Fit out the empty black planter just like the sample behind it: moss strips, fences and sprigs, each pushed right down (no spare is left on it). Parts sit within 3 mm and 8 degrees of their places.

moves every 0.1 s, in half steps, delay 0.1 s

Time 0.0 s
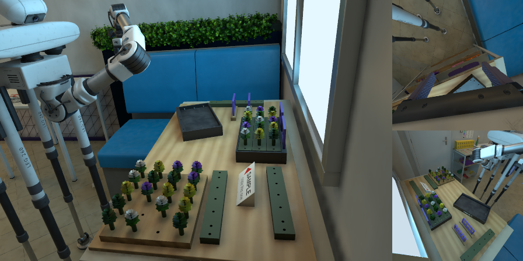C526 R416567582500600500543500591110e441543502

hold
B504500500
B516500501
B531500502
B545501502
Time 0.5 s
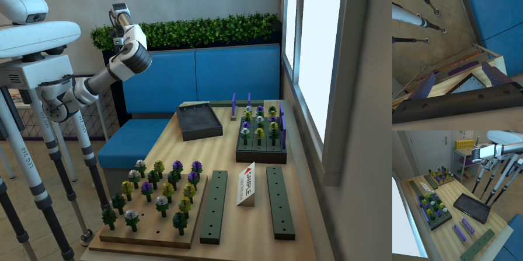C526 R419566581501600500542499591110e443543501

B554501503
B558501503
B556501503
B550501503
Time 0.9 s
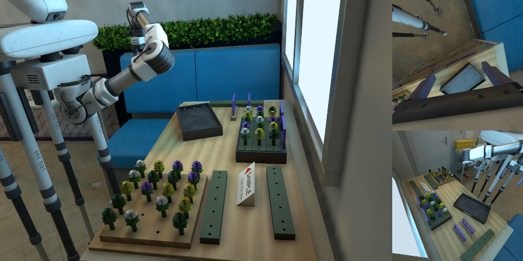C526 R440567572500600500542500591110e463543494

B540500503
B527500502
B512500500
hold
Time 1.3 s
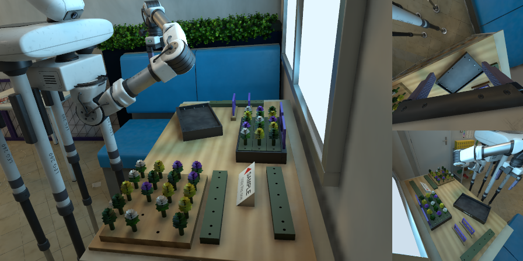C526 R455567566500600501541499591110e480543487

hold
hold
hold
hold
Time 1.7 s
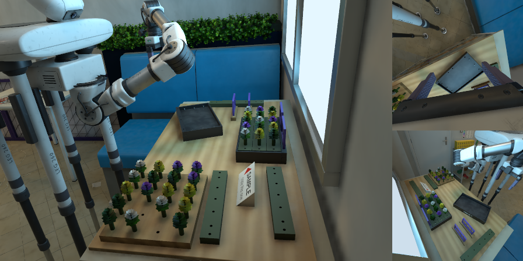C526 R454567566500600500541499591110e480543487

hold
R506482483499504502500
R513462464497508501500
R520450441497512501500
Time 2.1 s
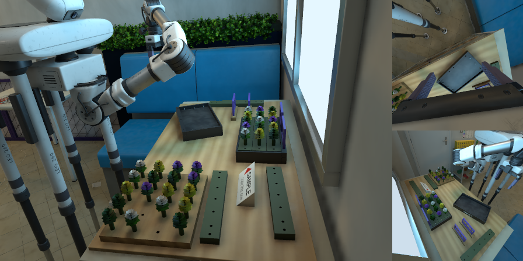C526 R455564564500600500543500590110e480543486

R525448421497516501500e478482431
R529450409497520501500e460468409
R529452408496520503500e442454400
R529462403496520503500e431456400
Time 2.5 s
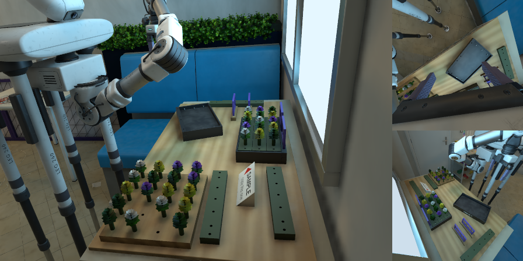C526 R461553547499600498554502584110e474538471

R530474401496522503500e426466401
R530490397496522503500e427480407
R530502397496522503500e431494413
R529518399496522503500e437508418
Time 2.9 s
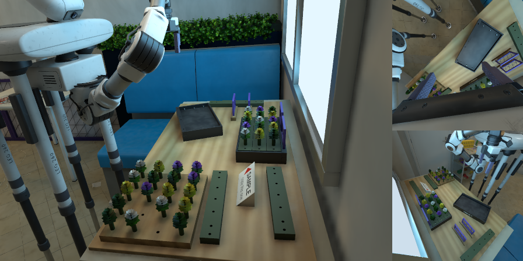C526 R467549525496600497567505574110e459531450

R528530400496522503500e443518425
R528538402496522503500e445524431
R525540403496522503500e447528436
R525540403496520503500e446528442
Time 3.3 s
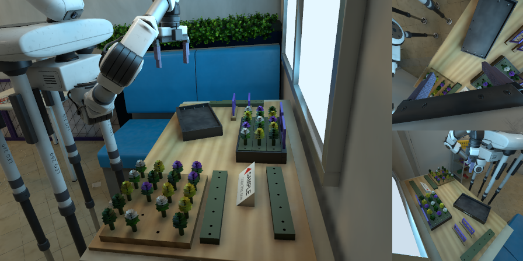C526 R473555504494600496578508562110e446535433

R525542403496520503500e445526449
R525542403496522503500e447528454
R524542405496522503460e449526459
R524542405498520504460e453526464
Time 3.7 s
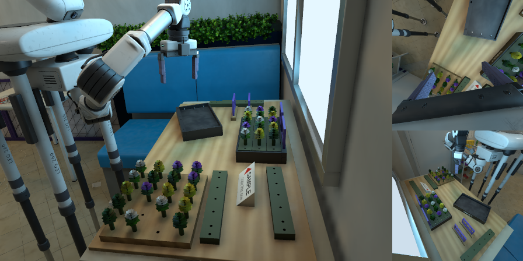C526 R479564483491599495587511549110e435541422

R522542404498520504460e445512471
R523542402496522503460e443500481
R523540402497522501463e455508483
R522540404499522502500e469518482
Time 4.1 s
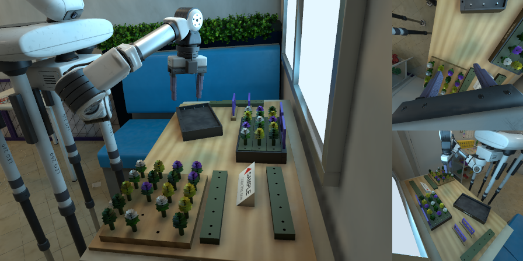C526 R484574463487599496593514535066e423544415

R522542404498522504500e467500491
R522544404498520504500e471498495
R522542404496520503500
R520542403496522503500
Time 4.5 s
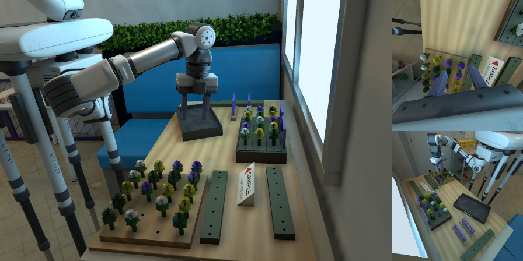C526 R489583442484599498597517520051e417546413

R520542405499522502500
R520542405499522502500
R520542405498522504500e509518495
R520544405498522504500e512498503
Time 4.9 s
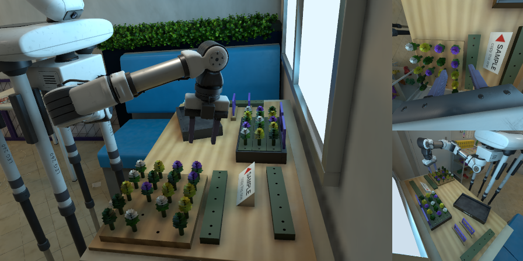C526 R493592421481598500598519503051e416551410

R519542407499520502500e516500503
R517542410499520502500e521516499
R516548417499518502500
R513554437499514502500
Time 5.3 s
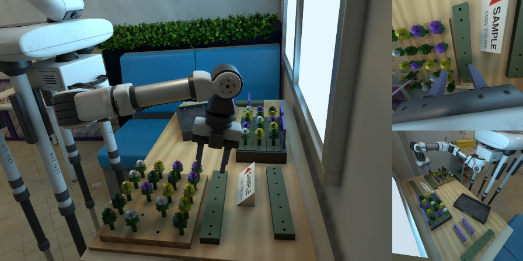C526 R497601401479598503597522488051e420553410

R509558460499510502500
R508548479
R505536489498502499500
R502518496
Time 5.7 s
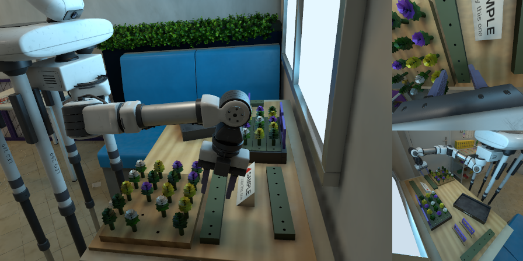C526 R499612393477597505596523482051e423560409

hold
hold
hold
hold
R497522505
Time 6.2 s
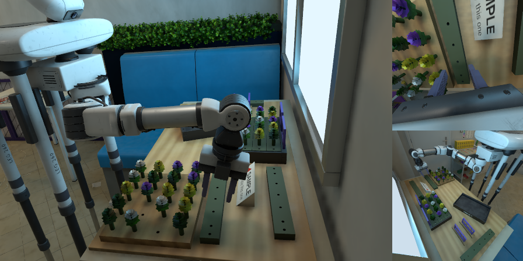C526 R499614393478597504596522481051e423561409

R496544509
R493556505
R491554505
R491544505
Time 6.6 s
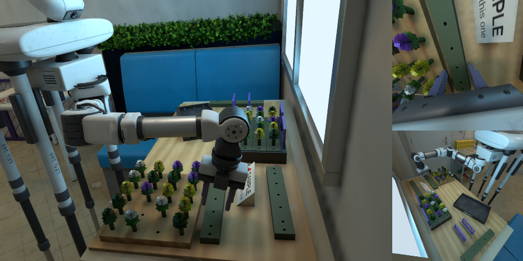C526 R498623394478597504596522481051e422564408

R495528502
R496514500
hold
hold
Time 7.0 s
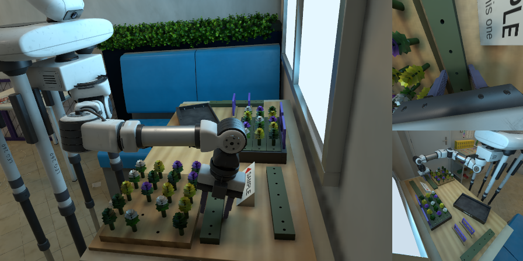C526 R497628394478597504596522481051e420567407

R500500500500500500484
hold
hold
hold
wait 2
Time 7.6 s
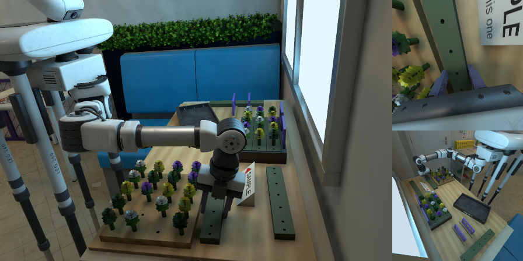C526 R496628394478597504596522481047e420567407

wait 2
R500472500
R500442500
R501416503
R500404509
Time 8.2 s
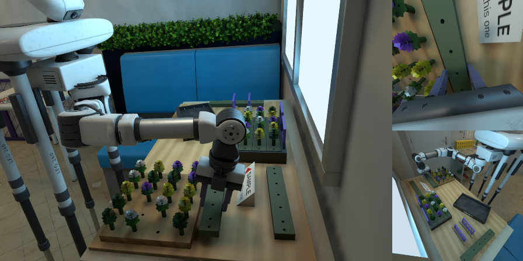C526 R496620394478597504596522481047e420564407

R500414522502498501500
R499432539502496501500
R500460560500496500500
R499482575500496500500
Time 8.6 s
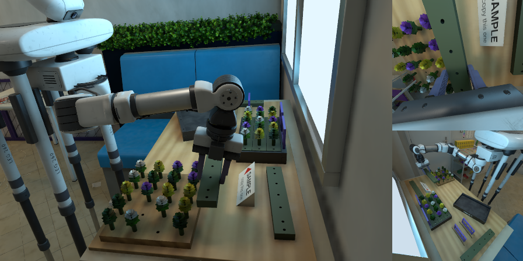C526 R496603401478597504596522483047e420556410

R500496591502494501500
R498502604502492501500
R498502610500492500500
R498502610500492500500
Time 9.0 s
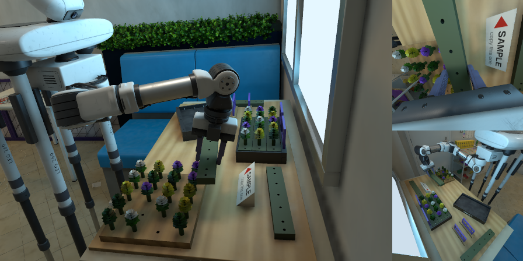C526 R496603421478597502597522488047e419553410

R499502611502492501500
R499502611502494501500e525486512
R498502613502494501500e531484515
R498502613502492501500
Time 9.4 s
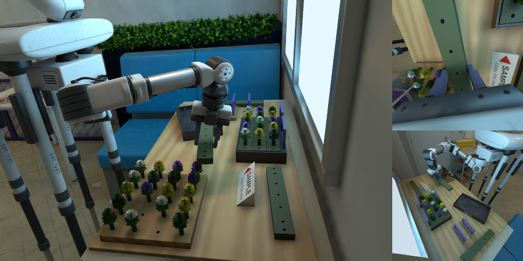C526 R495603445477597501597523493047e422550412

R499502611502492501500
R499502611503492499500
R499502611501492498500
R498502613500492500500
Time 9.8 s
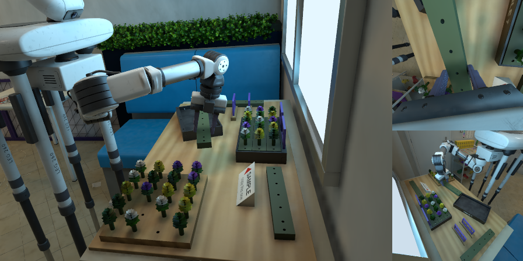C526 R494604469477597500597523499047e432548416

R499502611502492501500
R499504611502494501500e570516534
R498504610500494500500e574522540
R498502610500492500500e572508553
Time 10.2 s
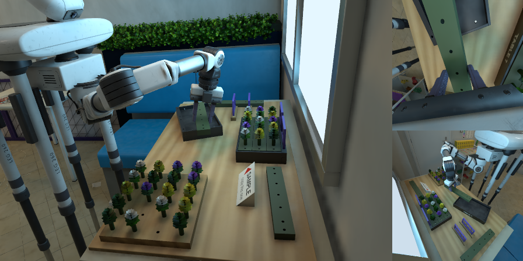C526 R494605493477597499597523504047e446548424

R498500613502492501500e566494561
R498502610503492499500
R497504601503494499500
R499508589500494500500e556516558
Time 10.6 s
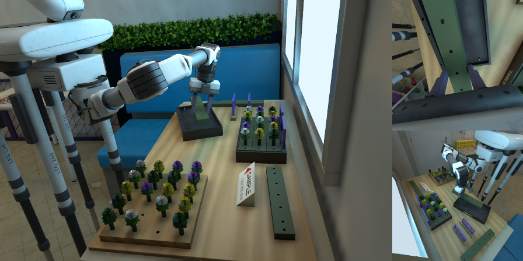C526 R493605516477597497597523510047e460548437

R499522571e553540546
R498538555500496500500e541540534
R500538531
R500530513
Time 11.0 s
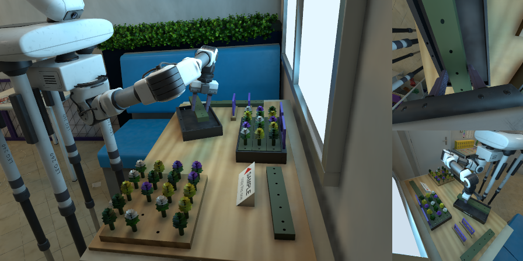C526 R492611530477597496596523513047e471554448

R501518503
R500506500
hold
hold
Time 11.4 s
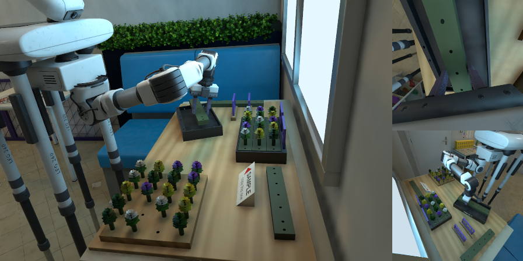C526 R492614531477597497596523513047e473556449

hold
R496508498502500501500
R493516496
R495526497
R498528499
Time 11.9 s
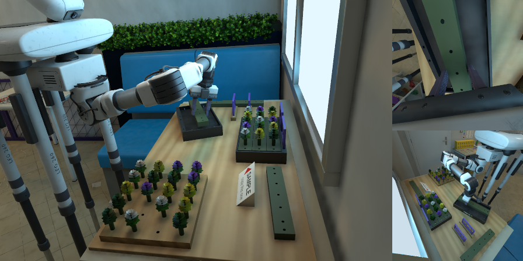C526 R492616531477597497596523513047e473557448

R500520500
hold
hold
hold
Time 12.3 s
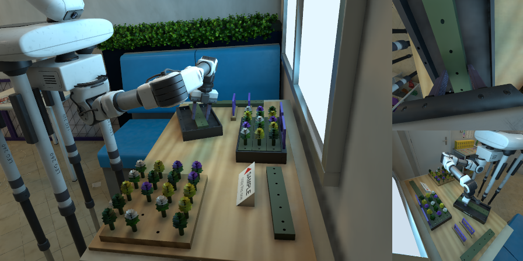C526 R491620531477597497596523513047e473559448

R500508500
R500518500500500500510
R500516500500500500505
hold
hold
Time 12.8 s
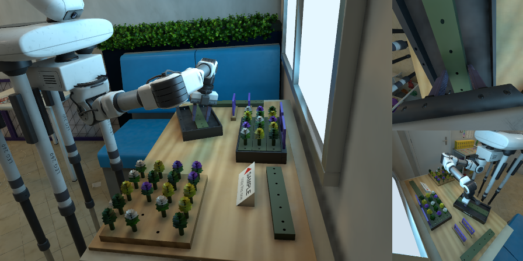C526 R491622531477597497596523513047e473559448

R499498502
R499474502
R501450503
R507438508498496499500
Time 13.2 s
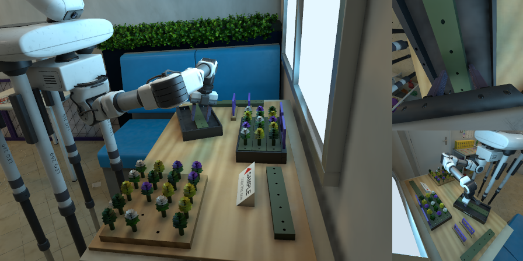C526 R491620531477597497596523513052e473559448

R514440516499490497500
R523456527501484498500
R532476535502478496500
R542490547501472494500
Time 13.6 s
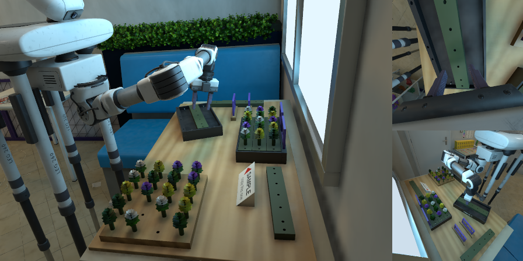C526 R494608534478598496596522520052e474554452

R551496556501466494503
R553498561503464495500
R554500562504464493500
R554498562504464491500
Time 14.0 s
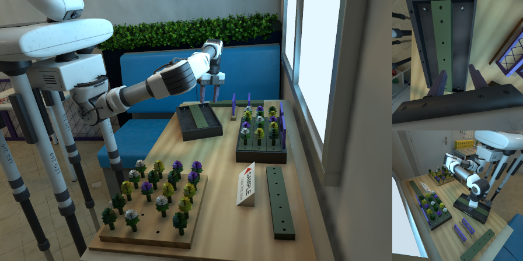C526 R504607546483598492589518542052e481555466

R553498564504464493500
R553498564505464494500
R554500562505462494500
R554498562505462494500
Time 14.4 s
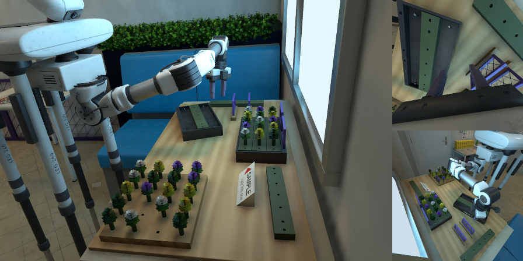C526 R516606560490599492575513565055e485557482

R553498564505464494500
R553498564507464495500
R553498564507464495500
R553502564507464495500
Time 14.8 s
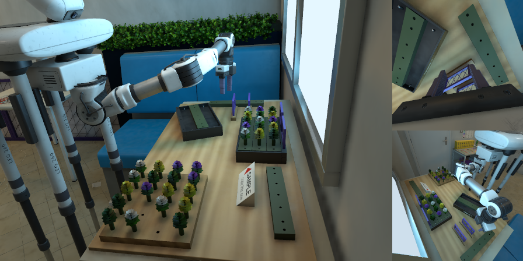C526 R527606573495600494555508583055e486560498

R552508563507464495500
R545518553507470495500
R535526542506476496500
R524530527504484497500
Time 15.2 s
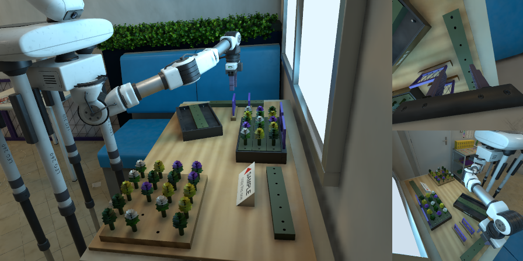C526 R537607586499600498532502595055e484563516

R513528515501492498500
R506516505
hold
hold
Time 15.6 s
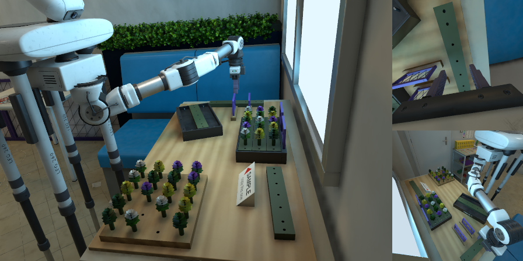C526 R541613590500600499525501597055e483566522

hold
hold
R496522500
R494546499
R494560499
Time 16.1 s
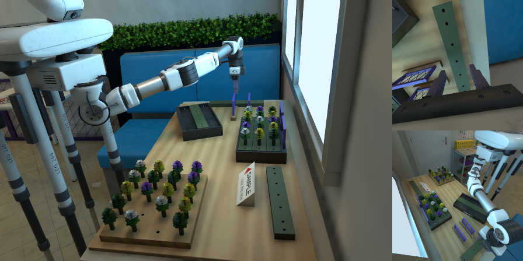C526 R540614590500600500525500597055e483567521

R498558499
R498548499
R500532500
R500516500
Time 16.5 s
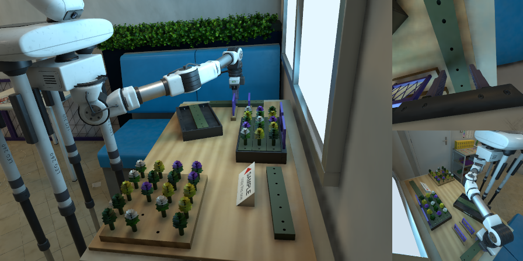C526 R540626590500600500525500597055e485572518

R500504500
hold
R500500500500498500480
hold
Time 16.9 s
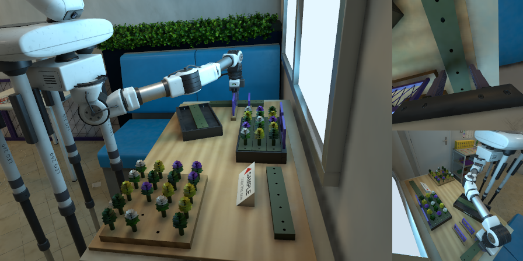C526 R540628590500600500525500597055e485573518

hold
hold
hold
hold
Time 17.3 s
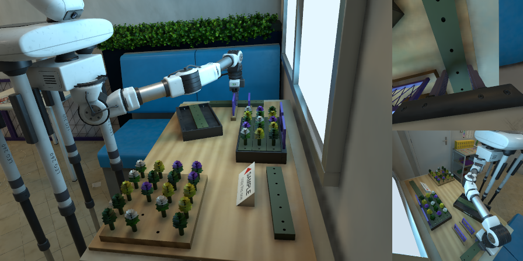C526 R540628590500600500524500597046e485573518

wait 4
R500470500
R500440500
R496414498502502501500
R494408495500506500500
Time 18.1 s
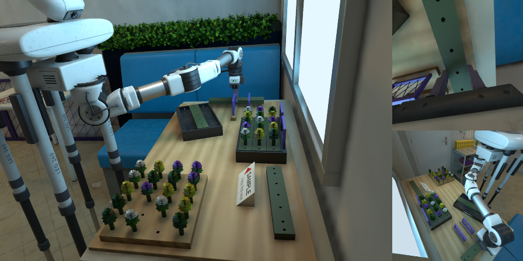C526 R540622590500600500524500597046e485570519

R489416486500510500500
R481434480500516500500
R475462470500524500500
R467486462500530500500
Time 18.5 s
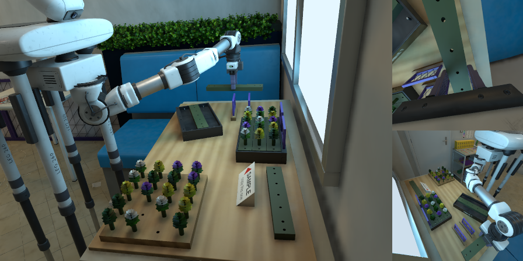C526 R537605588500600500531500595046e484562516

R462498455499534502500
R458500449499536502500
R457500448500538500500
R457500448502538501500
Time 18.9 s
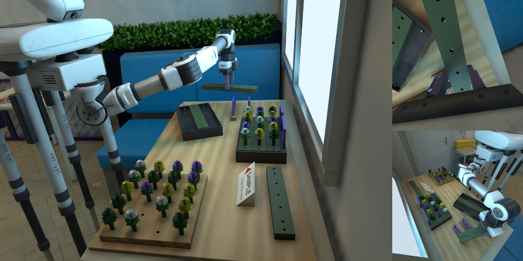C526 R529603578501600500554500584046e486559500

R457500450501538503500
R457502450499538502500
R456502449499540502500
R457500448500540500500
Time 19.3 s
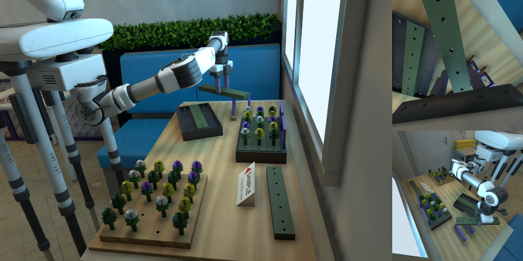C526 R520603567500600500575500566046e485556484

R457502448500538500500
R458506449499538502500
R457516450499538502500
R459526451500536500500
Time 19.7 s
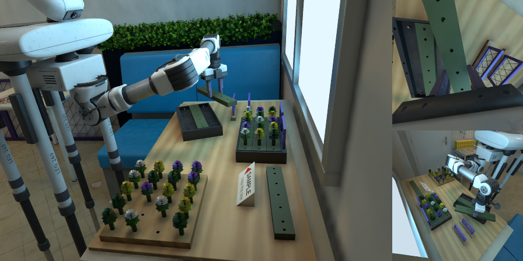C526 R511604556501600500591500541046e481554470

R464530456500532500500
R469530463501528503500
R480530477499518502500e489500472
R490528488500510500500e495500488
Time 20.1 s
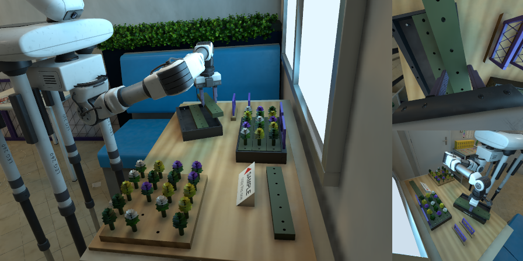C526 R503610546500600500598500518046e477554459

R495516496
R499506497
hold
hold
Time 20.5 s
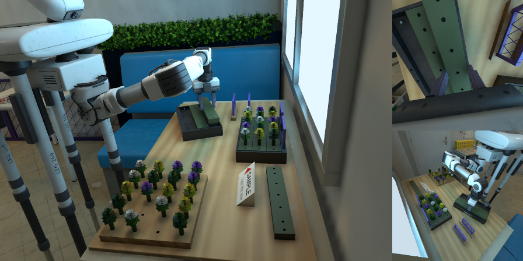C526 R501614544500600500599500513046e477554457

hold
R500508500
R500516500500498500500
R500524500
R500528500
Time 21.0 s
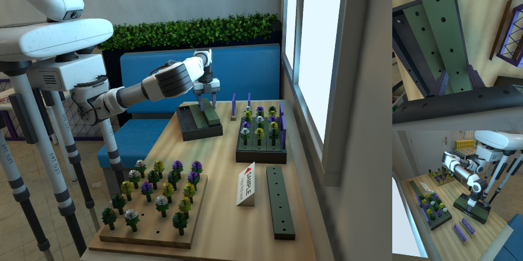C526 R502616544500600500599500514046e477555457

R500518500
R500506500
hold
hold
R500500500500500500510
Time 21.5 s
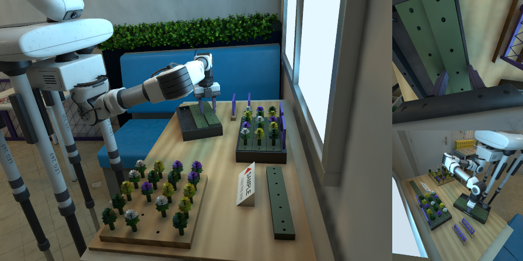C526 R502620544500600500599500514046e477556457

R500500500500500500507
hold
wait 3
R500498500
R491490500
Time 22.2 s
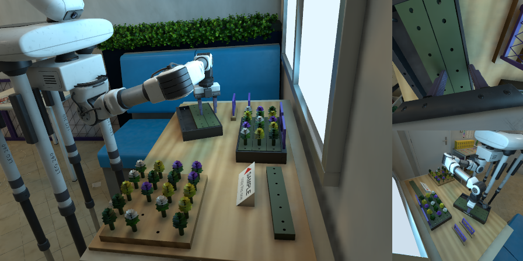C526 R502620544500600500599500514053e477556457

R480482499
R469488496
R464500496
R473516496
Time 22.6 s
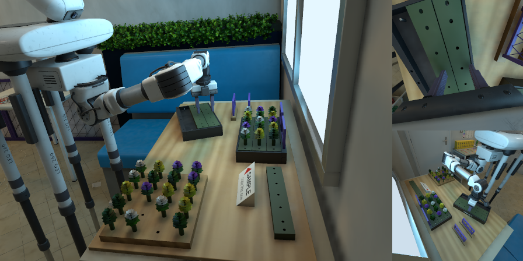C526 R498617544500600500599500514053e476555456

R487518498
R497490496
R503456490
R510444471500502500500
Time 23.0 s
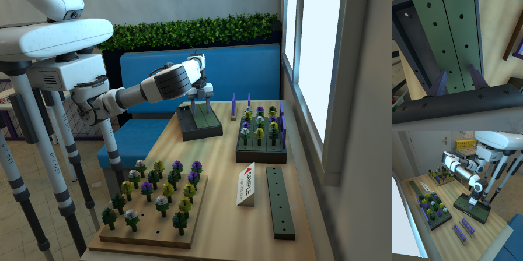C526 R494618543500600500599500514053e476555454

R516450450500504500500
R523466429500504500500
R529480412500506500500
R532488402499506502500
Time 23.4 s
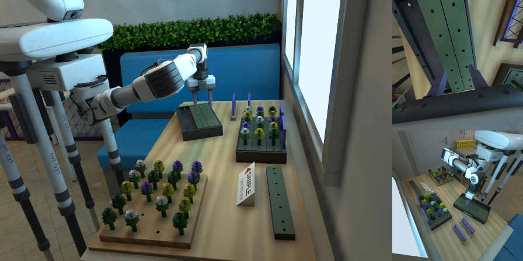C526 R497608533500600500599500512053e470551447

R533488396499506502500
R534488394500506500500
R533488391500508500500
R535488392498508499500
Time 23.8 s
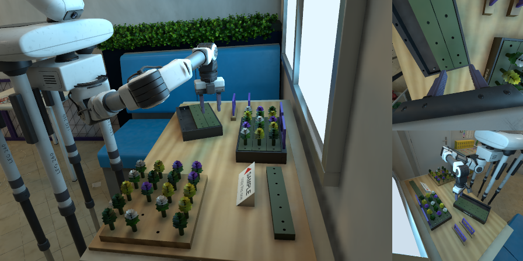C526 R505605512500600501600500507053e459553433

R535486392498506499500
R535486392500506500500
R534486394500508500500
R534488394497508501500
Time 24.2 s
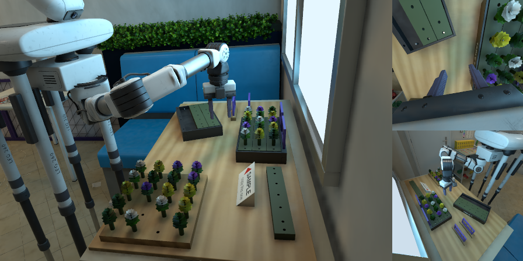C526 R513602488500600501600500502053e449555424

R534488394498506499500
R535488392500506500500
R535488392500508500500
R534490394498508499500
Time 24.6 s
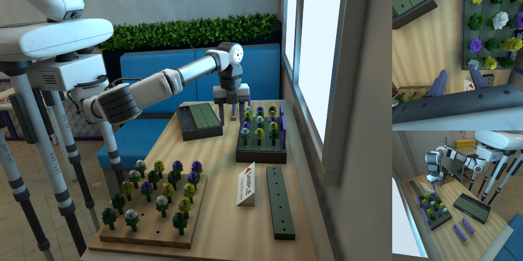C526 R520599465500600501600500497053e444556419

R534494394498508499500
R534500394500506500500
R534510394500506500500
R534520394498508499500
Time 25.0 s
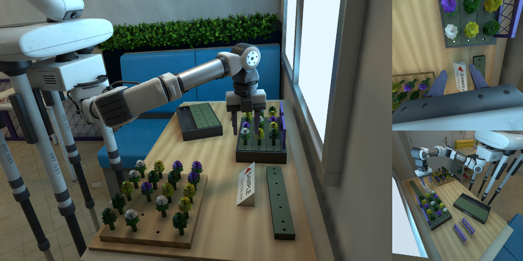C526 R528598442500600501600500491053e442558418

R534528399498508499500
R533536400498506499500
R533540405498506499500
R527536417498506499500
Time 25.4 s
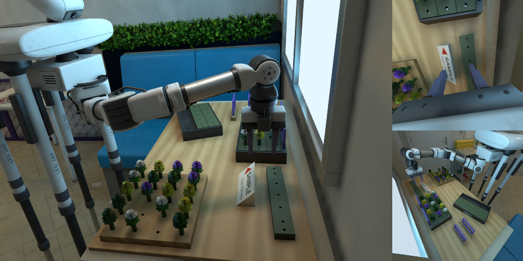C526 R535604420500600501599500486053e446562419

R523532435498504499500
R516528459
R510526480
R505516494
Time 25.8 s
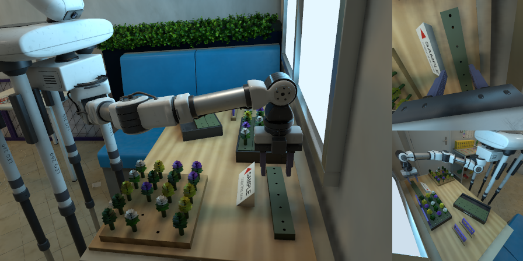C526 R540611405500600501599501483053e452566422

hold
hold
hold
hold
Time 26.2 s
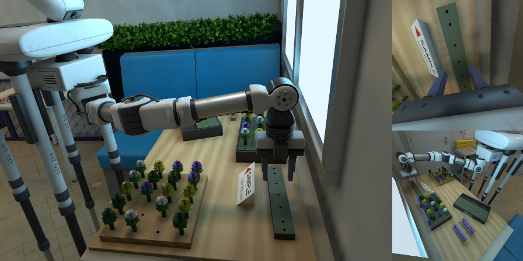C526 R541613405500600500599500483053e453567422

R504522502
R507546504
R505560503
R504558502
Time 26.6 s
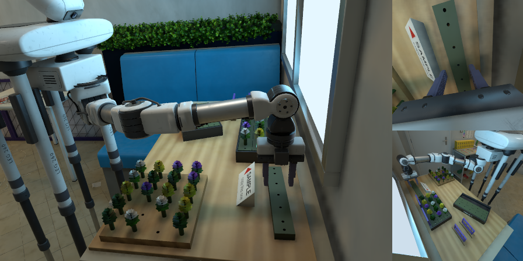C526 R541619405500600500599500483053e453569422

R500546500
R500532500
R500516500
hold
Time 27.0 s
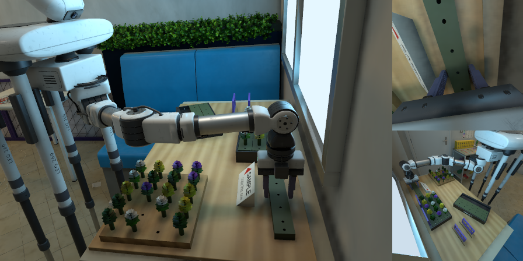C526 R542628405500600500599500483053e453574421

hold
R500500500500500500483
hold
hold
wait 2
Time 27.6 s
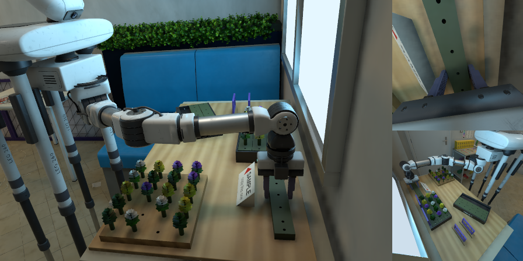C526 R542628405500600500599500483046e453574421

hold
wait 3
R500472500
R500444500
R498418504
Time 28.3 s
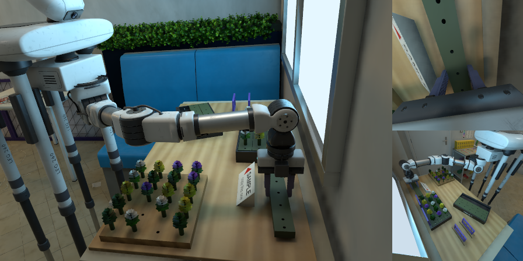C526 R542625405500600500599500483046e453573421

R497408512
R490408526500498500500
R481418544
R471434559500496500500
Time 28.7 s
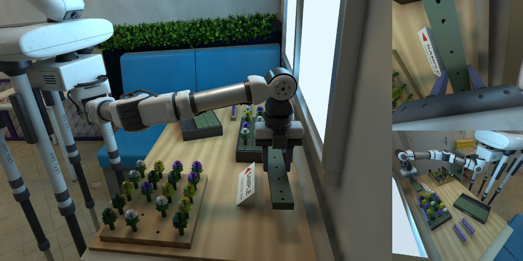C526 R540606409500600500599500484046e452564423

R467452573500494500500
R462476584502494501500
R459494593502494501500
R457502597502494501500
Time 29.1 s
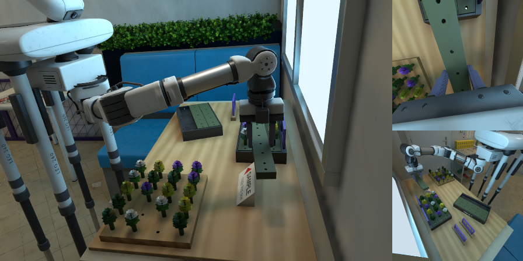C526 R532597425501600500599499488046e445558419

R456504599501494503500
R456504599502494501500
R456504599502494501500
R455502601502494501500
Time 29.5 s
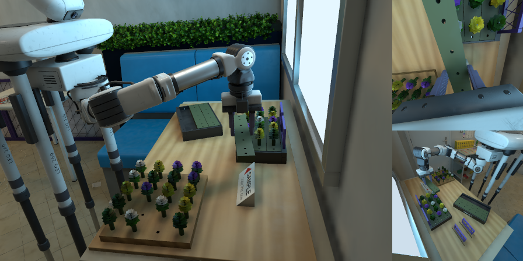C526 R522598446500600500600500492046e439556417

R457502602502494501500
R456504599502494501500
R455504601502492501500
R457504602500492500500
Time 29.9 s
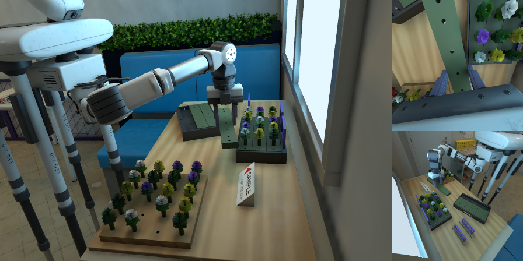C526 R513599467500600500600500497046e438555417

R457504602500494500500
R456502599502494501500
R456502599502494501500
R456504599500494500500
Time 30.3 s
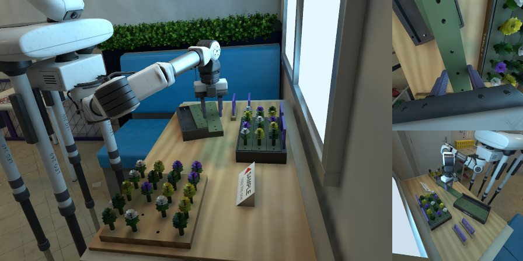C526 R503599489500600500600500502046e443552420

R456508599500494500500
R456512599502494501500
R457516597502494501500e559514540
R457522597502492501500e568532544
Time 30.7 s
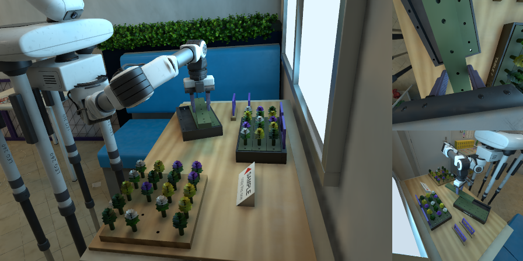C526 R493602510500600499600500506046e451548428

R458528595500492500500e563518553
R459530593500494500500e556502563
R461528590500494500500
R465528576
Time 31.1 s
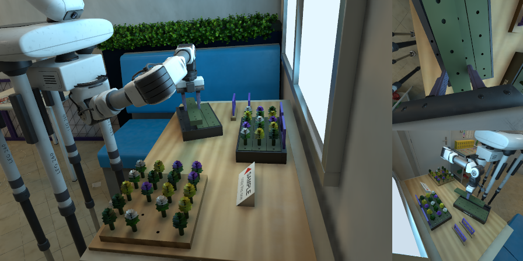C526 R484607530500600499599500511046e465552440

R473524560503496499500
R484522537
R491522518
R496514507
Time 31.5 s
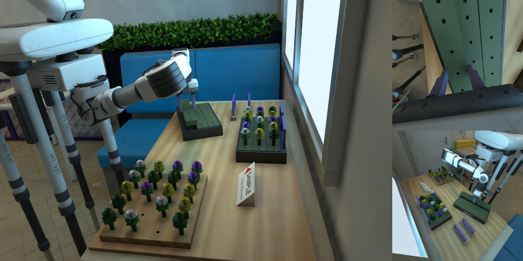C526 R479613541500600500599500514046e472552450

R499504502
hold
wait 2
R500508500
R500516500
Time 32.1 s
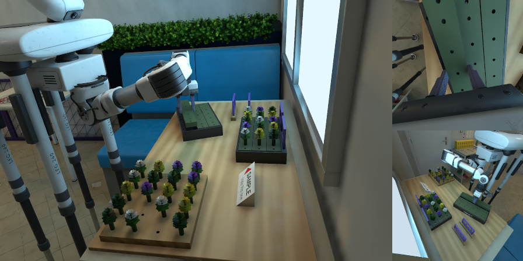C526 R478614542500600500599500514046e473552451

R500524500
R498528499
R498520499
hold
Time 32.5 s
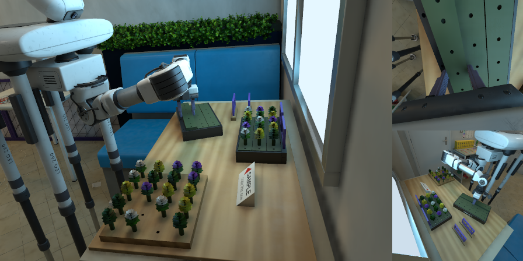C526 R478619541500600500599500514046e473554451

hold
R500500500500498500510
R500500500500498500507
R502500501500500500500
hold
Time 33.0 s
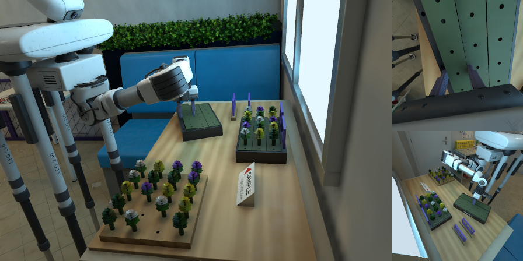C526 R478620541500600500599500514046e474554451

R502498501
R509490500
R520482501
R530488501
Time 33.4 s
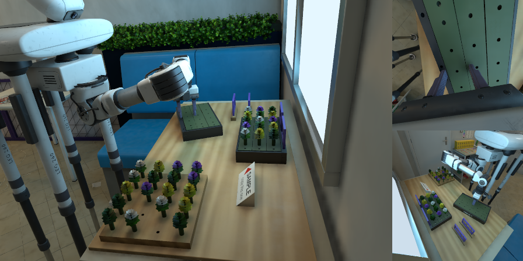C526 R479619542500600500599500514053e474554451

R538502505
R528516502
R513518500
R508490502
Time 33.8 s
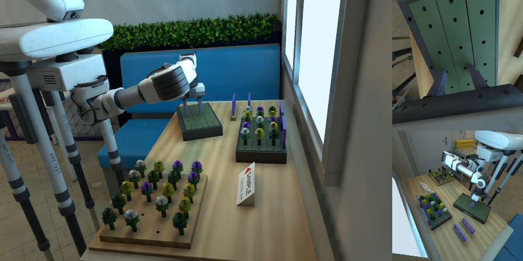C526 R486619542500600500599500514053e475555452

R511460505500502500500
R529450510500506500500
R550454516500512500469
R573466524500516500500
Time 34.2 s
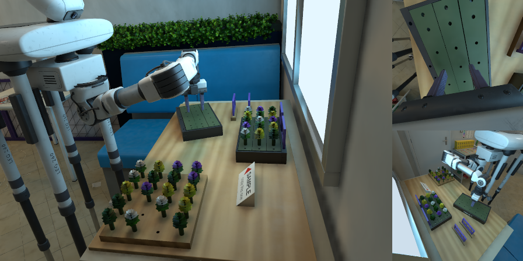C526 R489613543500600500599500512053e474553453

R590476530498520499500
R597480534498522499500
R601480534500522500500
R603480535501522498500
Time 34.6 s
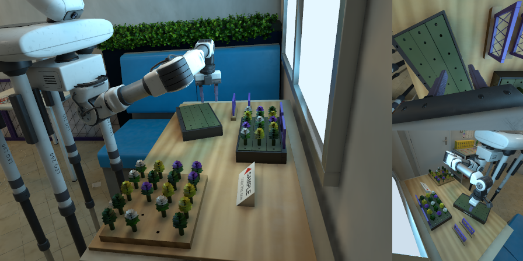C526 R507607550499600500600501498043e478551464

R600480533501522498500
R586484529499518497500
R567490522499514497500
R544502515501510498500
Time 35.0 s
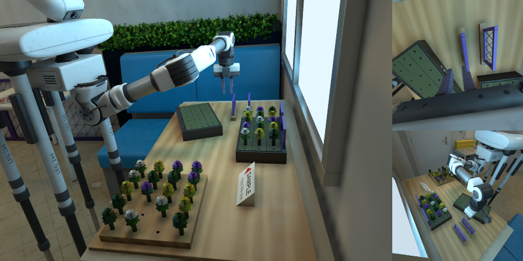C526 R527602557499600500599501483022e483552479

R523514507501506498500
R510512503
hold
hold
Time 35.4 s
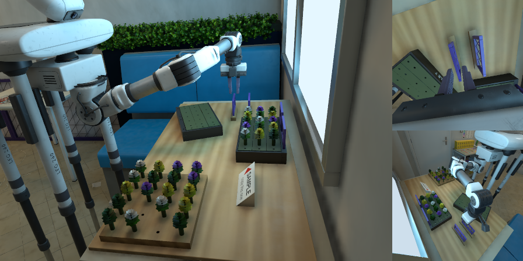C526 R534604559500600500597500478022e484554484

R500500500
hold
hold
R497514505500498500500
R495530511500496500500
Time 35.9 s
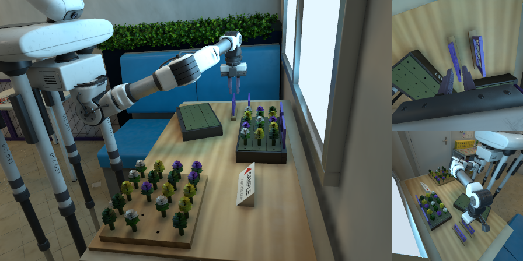C526 R534604559500600500598500478022e484554484

R497540510
R497540505
R499532502
R500522500
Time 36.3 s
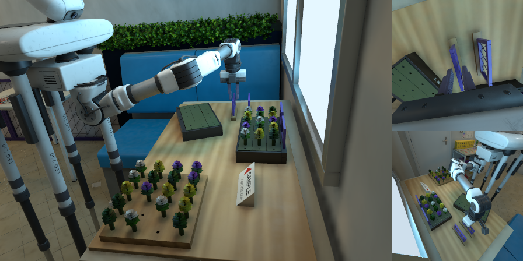C526 R533612561500600500598500480022e485557484

hold
hold
R500500500
R500500500500500500479
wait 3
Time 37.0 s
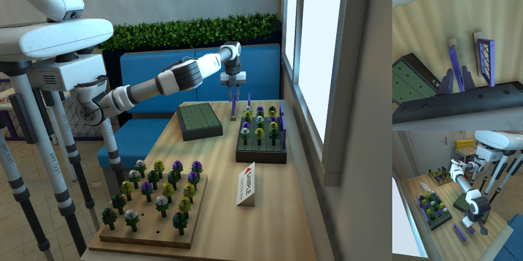C526 R533614561500600500598500480022e485559483

hold
hold
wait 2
R500486500
R500460500
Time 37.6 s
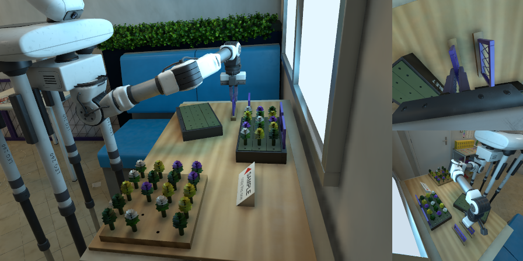C526 R533614561500600500598500480007e485559483

R498432499
R496414498
R483418489500496500500
R462432477500494500500
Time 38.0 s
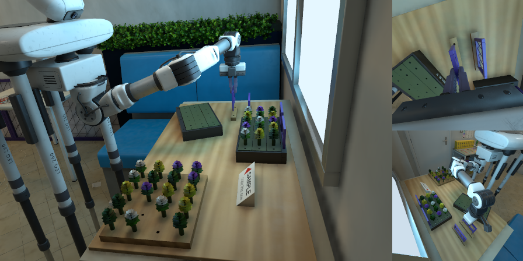C526 R533601560500600500598500480007e484553485

R441460465499492502500
R426486455499488502500
R416504448499486502500
R411512445499486502500
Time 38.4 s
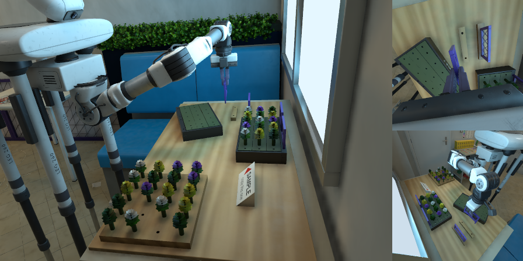C526 R521592554500600500599500486007e479546474

R406512446501486503500
R406512446501486503500e479528421
R407514444499484502500e480538423
R410514443499484502500e471526428
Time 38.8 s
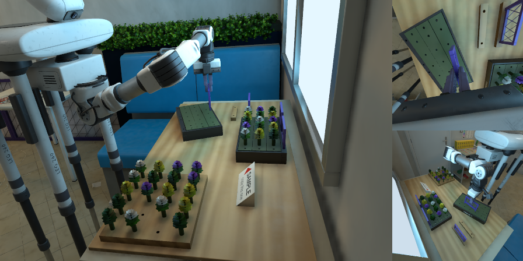C526 R502594542500600500600500497007e473547456

R407512444499486502500
R408510446499486502500
R417510451499488502500
R433510460501490503500
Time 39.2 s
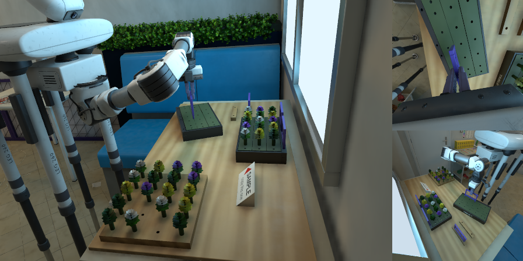C526 R482596529501600500600499508007e466551441

R453514473501492503500
R472520484
R487518494499498502500
R496508498
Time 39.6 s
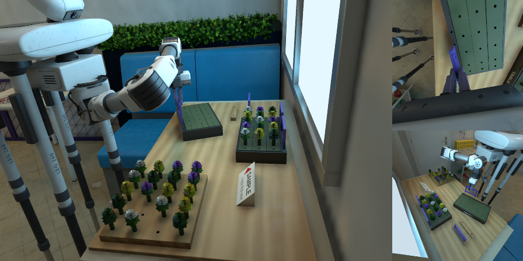C526 R472599523500600500599500513007e461554434

hold
hold
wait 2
R506504501
R512510503
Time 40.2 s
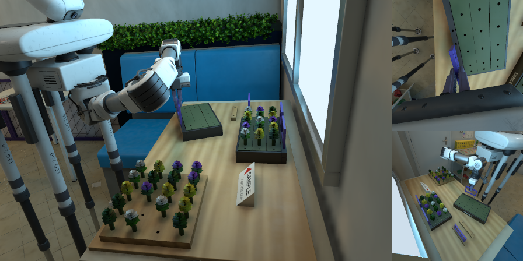C526 R471600523500600500599500514007e461554434

R509516504
R504518502
R500512500
hold
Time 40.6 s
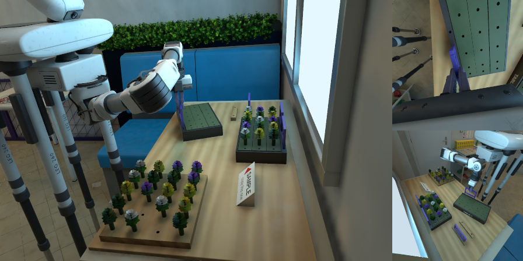C526 R473603523499600500599501514007e462556434

hold
hold
R500508500
R500516500
R500516500
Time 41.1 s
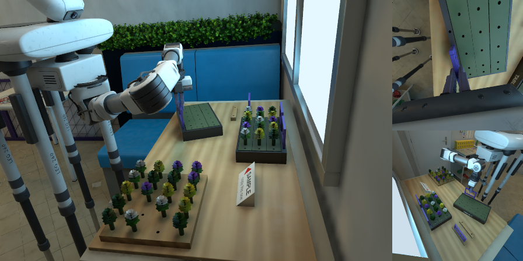C526 R473604523500600500599500514007e462556434

R500510500501500498514
R500506500
R500504500500500500500
hold
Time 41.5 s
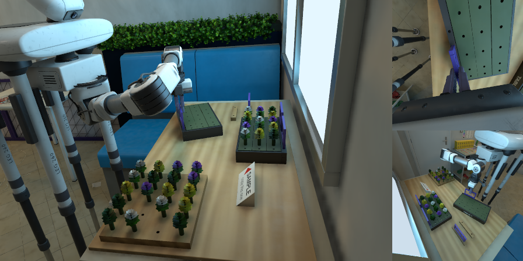C526 R473607523500600500599500514008e462557434

hold
hold
R500494500
R502472501
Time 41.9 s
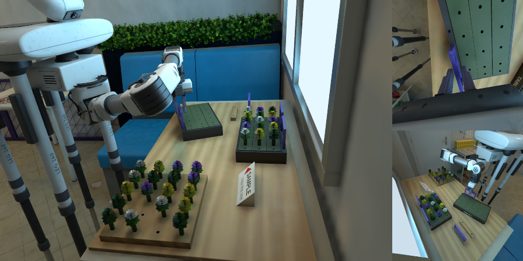C526 R473607523500600500599500514021e462557434

R505448503
R522436509500502500500
R543440517500506500500
R566464528500510500500
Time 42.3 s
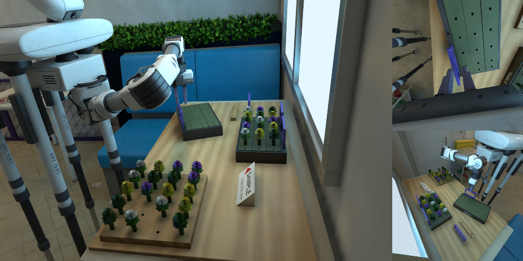C526 R476596525500600500599500513021e462553435

R584492534500512500500
R595508537500512500500
R601512538500514500500
R602514541499514497500
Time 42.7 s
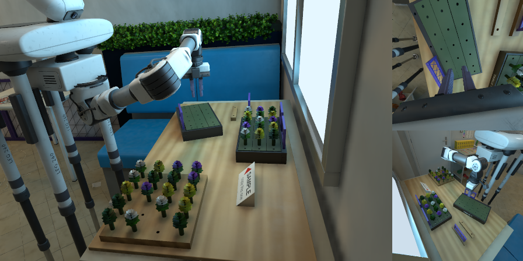C526 R494594532499600500600501504021e468550445

R602514541499514497500
R602514541501514498500
R602514541501514498500
R604516542499514497500
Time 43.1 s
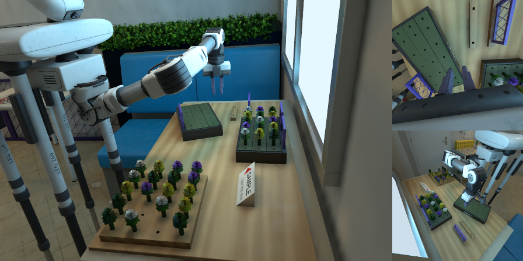C526 R516597541499600500600501493021e476552459

R604514542499514497500
R602514541501514498500
R597514538501514498500
R584514532499512497500
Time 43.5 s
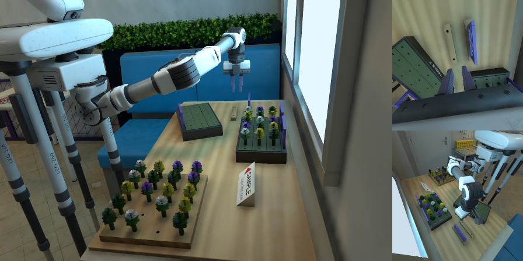C526 R538599550499600500599501483021e483555477

R566512525499510497500
R541516516
R522522509
R510516503
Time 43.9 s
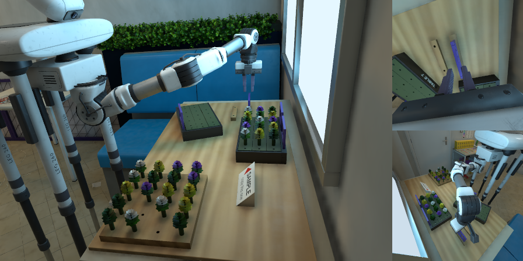C526 R550602555499600500597501477021e486558493

R504506502501502498500
hold
hold
hold
R499512506500496500500
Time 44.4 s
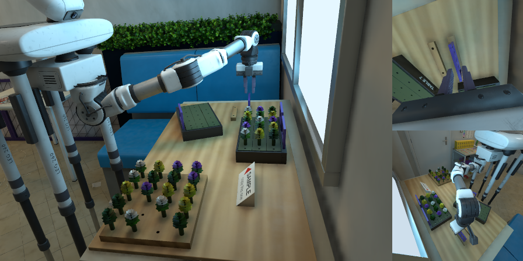C526 R551604555500600500597500476021e486559493

R498526513500494500500
R497538510
R497540505
R499532502
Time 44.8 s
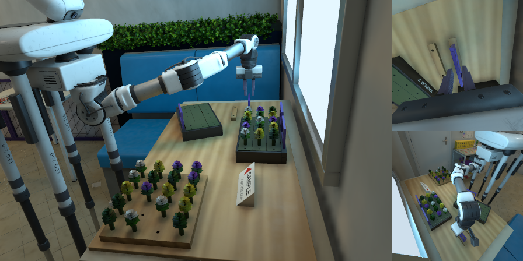C526 R550609557500600500598500479021e487562494

R502520501
R501512498
hold
hold
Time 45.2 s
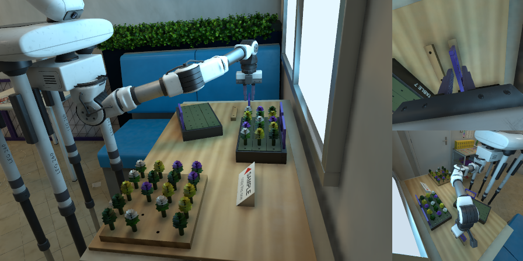C526 R550614557500600500598500479021e487564493

R500498500500500500479
hold
hold
hold
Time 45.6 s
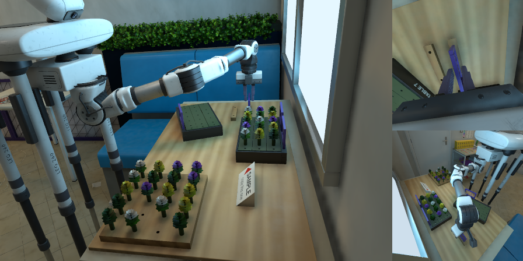C526 R550614557500600500598500479013e487564493

hold
hold
R500496500
R500472500
R499444502
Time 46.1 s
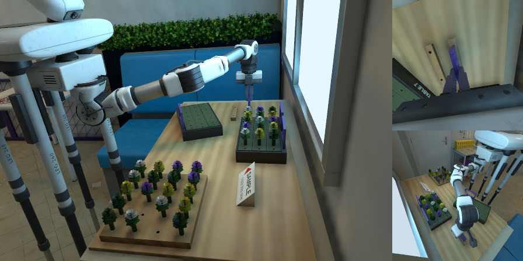C526 R550613557500600500598500479007e487564493

R497424501
R491422500500498500500
R475434501500496500500
R455450500500494500500
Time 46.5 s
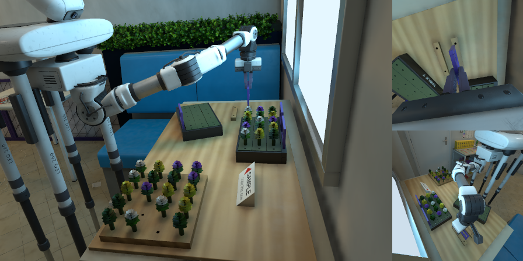C526 R549597557500600500598500480007e486557495

R436472500500492500500
R420494499500492500500
R406506501499490502500
R394508502501486503500
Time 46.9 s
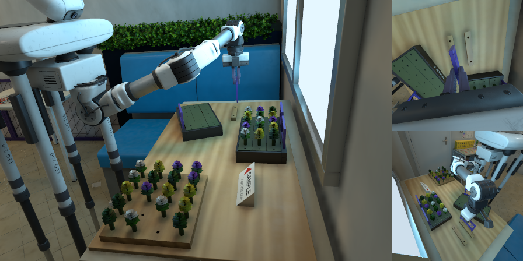C526 R534593557501600500599499485007e484552485

R390508502501486503500
R388508501499488502500
R388508501499488502500
R388508501501486503500
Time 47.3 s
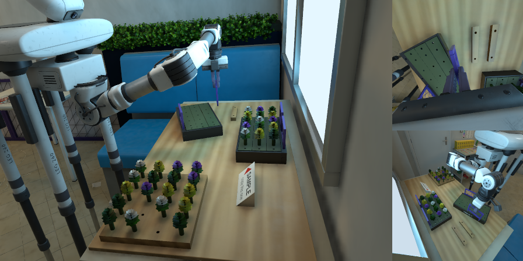C526 R511594557501600500600499495007e481550474

R388508501501486503500
R387508503499486502500e494500479
R387508503499486502500
R393508501501488503500
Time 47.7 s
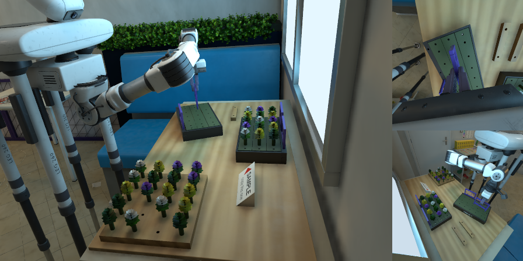C526 R487596557501600500600499506007e479549468

R409506500501490503500
R428506503499492502500
R454514502500494500500
R475518501
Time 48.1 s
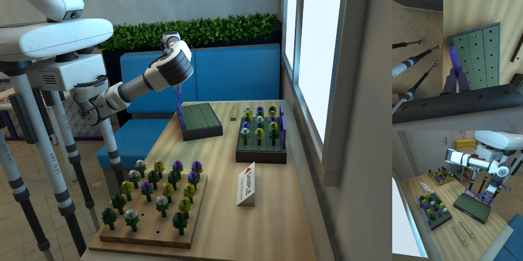C526 R469598557500600499599500513007e478547467

R489514499
hold
hold
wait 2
R505506503
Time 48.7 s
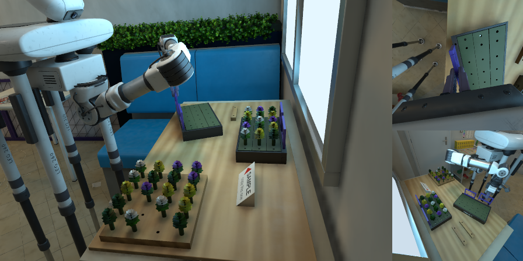C526 R467600557500600500599500513007e478548467

R509512504
R507518504
R502520501500498500500
R498514499
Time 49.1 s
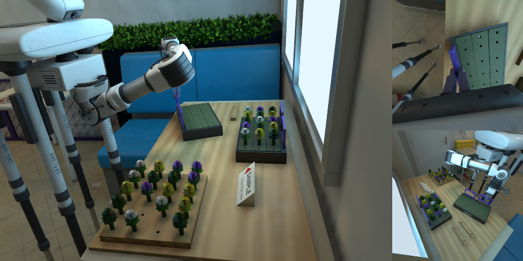C526 R468603557500600500599500513007e479549468

R500506500
hold
hold
R500508500
R500516500
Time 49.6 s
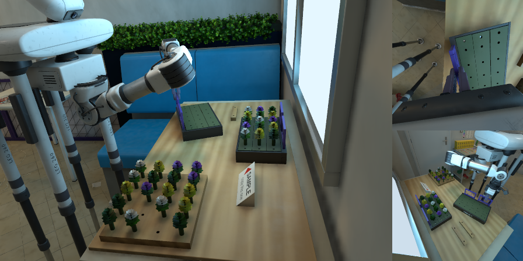C526 R468604557500600500599500514007e479550468

R500516500
R500512500500500500514
hold
hold
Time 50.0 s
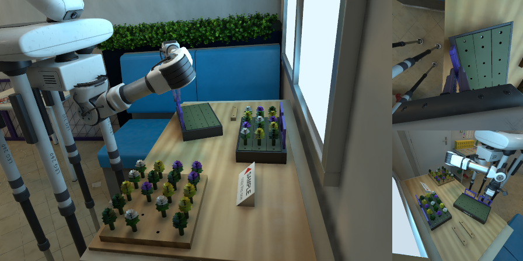C526 R468606557500600500599500514007e479550468

hold
R500496496500502500500
R503482479500508500500
R507470459500514500500
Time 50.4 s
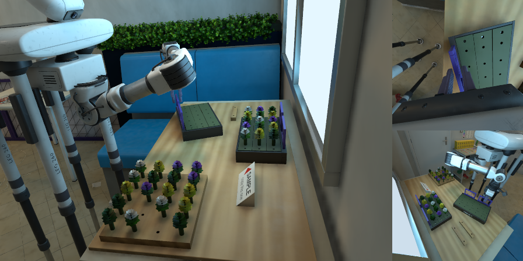C526 R468607557500600500599500514021e479551467

R507464430500522500500
R510468407500530500500
R510476392500536500500
R510486389499536502500
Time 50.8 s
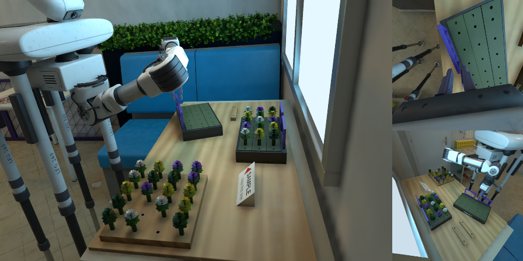C526 R470600543500600500600500498021e472548453

R508496388499536502500
R506504387500538500500e420526403
R506506387500538500500
R504508386499536502500
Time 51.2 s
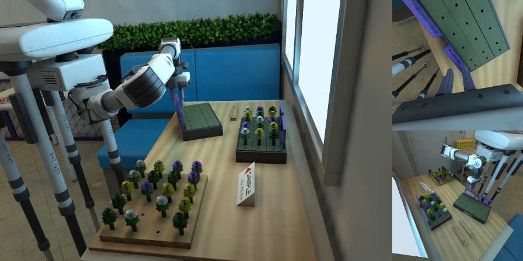C526 R472599519500600501596500470021e456552430

R502508385497536501500
R502508387498538499518
R502508387498538499500
R502508387499536502500e382496460
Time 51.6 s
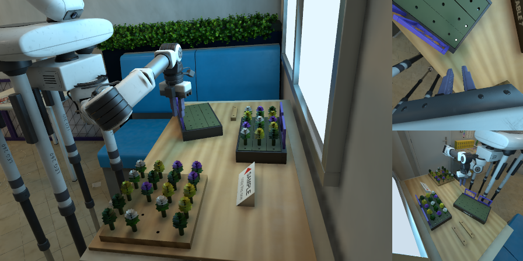C526 R473601495500600501584500445021e434558414

R500506386499536502500e383490472
R500506386498538499500e395506478
R500508386498538499500
R497508387500538500500
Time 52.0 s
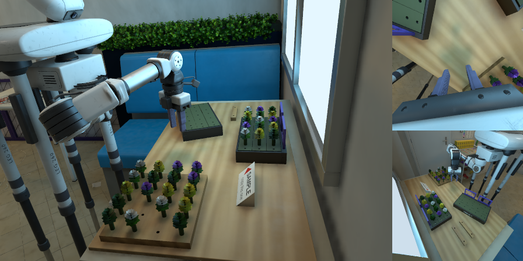C526 R473602471500600501565500424039e410559407

R494508388500536500500e411484504
R494508388497536501500e422474509
R493506387497538501500e437492507
R491508391498536499500
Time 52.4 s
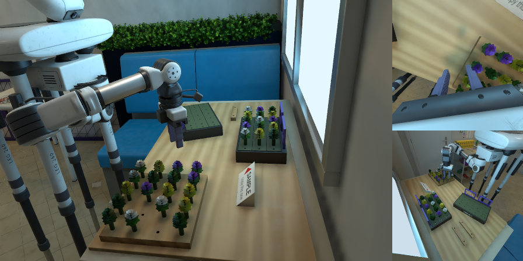C526 R472604446500600501542501409039e392558406

R491510404498532499500
R491512422500526500500
R495516446500518500500
R497518465498512499500
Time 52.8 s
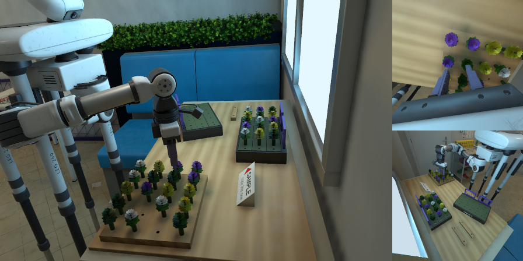C526 R471606426500600501519501402039e383561407

R499510484
hold
R500500500
hold
hold
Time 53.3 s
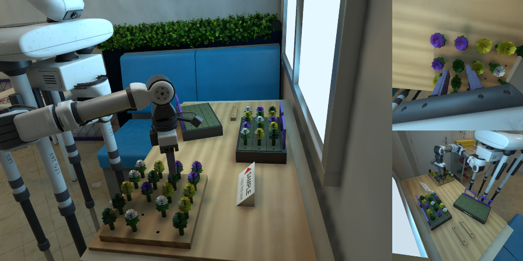C526 R470608421501600500514500401039e381562407

R498524499
R499546497
R499548497
R500534500
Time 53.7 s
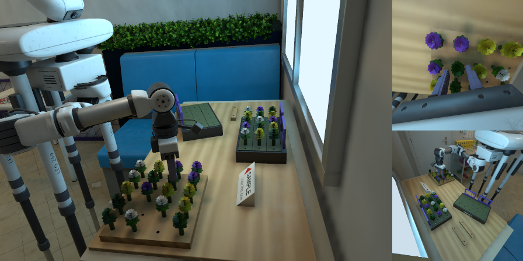C526 R470614421500600500514500401039e381564407

R500518500
R500506500
hold
R500498500499500502486
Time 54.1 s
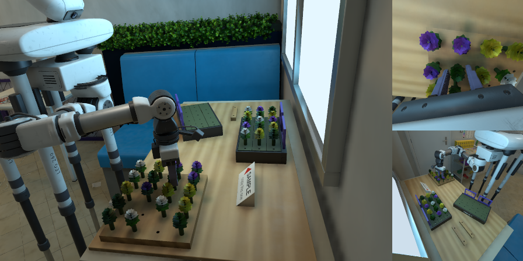C526 R470618421501600500514500401039e380566406

hold
R500500500
hold
hold
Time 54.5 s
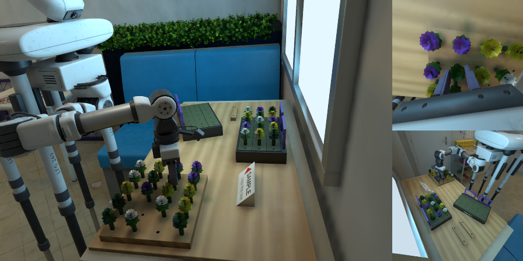C526 R470618421500600500514500401033e381566406

hold
R500496500
R500472500501500498490
R500444500
R500424504
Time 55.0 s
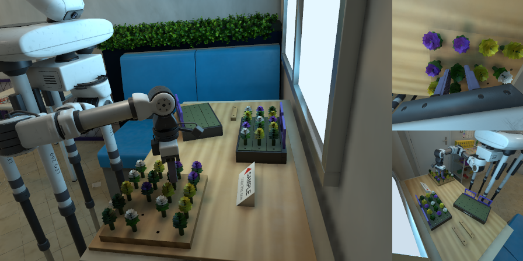C526 R470614421501600500514500401033e381565406

R500420513
R502432532
R503448553
R504466573
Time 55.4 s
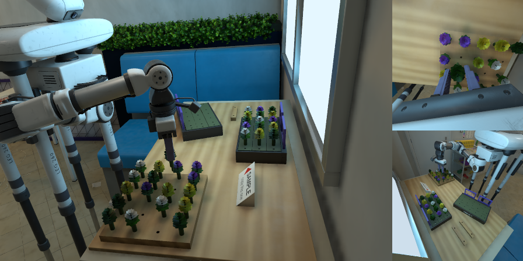C526 R470598426501600500514500401033e382557408

R505480591
R505486605
R507486610
R506486612
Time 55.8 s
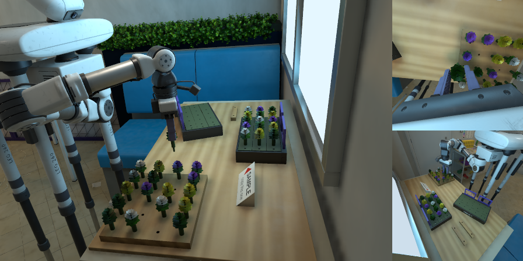C526 R471594446500600499514499401033e388550410

R506486612e566480506
R507486614e581492502
R507488614e593498505
R506486612e598492514
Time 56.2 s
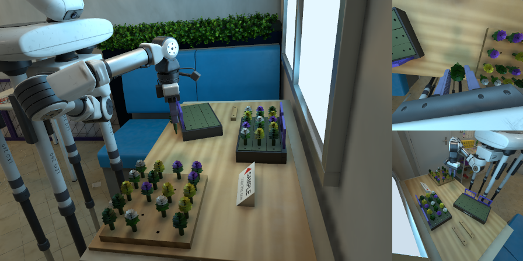C526 R472591470500600499514499401033e401545411

R506486612e605492522
R505486614e611492532
R505486614e618500540
R506486612e620504552
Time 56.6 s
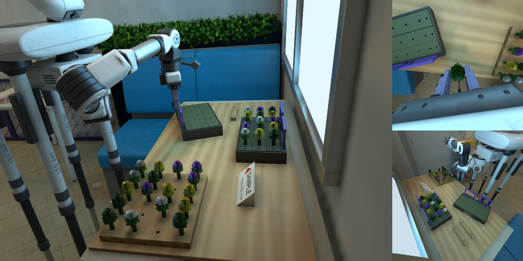C526 R472588494500600499514499401033e424543416

R506488612e616500563
R506492612e615506574
R506496612e602498583
R506506612e596504591
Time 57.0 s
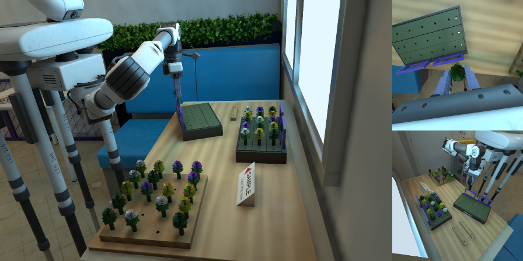C526 R473585518500600500514500401033e449543429

R504514611e587506596
R505526609e583522598
R506534607e570520599
R505544605e554510595
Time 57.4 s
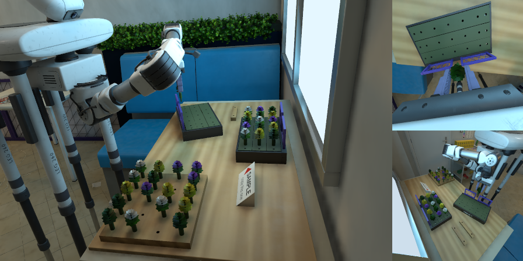C526 R474589542500600500514500401033e469545450

R506546598e543508594
R505542585e543532581
R505538567e536542567
R504534542e522530542
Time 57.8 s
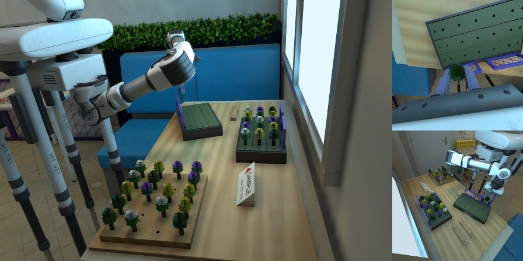C526 R475598562500600500514500401033e479548470

R501528521
R501516507500500500500
hold
hold
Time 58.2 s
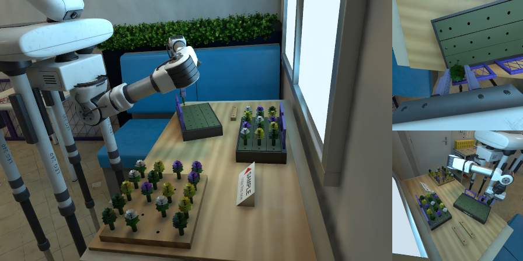C526 R475603566500600500514500401033e482553476

hold
hold
R499510497
R500520496
R501526498
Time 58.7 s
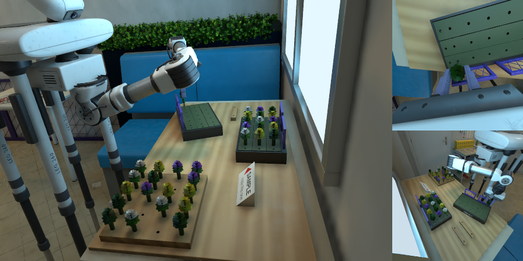C526 R475604566500600500514500401033e483553476

R500524500
R500514500
hold
hold
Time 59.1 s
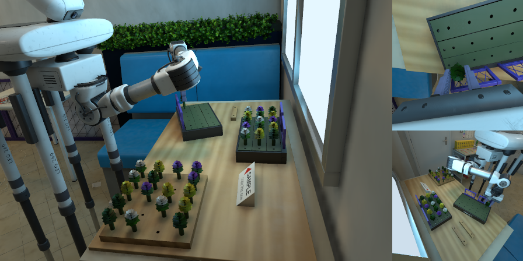C526 R475608566500600500514500401033e483555475

R500510500
R500518500
R500518500
R500512500500500500510
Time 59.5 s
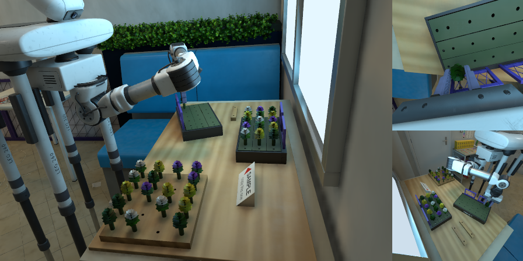C526 R475611566500600500514500401033e483556475

R500508500500500500507
hold
hold
hold
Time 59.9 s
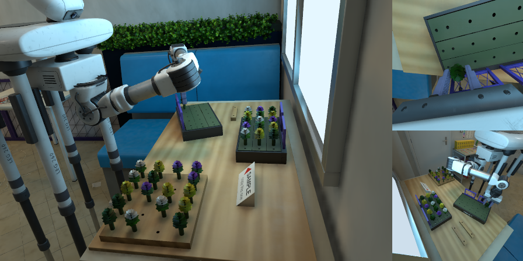C526 R475612566500600500514500401040e484556475

hold
R500494500
R500470500
R502446496
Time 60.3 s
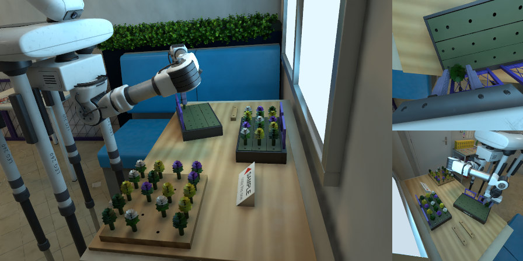C526 R475611566499600500514500401040e484557475

R503432486
R502434472
R506452452e484490455
R506472432e481502438
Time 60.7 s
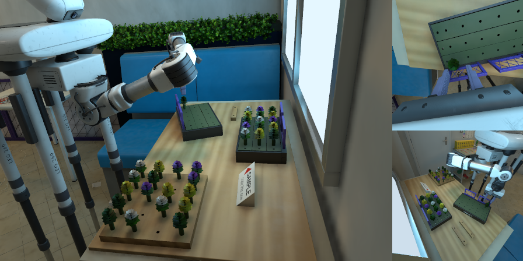C526 R475597561500600500514500401040e481551473

R507490412e474512416
R504500395e466522401
R501504389
R497506387
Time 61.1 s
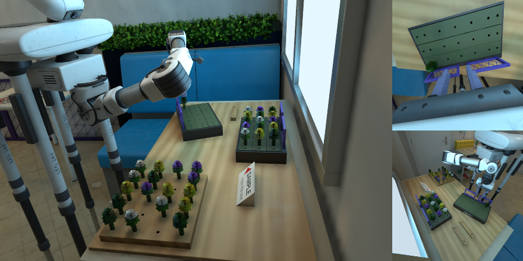C526 R477595541500600500514500401040e475553455

R494506388e430512397
R493506387e415500401
R488504387e408504406
R485504388e396500412
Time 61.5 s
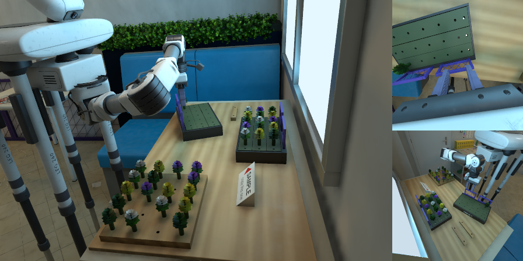C526 R476597517500600500514500401040e461556433

R485504388e391504422
R485504390e380498431
R483506389e378504440
R481504388500500500500e372502453
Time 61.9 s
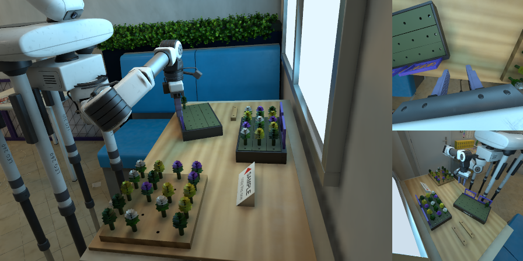C526 R473598493500600500514500401040e437557415

R480504390e365492466
R477506391e371496477
R473508391e375500488
R471510390e381502498
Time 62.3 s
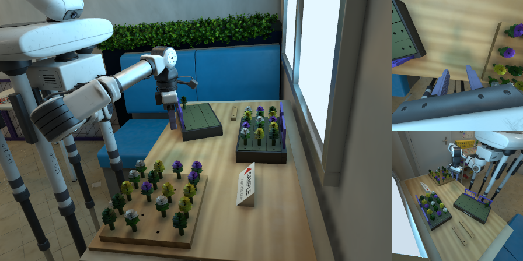C526 R468599470500600501514501401040e409557407

R469516394e386502505
R468522397e395504511
R469528409
R471530426
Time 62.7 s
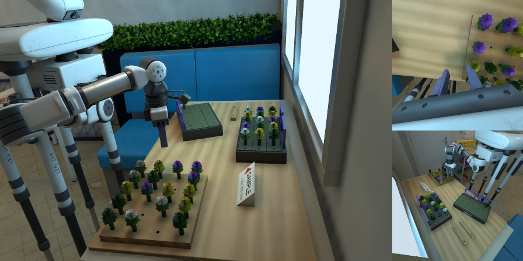C526 R462603447500600500514500401040e384559407

R480528450
R488520470
R496512485
R500504496
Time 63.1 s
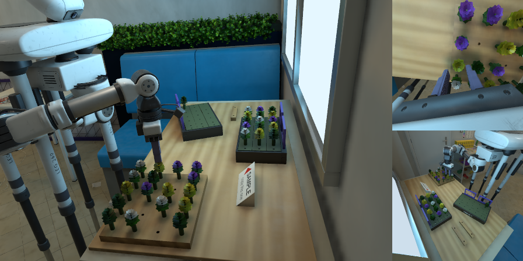C526 R458608437500600500514500401040e374565408

hold
hold
hold
R499524502
R497546501
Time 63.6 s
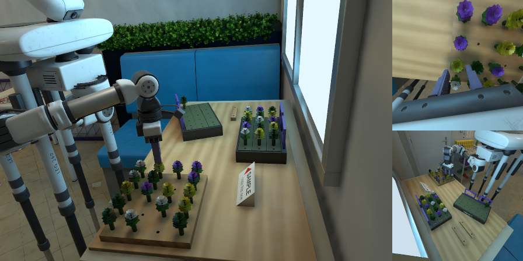C526 R458609437500600500514500401040e374565408

R497546501
R500534500
R500518500
R500506500
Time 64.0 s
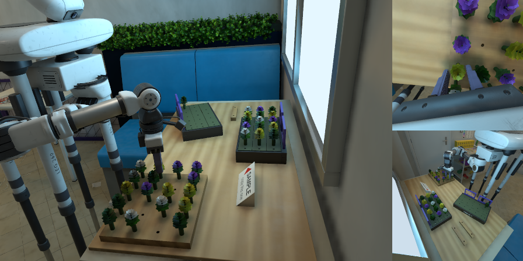C526 R458617437500600500514500401040e373569408

hold
R500500500500500500486
hold
hold
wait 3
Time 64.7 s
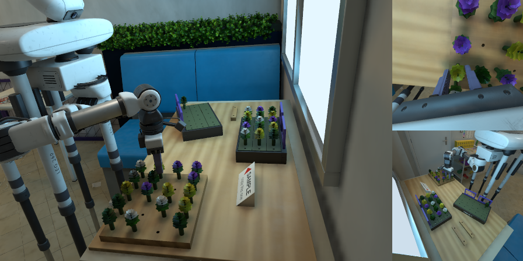C526 R458618437500600500514500401034e373569408

R500496500
R500474500
R502446501500500500490
R504428506
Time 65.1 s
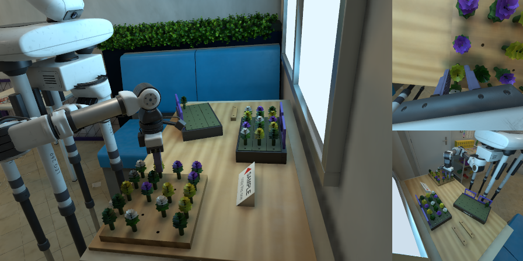C526 R458615437500600500514500401033e373568408

R506422514
R514432531
R523448549
R530464570
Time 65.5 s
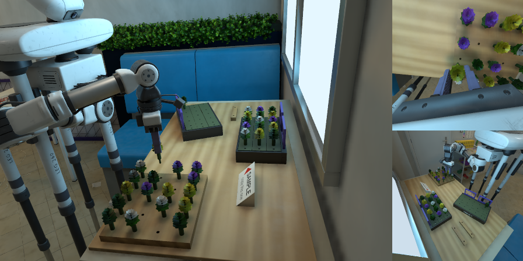C526 R459600441500600500514500401033e376559409

R536476586
R535482597
R535484602
R532484604e595470511
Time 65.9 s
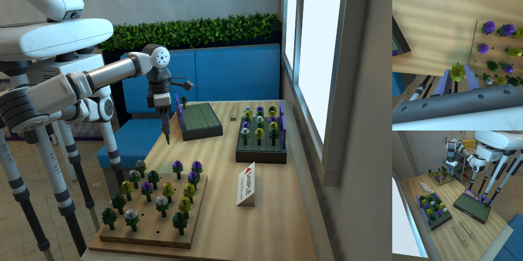C526 R466594458500600500514500401033e391549410

R527484604e608490510
R525484603e618504513
R523484603e615494525
R520484605e616494536
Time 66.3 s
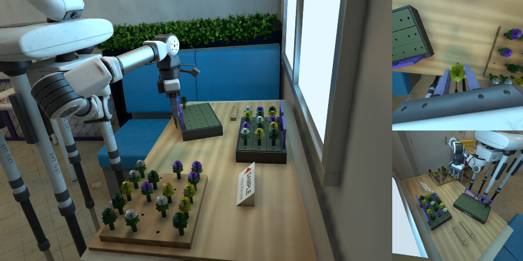C526 R472590481500600500514500401033e414545413

R519486607e611490547
R517488606e611498554
R517492606e614506562
R515502607e606508570
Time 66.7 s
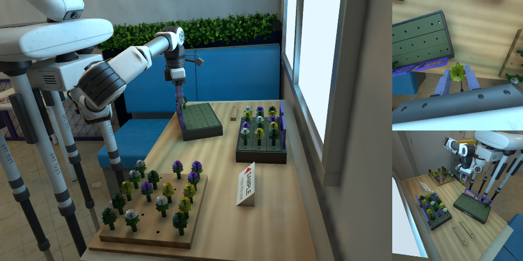C526 R476587503500600500514500401033e439543422

R511510605e599512575
R507520604e592516580
R506528603e576506581
R500536600e570514585
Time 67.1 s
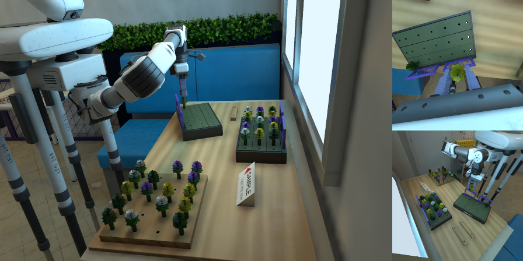C526 R478589526500600500514500401033e461545439

R497542597e568528584
R495544584e554526575
R495540569
R495532547
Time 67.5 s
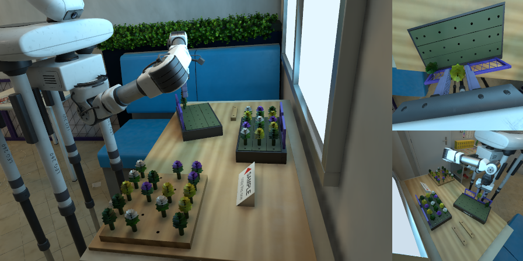C526 R478598547500600500514500401033e475549457

R496524527
R499514511500500500500
hold
hold
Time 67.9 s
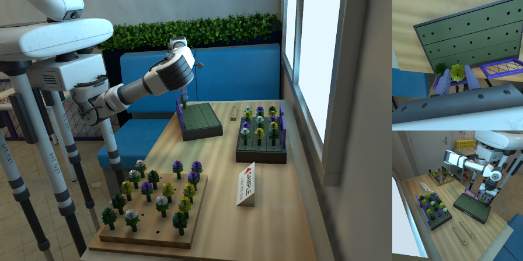C526 R477603554500600500514500401033e478550463

hold
hold
R498510499
R498518499
R498524499
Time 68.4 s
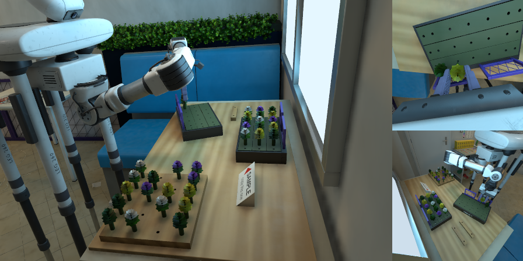C526 R477604554500600500514500401033e478550463

R500524500
R500516500
hold
hold
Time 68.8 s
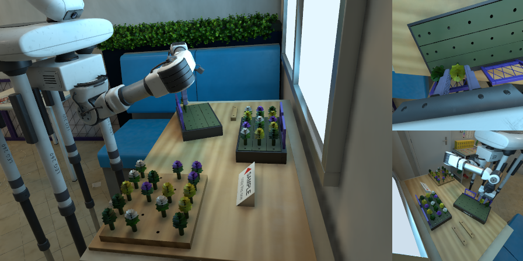C526 R477608554500600500514500401033e478552463

hold
R501510498
R501518498
R500518500
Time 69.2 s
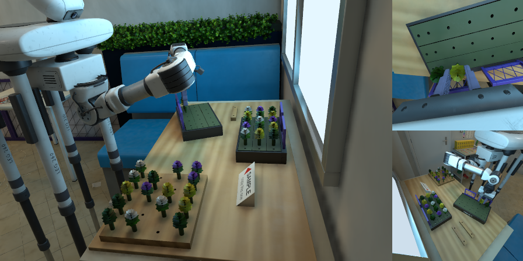C526 R477610553500600500514500401033e478552463

R502514501500500500510
R502508501500500500506
hold
hold
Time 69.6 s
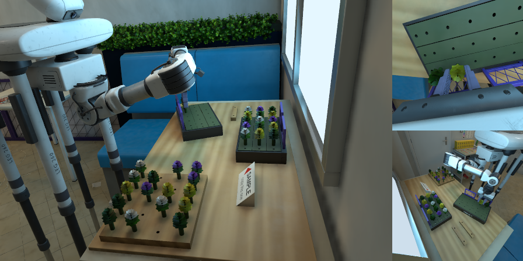C526 R477611553500600500514500401033e479553463

hold
hold
R497494501
R500472500
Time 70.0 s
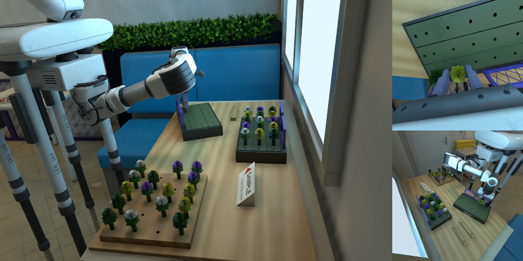C526 R477612553500600500514500401039e479554463

R501450498
R498438490
R499438479
R499452462e481490466
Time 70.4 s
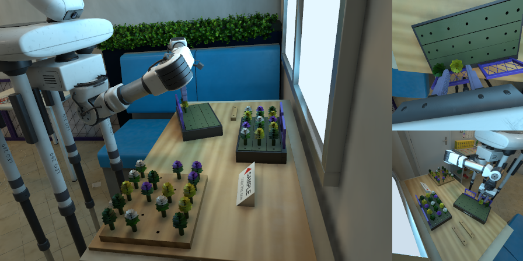C526 R476601552500600500514500401039e477550462

R498470445e477502451
R497488425e469512431
R495500409e459520415
R496506398e450528407
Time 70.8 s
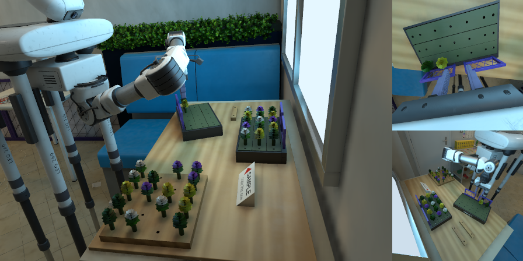C526 R476596539500600500514500401039e472549451

R496506394e441532407
R496506394e435536410
R496508394e417518415
R494508393e402504419
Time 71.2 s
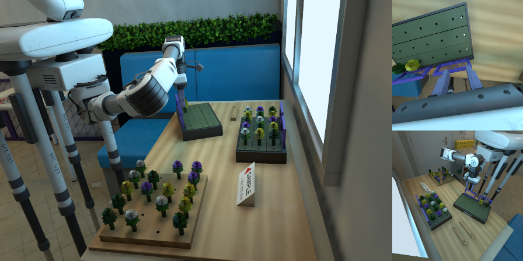C526 R476597516500600500514500401039e459556431

R494506393e391496427
R494506393e388500434
R497506392e395510447
R496506394e390504456
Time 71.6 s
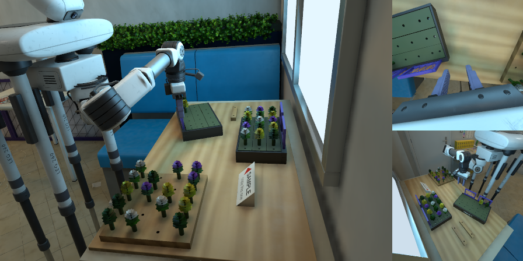C526 R475599493500600500514500401039e436557415

R494506393e392504465
R494506393500500500500e391494478
R495506391e401504483
R495506391e410500492
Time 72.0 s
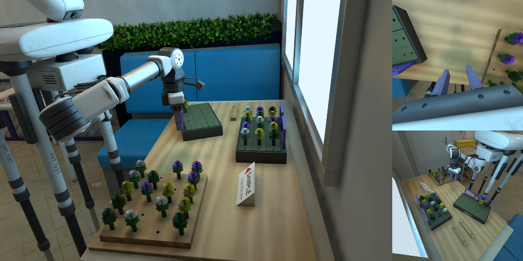C526 R474600470500600501514501401039e413558407

R496508394e419494498
R495510395
R495512400
R496520416e454498504
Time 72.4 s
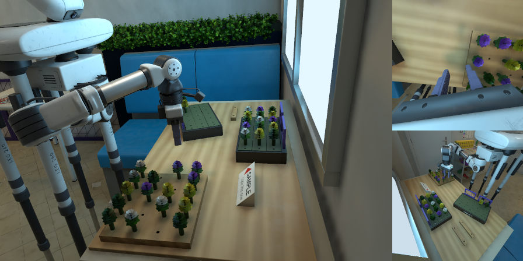C526 R473602447500600501514501401039e395559406

R497524434e463484508
R498524459
R499522479
R501514494
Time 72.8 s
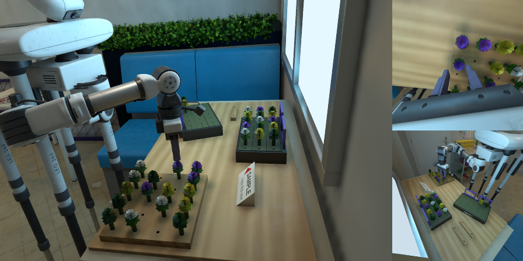C526 R473607435500600501514501401039e387559407

R500506500
hold
hold
hold
R500524500
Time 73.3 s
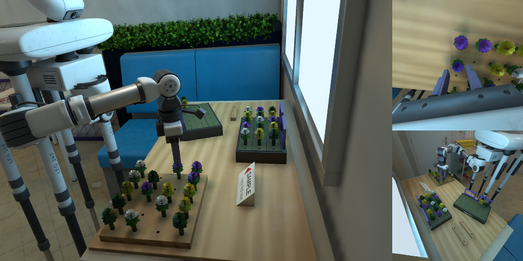C526 R473608434500600500514500401039e387560406

R500546500
R500548500
R500534500
R497518501
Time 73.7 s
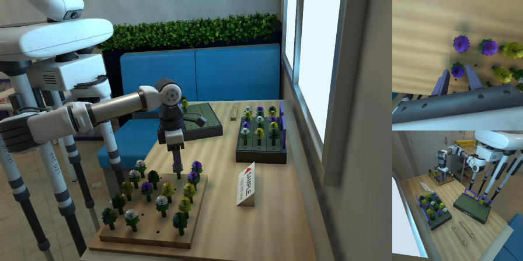C526 R473615434500600500514500401039e387564406

hold
R500500500
R500500500500500500486
hold
R500500500
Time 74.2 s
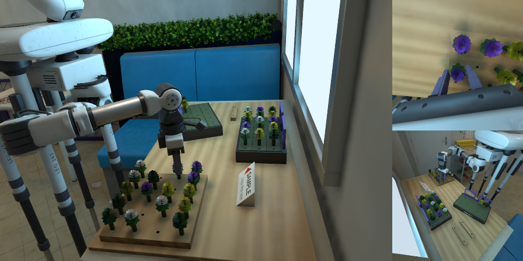C526 R473618434500600500514500401039e387565405

hold
hold
hold
R500494500
R500472500500500500490
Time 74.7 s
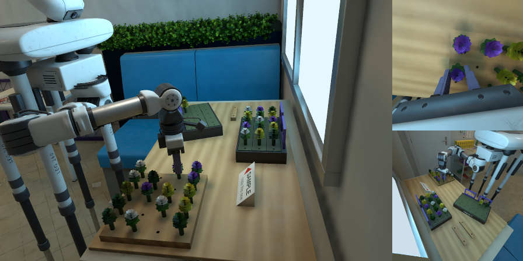C526 R473618434500600500514500401033e387565405

R500446500
R500426504
R501422512
R503432530
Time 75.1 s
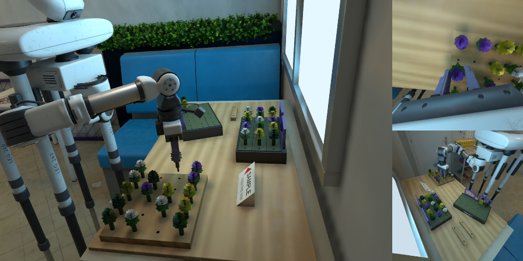C526 R473605435500600500514500401032e387560407

R504446551
R506464574
R506478592
R507484604
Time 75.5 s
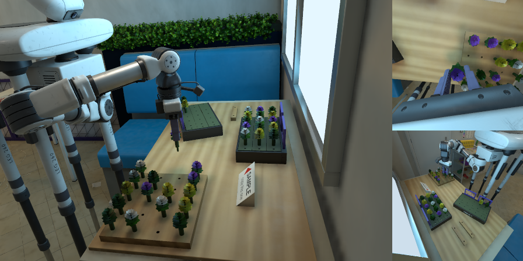C526 R473595448500600500514500401032e392552409

R507484608e561468512
R508486611e581490508
R508486611e590494511
R508484611e601500516
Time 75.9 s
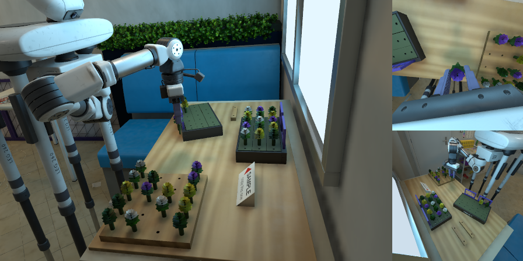C526 R475592471500600500514500401032e405546411

R508482611e602492528
R507484613e608496535
R508484611e604488546
R508486611e607494554
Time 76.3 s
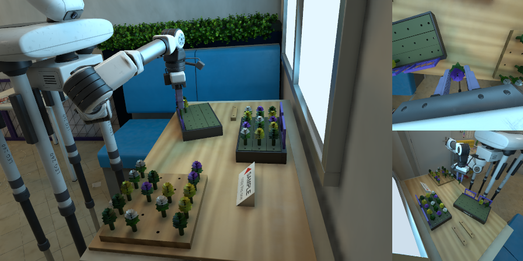C526 R476588495500600500514500401032e427544417

R507488610e612504563
R507500610e607506572
R507516608e600512578
R507536604e591522578
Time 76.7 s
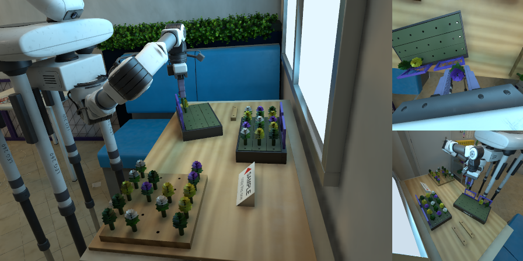C526 R477587518500600500514500401032e451544430

R505552594e575518574
R506554579501500498500e554510562
R503550562e548524552
R504542538e540542533
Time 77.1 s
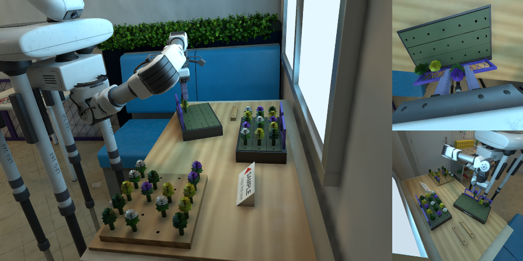C526 R478597537500600500514500401032e467547446

R503532517500500500500e525536517
R500518504
R499506502
hold
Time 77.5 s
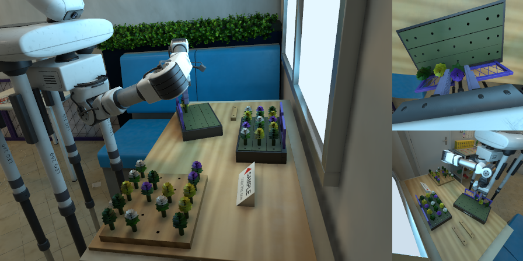C526 R478603541500600500514500401032e473553451

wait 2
R500510500
R500520500
R499524497
R501524498
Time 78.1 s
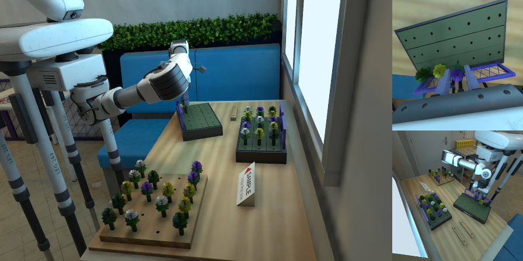C526 R478605541500600500514500401032e474554451

R500514500
hold
hold
R500500500
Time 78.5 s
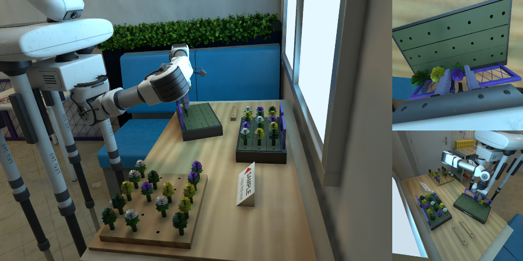C526 R478608541500600500514500401032e474555451

R500502500
R500510500
R500518500
R500518500
R500514500500500500510
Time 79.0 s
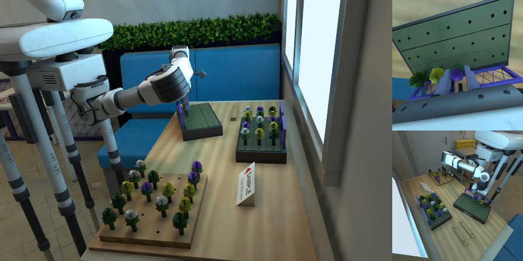C526 R478610541500600500514500401032e474556451

R500508500500500500507
hold
hold
hold
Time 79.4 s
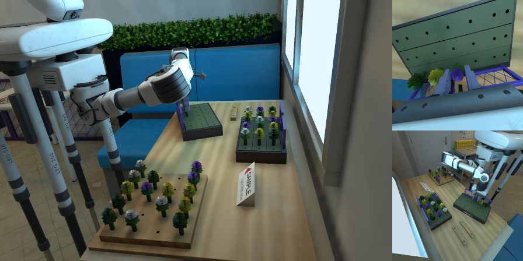C526 R478612541500600500514500401040e474556451

hold
R500494500
R502472501
R501448498
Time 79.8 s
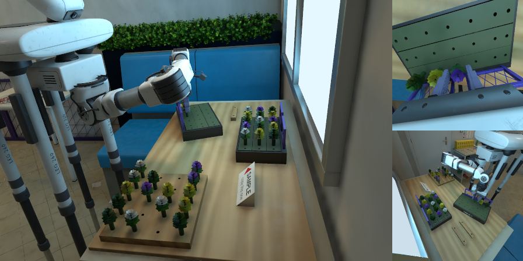C526 R478612541500600500514500401039e474557451

R498438490
R497440479
R497456461e478496467
R494474444
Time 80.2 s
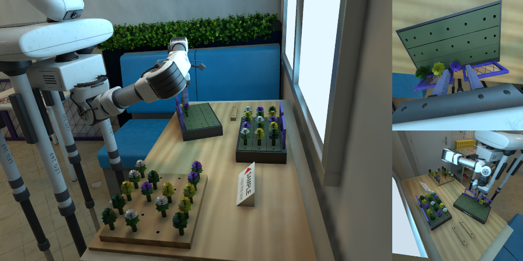C526 R478600539500600500514500401039e471551449

R493492423
R491502404
R491506395
R490508393e410512411
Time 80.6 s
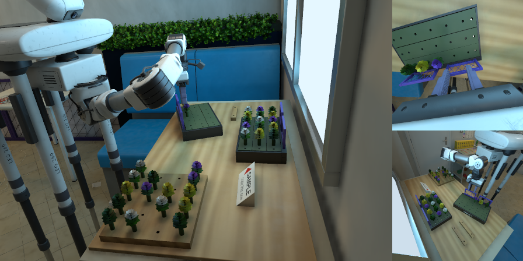C526 R477597523500600500514500401039e462554435

R489508390e400510418
R489508390e391506427
R489508390e387506436
R489508390500500500500e380500448
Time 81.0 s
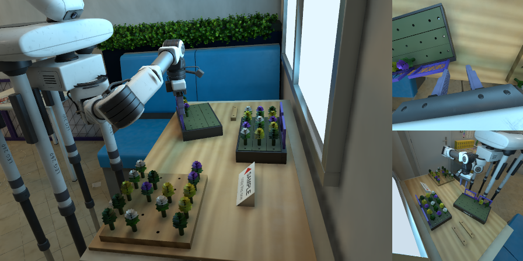C526 R475599500500600500514500401039e441558417

R489508390e381504457
R491508391e383498470
R491508391e389494481
R488508392e400506487
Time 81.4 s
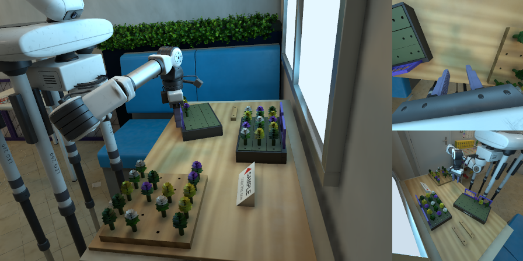C526 R473600476500600501514500401039e415559408

R488508392e404500496
R491508391e416504499
R489508390e428512501
R489510390e434498508
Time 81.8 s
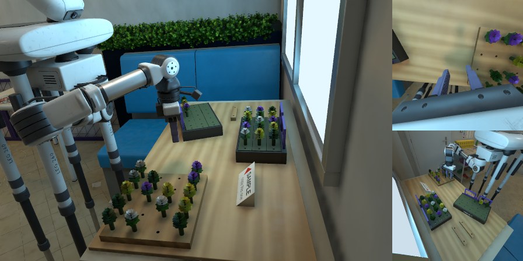C526 R471602453500600500514500401039e395559406

R489510390e439492510
R490506393
R489508395
R490510397
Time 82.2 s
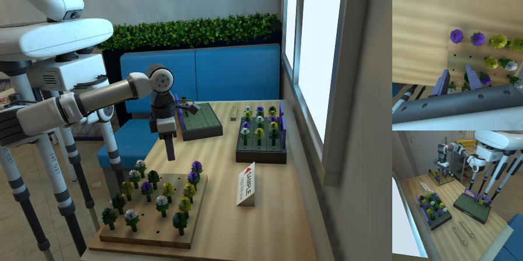C526 R469604429500600500514500401039e382560407

R492508412e483490507
R495508433e488474510
R498512459
R499520479
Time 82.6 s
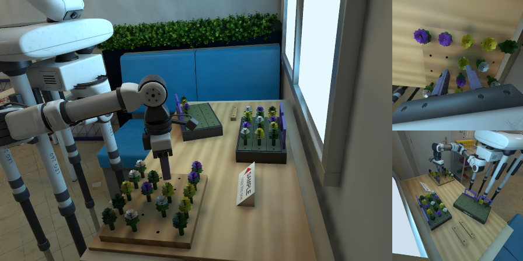C526 R467606410500600500514500401039e377560408

R499516493
hold
hold
hold
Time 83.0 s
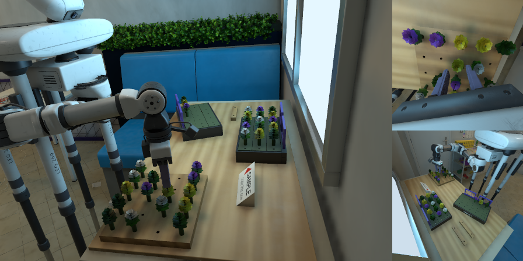C526 R467609407500600500514500401039e377561408

hold
R500522500
R501544498
R501546498
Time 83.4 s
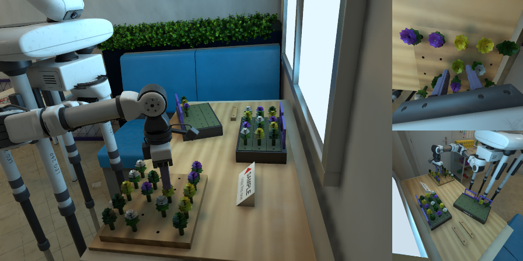C526 R467612408500600500514500401039e377562408

R500532500
R500518500
R500506500
hold
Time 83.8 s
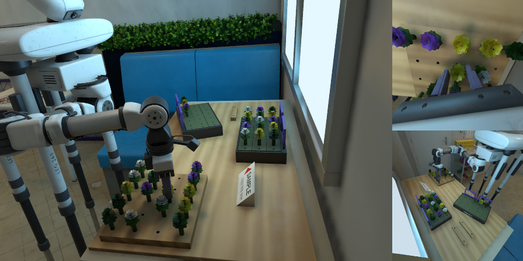C526 R467618407500600500514500401039e376565407

R500500500500500500486
R500500500
hold
hold
hold
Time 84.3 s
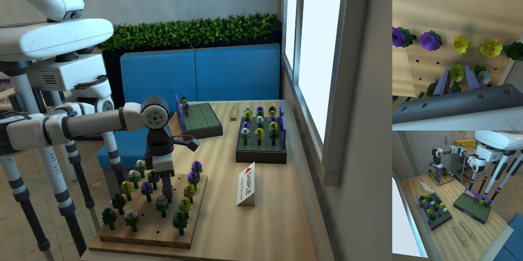C526 R467618407500600500514500401034e377565407

hold
R500494500
R500470500
R499444502
R499424506
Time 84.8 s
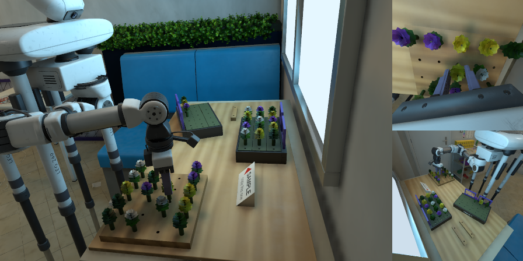C526 R467613407500600500514500401034e377564408

R503416512
R505426531
R506446552
R509468573
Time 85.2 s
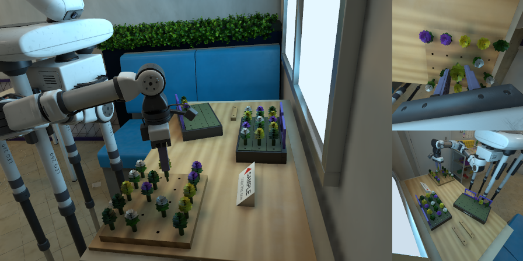C526 R468597412500600500514499401034e378555410

R512484590
R513492602
R514494609
R515494612
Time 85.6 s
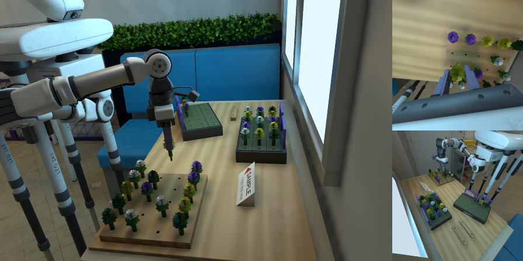C526 R470594432500600499514499401034e382550411

R515492612e555488498
R514492613e568500493
R514494613e574494498
R515494612e587498500
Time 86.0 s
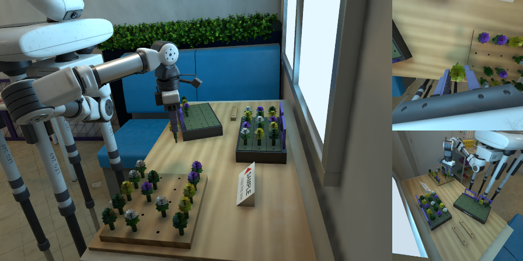C526 R472592456500600499514499401034e393546411

R515492612e593496505
R515492612e603500512
R514492613e607494523
R514494613e614500531
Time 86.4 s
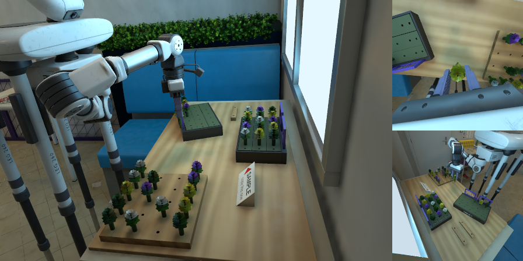C526 R475591480500600499514499401034e413545412

R515494612e618506540
R513500611e616506550
R513510611e612508559
R512526608e606512565
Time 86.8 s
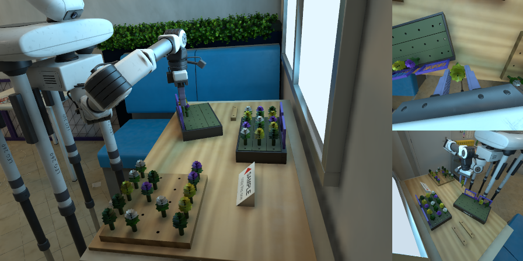C526 R478590505500600500514500401034e438545421

R513540602e592512567
R510544585e582526560
R508540566e567534550
R507534541
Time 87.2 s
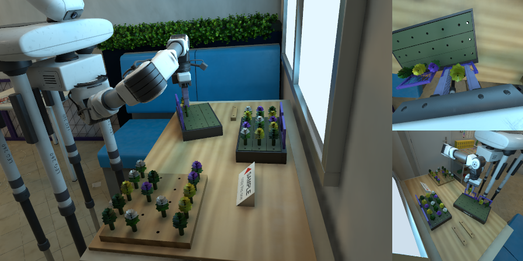C526 R480598525500600500514500401034e459548435

R504530520
R501516507
R499506502
hold
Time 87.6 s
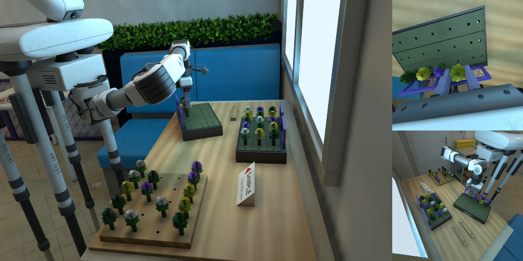C526 R480603529500600500514500401034e465551440

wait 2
R501508498
R499518497
R499524497
R501524498
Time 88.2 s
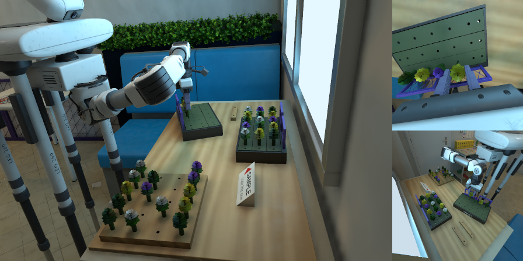C526 R480605529500600500514500401034e465552439

R501516498
R500506500
hold
hold
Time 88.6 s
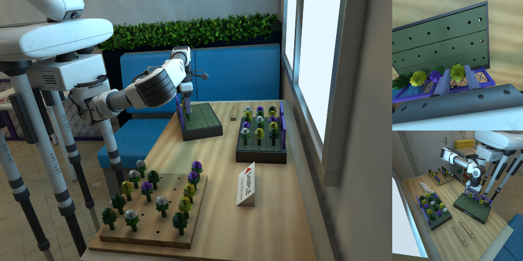C526 R480608529500600500514500401034e465554439

R500510500
R500518500
R500518500
R500514500500500500510
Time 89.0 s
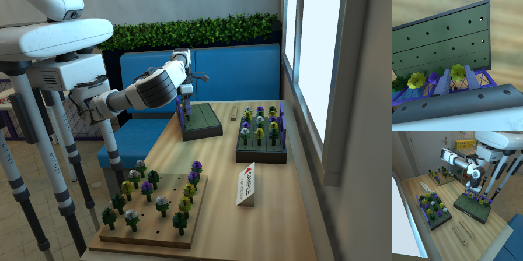C526 R480611529500600500514500401034e465554439

R500508500500500500506
hold
hold
R500496500
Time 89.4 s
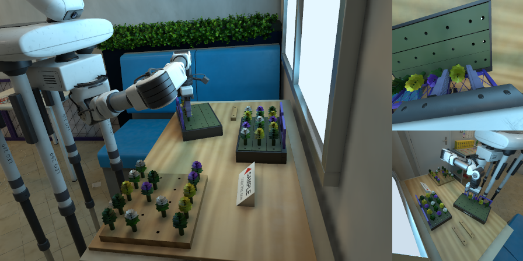C526 R480612529500600500514500401040e466555439

R500470500
R499446497
R498434486
R498438472e477486482
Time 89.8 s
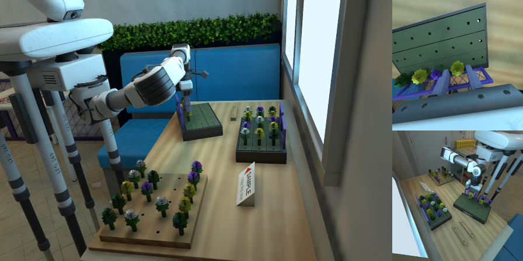C526 R480605528500600500514500401040e465552439

R496456449e467500464
R492478429e453514446
R488496410
R486506397
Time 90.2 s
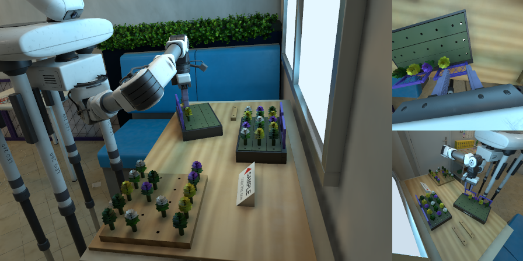C526 R479597516500600501514500401040e457552431

R481510388e401522425
R479512388e387512431
R476510388e384516441
R476510390e378506454
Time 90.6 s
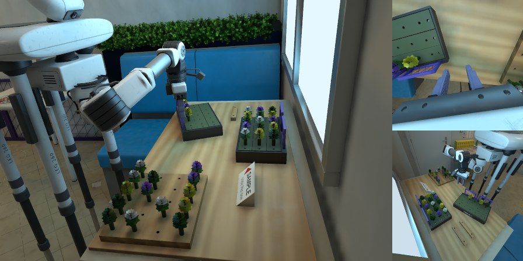C526 R475599492500600501514500401040e436557415

R473512391e375506464
R473512391e372500475
R473512391e378506485
R471510390e381498498
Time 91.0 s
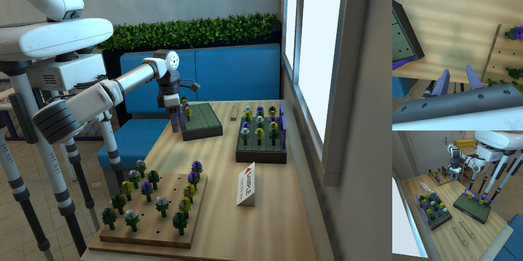C526 R470601468500600500514500401040e409559406

R468510391e390508502
R466510392e399504511
R465512394e404496518
R464512396
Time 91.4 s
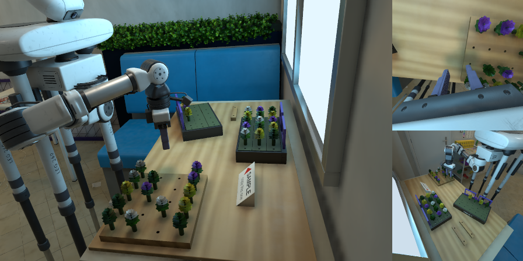C526 R463604445500600500514500401040e385561407

R466512410e435514515
R471516426e446492520
R479516447e463486517
R485514466
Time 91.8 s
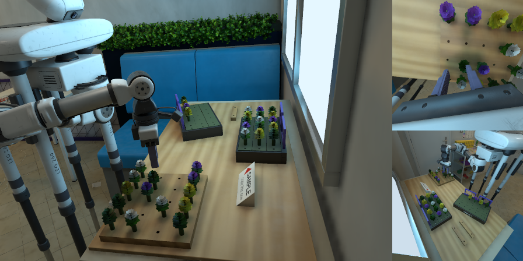C526 R457607427500600500514500401040e369561411

R494510484500500500500
hold
R500500500
hold
hold
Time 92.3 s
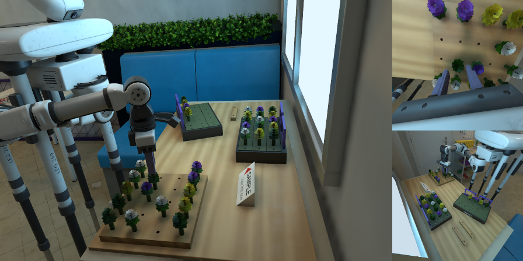C526 R455608424500600500514500401040e366562412

R499524502
R499546502
R498546499
R498534499
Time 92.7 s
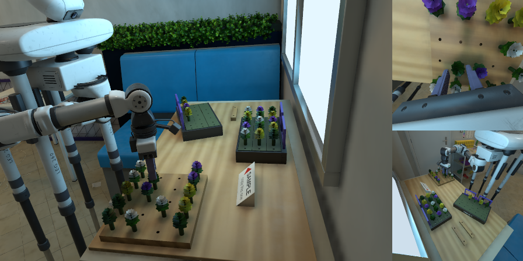C526 R455614424500600500514500401040e366564411

R500518500
R500506500
hold
R500500500500500500486
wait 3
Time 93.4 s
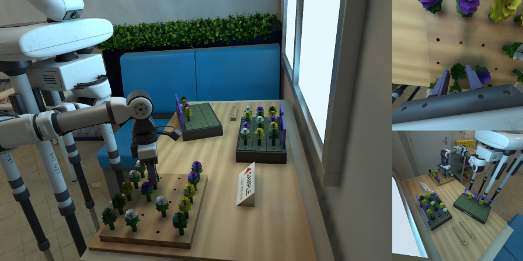C526 R455618424500600500514500401040e366566411

hold
hold
R500494500
R500470500
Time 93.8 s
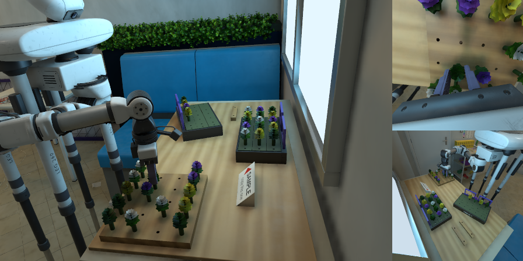C526 R455618424500600500514500401033e366566411

R500444500500500500490
R500426504
R503422512
R510434529
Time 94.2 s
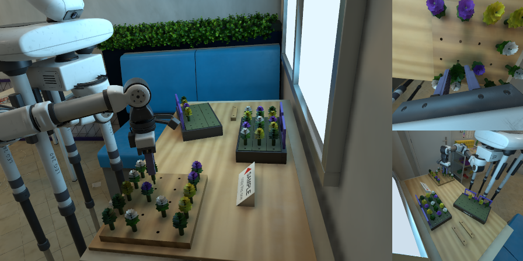C526 R455607424500600500514500401033e366561412

R517452548
R522474569
R525490586
R530498599
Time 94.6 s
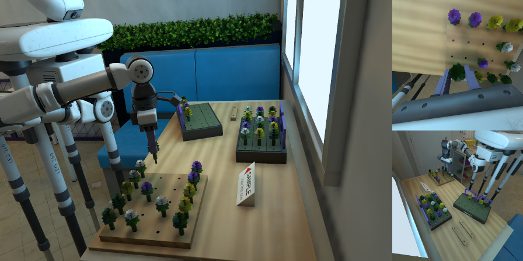C526 R458596434500600500514500401033e371553412

R533500605
R534500608e588490487
R533500610e602498487
R533500610e615504492
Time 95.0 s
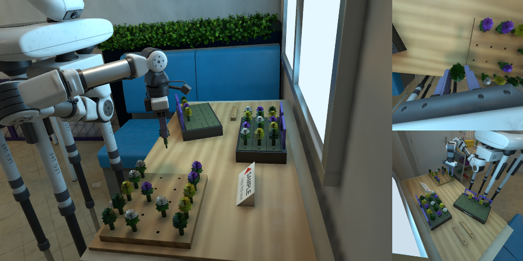C526 R464596456500600500514500401033e387547411

R533500610e619496502
R533500610e625500512
R532500607e635508524
R532500607e633508533
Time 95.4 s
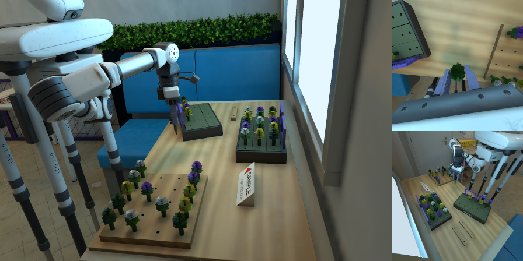C526 R471596480500600500514500401033e412546412

R532500607e628504547
R530500603e618502555
R528504594e598498559
R525514577e585516550
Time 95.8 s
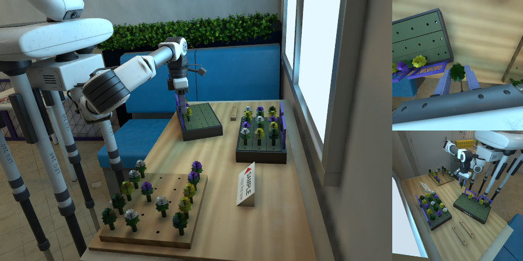C526 R478596503500600500514500401033e440547421

R518526560e568528538
R511532537500500500500e544522524
R505530518e521512512
R502518505e507506504
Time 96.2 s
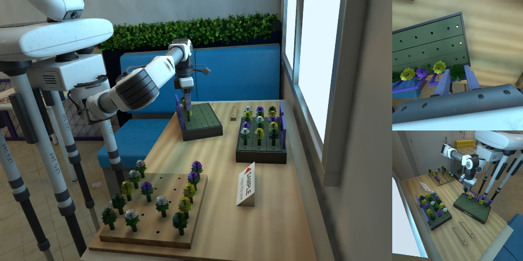C526 R482601516500600500514500401033e455551430

Re502504501
hold
hold
hold
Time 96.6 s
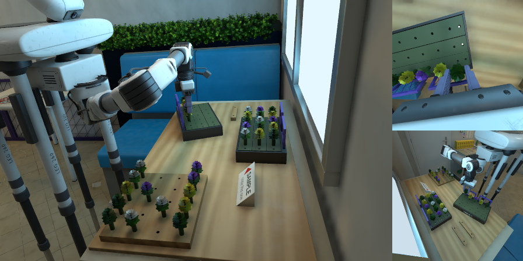C526 R482603517500600500514500401033e456552430

R500508500
R500518500
R500524500
R500524500
R500516500
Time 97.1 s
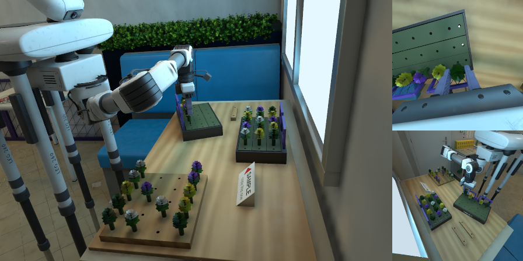C526 R482606517499600500514500401033e456553430

hold
hold
hold
R500508500
R500518500
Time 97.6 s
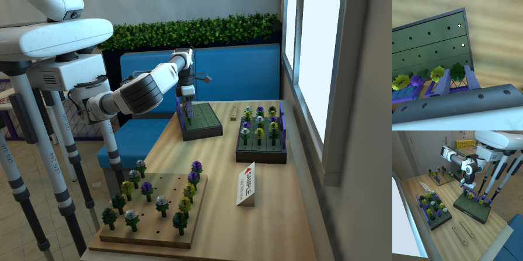C526 R482608517500600500514500401033e456554430

R500520500
R501514498500500500510
R500508500500500500506
hold
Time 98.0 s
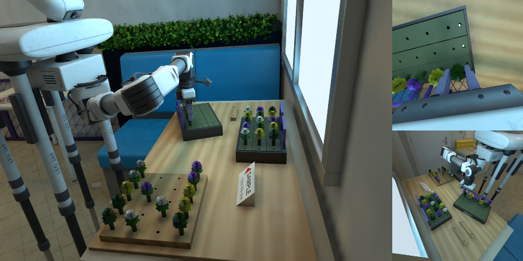C526 R482611517500600500514500401033e457555429

hold
R500496500
R500472500
R501446498
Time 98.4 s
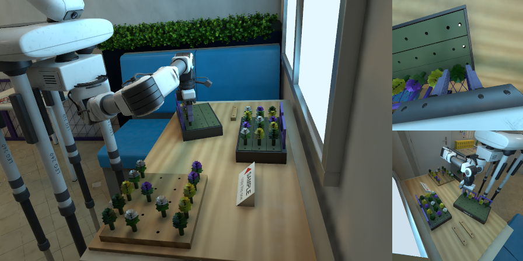C526 R482612517500600500514500401039e457555430

R500430487
R500426473
R499448448
R499474424e448518452
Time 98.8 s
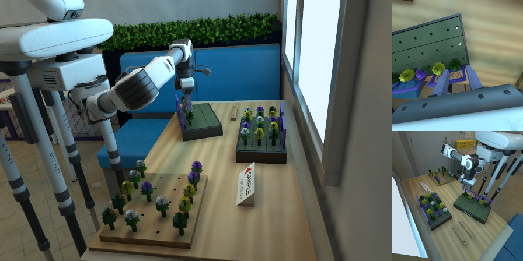C526 R482598514500600500514500401039e453550428

R497496405e437536443
R499508397
R499512393e412520448
R499512393e404504455
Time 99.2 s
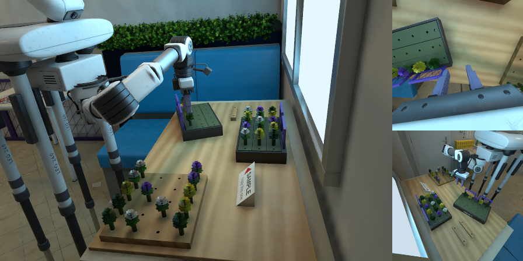C526 R482596495500600500514500401039e439556417

R497512392e407508463
R499512393e405498471
R499512393e415504479
R499510393e426510484
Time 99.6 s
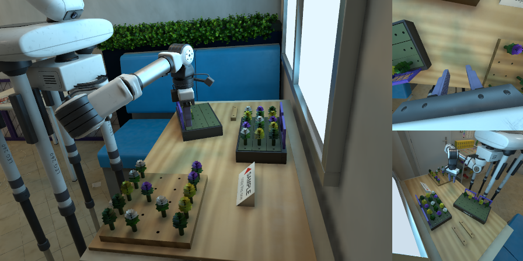C526 R482599472500600501514501401039e419557409

R499512393e427498491
R499512393e433492496
R496510394
R499510393
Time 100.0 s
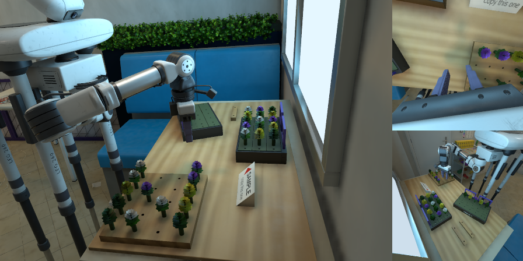C526 R482601449500600500514500401039e403558406

R499512393
R498512394e465492503
R498510394e471484506
R498508399e481496502
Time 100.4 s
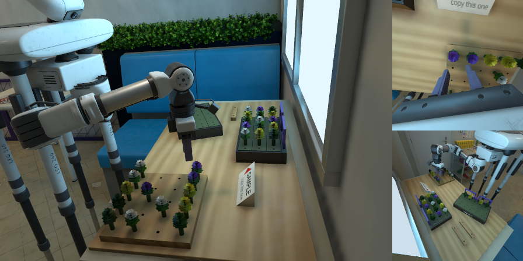C526 R482603426500600500514500401039e395560406

R499510415
R499510433
R500514460
R501518480
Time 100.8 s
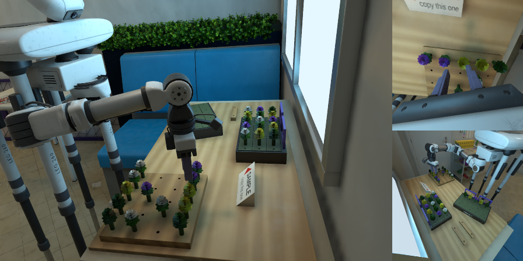C526 R482605407500600500514500401039e392561406

R502514492
R501506498
hold
hold
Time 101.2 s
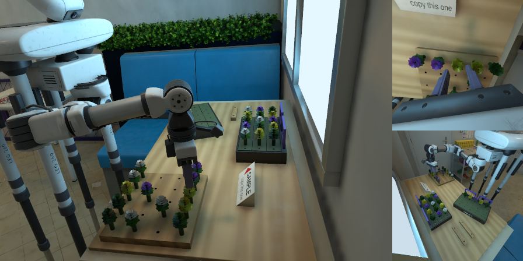C526 R482608404500600500514500401039e392562405

hold
R500524500
R500546500
R500548500
R499534502
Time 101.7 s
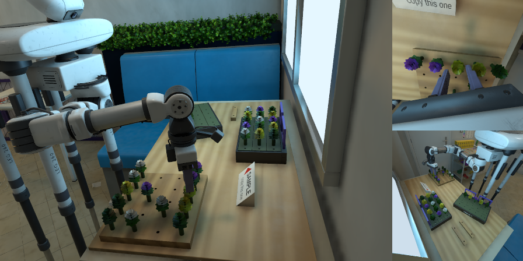C526 R482613404500600500514500401039e392564405

R500518500
R500506500
hold
R500500500500500500486
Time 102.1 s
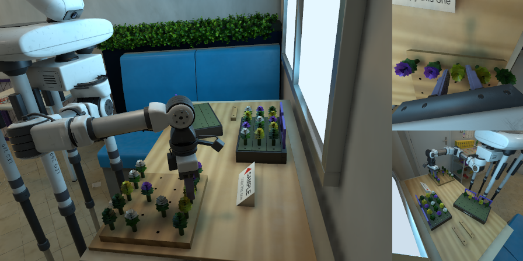C526 R482618404500600500514500401039e392567405

hold
hold
hold
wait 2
R500494500
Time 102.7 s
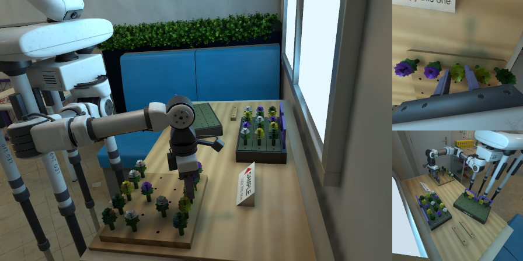C526 R482618404500600500514500401033e392567405

R500470500
R501442503500500500490
R501420507
R500412518
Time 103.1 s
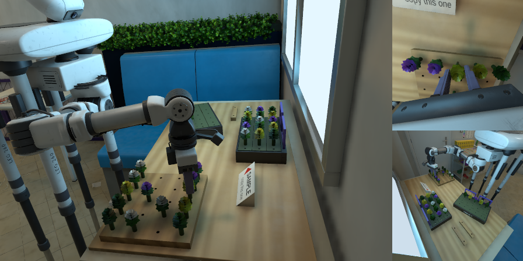C526 R482611404500600500514500401033e392563405

R501426543
R503448571
R505470591
R505486605
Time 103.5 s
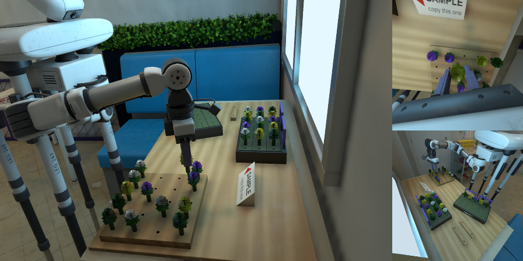C526 R482596413500600499514499401033e394555407

R506492612
R505494614
R506492612503500499500
R506492612
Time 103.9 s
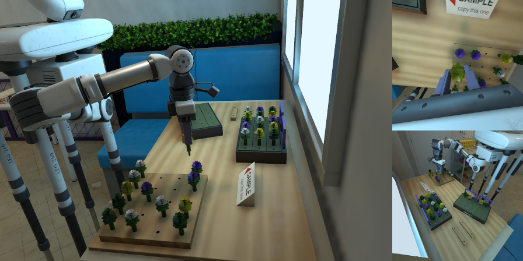C526 R483593437500600499514499401033e398550409

R505492614
R507494614e564492509
R507494614e579506507
R506494612e579498516
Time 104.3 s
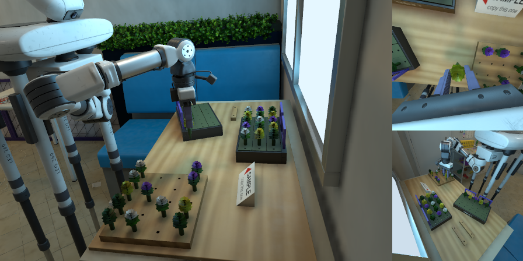C526 R484592461500600500514500401033e409545411

R505494614e586502520
R505492614e590494530
R506494612500500500500e595496537
R505494614e598498545
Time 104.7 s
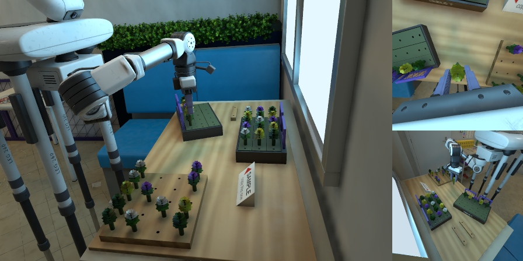C526 R484590485500600500514500401033e427545416

R505492614e601506554
R505492614e598504563
R505496614e589494572
R506498612e588504579
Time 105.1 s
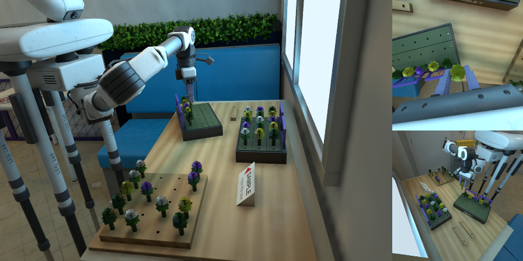C526 R485589510500600500514500401033e449545428

R504504611e581506584
R504512611e571500588
R504518611e573516593
R504526611e567524595
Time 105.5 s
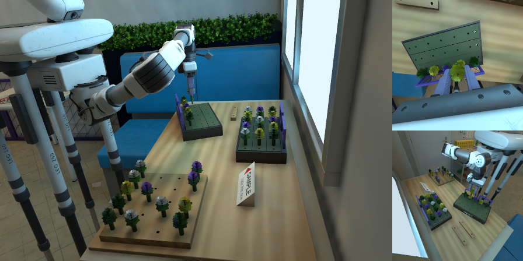C526 R486590534500600500514500401033e466544447

R506534607e552514594
R504536602e539506593
R504532589501500498500
R503528571
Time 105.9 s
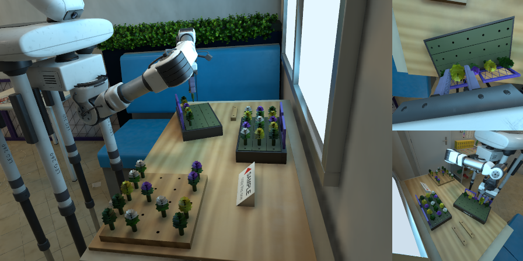C526 R486596557499600500514500401033e478548467

R503526544
R501524521
R501516507
hold
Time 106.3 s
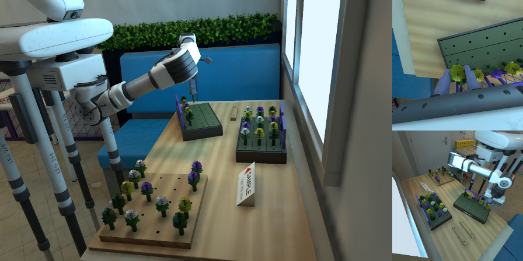C526 R486602568500600500514500401033e481549477

hold
hold
hold
R499510497
R498520495
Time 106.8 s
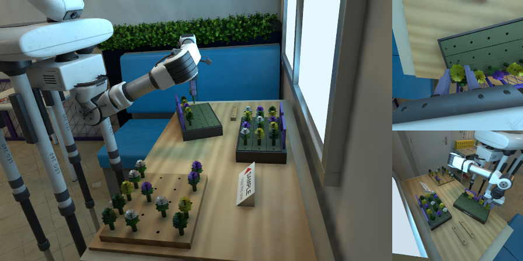C526 R487603568500600500514500401033e482550477

R500526496
R501524498
R500516500
hold
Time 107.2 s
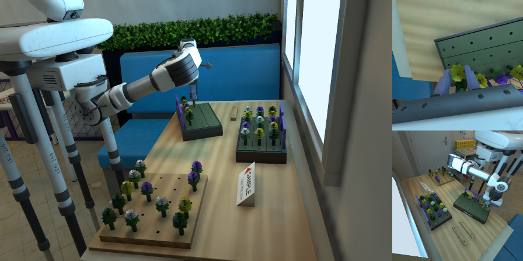C526 R486608567500600500514500401033e482552477

hold
hold
R500510500
R500518500
R500518500
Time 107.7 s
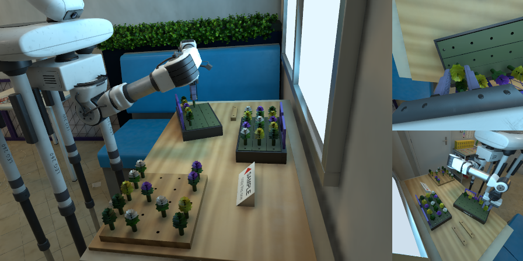C526 R486609567500600500514500401033e482552476

R500514500500500500510
R500508500500500500507
hold
hold
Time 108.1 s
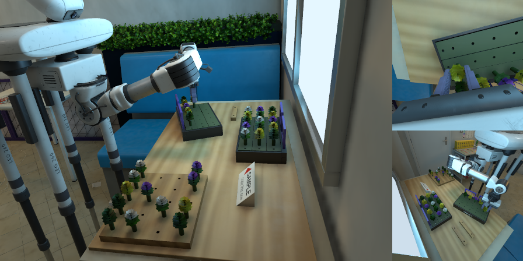C526 R486611567500600500514500401033e483553476

hold
hold
R500496500
R500472500
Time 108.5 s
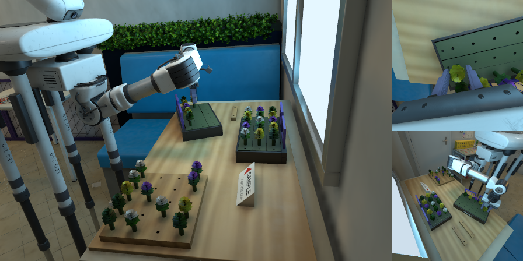C526 R486612567500600500514500401040e483554476

R502446496
R500432487
R500434473
R502450454
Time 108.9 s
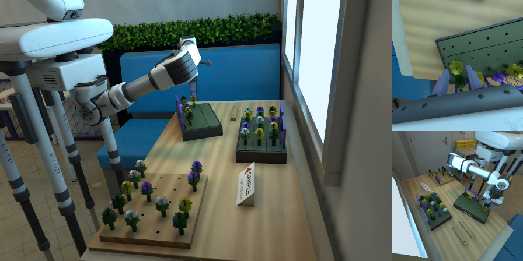C526 R487603566500600500514500401040e481549475

R500470436e482498440
R498488412
R496502398
R492508389
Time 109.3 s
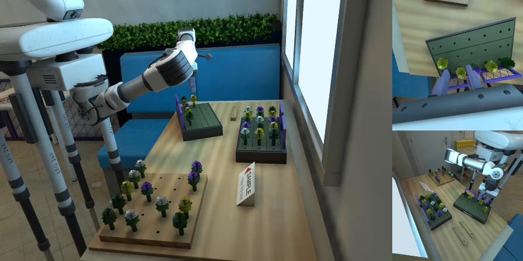C526 R487595552500600500514500401040e477547463

R487508389
R485508390e444526404
R482508391e440532408
R479508392
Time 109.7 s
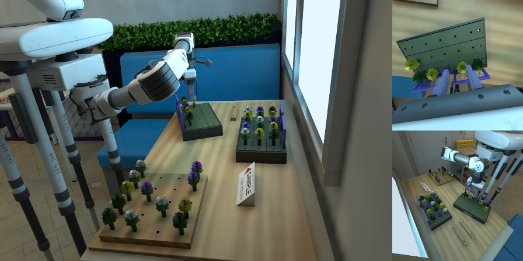C526 R484597529501600501514500401040e466552441

R477508391
R475508392e406516419
R472508393499500502500e393502428
R470506392e389510435
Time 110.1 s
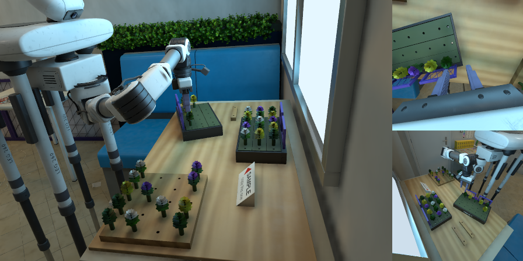C526 R480598505501600501514500401040e448558422

R468506393e380502446
R468508393e375502455
R467508395e369494467
R465508394e372506475
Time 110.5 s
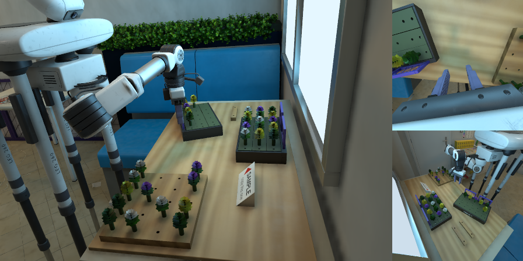C526 R473600482500600500514500401040e422559409

R464508396e372498489
R464508396e375500497
R461508397e380496508
R459508398e392508512
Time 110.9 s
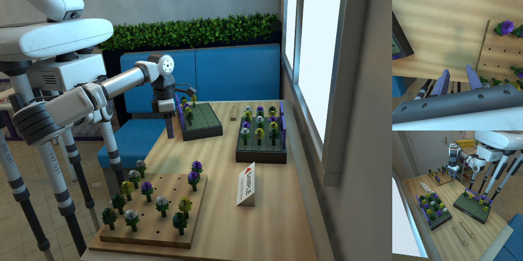C526 R466602460500600500514500401040e394559406

R456506398e397504519
R453506399500500500500e403498526
R451508400e414510525
R451508400e422506529
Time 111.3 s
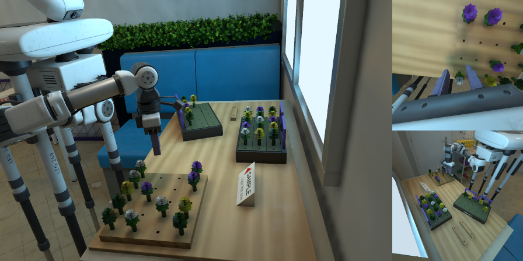C526 R457603438500600500514500401040e372560410

R448508401e430494535
R444506404e439504530
R442508409e448518524
R447512421e460508523
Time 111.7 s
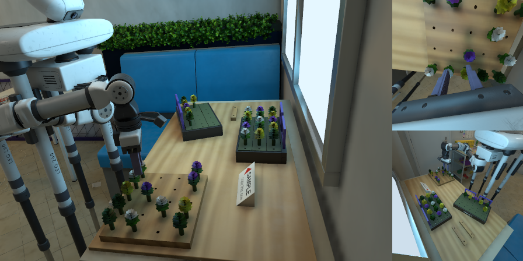C526 R446605416500600500514500401040e356561416

R456514434e465488525
R469514454e477486520
R479514470e486496511
R489508486
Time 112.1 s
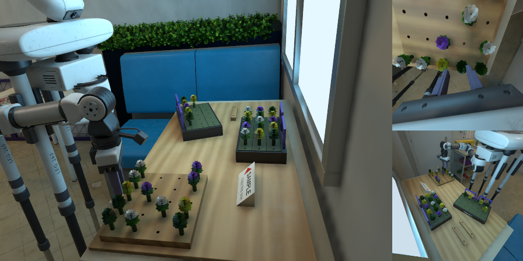C526 R436608402500600500514500401040e349561421

R497502496
hold
hold
hold
R502524501
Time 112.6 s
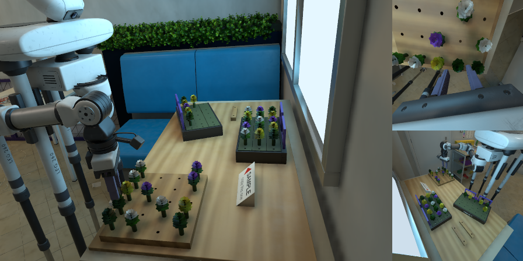C526 R435609400500600500514500401040e348561422

R502544501
R501544498
R501532498
R500518500
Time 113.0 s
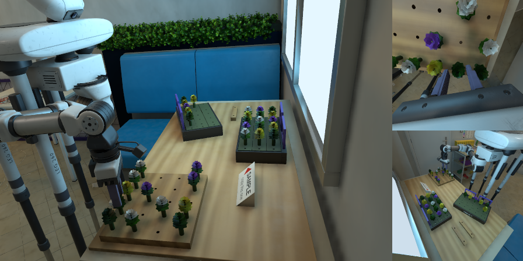C526 R435615400500600500514500401040e347564421

hold
hold
R500498500500500500486
hold
R500500500
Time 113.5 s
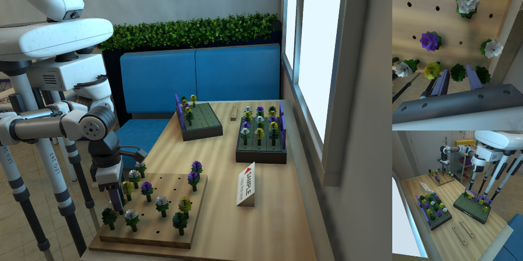C526 R435618400500600500514500401040e347566421

hold
R500496500
R500474500
R502446501
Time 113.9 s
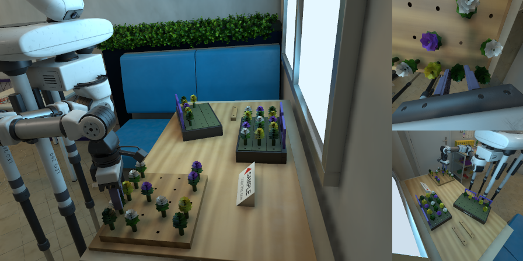C526 R435617400500600500514500401032e347565421

R504426506500500500490
R509420513
R521430526
R532448540
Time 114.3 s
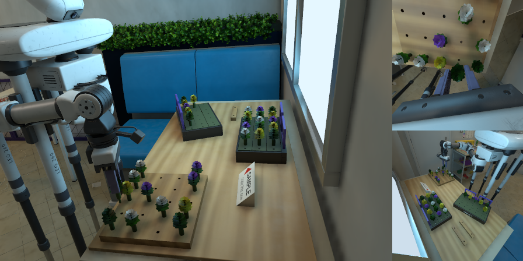C526 R436603401500600500514500401032e349558422

R545468558
R554482575
R558490586
R559492589
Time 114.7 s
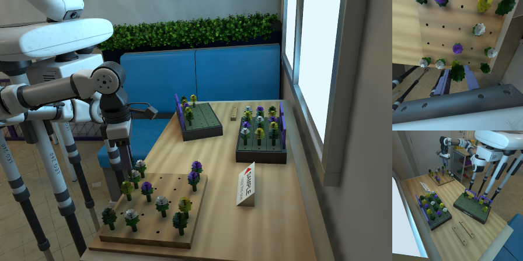C526 R445595413500600500514500401032e356551420

R556492592
R554494595e567496472
R551494596e573498473
R549494595e581500475
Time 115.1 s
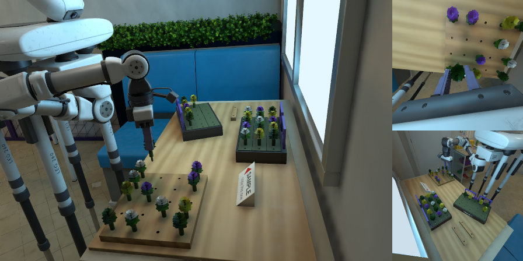C526 R457593433500600500514500401032e369546416

R546492598e588498479
R542494601e596502480
R540494600e601498489
R540492600e607500494
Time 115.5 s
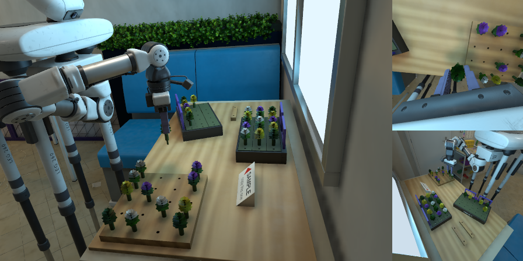C526 R466592455500600500514500401032e388545411

R540492602e612496503
R537494602e616498512
R535494602e616496523
R535492602e617500530
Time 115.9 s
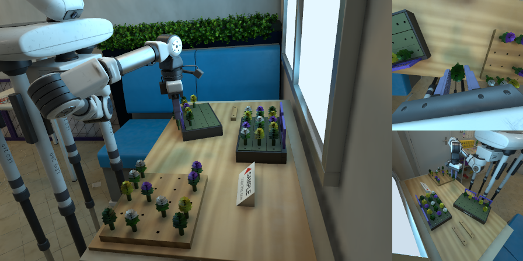C526 R475591476500600500514500401032e412545412

R532492603e614500540
R532494604e614504549
R529496605e610504558
R527500604e597496565
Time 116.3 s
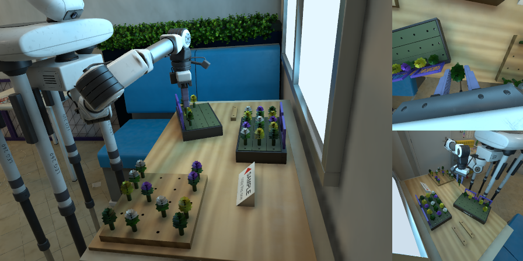C526 R481589499500600500514500401032e437544421

R523506604e596506571
R520512605e589508577
R518520604e577504580
R514524603e578520582
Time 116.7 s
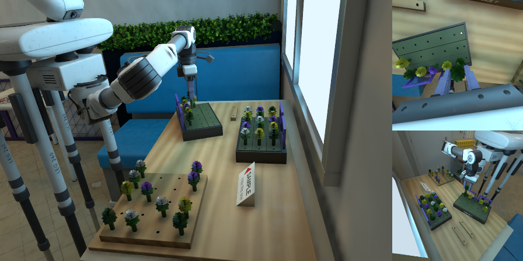C526 R486590521499600500514500401032e458545436

R510530603e572526584
R507536599e558514586
R503536586e541504576
R501532572499500497500e530504561
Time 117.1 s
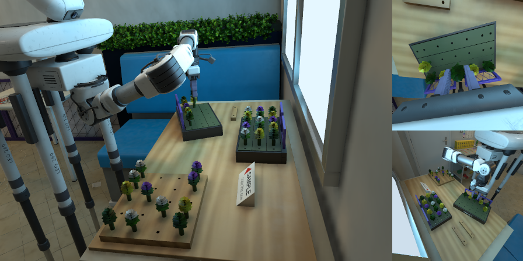C526 R488597543499600500514500401032e473548455

R501528549
R499522529
R499512511
R501504503
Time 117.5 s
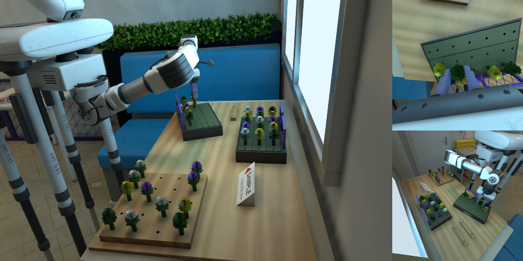C526 R488603555500600500514500401032e478549465

hold
hold
hold
R500508500
R501518498
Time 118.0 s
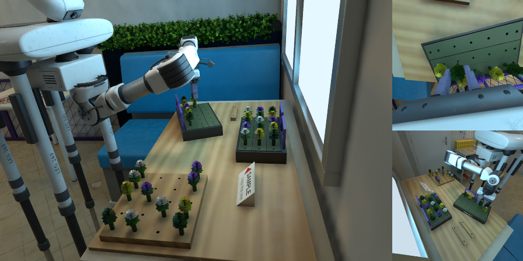C526 R488603555500600500514500401032e478550465

R501524498
R500524500
R500516500
R500506500
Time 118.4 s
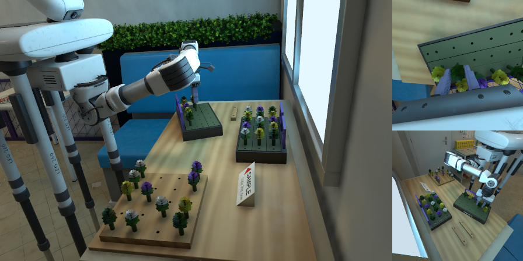C526 R488608555500600500514500401032e479551465

hold
hold
R500508500
R500518500
R500520500
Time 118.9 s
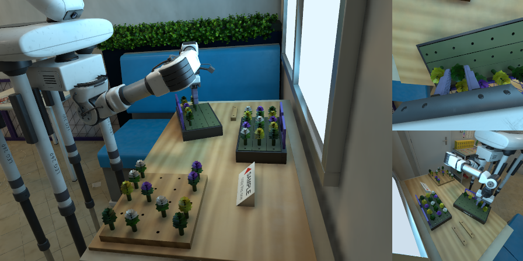C526 R488609555500600500514500401032e479552465

R500514500500500500510
R500506500500500500507
hold
hold
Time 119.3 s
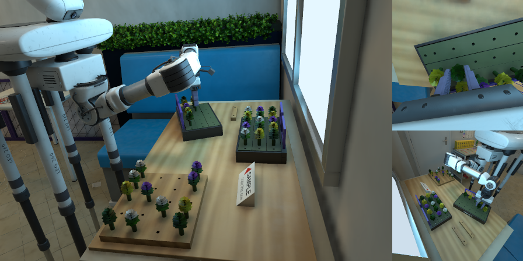C526 R488611555500600500514500401037e479553465

R500498500
R500472500
R499446497
R500434487
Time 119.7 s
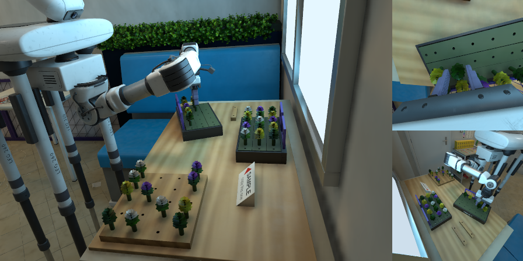C526 R488608555500600500514500401039e479552465

R502436474
R504452455
R501472438
R498490417e468514424
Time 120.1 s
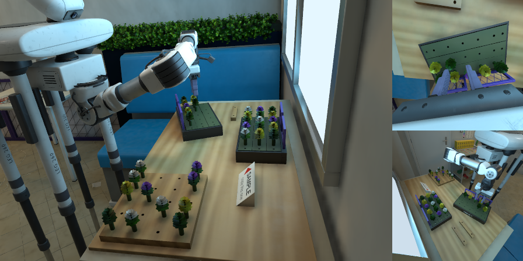C526 R489596548501600500514500401039e475547460

R494502402
R490510393
R484510392499500502500
R477510393
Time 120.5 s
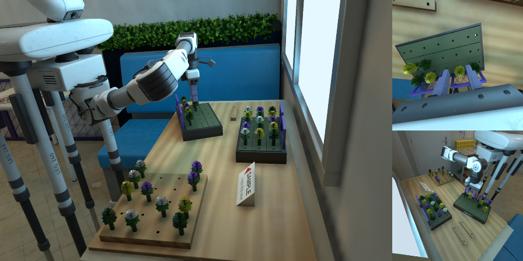C526 R488597527501600500514500401039e466550442

R474510394
R469510394e421536419
R467508395e405520425
R464508396e390502433
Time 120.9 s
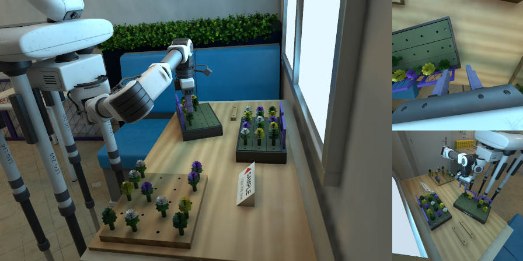C526 R482599504501600500514500401039e450557423

R461508397e383506439
R460508398e375500450
R460510398e375510459
R455508400e374508472
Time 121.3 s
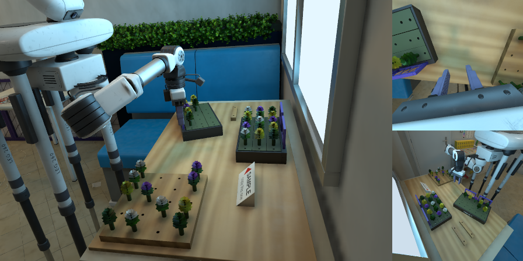C526 R474601481501600500514500401039e425558410

R452508401502500501500e368508483
R450508402e364498496
R450510402e369502505
R446508405e374500517
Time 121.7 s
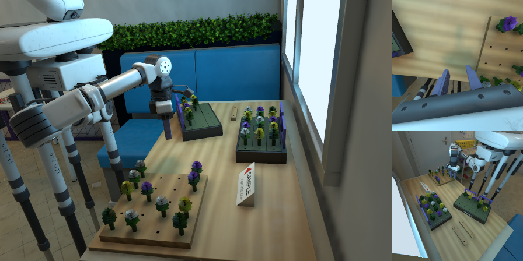C526 R464603460500600501514501401039e396560406

R443508408e377502525
R437508409e388512530
R436508411e394502540
R442510423e410502539
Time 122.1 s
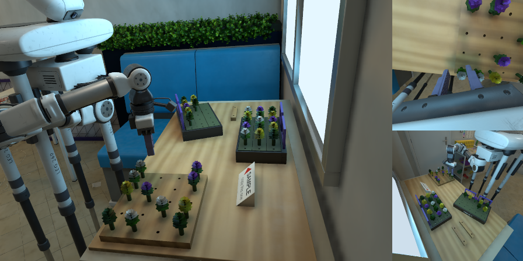C526 R451604440500600501514501401039e369562410

R448514437e434516530
R464516456
R478514472
R488508488
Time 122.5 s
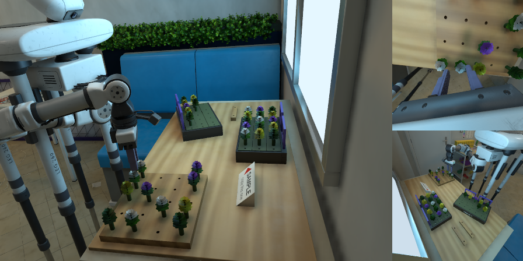C526 R442607428500600501514500401039e354565417

hold
hold
hold
hold
R500524500
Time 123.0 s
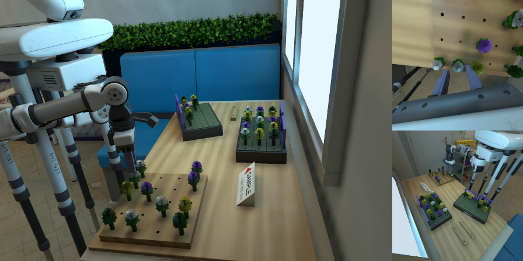C526 R441608427500600500514500401039e352566418

R498548499
R498548499
R500534500
R500518500
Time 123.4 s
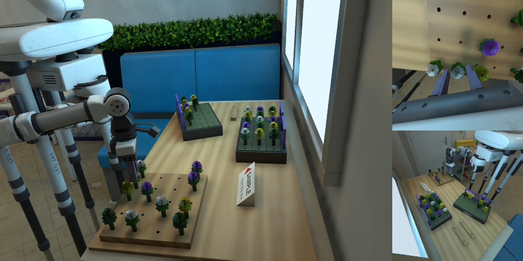C526 R441616427500600500514500401039e351569417

hold
hold
R500500500500500500486
hold
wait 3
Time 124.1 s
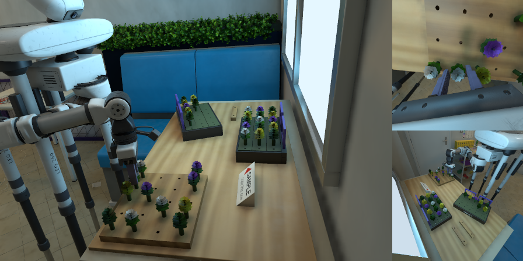C526 R441618427500600500514500401039e351571417

hold
R500494500
R500470500
R502444501
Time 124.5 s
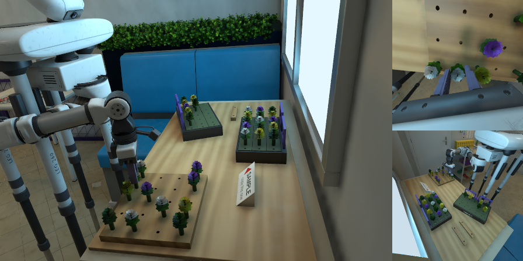C526 R441617427500600500514500401033e351570417

R506426505e511448505
R514422513e512422512
R529436527e526424506
R543454543
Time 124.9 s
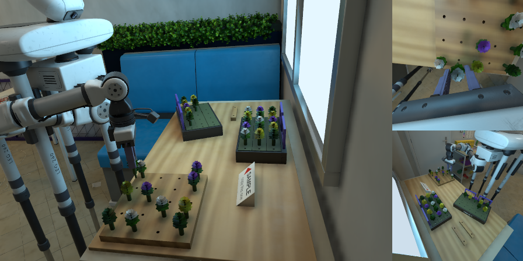C526 R442603428500600500514500401033e353559419

R557474561e570468476
R567486577e587472471
R571494588e599468475
R567496591e605478476
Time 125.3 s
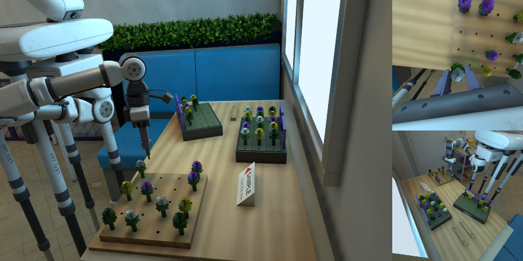C526 R453596441500600500514500401033e367550415

R564496593e618500473
R560496596e622500482
R558498600e629502491
R554496600e627496504
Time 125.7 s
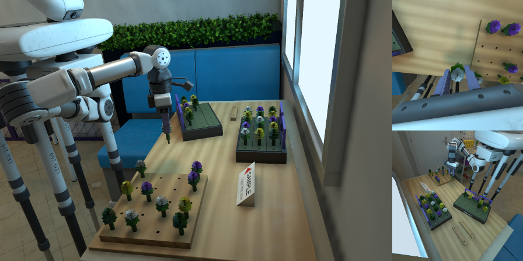C526 R467595461500600500514500401033e392547411

R551496601e630502512
R548496603e627498526
R545498604e629506536
R542496605e622502546
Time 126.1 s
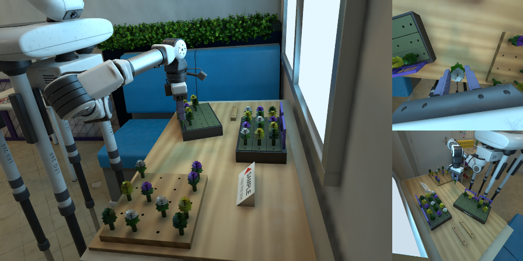C526 R478595483500600500514500401033e421546413

R540496606e622510555
R537498607e611502565
R532500609e597492574
R527500609499500497500e596506578
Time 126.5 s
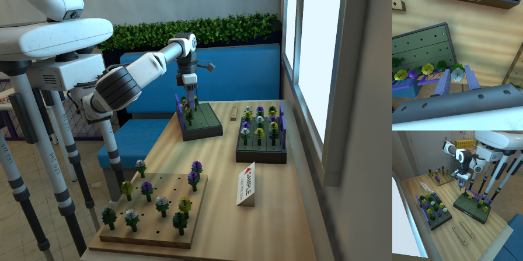C526 R486594506499600500514500401033e447547425

R520510610e589512581
R513522606500500500500e572502584
R506528597e558502577
R502532583e559532566
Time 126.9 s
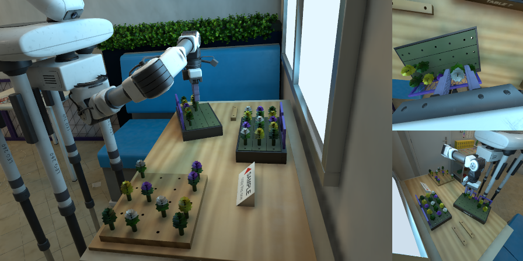C526 R490596529500600499514499401033e465547443

R499532557e545538544
R498528532
R498514513
R500504504
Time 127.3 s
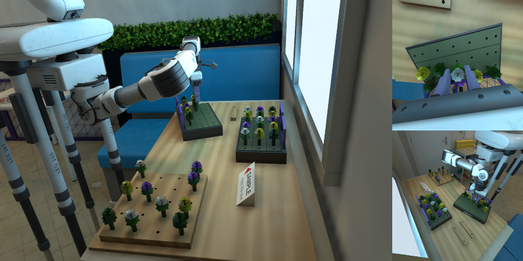C526 R490603543500600500514500401033e474552454

hold
hold
hold
R499510497
R500520496
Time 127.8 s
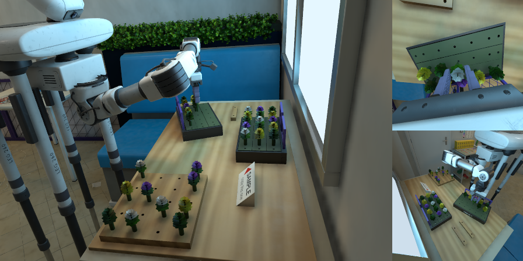C526 R490603543500600500514500401033e475553454

R499524497
R500522500
R500514500
R500506500
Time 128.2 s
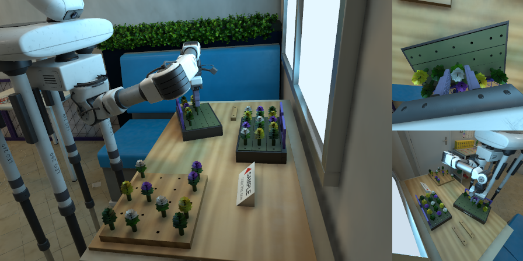C526 R490608543500600500514500401033e475554453

hold
hold
hold
R500510500
R500518500
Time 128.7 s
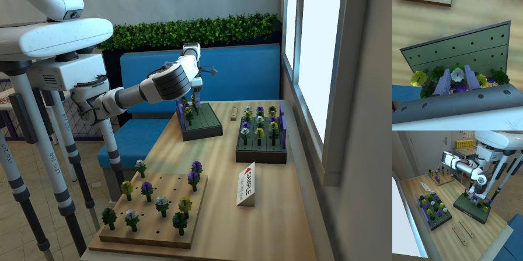C526 R490608543500600500514500401033e475555453

R500518500
R500514500500500500510
R500508500500500500506
hold
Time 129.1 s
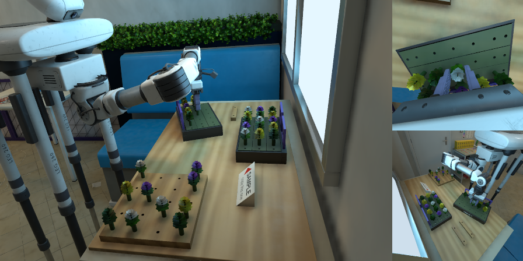C526 R490611543500600500514500401033e476556453

hold
R500498500
R500472500
R501448498
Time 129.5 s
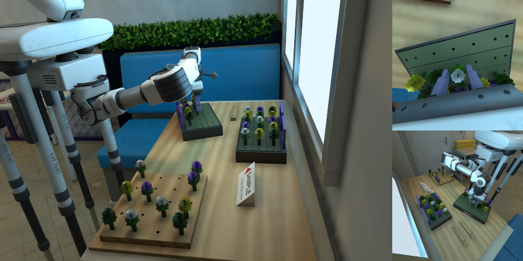C526 R490612543500600500514500401039e476556453

R500436491
R497436479
R496452462
R495470446e473502456
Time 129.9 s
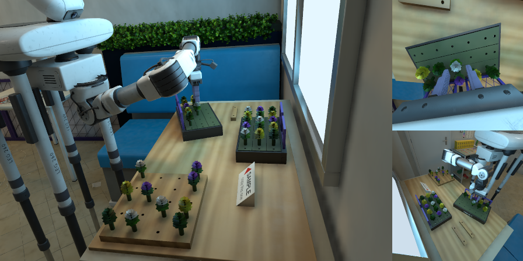C526 R490600541500600500514500401039e473551452

R492490425
R491502409
R490506397
R489506395
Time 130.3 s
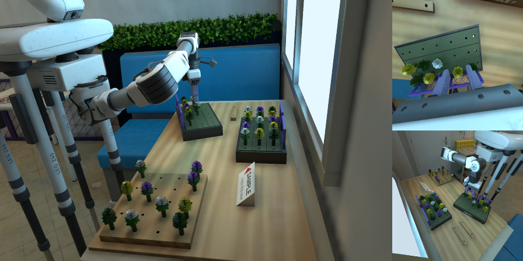C526 R489596525500600500514500401039e465553439

R489506395
R490506393e412504428
R490506393e408500437
R490506393e408512442
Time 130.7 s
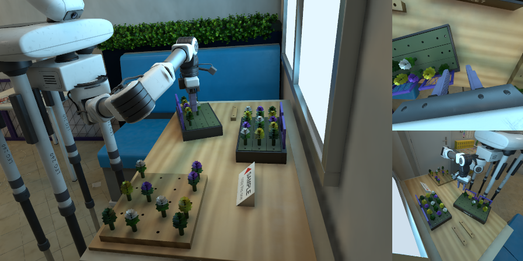C526 R487598502500600500514500401039e448556422

R490508393e401500452
R490508393e402500459
R489506395e410512465
R490506393500500500500e407496477
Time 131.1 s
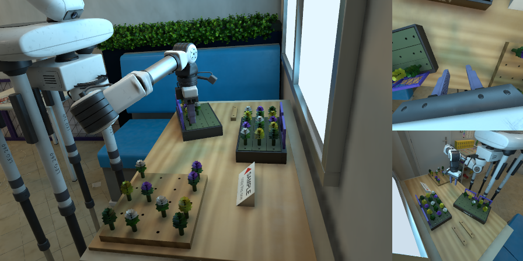C526 R485599479500600500514500401039e427557411

R491506391e410494483
R488506392e422506487
R489508395e427498494
R490506393e434492499
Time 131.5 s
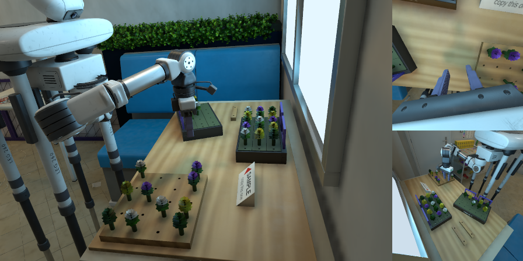C526 R483600456500600500514500401039e409559407

R490504393
R489506395
R490508393
R489508395e466488506
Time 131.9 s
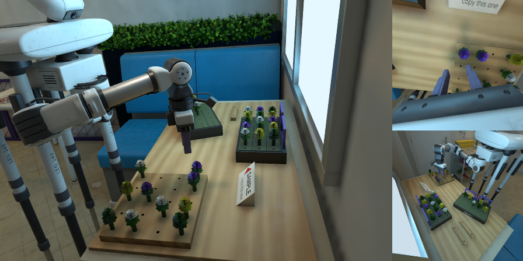C526 R481602433500600500514500401039e396560406

R489506395e470480507
R490506393e479496503
R490508393
R490508393
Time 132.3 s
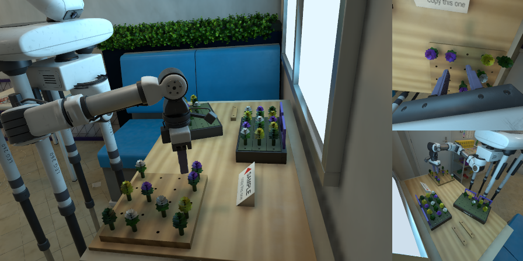C526 R479603410500600500514500401039e389559406

R490506397
R490506402
R492506416
R494506435
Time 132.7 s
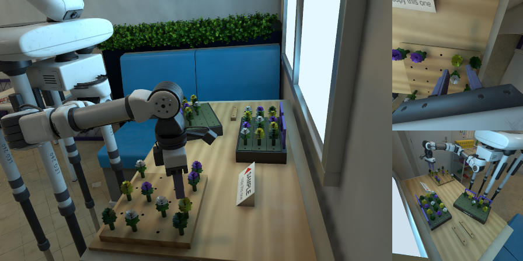C526 R477605388500600500514500401039e389562406

R498512459
R499518479
R502512492
R501504498
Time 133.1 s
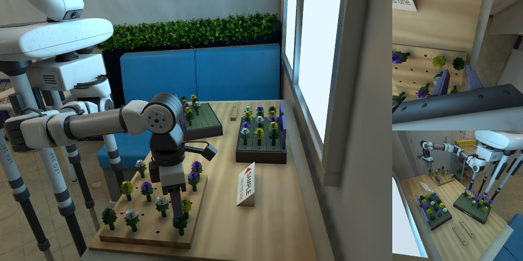C526 R476607378500600500514500401039e391563405

hold
hold
hold
R502524501
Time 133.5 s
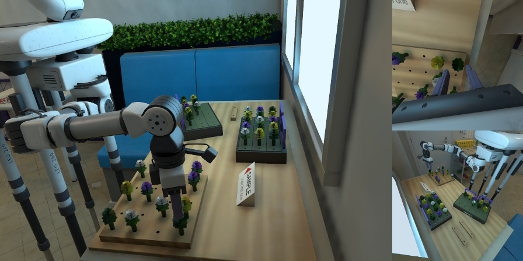C526 R476608377500600500514500401039e391564405

R502546501
R503550499
R500536500
R500518500
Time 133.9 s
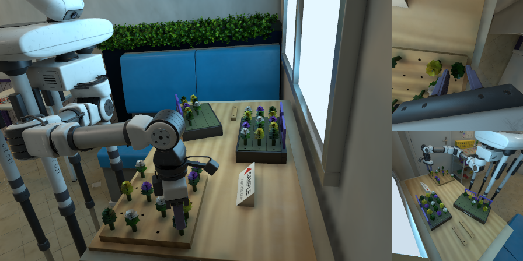C526 R477616377500600500514500401039e390567405

hold
hold
R500500500500500500486
hold
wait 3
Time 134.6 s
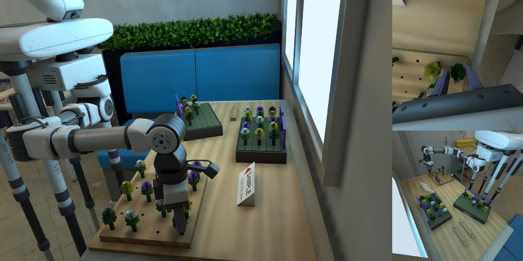C526 R477618377500600500514500401039e390568404

hold
R500496500
R500474500
R499446502500500500490
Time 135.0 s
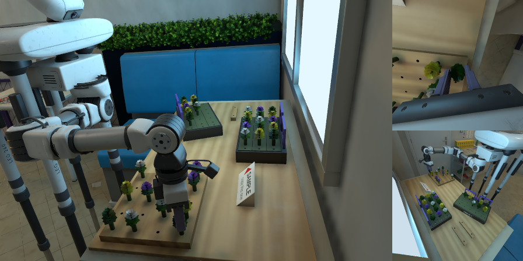C526 R477617377500600500514500401033e390568404

R502424505
R503416512
R505428536
R508446562
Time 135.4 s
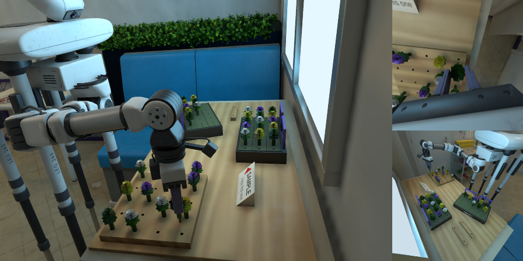C526 R477603379500600500514500401033e391561406

R509472582
R511492596502500501500
R513500602
R511500605
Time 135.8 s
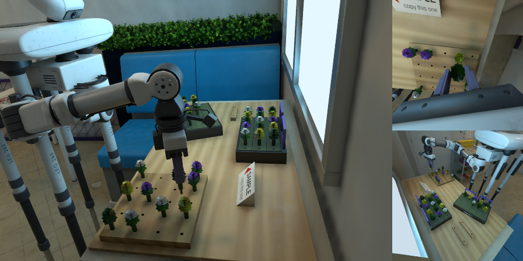C526 R478596395500600499514499401033e390556407

R512500608
R513502606
R513502606
R513500606
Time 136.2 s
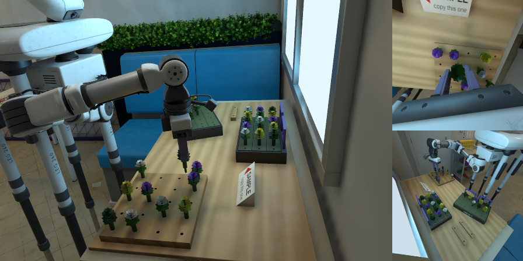C526 R480596418500600500514500401033e392553408

R515500607
R515502607
R513500606
R512500608
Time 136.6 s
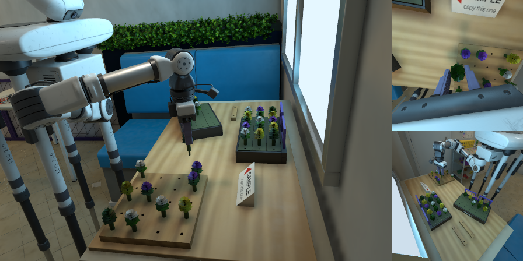C526 R483596441500600500514500401033e399549409

R512500608e564500505
R513502606e576514504
R514502605e578500513
R513500606500500500500e584500519
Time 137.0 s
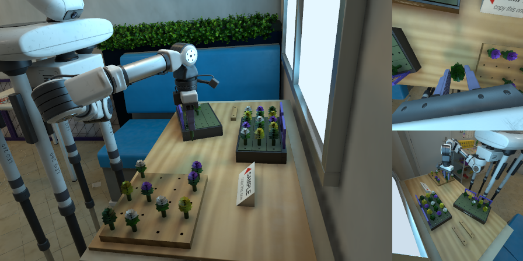C526 R485596464500600500514500401033e413548411

R512500608e592506525
R513502606e592504531
R513502606e597510538
R512500608e595506546
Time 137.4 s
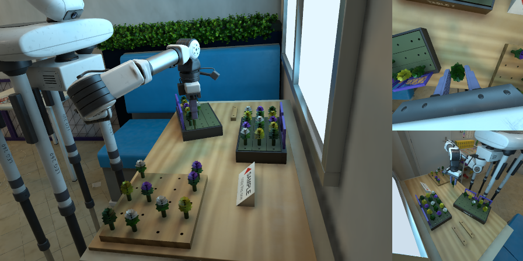C526 R488596487500600500514500401033e432547417

R513500606e588496556
R511502605e590508562
R511506605e587510567
R512510599e574498572
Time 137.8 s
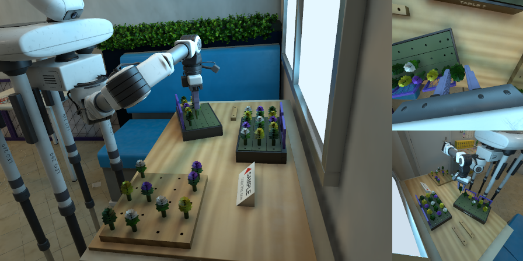C526 R490597510500600500514500401033e452548429

R510516585e554492562
R506522565e540498551
R506524538e524504529
R502524519e514508513
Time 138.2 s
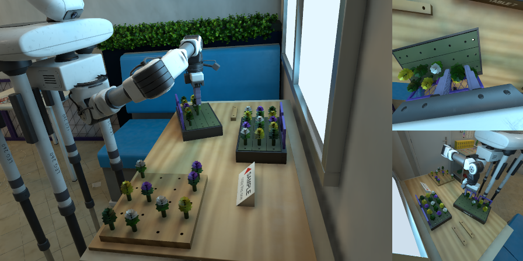C526 R492600528500600500514500401033e465548442

R499514506
hold
hold
hold
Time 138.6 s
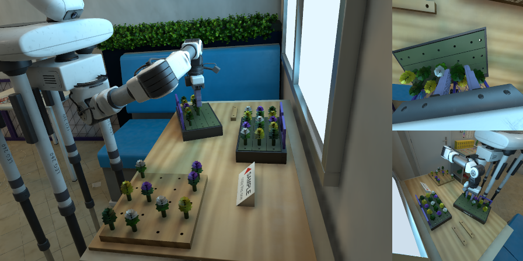C526 R492603531500600500514500401033e467549444

hold
R501510498
R502520496
R502524496
R499522497
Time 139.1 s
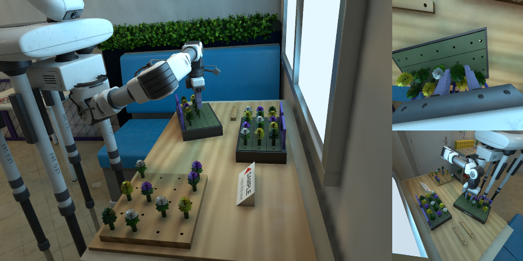C526 R492606530500600500514500401033e467550443

R498516499
hold
hold
hold
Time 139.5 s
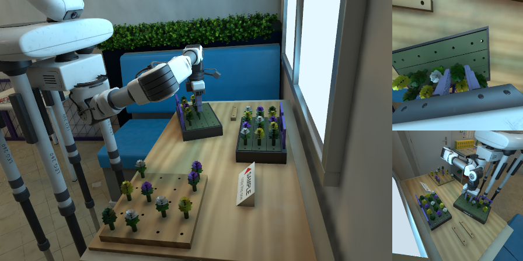C526 R492608530500600500514500401033e467551443

hold
R500508500
R500518500
R500518500
R502512501500500500510
R500506500498500499506
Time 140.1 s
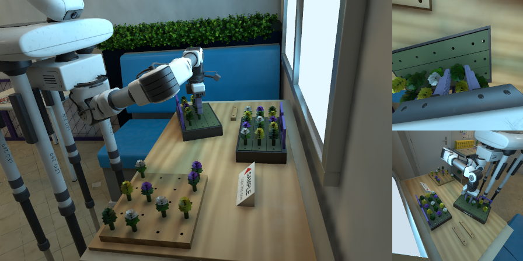C526 R492611530500600500514500401033e467552443

hold
R501506498500500500500
hold
hold
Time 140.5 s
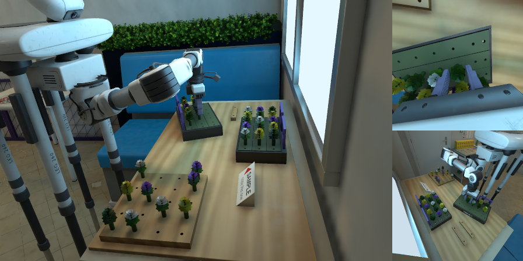C526 R492612530500600500514500401039e468552443

R500494500
R500474500
R500450500
R499438493
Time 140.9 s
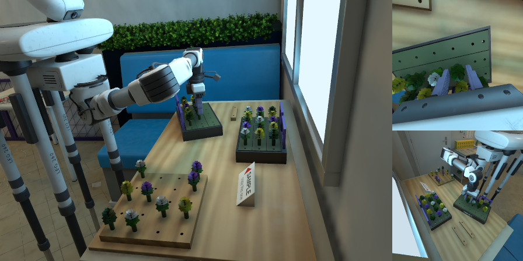C526 R492610530500600500514500401039e467552443

R499440479
R499456462
R497476443
R496494422e456520441
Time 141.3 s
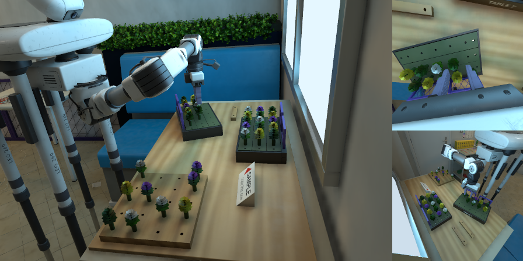C526 R492598526500600500514500401039e463547440

R495506404
R495510395
R493510392
R493510392
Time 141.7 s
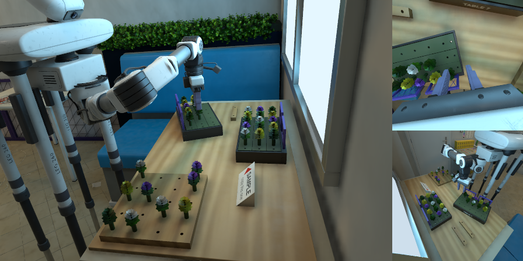C526 R491598506500600500514500401039e451552426

R493512390
R493512390
R495512391e413508460
R495510391e413498469
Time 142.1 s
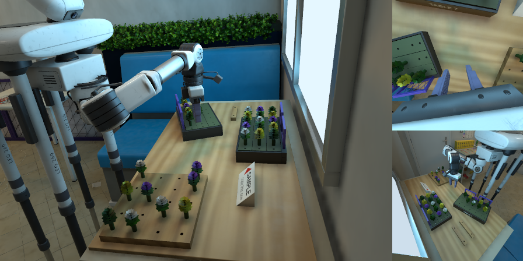C526 R490600483500600500514500401039e434558413

R493510390
R493512390
R493512390e428496487
R493510392e432488494
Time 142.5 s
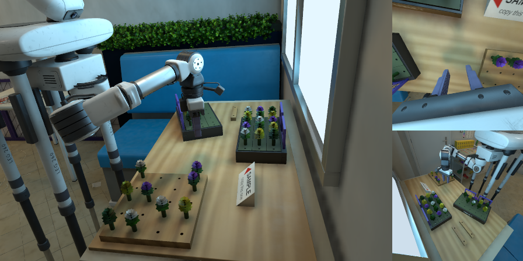C526 R489603459500600500514500401039e416561407

R493508396500500500500e445502493
R496510411
R498510430
R499514457
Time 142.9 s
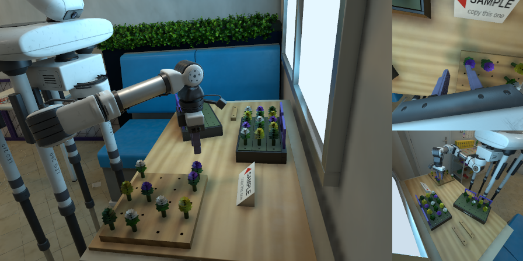C526 R488605437500600501514501401039e404561406

R498518477
R500514491
hold
hold
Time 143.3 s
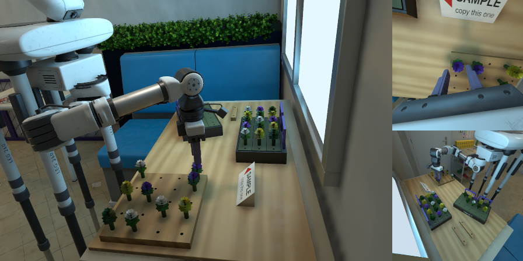C526 R488608431500600500514500401039e402563405

hold
hold
R497524501
R497548501
R497550501
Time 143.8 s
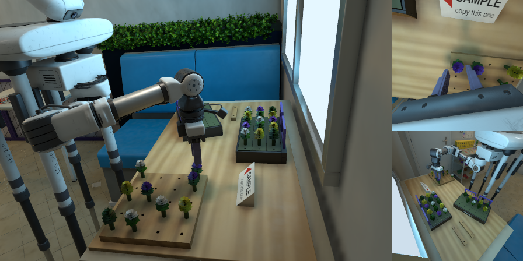C526 R488610431500600500514500401039e402564405

R498536499
R497518501
R500506500
hold
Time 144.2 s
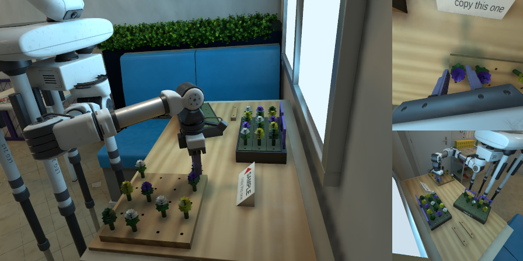C526 R487618431500600500514500401039e401568404

R500500500500500500486
hold
hold
hold
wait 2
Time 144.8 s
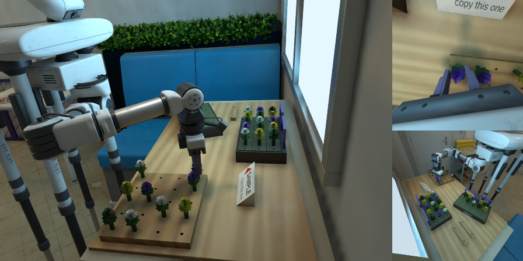C526 R487618431500600500514500401033e401568404

R500496500
R500470500
R500444500500500500490
R500426504
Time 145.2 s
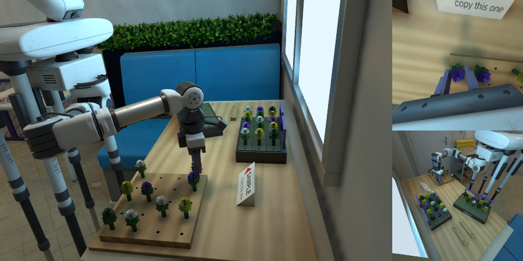C526 R487615431500600500514500401032e401567404

R502424510
R504438529
R505454549
R505476572
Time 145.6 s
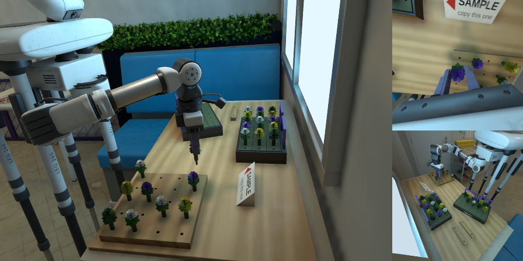C526 R488600434500600500514500401032e403559406

R508494588
R510504603
R509506609
R510506612
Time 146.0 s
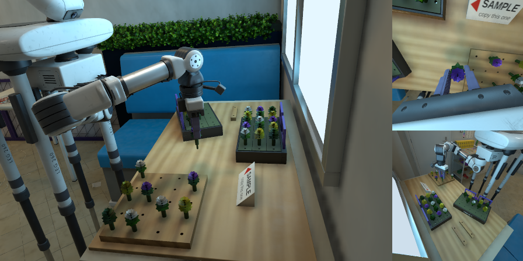C526 R489598452500600500514500401032e411554408

R509504614
R509504614e576482531
R509504614e581488535
R510504612e593508537
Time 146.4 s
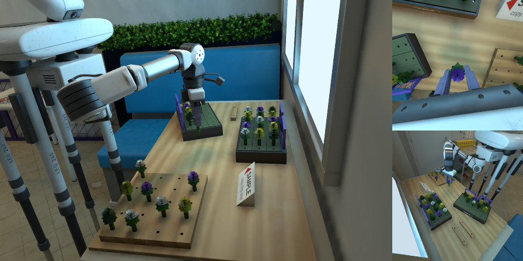C526 R490599477500600500514500401032e426549414

R509504614e596508545
R510506612e588492556
R509506609e586500560
R508504593e580518555
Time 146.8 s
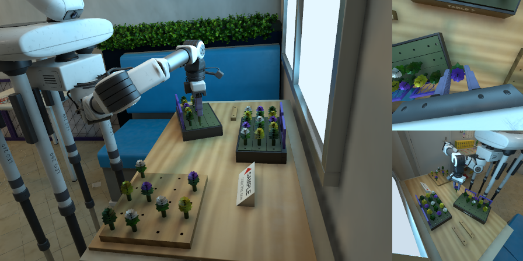C526 R492600501500600500514500401032e446548424

R507506572e561514548
R504512546500500500500e536506531
R501516525
R500512509
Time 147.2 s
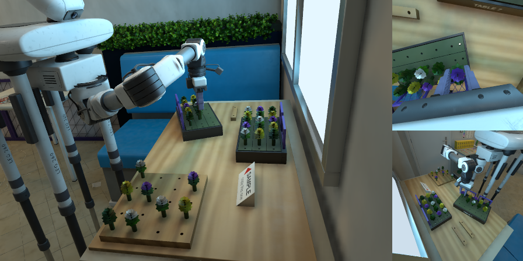C526 R493601517500600500514500401032e459550434

hold
hold
R500500500
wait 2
R500510500
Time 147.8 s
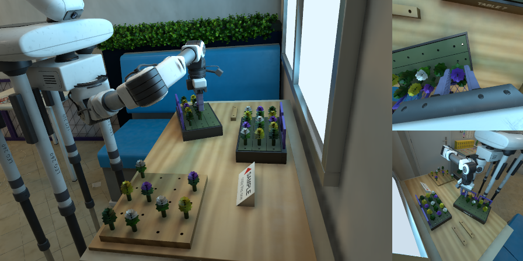C526 R493603518500600500514500401032e460551434

R500520500
R500524500
R500522500
R500516500
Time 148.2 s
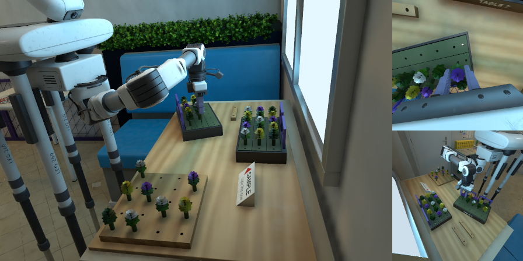C526 R493606518500600500514500401032e460552434

hold
hold
hold
R500508500
R500518500
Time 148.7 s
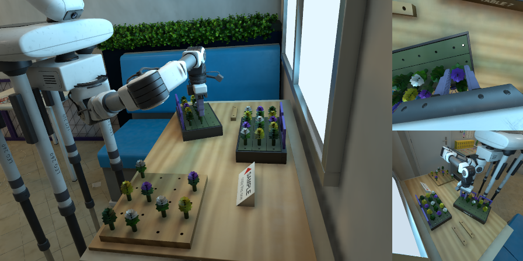C526 R493608518500600500514500401032e460553434

R500518500
R501514498500500500510
R501508498500500500507
hold
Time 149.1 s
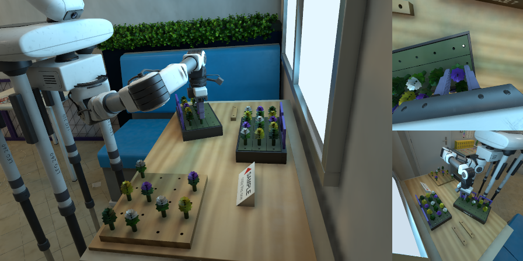C526 R493611518500600500514500401032e461554434

R502502501
R499494502
R500470500
R501448498
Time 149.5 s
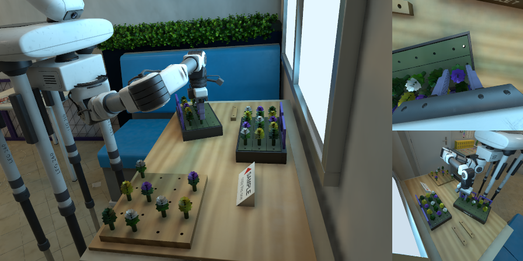C526 R494612518500600500514500401039e461555434

R498438490
R494440479
R489456459
R485476439
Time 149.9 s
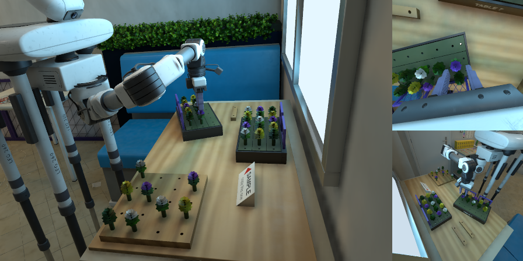C526 R493600516500600500514500401039e458549433

R479494419e443522443
R476504404
R474510394
R474510389
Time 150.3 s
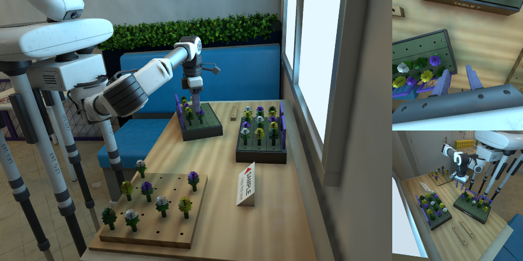C526 R489597500500600500514500401039e445553422

R472510388
R471510390e391508458
R473508391e391502467
R473508391e392494479
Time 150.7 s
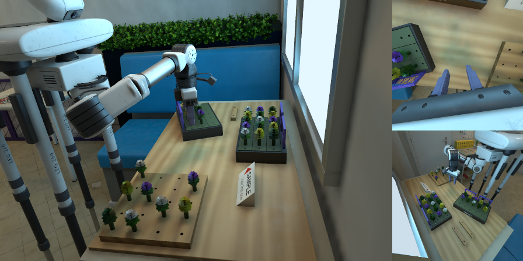C526 R484599476500600500514500401039e424558410

R474510389e396498485
R472510388e407510490
R473508391e411502496
R473508391e418492504
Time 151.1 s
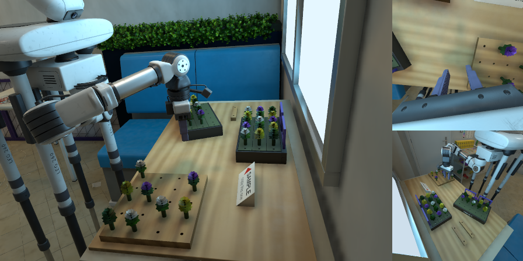C526 R478601452500600500514500401039e402559406

R471508390500500500500e428502505
R473510391
R473510391
R473510391e454490511
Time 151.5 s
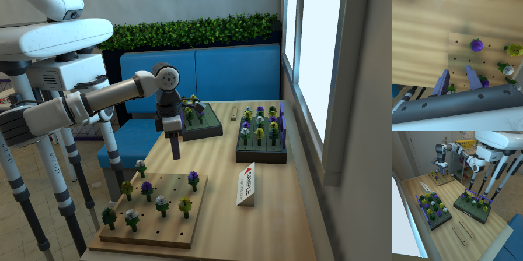C526 R472603428500600501514501401039e386560407

R473508391e460480514
R473508396e474498507
R478508409
R481508429
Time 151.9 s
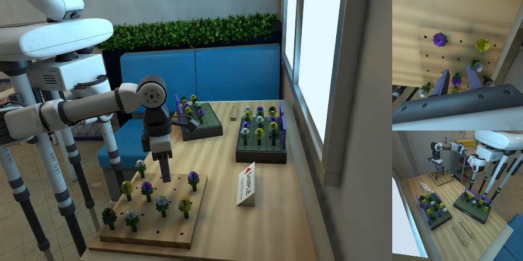C526 R467605405500600501514501401039e377560408

R489514454
R495520478
R500514491
hold
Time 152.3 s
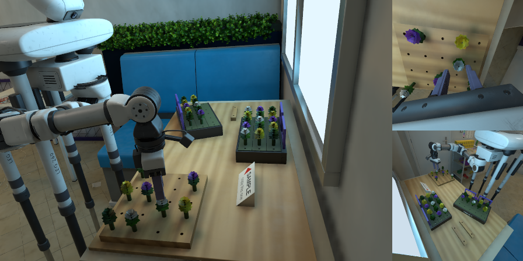C526 R464608394500600500514500401039e376563408

hold
hold
hold
R499522502
R499544502
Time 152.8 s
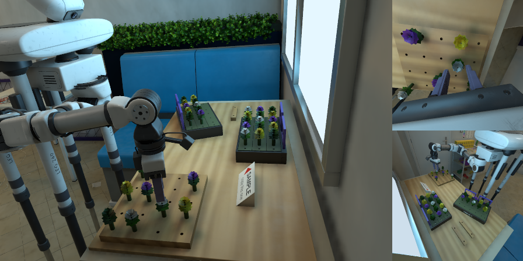C526 R464609394500600500514500401039e376563408

R500546500
R500534500
R500518500
hold
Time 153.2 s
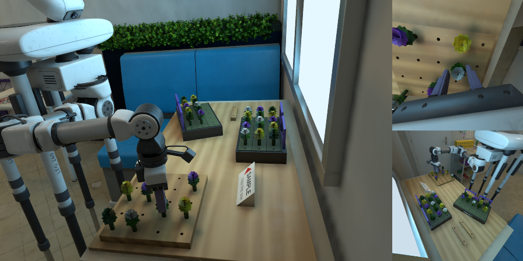C526 R464617394500600500514500401039e375567407

hold
R500500500500500500486
hold
hold
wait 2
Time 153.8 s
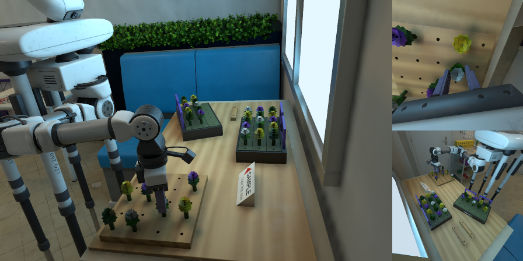C526 R464618394500600500514500401034e375567407

hold
R500494500
R500472500
R502446501
R502422505
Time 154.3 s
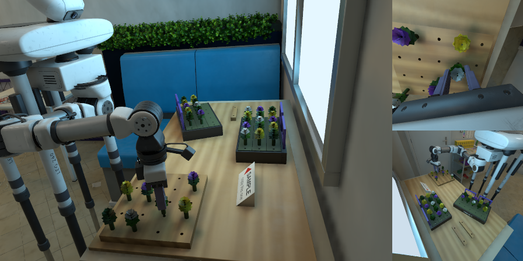C526 R464614394500600500514500401034e375566408

R503412512
R507424537
R512444562
R518468582
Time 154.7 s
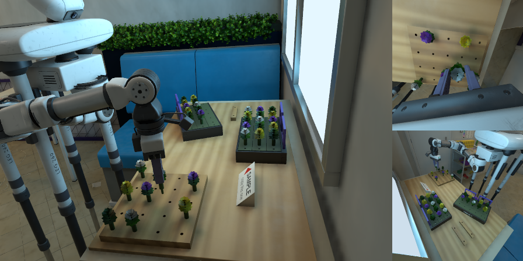C526 R465597400500600500514500401034e377558409

R520484596
R523494604
R524494605
R522496606
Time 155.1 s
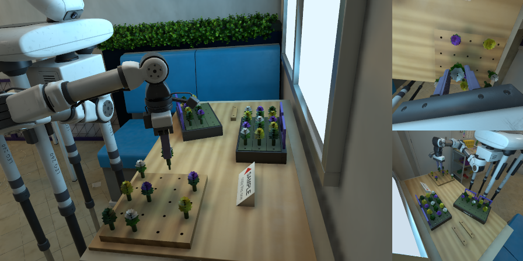C526 R469594421500600499514499401034e380552410

R522496606
R523496607
R523494607e556478503
R523494607e570500494
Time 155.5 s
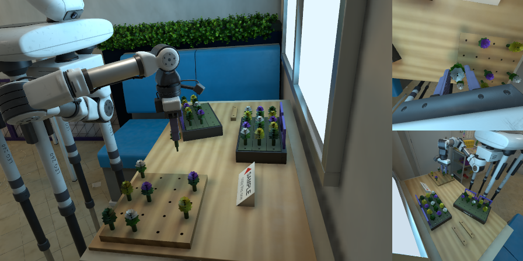C526 R474593444500600500514500401034e389546411

R522494606e577500497
R522496606e586502502
R521496608e594502508
R523494607e602506514
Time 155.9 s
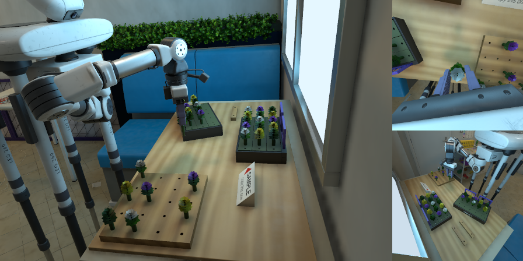C526 R478592467500600500514500401034e405545411

R523494607e605502522
R522496606e600492533
R522496606e604498542
R522494606e604500551
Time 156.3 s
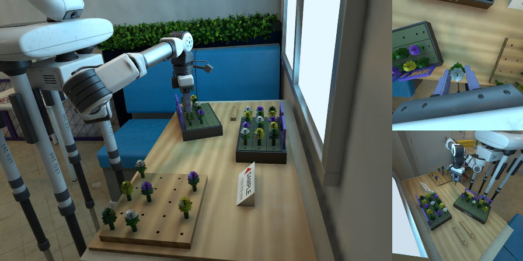C526 R483591490500600500514500401034e427545416

R523496607e608510557
R522496606e598500568
R521496608e587492573
R522494606e588504580
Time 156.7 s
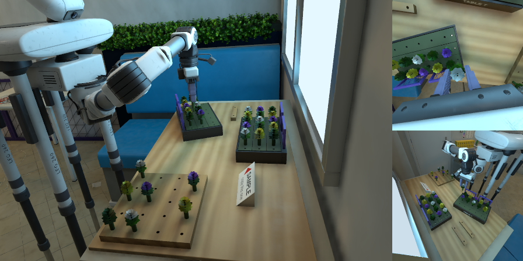C526 R487590513499600500514500401034e450545428

R522494606e581506584
R522496606e567492591
R522496606e556488594
R522506606e562516597
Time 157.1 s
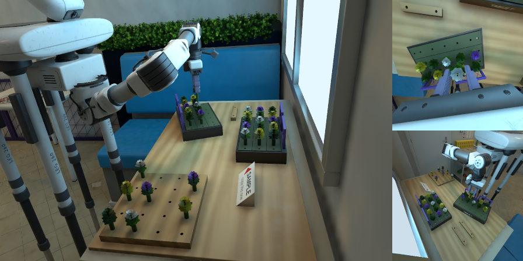C526 R492588536499600500514500401034e467544447

R521518604e558528595
R521532599e547522592
R520542592e535518584
R518544578501500498500
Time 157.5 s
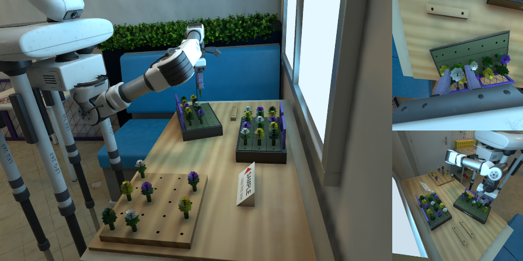C526 R496593558499600500514500401034e478548468

R513540560
R508534537
R505528518
R502518505
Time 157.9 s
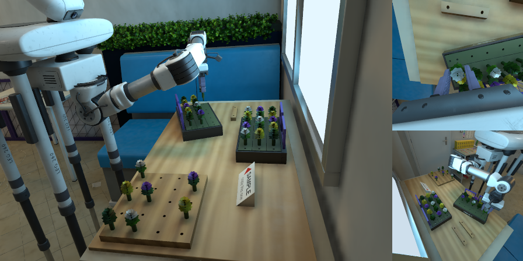C526 R498601569500600500514500401034e483551480

hold
hold
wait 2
R499510497
R500520496
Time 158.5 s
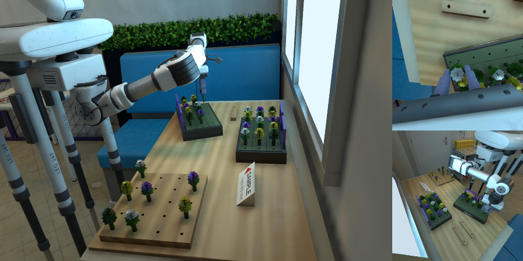C526 R498603570500600500514500401034e483552480

R500526496
R501524498
R500516500
hold
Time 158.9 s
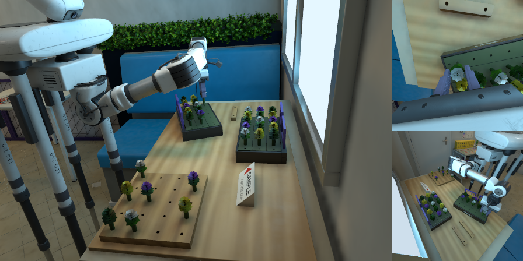C526 R498607569500600500514500401034e484554479

hold
hold
R500510500
R500518500
R500520500
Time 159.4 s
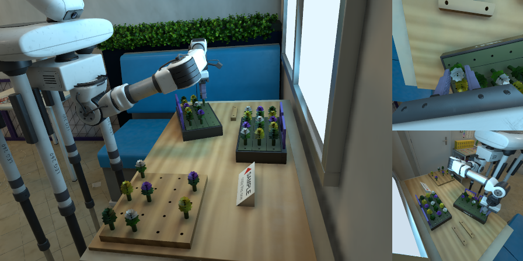C526 R498609569500600500514500401034e484555479

R502514501498500499510
R502506501498500499506
hold
hold
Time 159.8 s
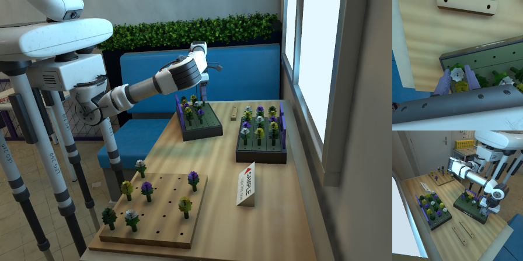C526 R498611569500600500514500401034e484556480

R500504500
hold
R500496500
R502472501
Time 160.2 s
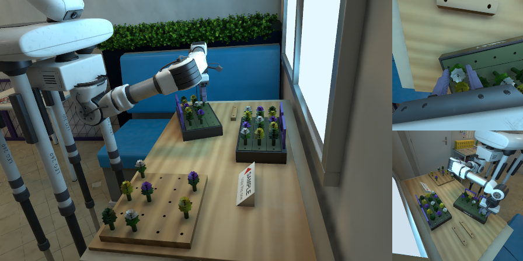C526 R498612569500600500514500401040e484556480

R501446498
R497428483
R496428467
R495450442
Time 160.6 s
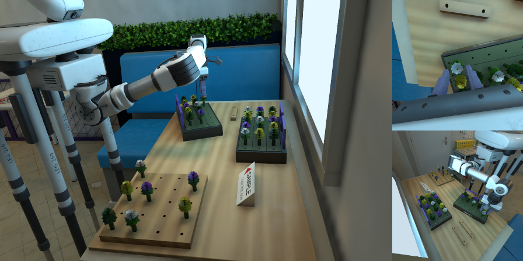C526 R498602568500600500514500401040e483552479

R491478418
R490496402e474510407
R489504395
R490510393
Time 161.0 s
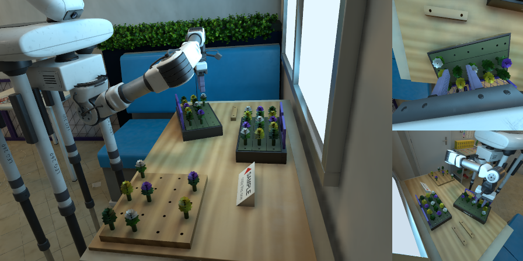C526 R497595552501600500514500401040e478549464

R489510390501500503500
R489508390
R489508390
R488508392e438524417
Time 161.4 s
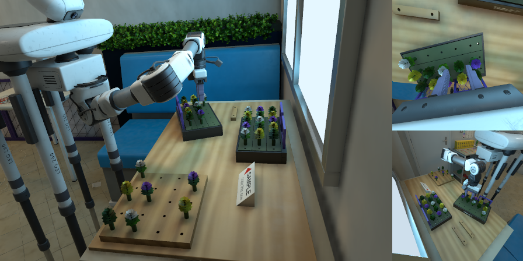C526 R495597528500600501514501401040e467553442

R489508390e436530422
R489508390e427524427
R489510390e411498432
R490508393e408492442
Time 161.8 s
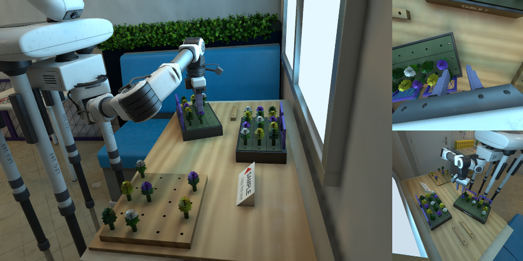C526 R492599504500600501514501401040e453559425

R488508392e410506447
R489508390e406498456
R489508390e407496463
R489508390
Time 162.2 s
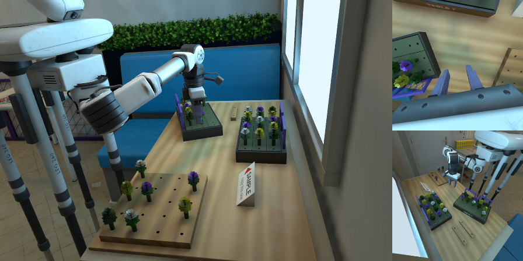C526 R490601481500600501514501401040e432558413

R491510391
R489508390e419494483
R488508392e421488488
R488506392
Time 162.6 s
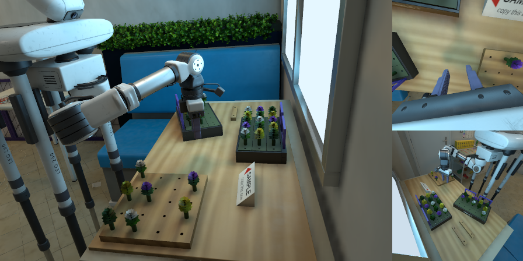C526 R488603457500600501514501401040e414560407

R491508391
R490510393e448500497
R488508396e452484503
R489506412e463490502
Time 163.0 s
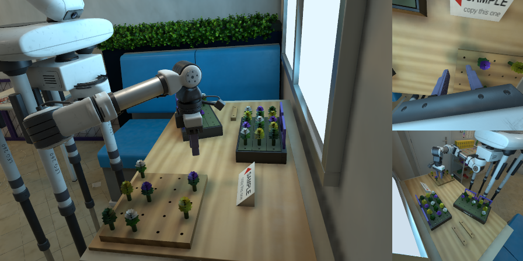C526 R486605434500600500514500401040e402561405

R493508432
R497514456
R498518477
R499512493
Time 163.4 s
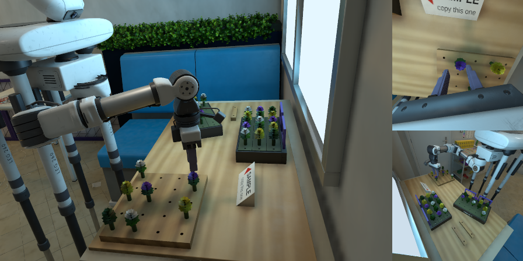C526 R485607419500600500514500401040e396561405

hold
R500500500
hold
hold
R500524500
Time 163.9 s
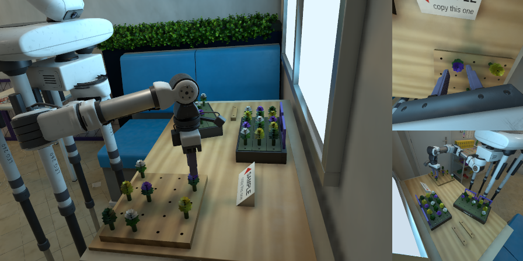C526 R485608418500600500514500401040e396562405

R499546502
R500548500
R500534500
R499518502
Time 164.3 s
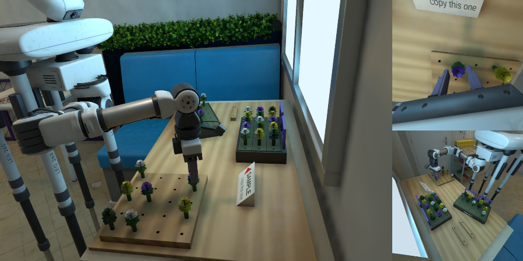C526 R485615418500600500514500401040e395565405

hold
hold
R501500498500500500486
hold
R500500500
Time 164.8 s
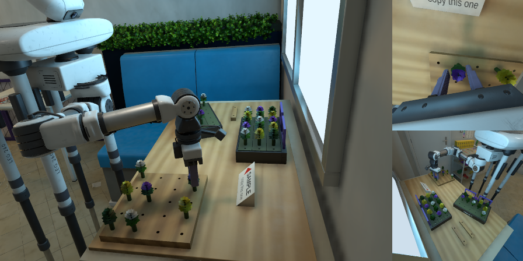C526 R485618418500600500514500401040e395566404

hold
hold
hold
R500496500
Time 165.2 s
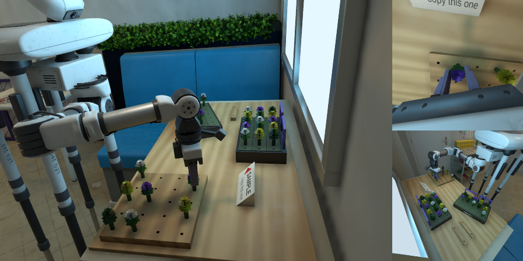C526 R485618418500600500514500401032e395566404

R500474500
R500446500500500500490
R500424504
R501414512
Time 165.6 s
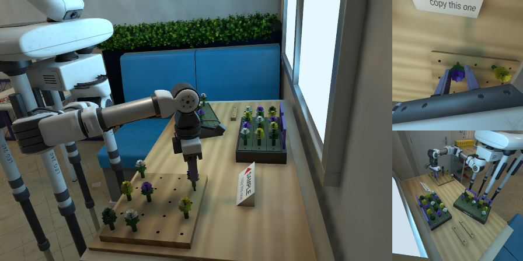C526 R485612418500600500514500401032e395563405

R505424536
R509442560
R512466581
R512484595
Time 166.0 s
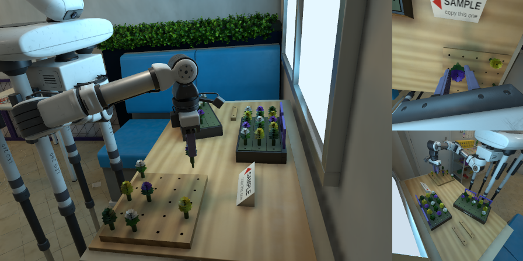C526 R485596425500600500514500401032e398554407

R513492602
R514494605
R513494606
R513494606
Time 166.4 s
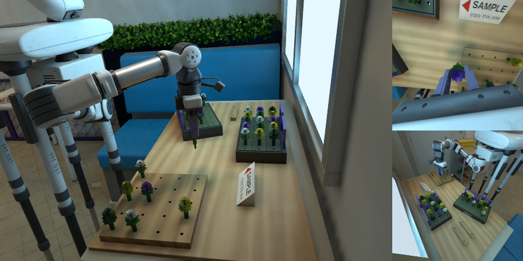C526 R488593446500600499514499401032e407549410

R513494606e560482518
R515494607e575506514
R515494607e579502521
R514494605e577492529
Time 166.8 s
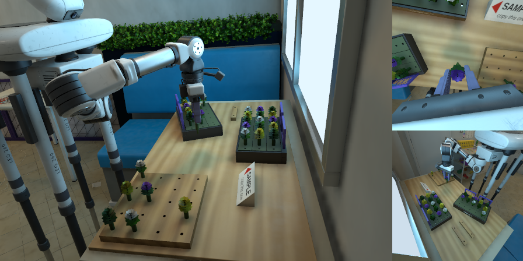C526 R490592470500600500514500401032e420546413

R513494606e586504533
R513494606e587504540
R515494605e581494548
R514494605e587504554
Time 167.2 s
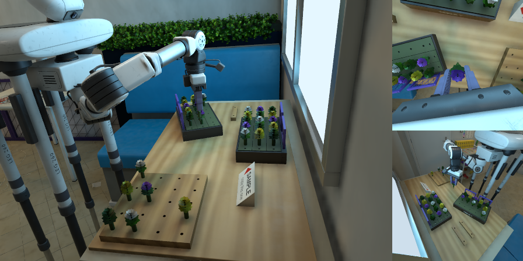C526 R493591492499600500514500401032e439546421

R513494606e585506559
R513496606e573490569
R513494606e572498575
R513496606501500498500e575512579
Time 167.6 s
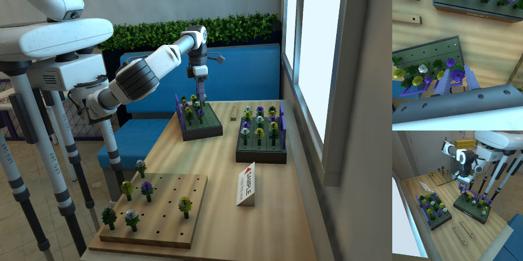C526 R495590515499600500514500401032e456544435

R514506605e567510582
R512518604e554500582
R510530598e546502580
R511540592e541510576
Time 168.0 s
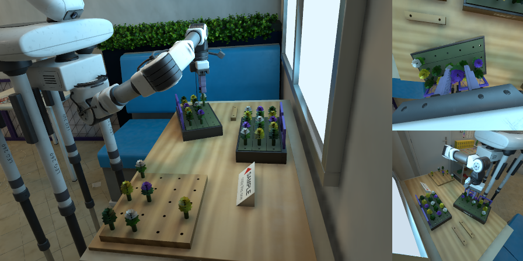C526 R498591538499600500514500401032e471546453

R512542577
R509538560
R505534536501500498500
R501528516
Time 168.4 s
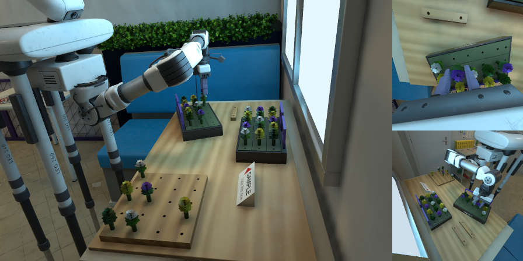C526 R500599555500600500514500401032e478548467

R502516505
hold
hold
hold
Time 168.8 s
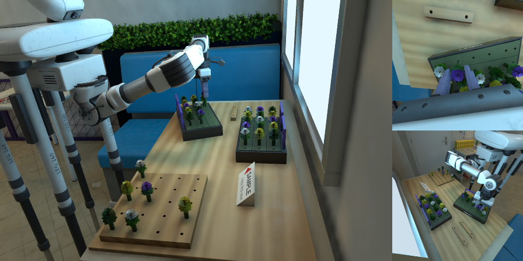C526 R500603557500600500514500401032e479550469

hold
R498508499
R499518497
R501524498
R500524500
R499516502
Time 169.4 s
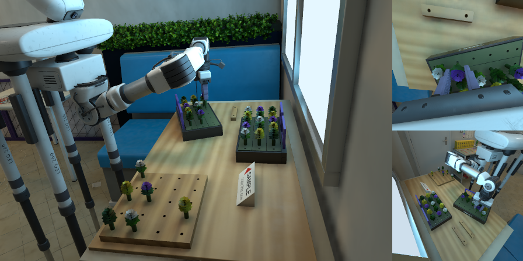C526 R500606557500600500514500401032e480551468

R500506500
hold
hold
hold
R500510500
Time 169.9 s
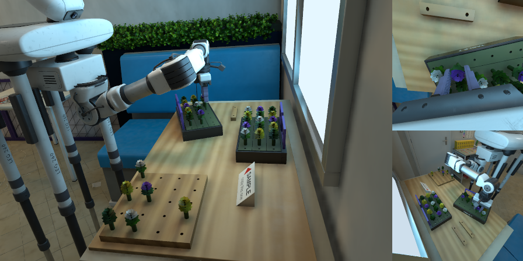C526 R500608557500600500514500401032e480552468

R500518500
R500518500
R500514500500500500510
R500508500500500500507
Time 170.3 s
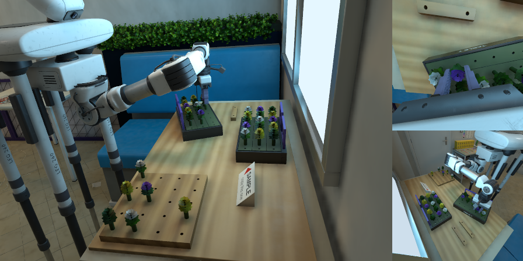C526 R500611557500600500514500401032e480553468

hold
hold
R500494500
R500470500
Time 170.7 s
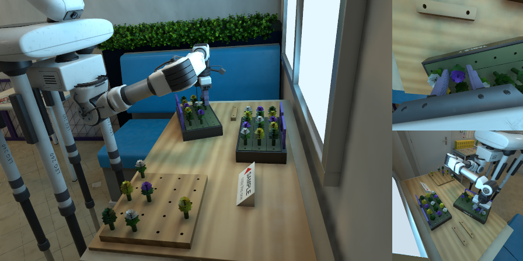C526 R500612557500600500514500401039e481553468

R499444497
R495432487
R492436471
R486452451
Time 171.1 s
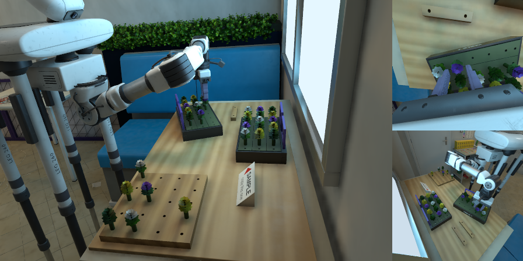C526 R500602556500600500514500401039e479549467

R480470432
R473490414e464504418
R467502399e455514405
R465506394e444516401
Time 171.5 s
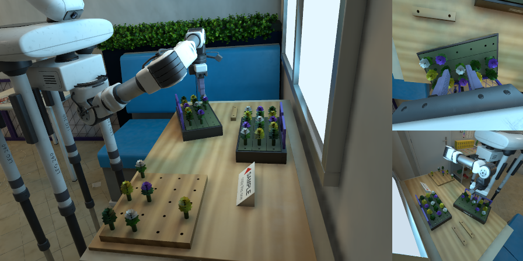C526 R495595542500600500514500401039e472546454

R463508393e435518404
R461508392e429522408
R461508392e423524411
R461508392e419532416
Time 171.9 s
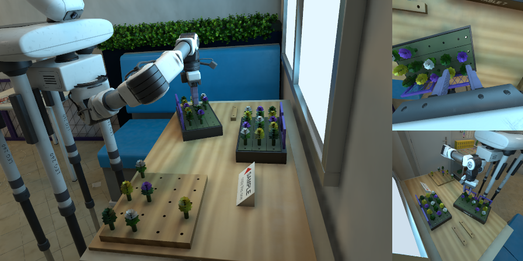C526 R488597519501600500514500401039e458550434

R460508394
R459508393
R459508393e381510438
R459508393e374506448
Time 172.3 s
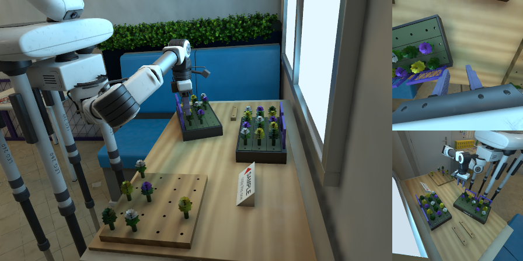C526 R480598496501600500514500401039e439557416

R456506394499500502500e369506458
R456508394e368510469
R456508394e366500484
R458506395e370504492
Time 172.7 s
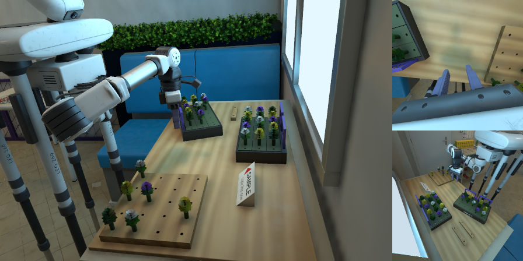C526 R470600473500600500514500401039e411559407

R458506395e373498505
R456508394e382502514
R455508396e389496522
R455508396e400496527
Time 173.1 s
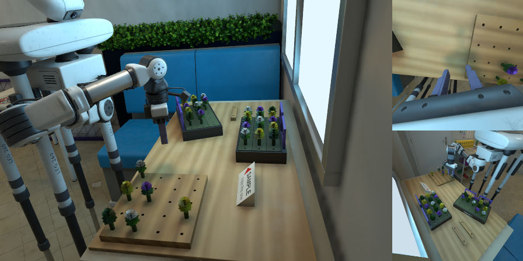C526 R461601450500600500514500401039e383560407

R455506396500500500500e414504527
R452506397e424496532
R452508397e434498530
R452508399e447512523
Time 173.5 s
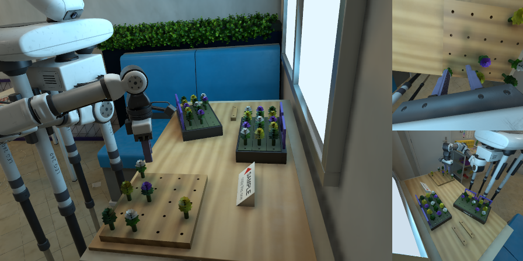C526 R452603428500600501514501401039e364560413

R452508399e455502525
R452508399e460486527
R451506400e472492520
R453508408e480510510
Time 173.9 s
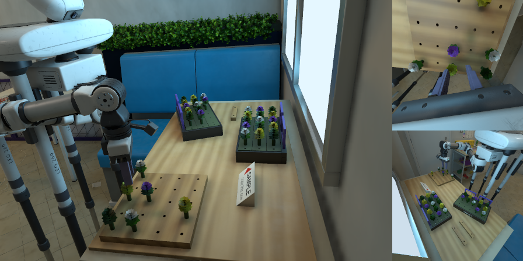C526 R442605405500600501514501401039e353559419

R459512420
R472516444
R483516467
R494510486
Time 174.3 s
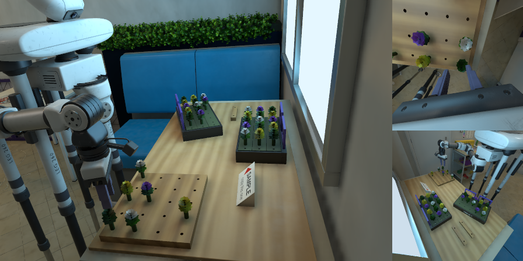C526 R433607389500600501514501401039e349562420

hold
hold
hold
R500500500
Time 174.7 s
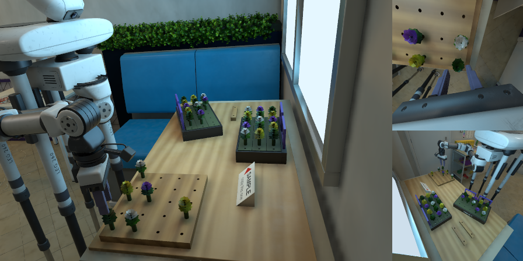C526 R432608387500600500514500401039e349563420

hold
hold
R500524500
R501544498
R501546498
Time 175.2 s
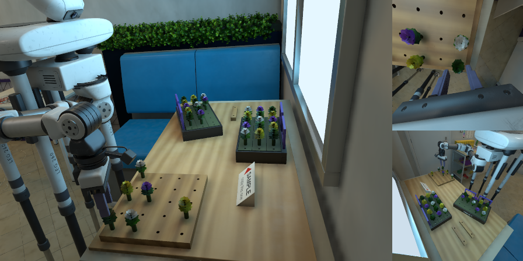C526 R432612387500600500514500401039e349564420

R501534498
R500516500
hold
R500500500
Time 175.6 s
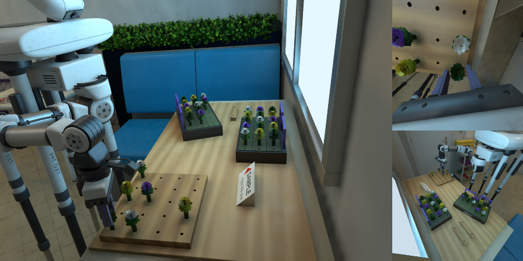C526 R433617386500600500514500401039e349567420

R500500500500500500486
hold
hold
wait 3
R500486500
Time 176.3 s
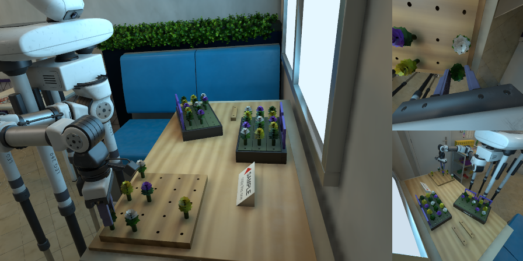C526 R432617386500600500514500401033e349567420

R500458500
R501430503
R505410509
R514416527
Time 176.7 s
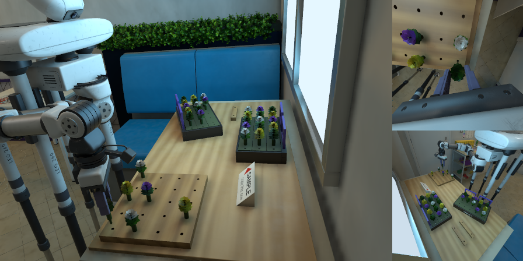C526 R433607387500600500514500401033e349563420

R526436553
R535460575
R540480591
R545492600
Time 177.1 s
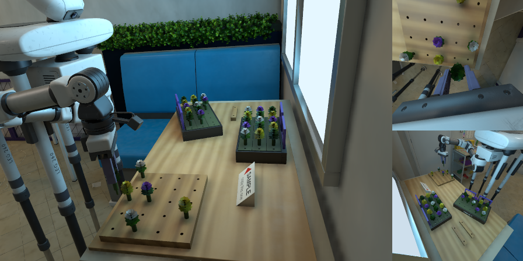C526 R438594399500600499514500401033e352555421

R548496603
R548494603
R548494603
R549494604
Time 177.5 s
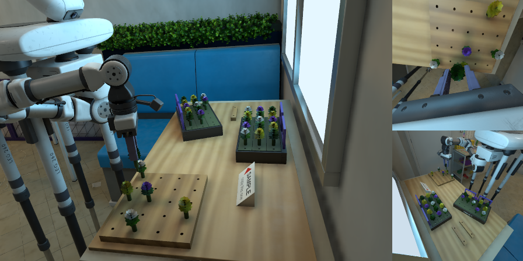C526 R448593421500600499514499401033e357549420

R549496604e563490475
R547496605e573500469
R547496605e587506467
R548494603e597496474
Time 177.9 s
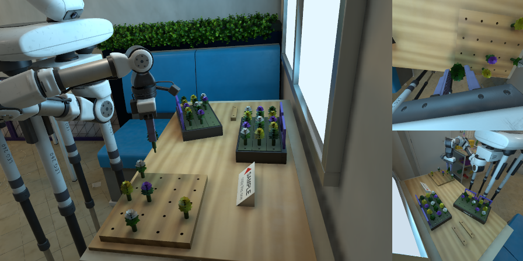C526 R457592444500600500514500401033e370546416

R548496603e608498479
R548496603e612490490
R548496603e622498495
R548494603e632504502
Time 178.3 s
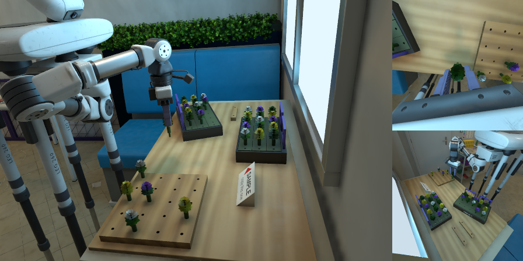C526 R467591466500600500514500401033e393544412

R547496605e635504515
R548496603e636506526
R548496603e628500538
R548494603e627504551
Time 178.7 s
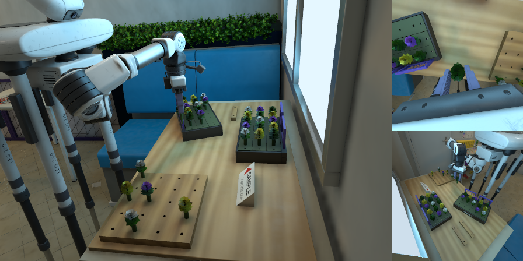C526 R477590489500600500514500401033e422545414

R545496604e614496562
R545496604e609502569
R546494602e604506575
R546496602e591498582
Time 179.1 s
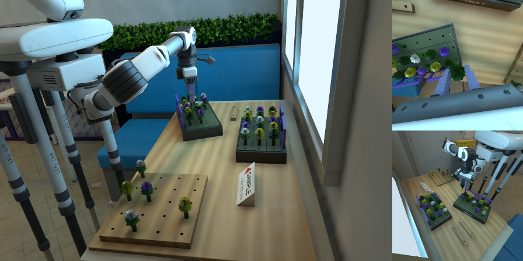C526 R487589511500600500514500401033e448544427

R547496601e577490589
R545506595e577516584
R541522589e571530579
R535542575e554526567
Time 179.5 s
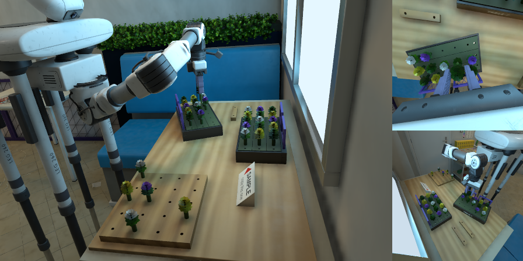C526 R496589533499600500514500401033e466545446

R528556561499500497500
R520558541
R512546521
R506528505
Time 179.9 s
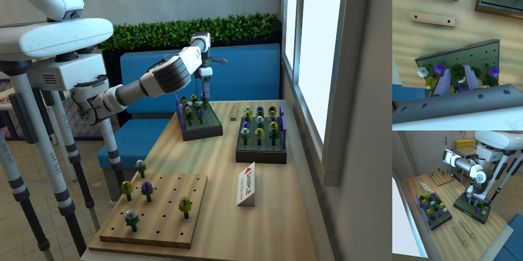C526 R501601545500600499514499401033e476550458

R500512500
hold
R501500498
hold
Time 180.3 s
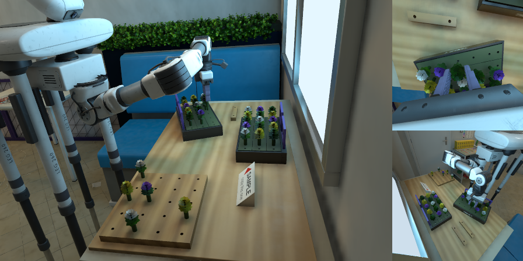C526 R502603545500600500514500401033e476552458

hold
hold
R498508499
R499518497
R501524498
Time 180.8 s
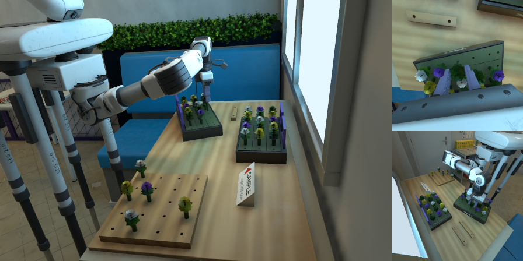C526 R502604545500600500514500401033e476552458

R500524500
R500516500
hold
hold
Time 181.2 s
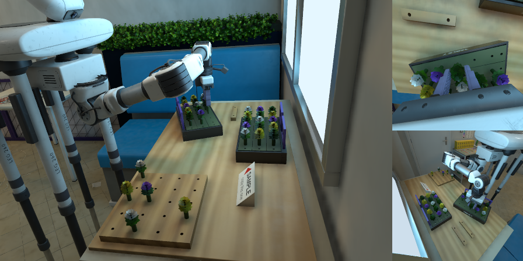C526 R502608544500600500514500401033e477554457

hold
R500510500
R500518500
R500520500
R500514500500500500510
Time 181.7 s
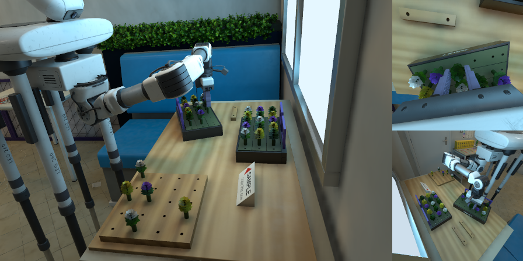C526 R502610544500600500514500401033e477555457

R500508500500500500506
hold
hold
hold
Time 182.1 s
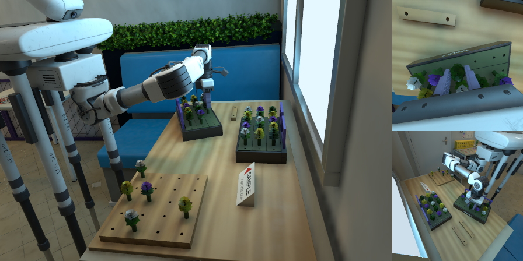C526 R502611544501600500514500401037e477556457

hold
R500494500
R500470500
R499444497
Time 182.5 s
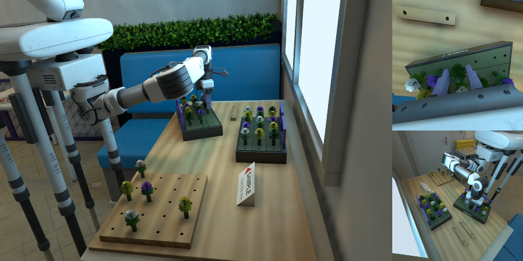C526 R502612544500600500514500401039e477556457

R494432486
R489436472
R483454452
R476474435e467500444
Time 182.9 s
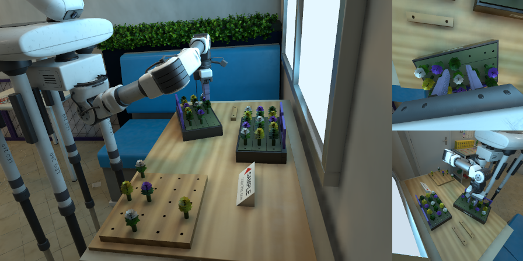C526 R501599541501600500514500401039e474550455

R469492418
R462504404
R457508397501500503500
R455508396
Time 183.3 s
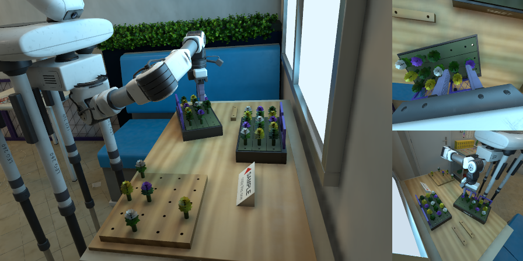C526 R494596524501600500514500401039e464551440

R455510396
R452510397e415534423
R452508397e397518428
R452508397e383502439
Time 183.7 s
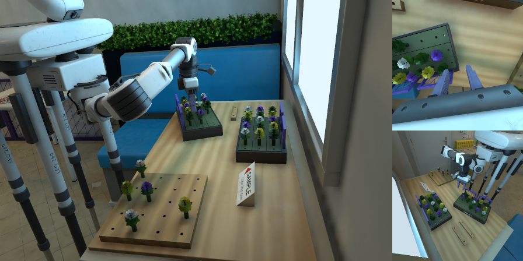C526 R485598502500600501514501401039e447557421

R450508398e380508446
R449510399e370502457
R450510398e369506467
R450508398e368508478
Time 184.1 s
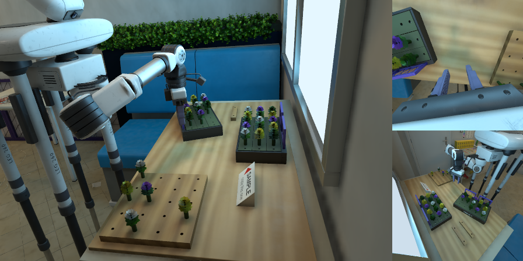C526 R474600480500600501514501401039e420558409

R449508399e368510489
R449508399e368502502
R446508400e371502513
R446508400e378498523
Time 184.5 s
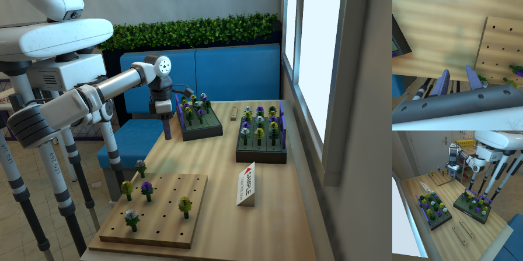C526 R464602458500600500514500401039e391560406

R445508402e386498529
R445508402e396494536
R444508401e407496539
R443510403e422514533
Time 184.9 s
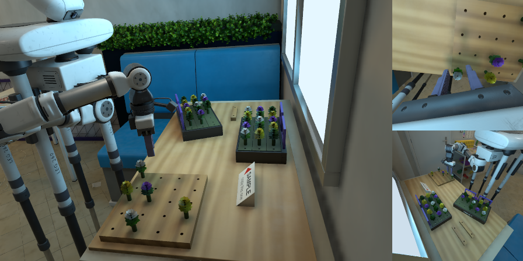C526 R452603437500600500514500401039e366560412

R445510411e437516529
R452512425500500500500e445490535
R465514448e465486527
R480516468e480500513
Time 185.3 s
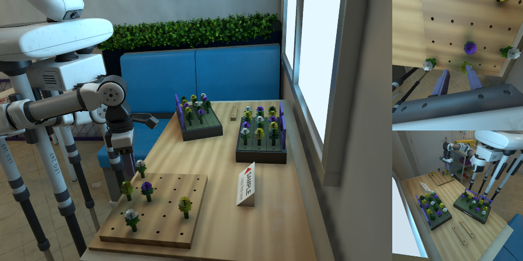C526 R441606418500600501514501401039e351561420

R492512485
hold
hold
hold
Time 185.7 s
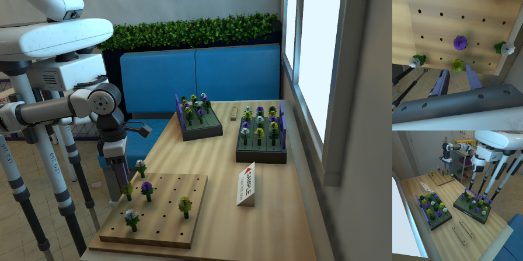C526 R438608413500600500514500401039e348561421

hold
R499524502
R498546504
R499548502
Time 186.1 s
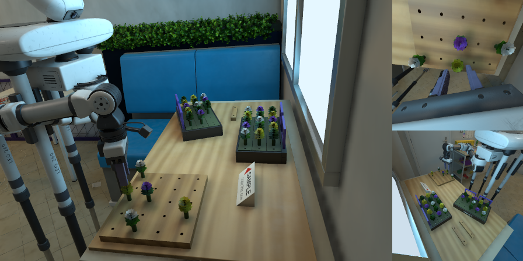C526 R438610413500600500514500401039e348562421

R500536500
R500518500
hold
R500500500
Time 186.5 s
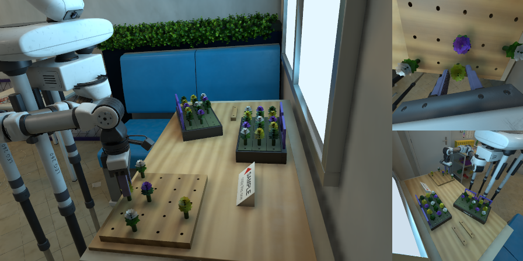C526 R438617414500600500514500401039e348566421

R500500500500500500486
hold
hold
hold
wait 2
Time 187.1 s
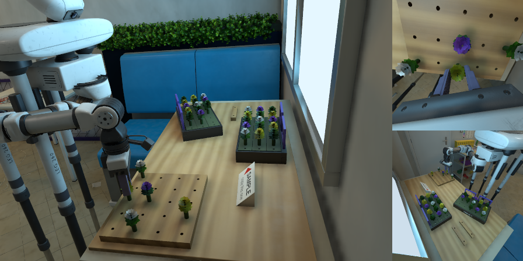C526 R438617414500600500514500401033e348566421

R500486500
R500460500
R501436503500500500490
R504420506
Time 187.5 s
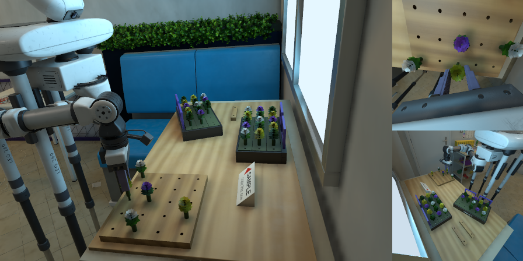C526 R438612414500600500514500401033e348564421

R510420516
R520434532
R529454550
R537476565
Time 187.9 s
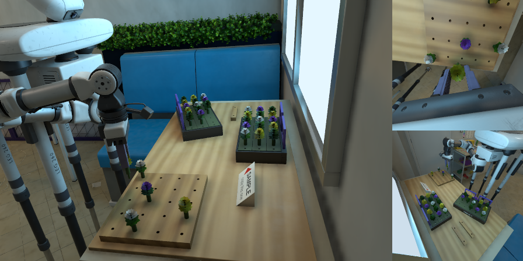C526 R441596419500600500514500401033e351555422

R545490577
R551492587
R553494592e570478476
R554494595e582490469
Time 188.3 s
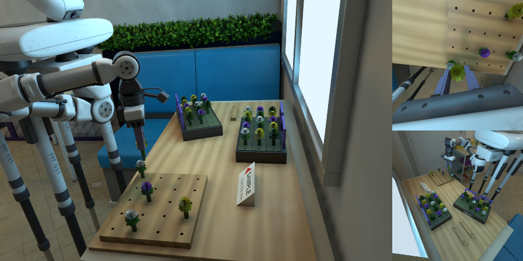C526 R450594436500600500514500401033e361548419

R555494593e594498466
R555494593e603494472
R554494595e612496479
R554494595e621498485
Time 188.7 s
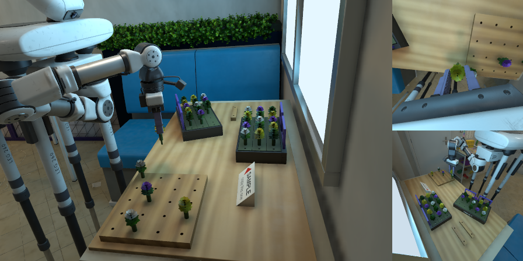C526 R462592456500600500514500401033e381545413

R555494593e629506491
R555494593e626496506
R552494594500500500500e628500516
R552494594e625496527
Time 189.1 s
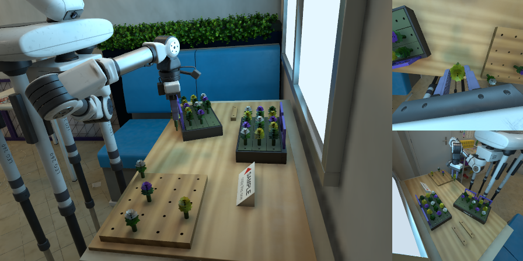C526 R473591477500600500514500401033e408545412

R554494595e626504534
R555494593e620502545
R555494593e617512552
R552494594e605504562
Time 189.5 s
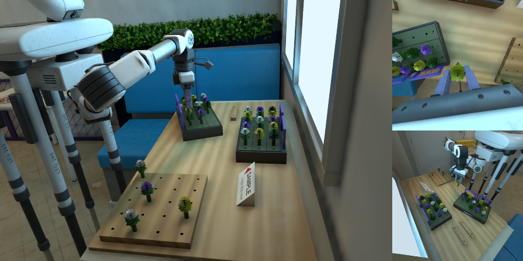C526 R484590497499600500514500401033e435545419

R552496594e588490570
R552496590e585498572
R549506586e584520570
R545526577e571524564
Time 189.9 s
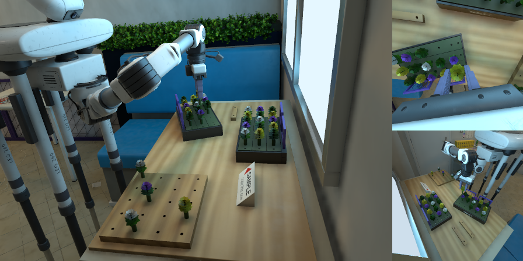C526 R495589517499600500514500401033e456545434

R539544566e553518555
R530554552e540520542
R521554535
R512544517
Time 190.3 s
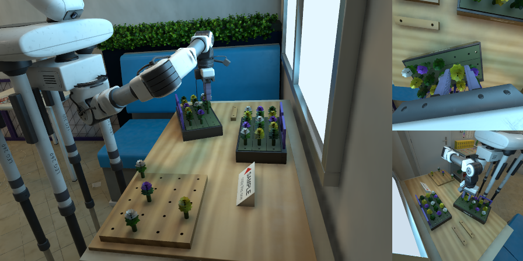C526 R503598531499600500514500401033e469549446

R504526506
R502510501
R500502500498500499500
hold
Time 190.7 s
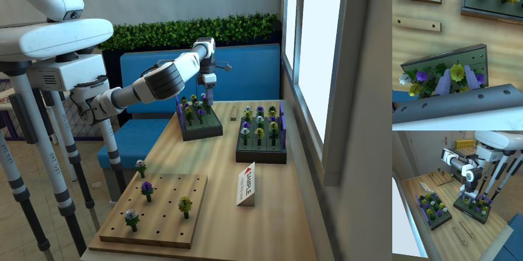C526 R504603532500600500514500401033e471552448

hold
hold
R498508499
R498518499
R498524499
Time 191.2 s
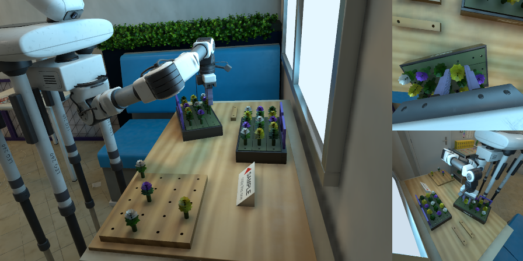C526 R503604532500600500514500401033e471552448

R500524500
R500516500
hold
hold
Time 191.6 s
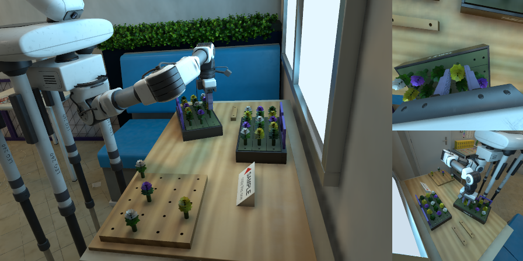C526 R503608532500600500514500401033e471554448

hold
R500510500
R501518498
R501520498
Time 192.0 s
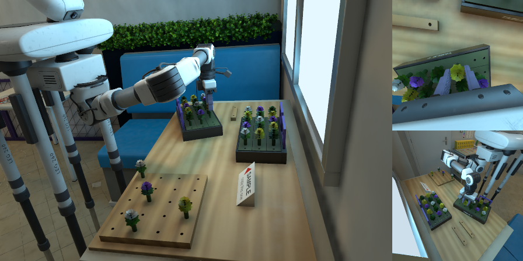C526 R503610532500600500514500401033e471554448

R501514498500500500510
R500508500500500500507
hold
hold
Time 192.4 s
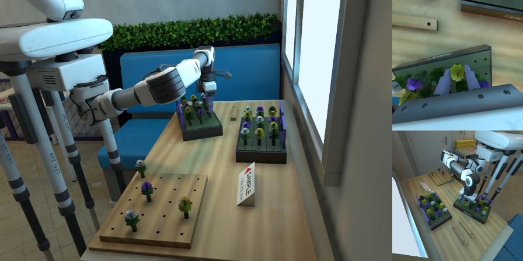C526 R503611532500600500514500401039e472555447

R500496500
R500472500
R499448497
R496432489
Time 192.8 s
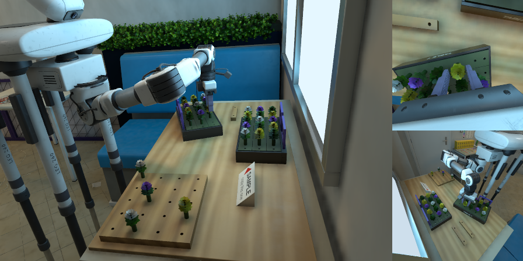C526 R503608532500600500514500401040e471555447

R491430478
R485448462
R479470447
R471490428e455510438
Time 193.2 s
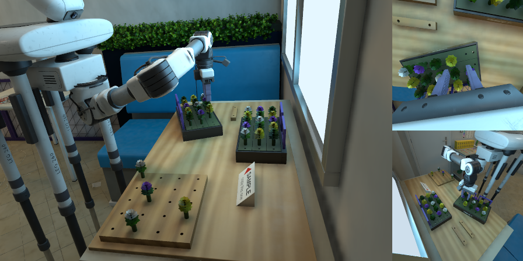C526 R501596526500600500514500401040e467549444

R465502412
R463506402
R460508398
R459508398
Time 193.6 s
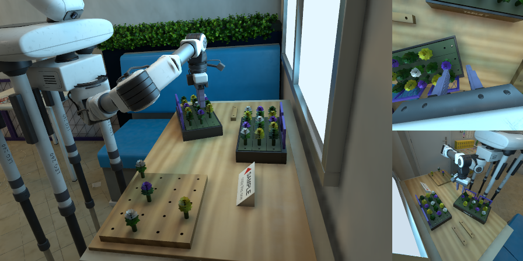C526 R494596507501600500514500401040e455551429

R460508398
R460508398e402516441
R459508398e391506449
R459506398e391510458
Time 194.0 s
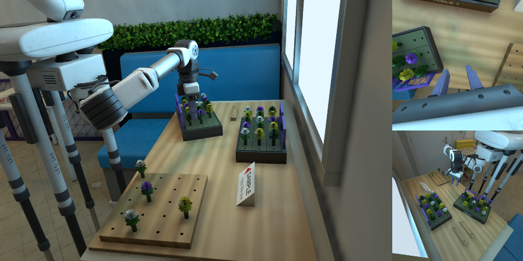C526 R485598484501600500514500401040e435556415

R460508398e389506468
R461508397e386500478
R459508398e390506484
R459508398e391496496
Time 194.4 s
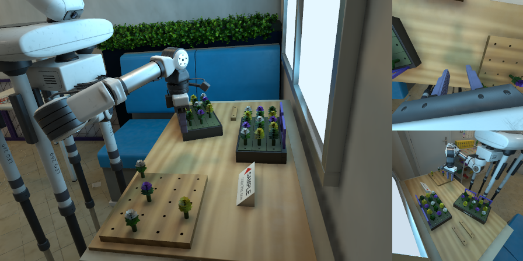C526 R477599462501600500514500401040e410557407

R460508398e397500501
R460506398500500500500e409510505
R460508398e410500512
R460508396e421498515
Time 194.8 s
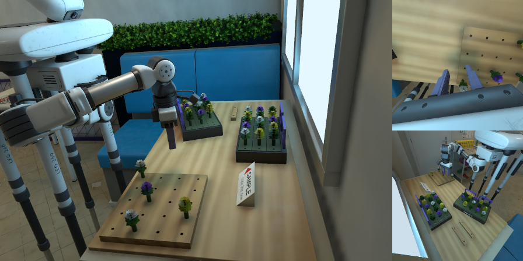C526 R469601440501600500514500401040e388559407

R459508398e434512512
R460508398e443502517
R460508398e447488521
R459506398e455494518
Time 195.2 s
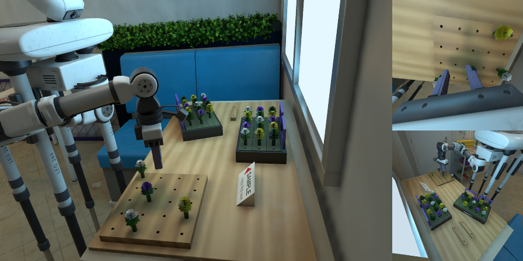C526 R460603418500600500514500401040e372560410

R459506398e466512510
R460508400
R462508404
R468508420
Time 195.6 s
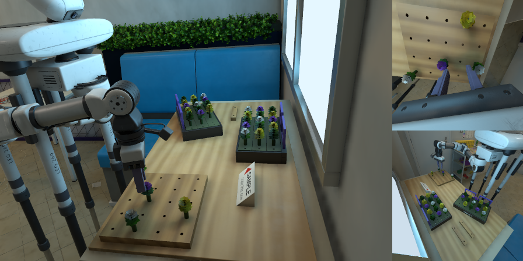C526 R452604396501600500514500401040e364561413

R475508437
R484512459
R493518479
R497514492
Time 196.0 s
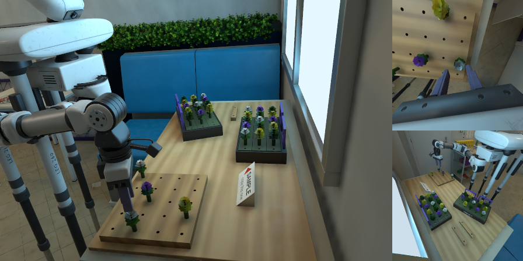C526 R447606384500600500514500401040e362564413

hold
hold
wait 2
R502524501
R503546499
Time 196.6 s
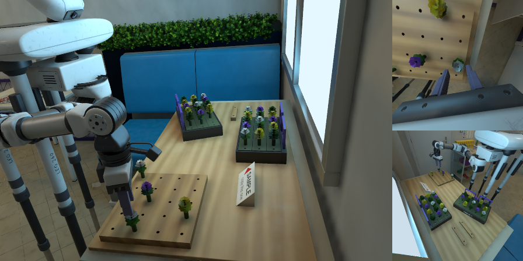C526 R447608384500600500514500401040e362565413

R501550498
R500536500
R499518502
R500506500
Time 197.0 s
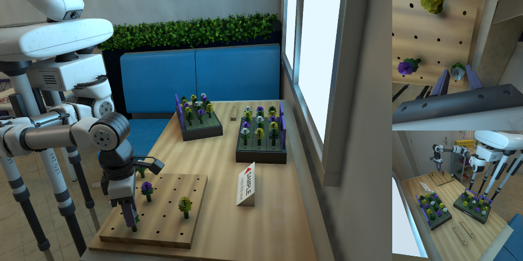C526 R447617384500600500514500401040e362569412

hold
R500500500500500500486
hold
hold
hold
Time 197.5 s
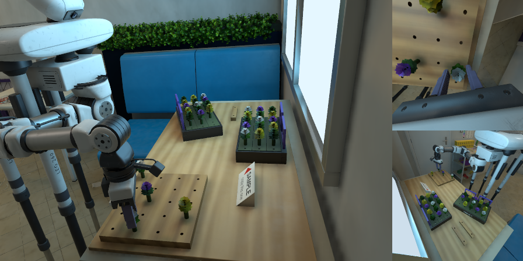C526 R447618384500600500514500401039e361569412

hold
hold
R500496500
R500472500500500500490
R502444501
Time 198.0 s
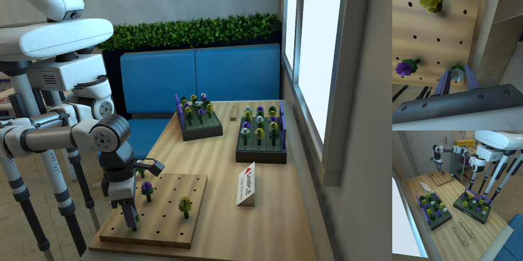C526 R447617384500600500514500401034e361569412

R503422504
R505414512e510436512
R516426537e510428516
R527448560e512446512
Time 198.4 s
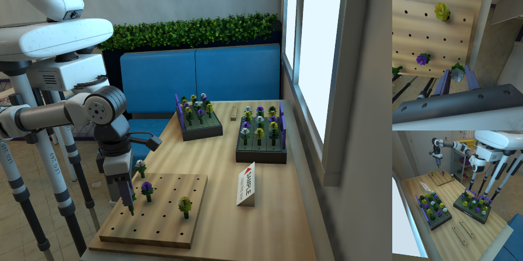C526 R448600386500600500514500401033e363560413

R537476580
R540494591
R543502599e527498491
R545504600e533500487
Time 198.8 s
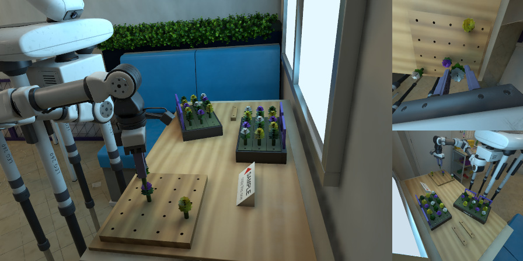C526 R456596403500600499514499401033e366551415

R544506602e541492489
R544504602
R546504602
R547504601
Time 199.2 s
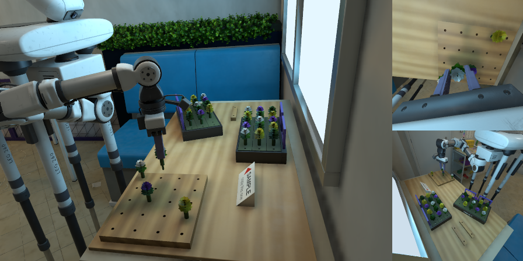C526 R465597425500600499514499401033e374550413

R547504601e570490489
R544504602e582510482
R544504602e592516485
R545504600e596504495
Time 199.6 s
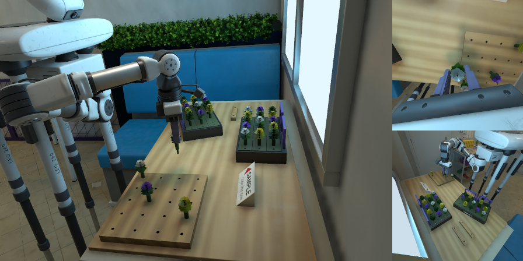C526 R474597447500600500514500401033e390547410

R544504602e605510500
R544504602e607504508
R545504600e606494520
R545504600e612506526
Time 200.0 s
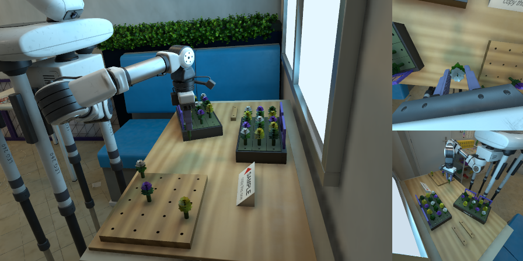C526 R484598469500600500514500401033e412549410

R544504602e610508534
R546504602e605498545
R544504602e609512551
R544504602e607514559
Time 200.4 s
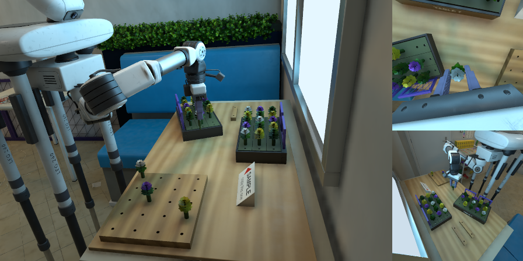C526 R493599491500600500514500401033e436548418

R545504600e593500565
R542504596e579490570
R534504581
R527504562
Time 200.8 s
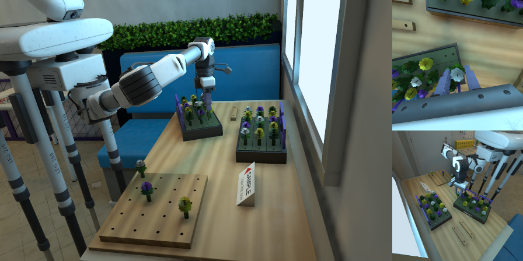C526 R502600512500600500514500401033e456549432

R519512538
R510518520
R503514508500500500500
hold
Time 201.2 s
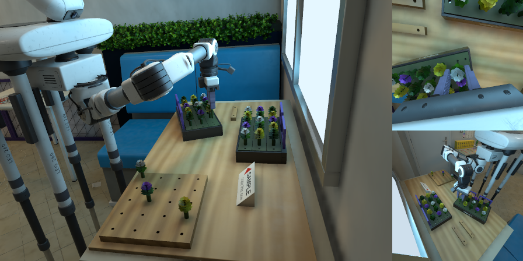C526 R505603520500600500514500401033e463549439

hold
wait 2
R501510498
R501518498
R500524500
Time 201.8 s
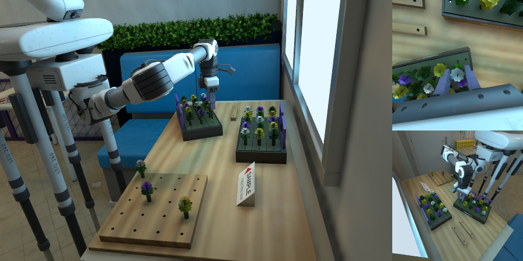C526 R505604520500600500514500401033e464550439

R498524499
R498516499
hold
hold
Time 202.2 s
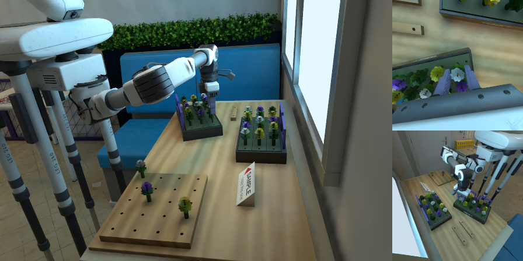C526 R505608520500600500514500401033e464551439

hold
R500510500
R500518500
R500520500
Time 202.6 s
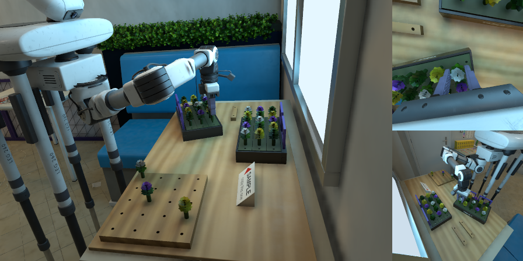C526 R505610520500600500514500401033e464552439

R500514500500500500510
R500508500500500500506
hold
hold
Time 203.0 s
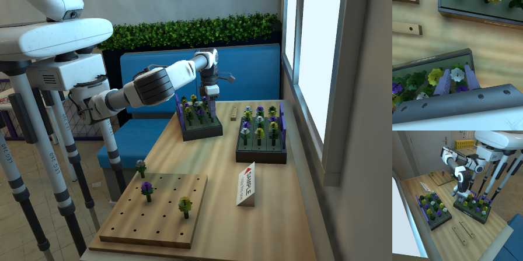C526 R505612520500600500514500401040e464553438

R502496501
R500470500
R499446502
R495432511
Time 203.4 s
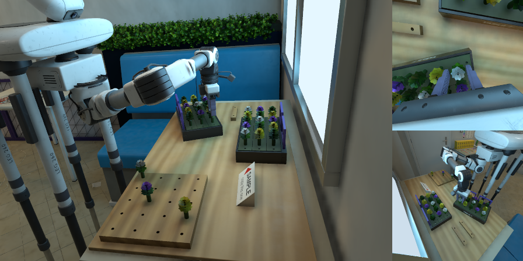C526 R505608520500600500514500401039e464552439

R486426524e508486520
R477424542e521496530
R468428560500500500531e523482544
R466428570e518462555
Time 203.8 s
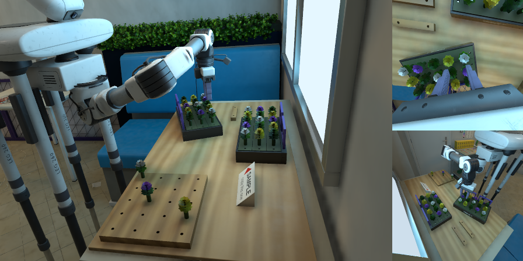C526 R502592526500600500514500401039e465548443

R464430569e514456558
R468442560e515472552
R475458548e524500543
R484480532e522512528
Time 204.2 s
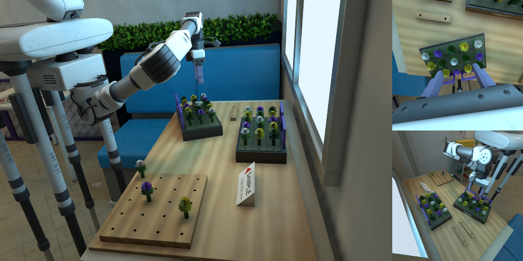C526 R494579540500600500514500401070e469541454

R491500518e513508515
R496506507
hold
hold
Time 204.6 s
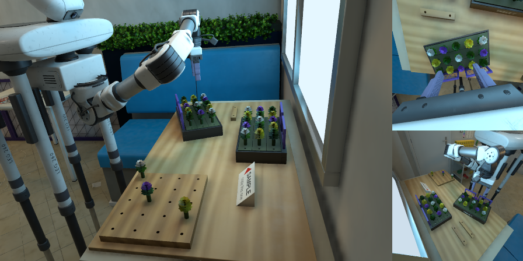C526 R492578543500600500514500401070e472542458

hold
hold
hold
hold
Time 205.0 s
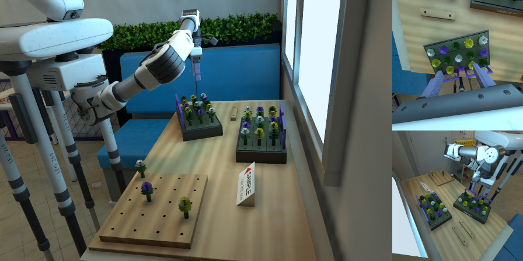C526 R493578543500600500514500401070e472542458

hold
hold
hold
hold
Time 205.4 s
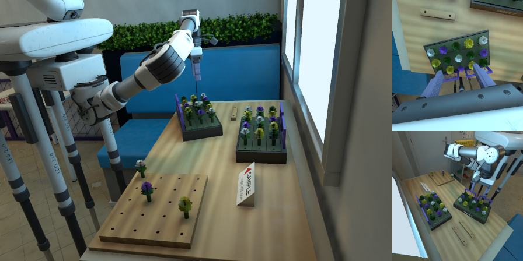C526 R493578543500600500514500401070e472542458

done
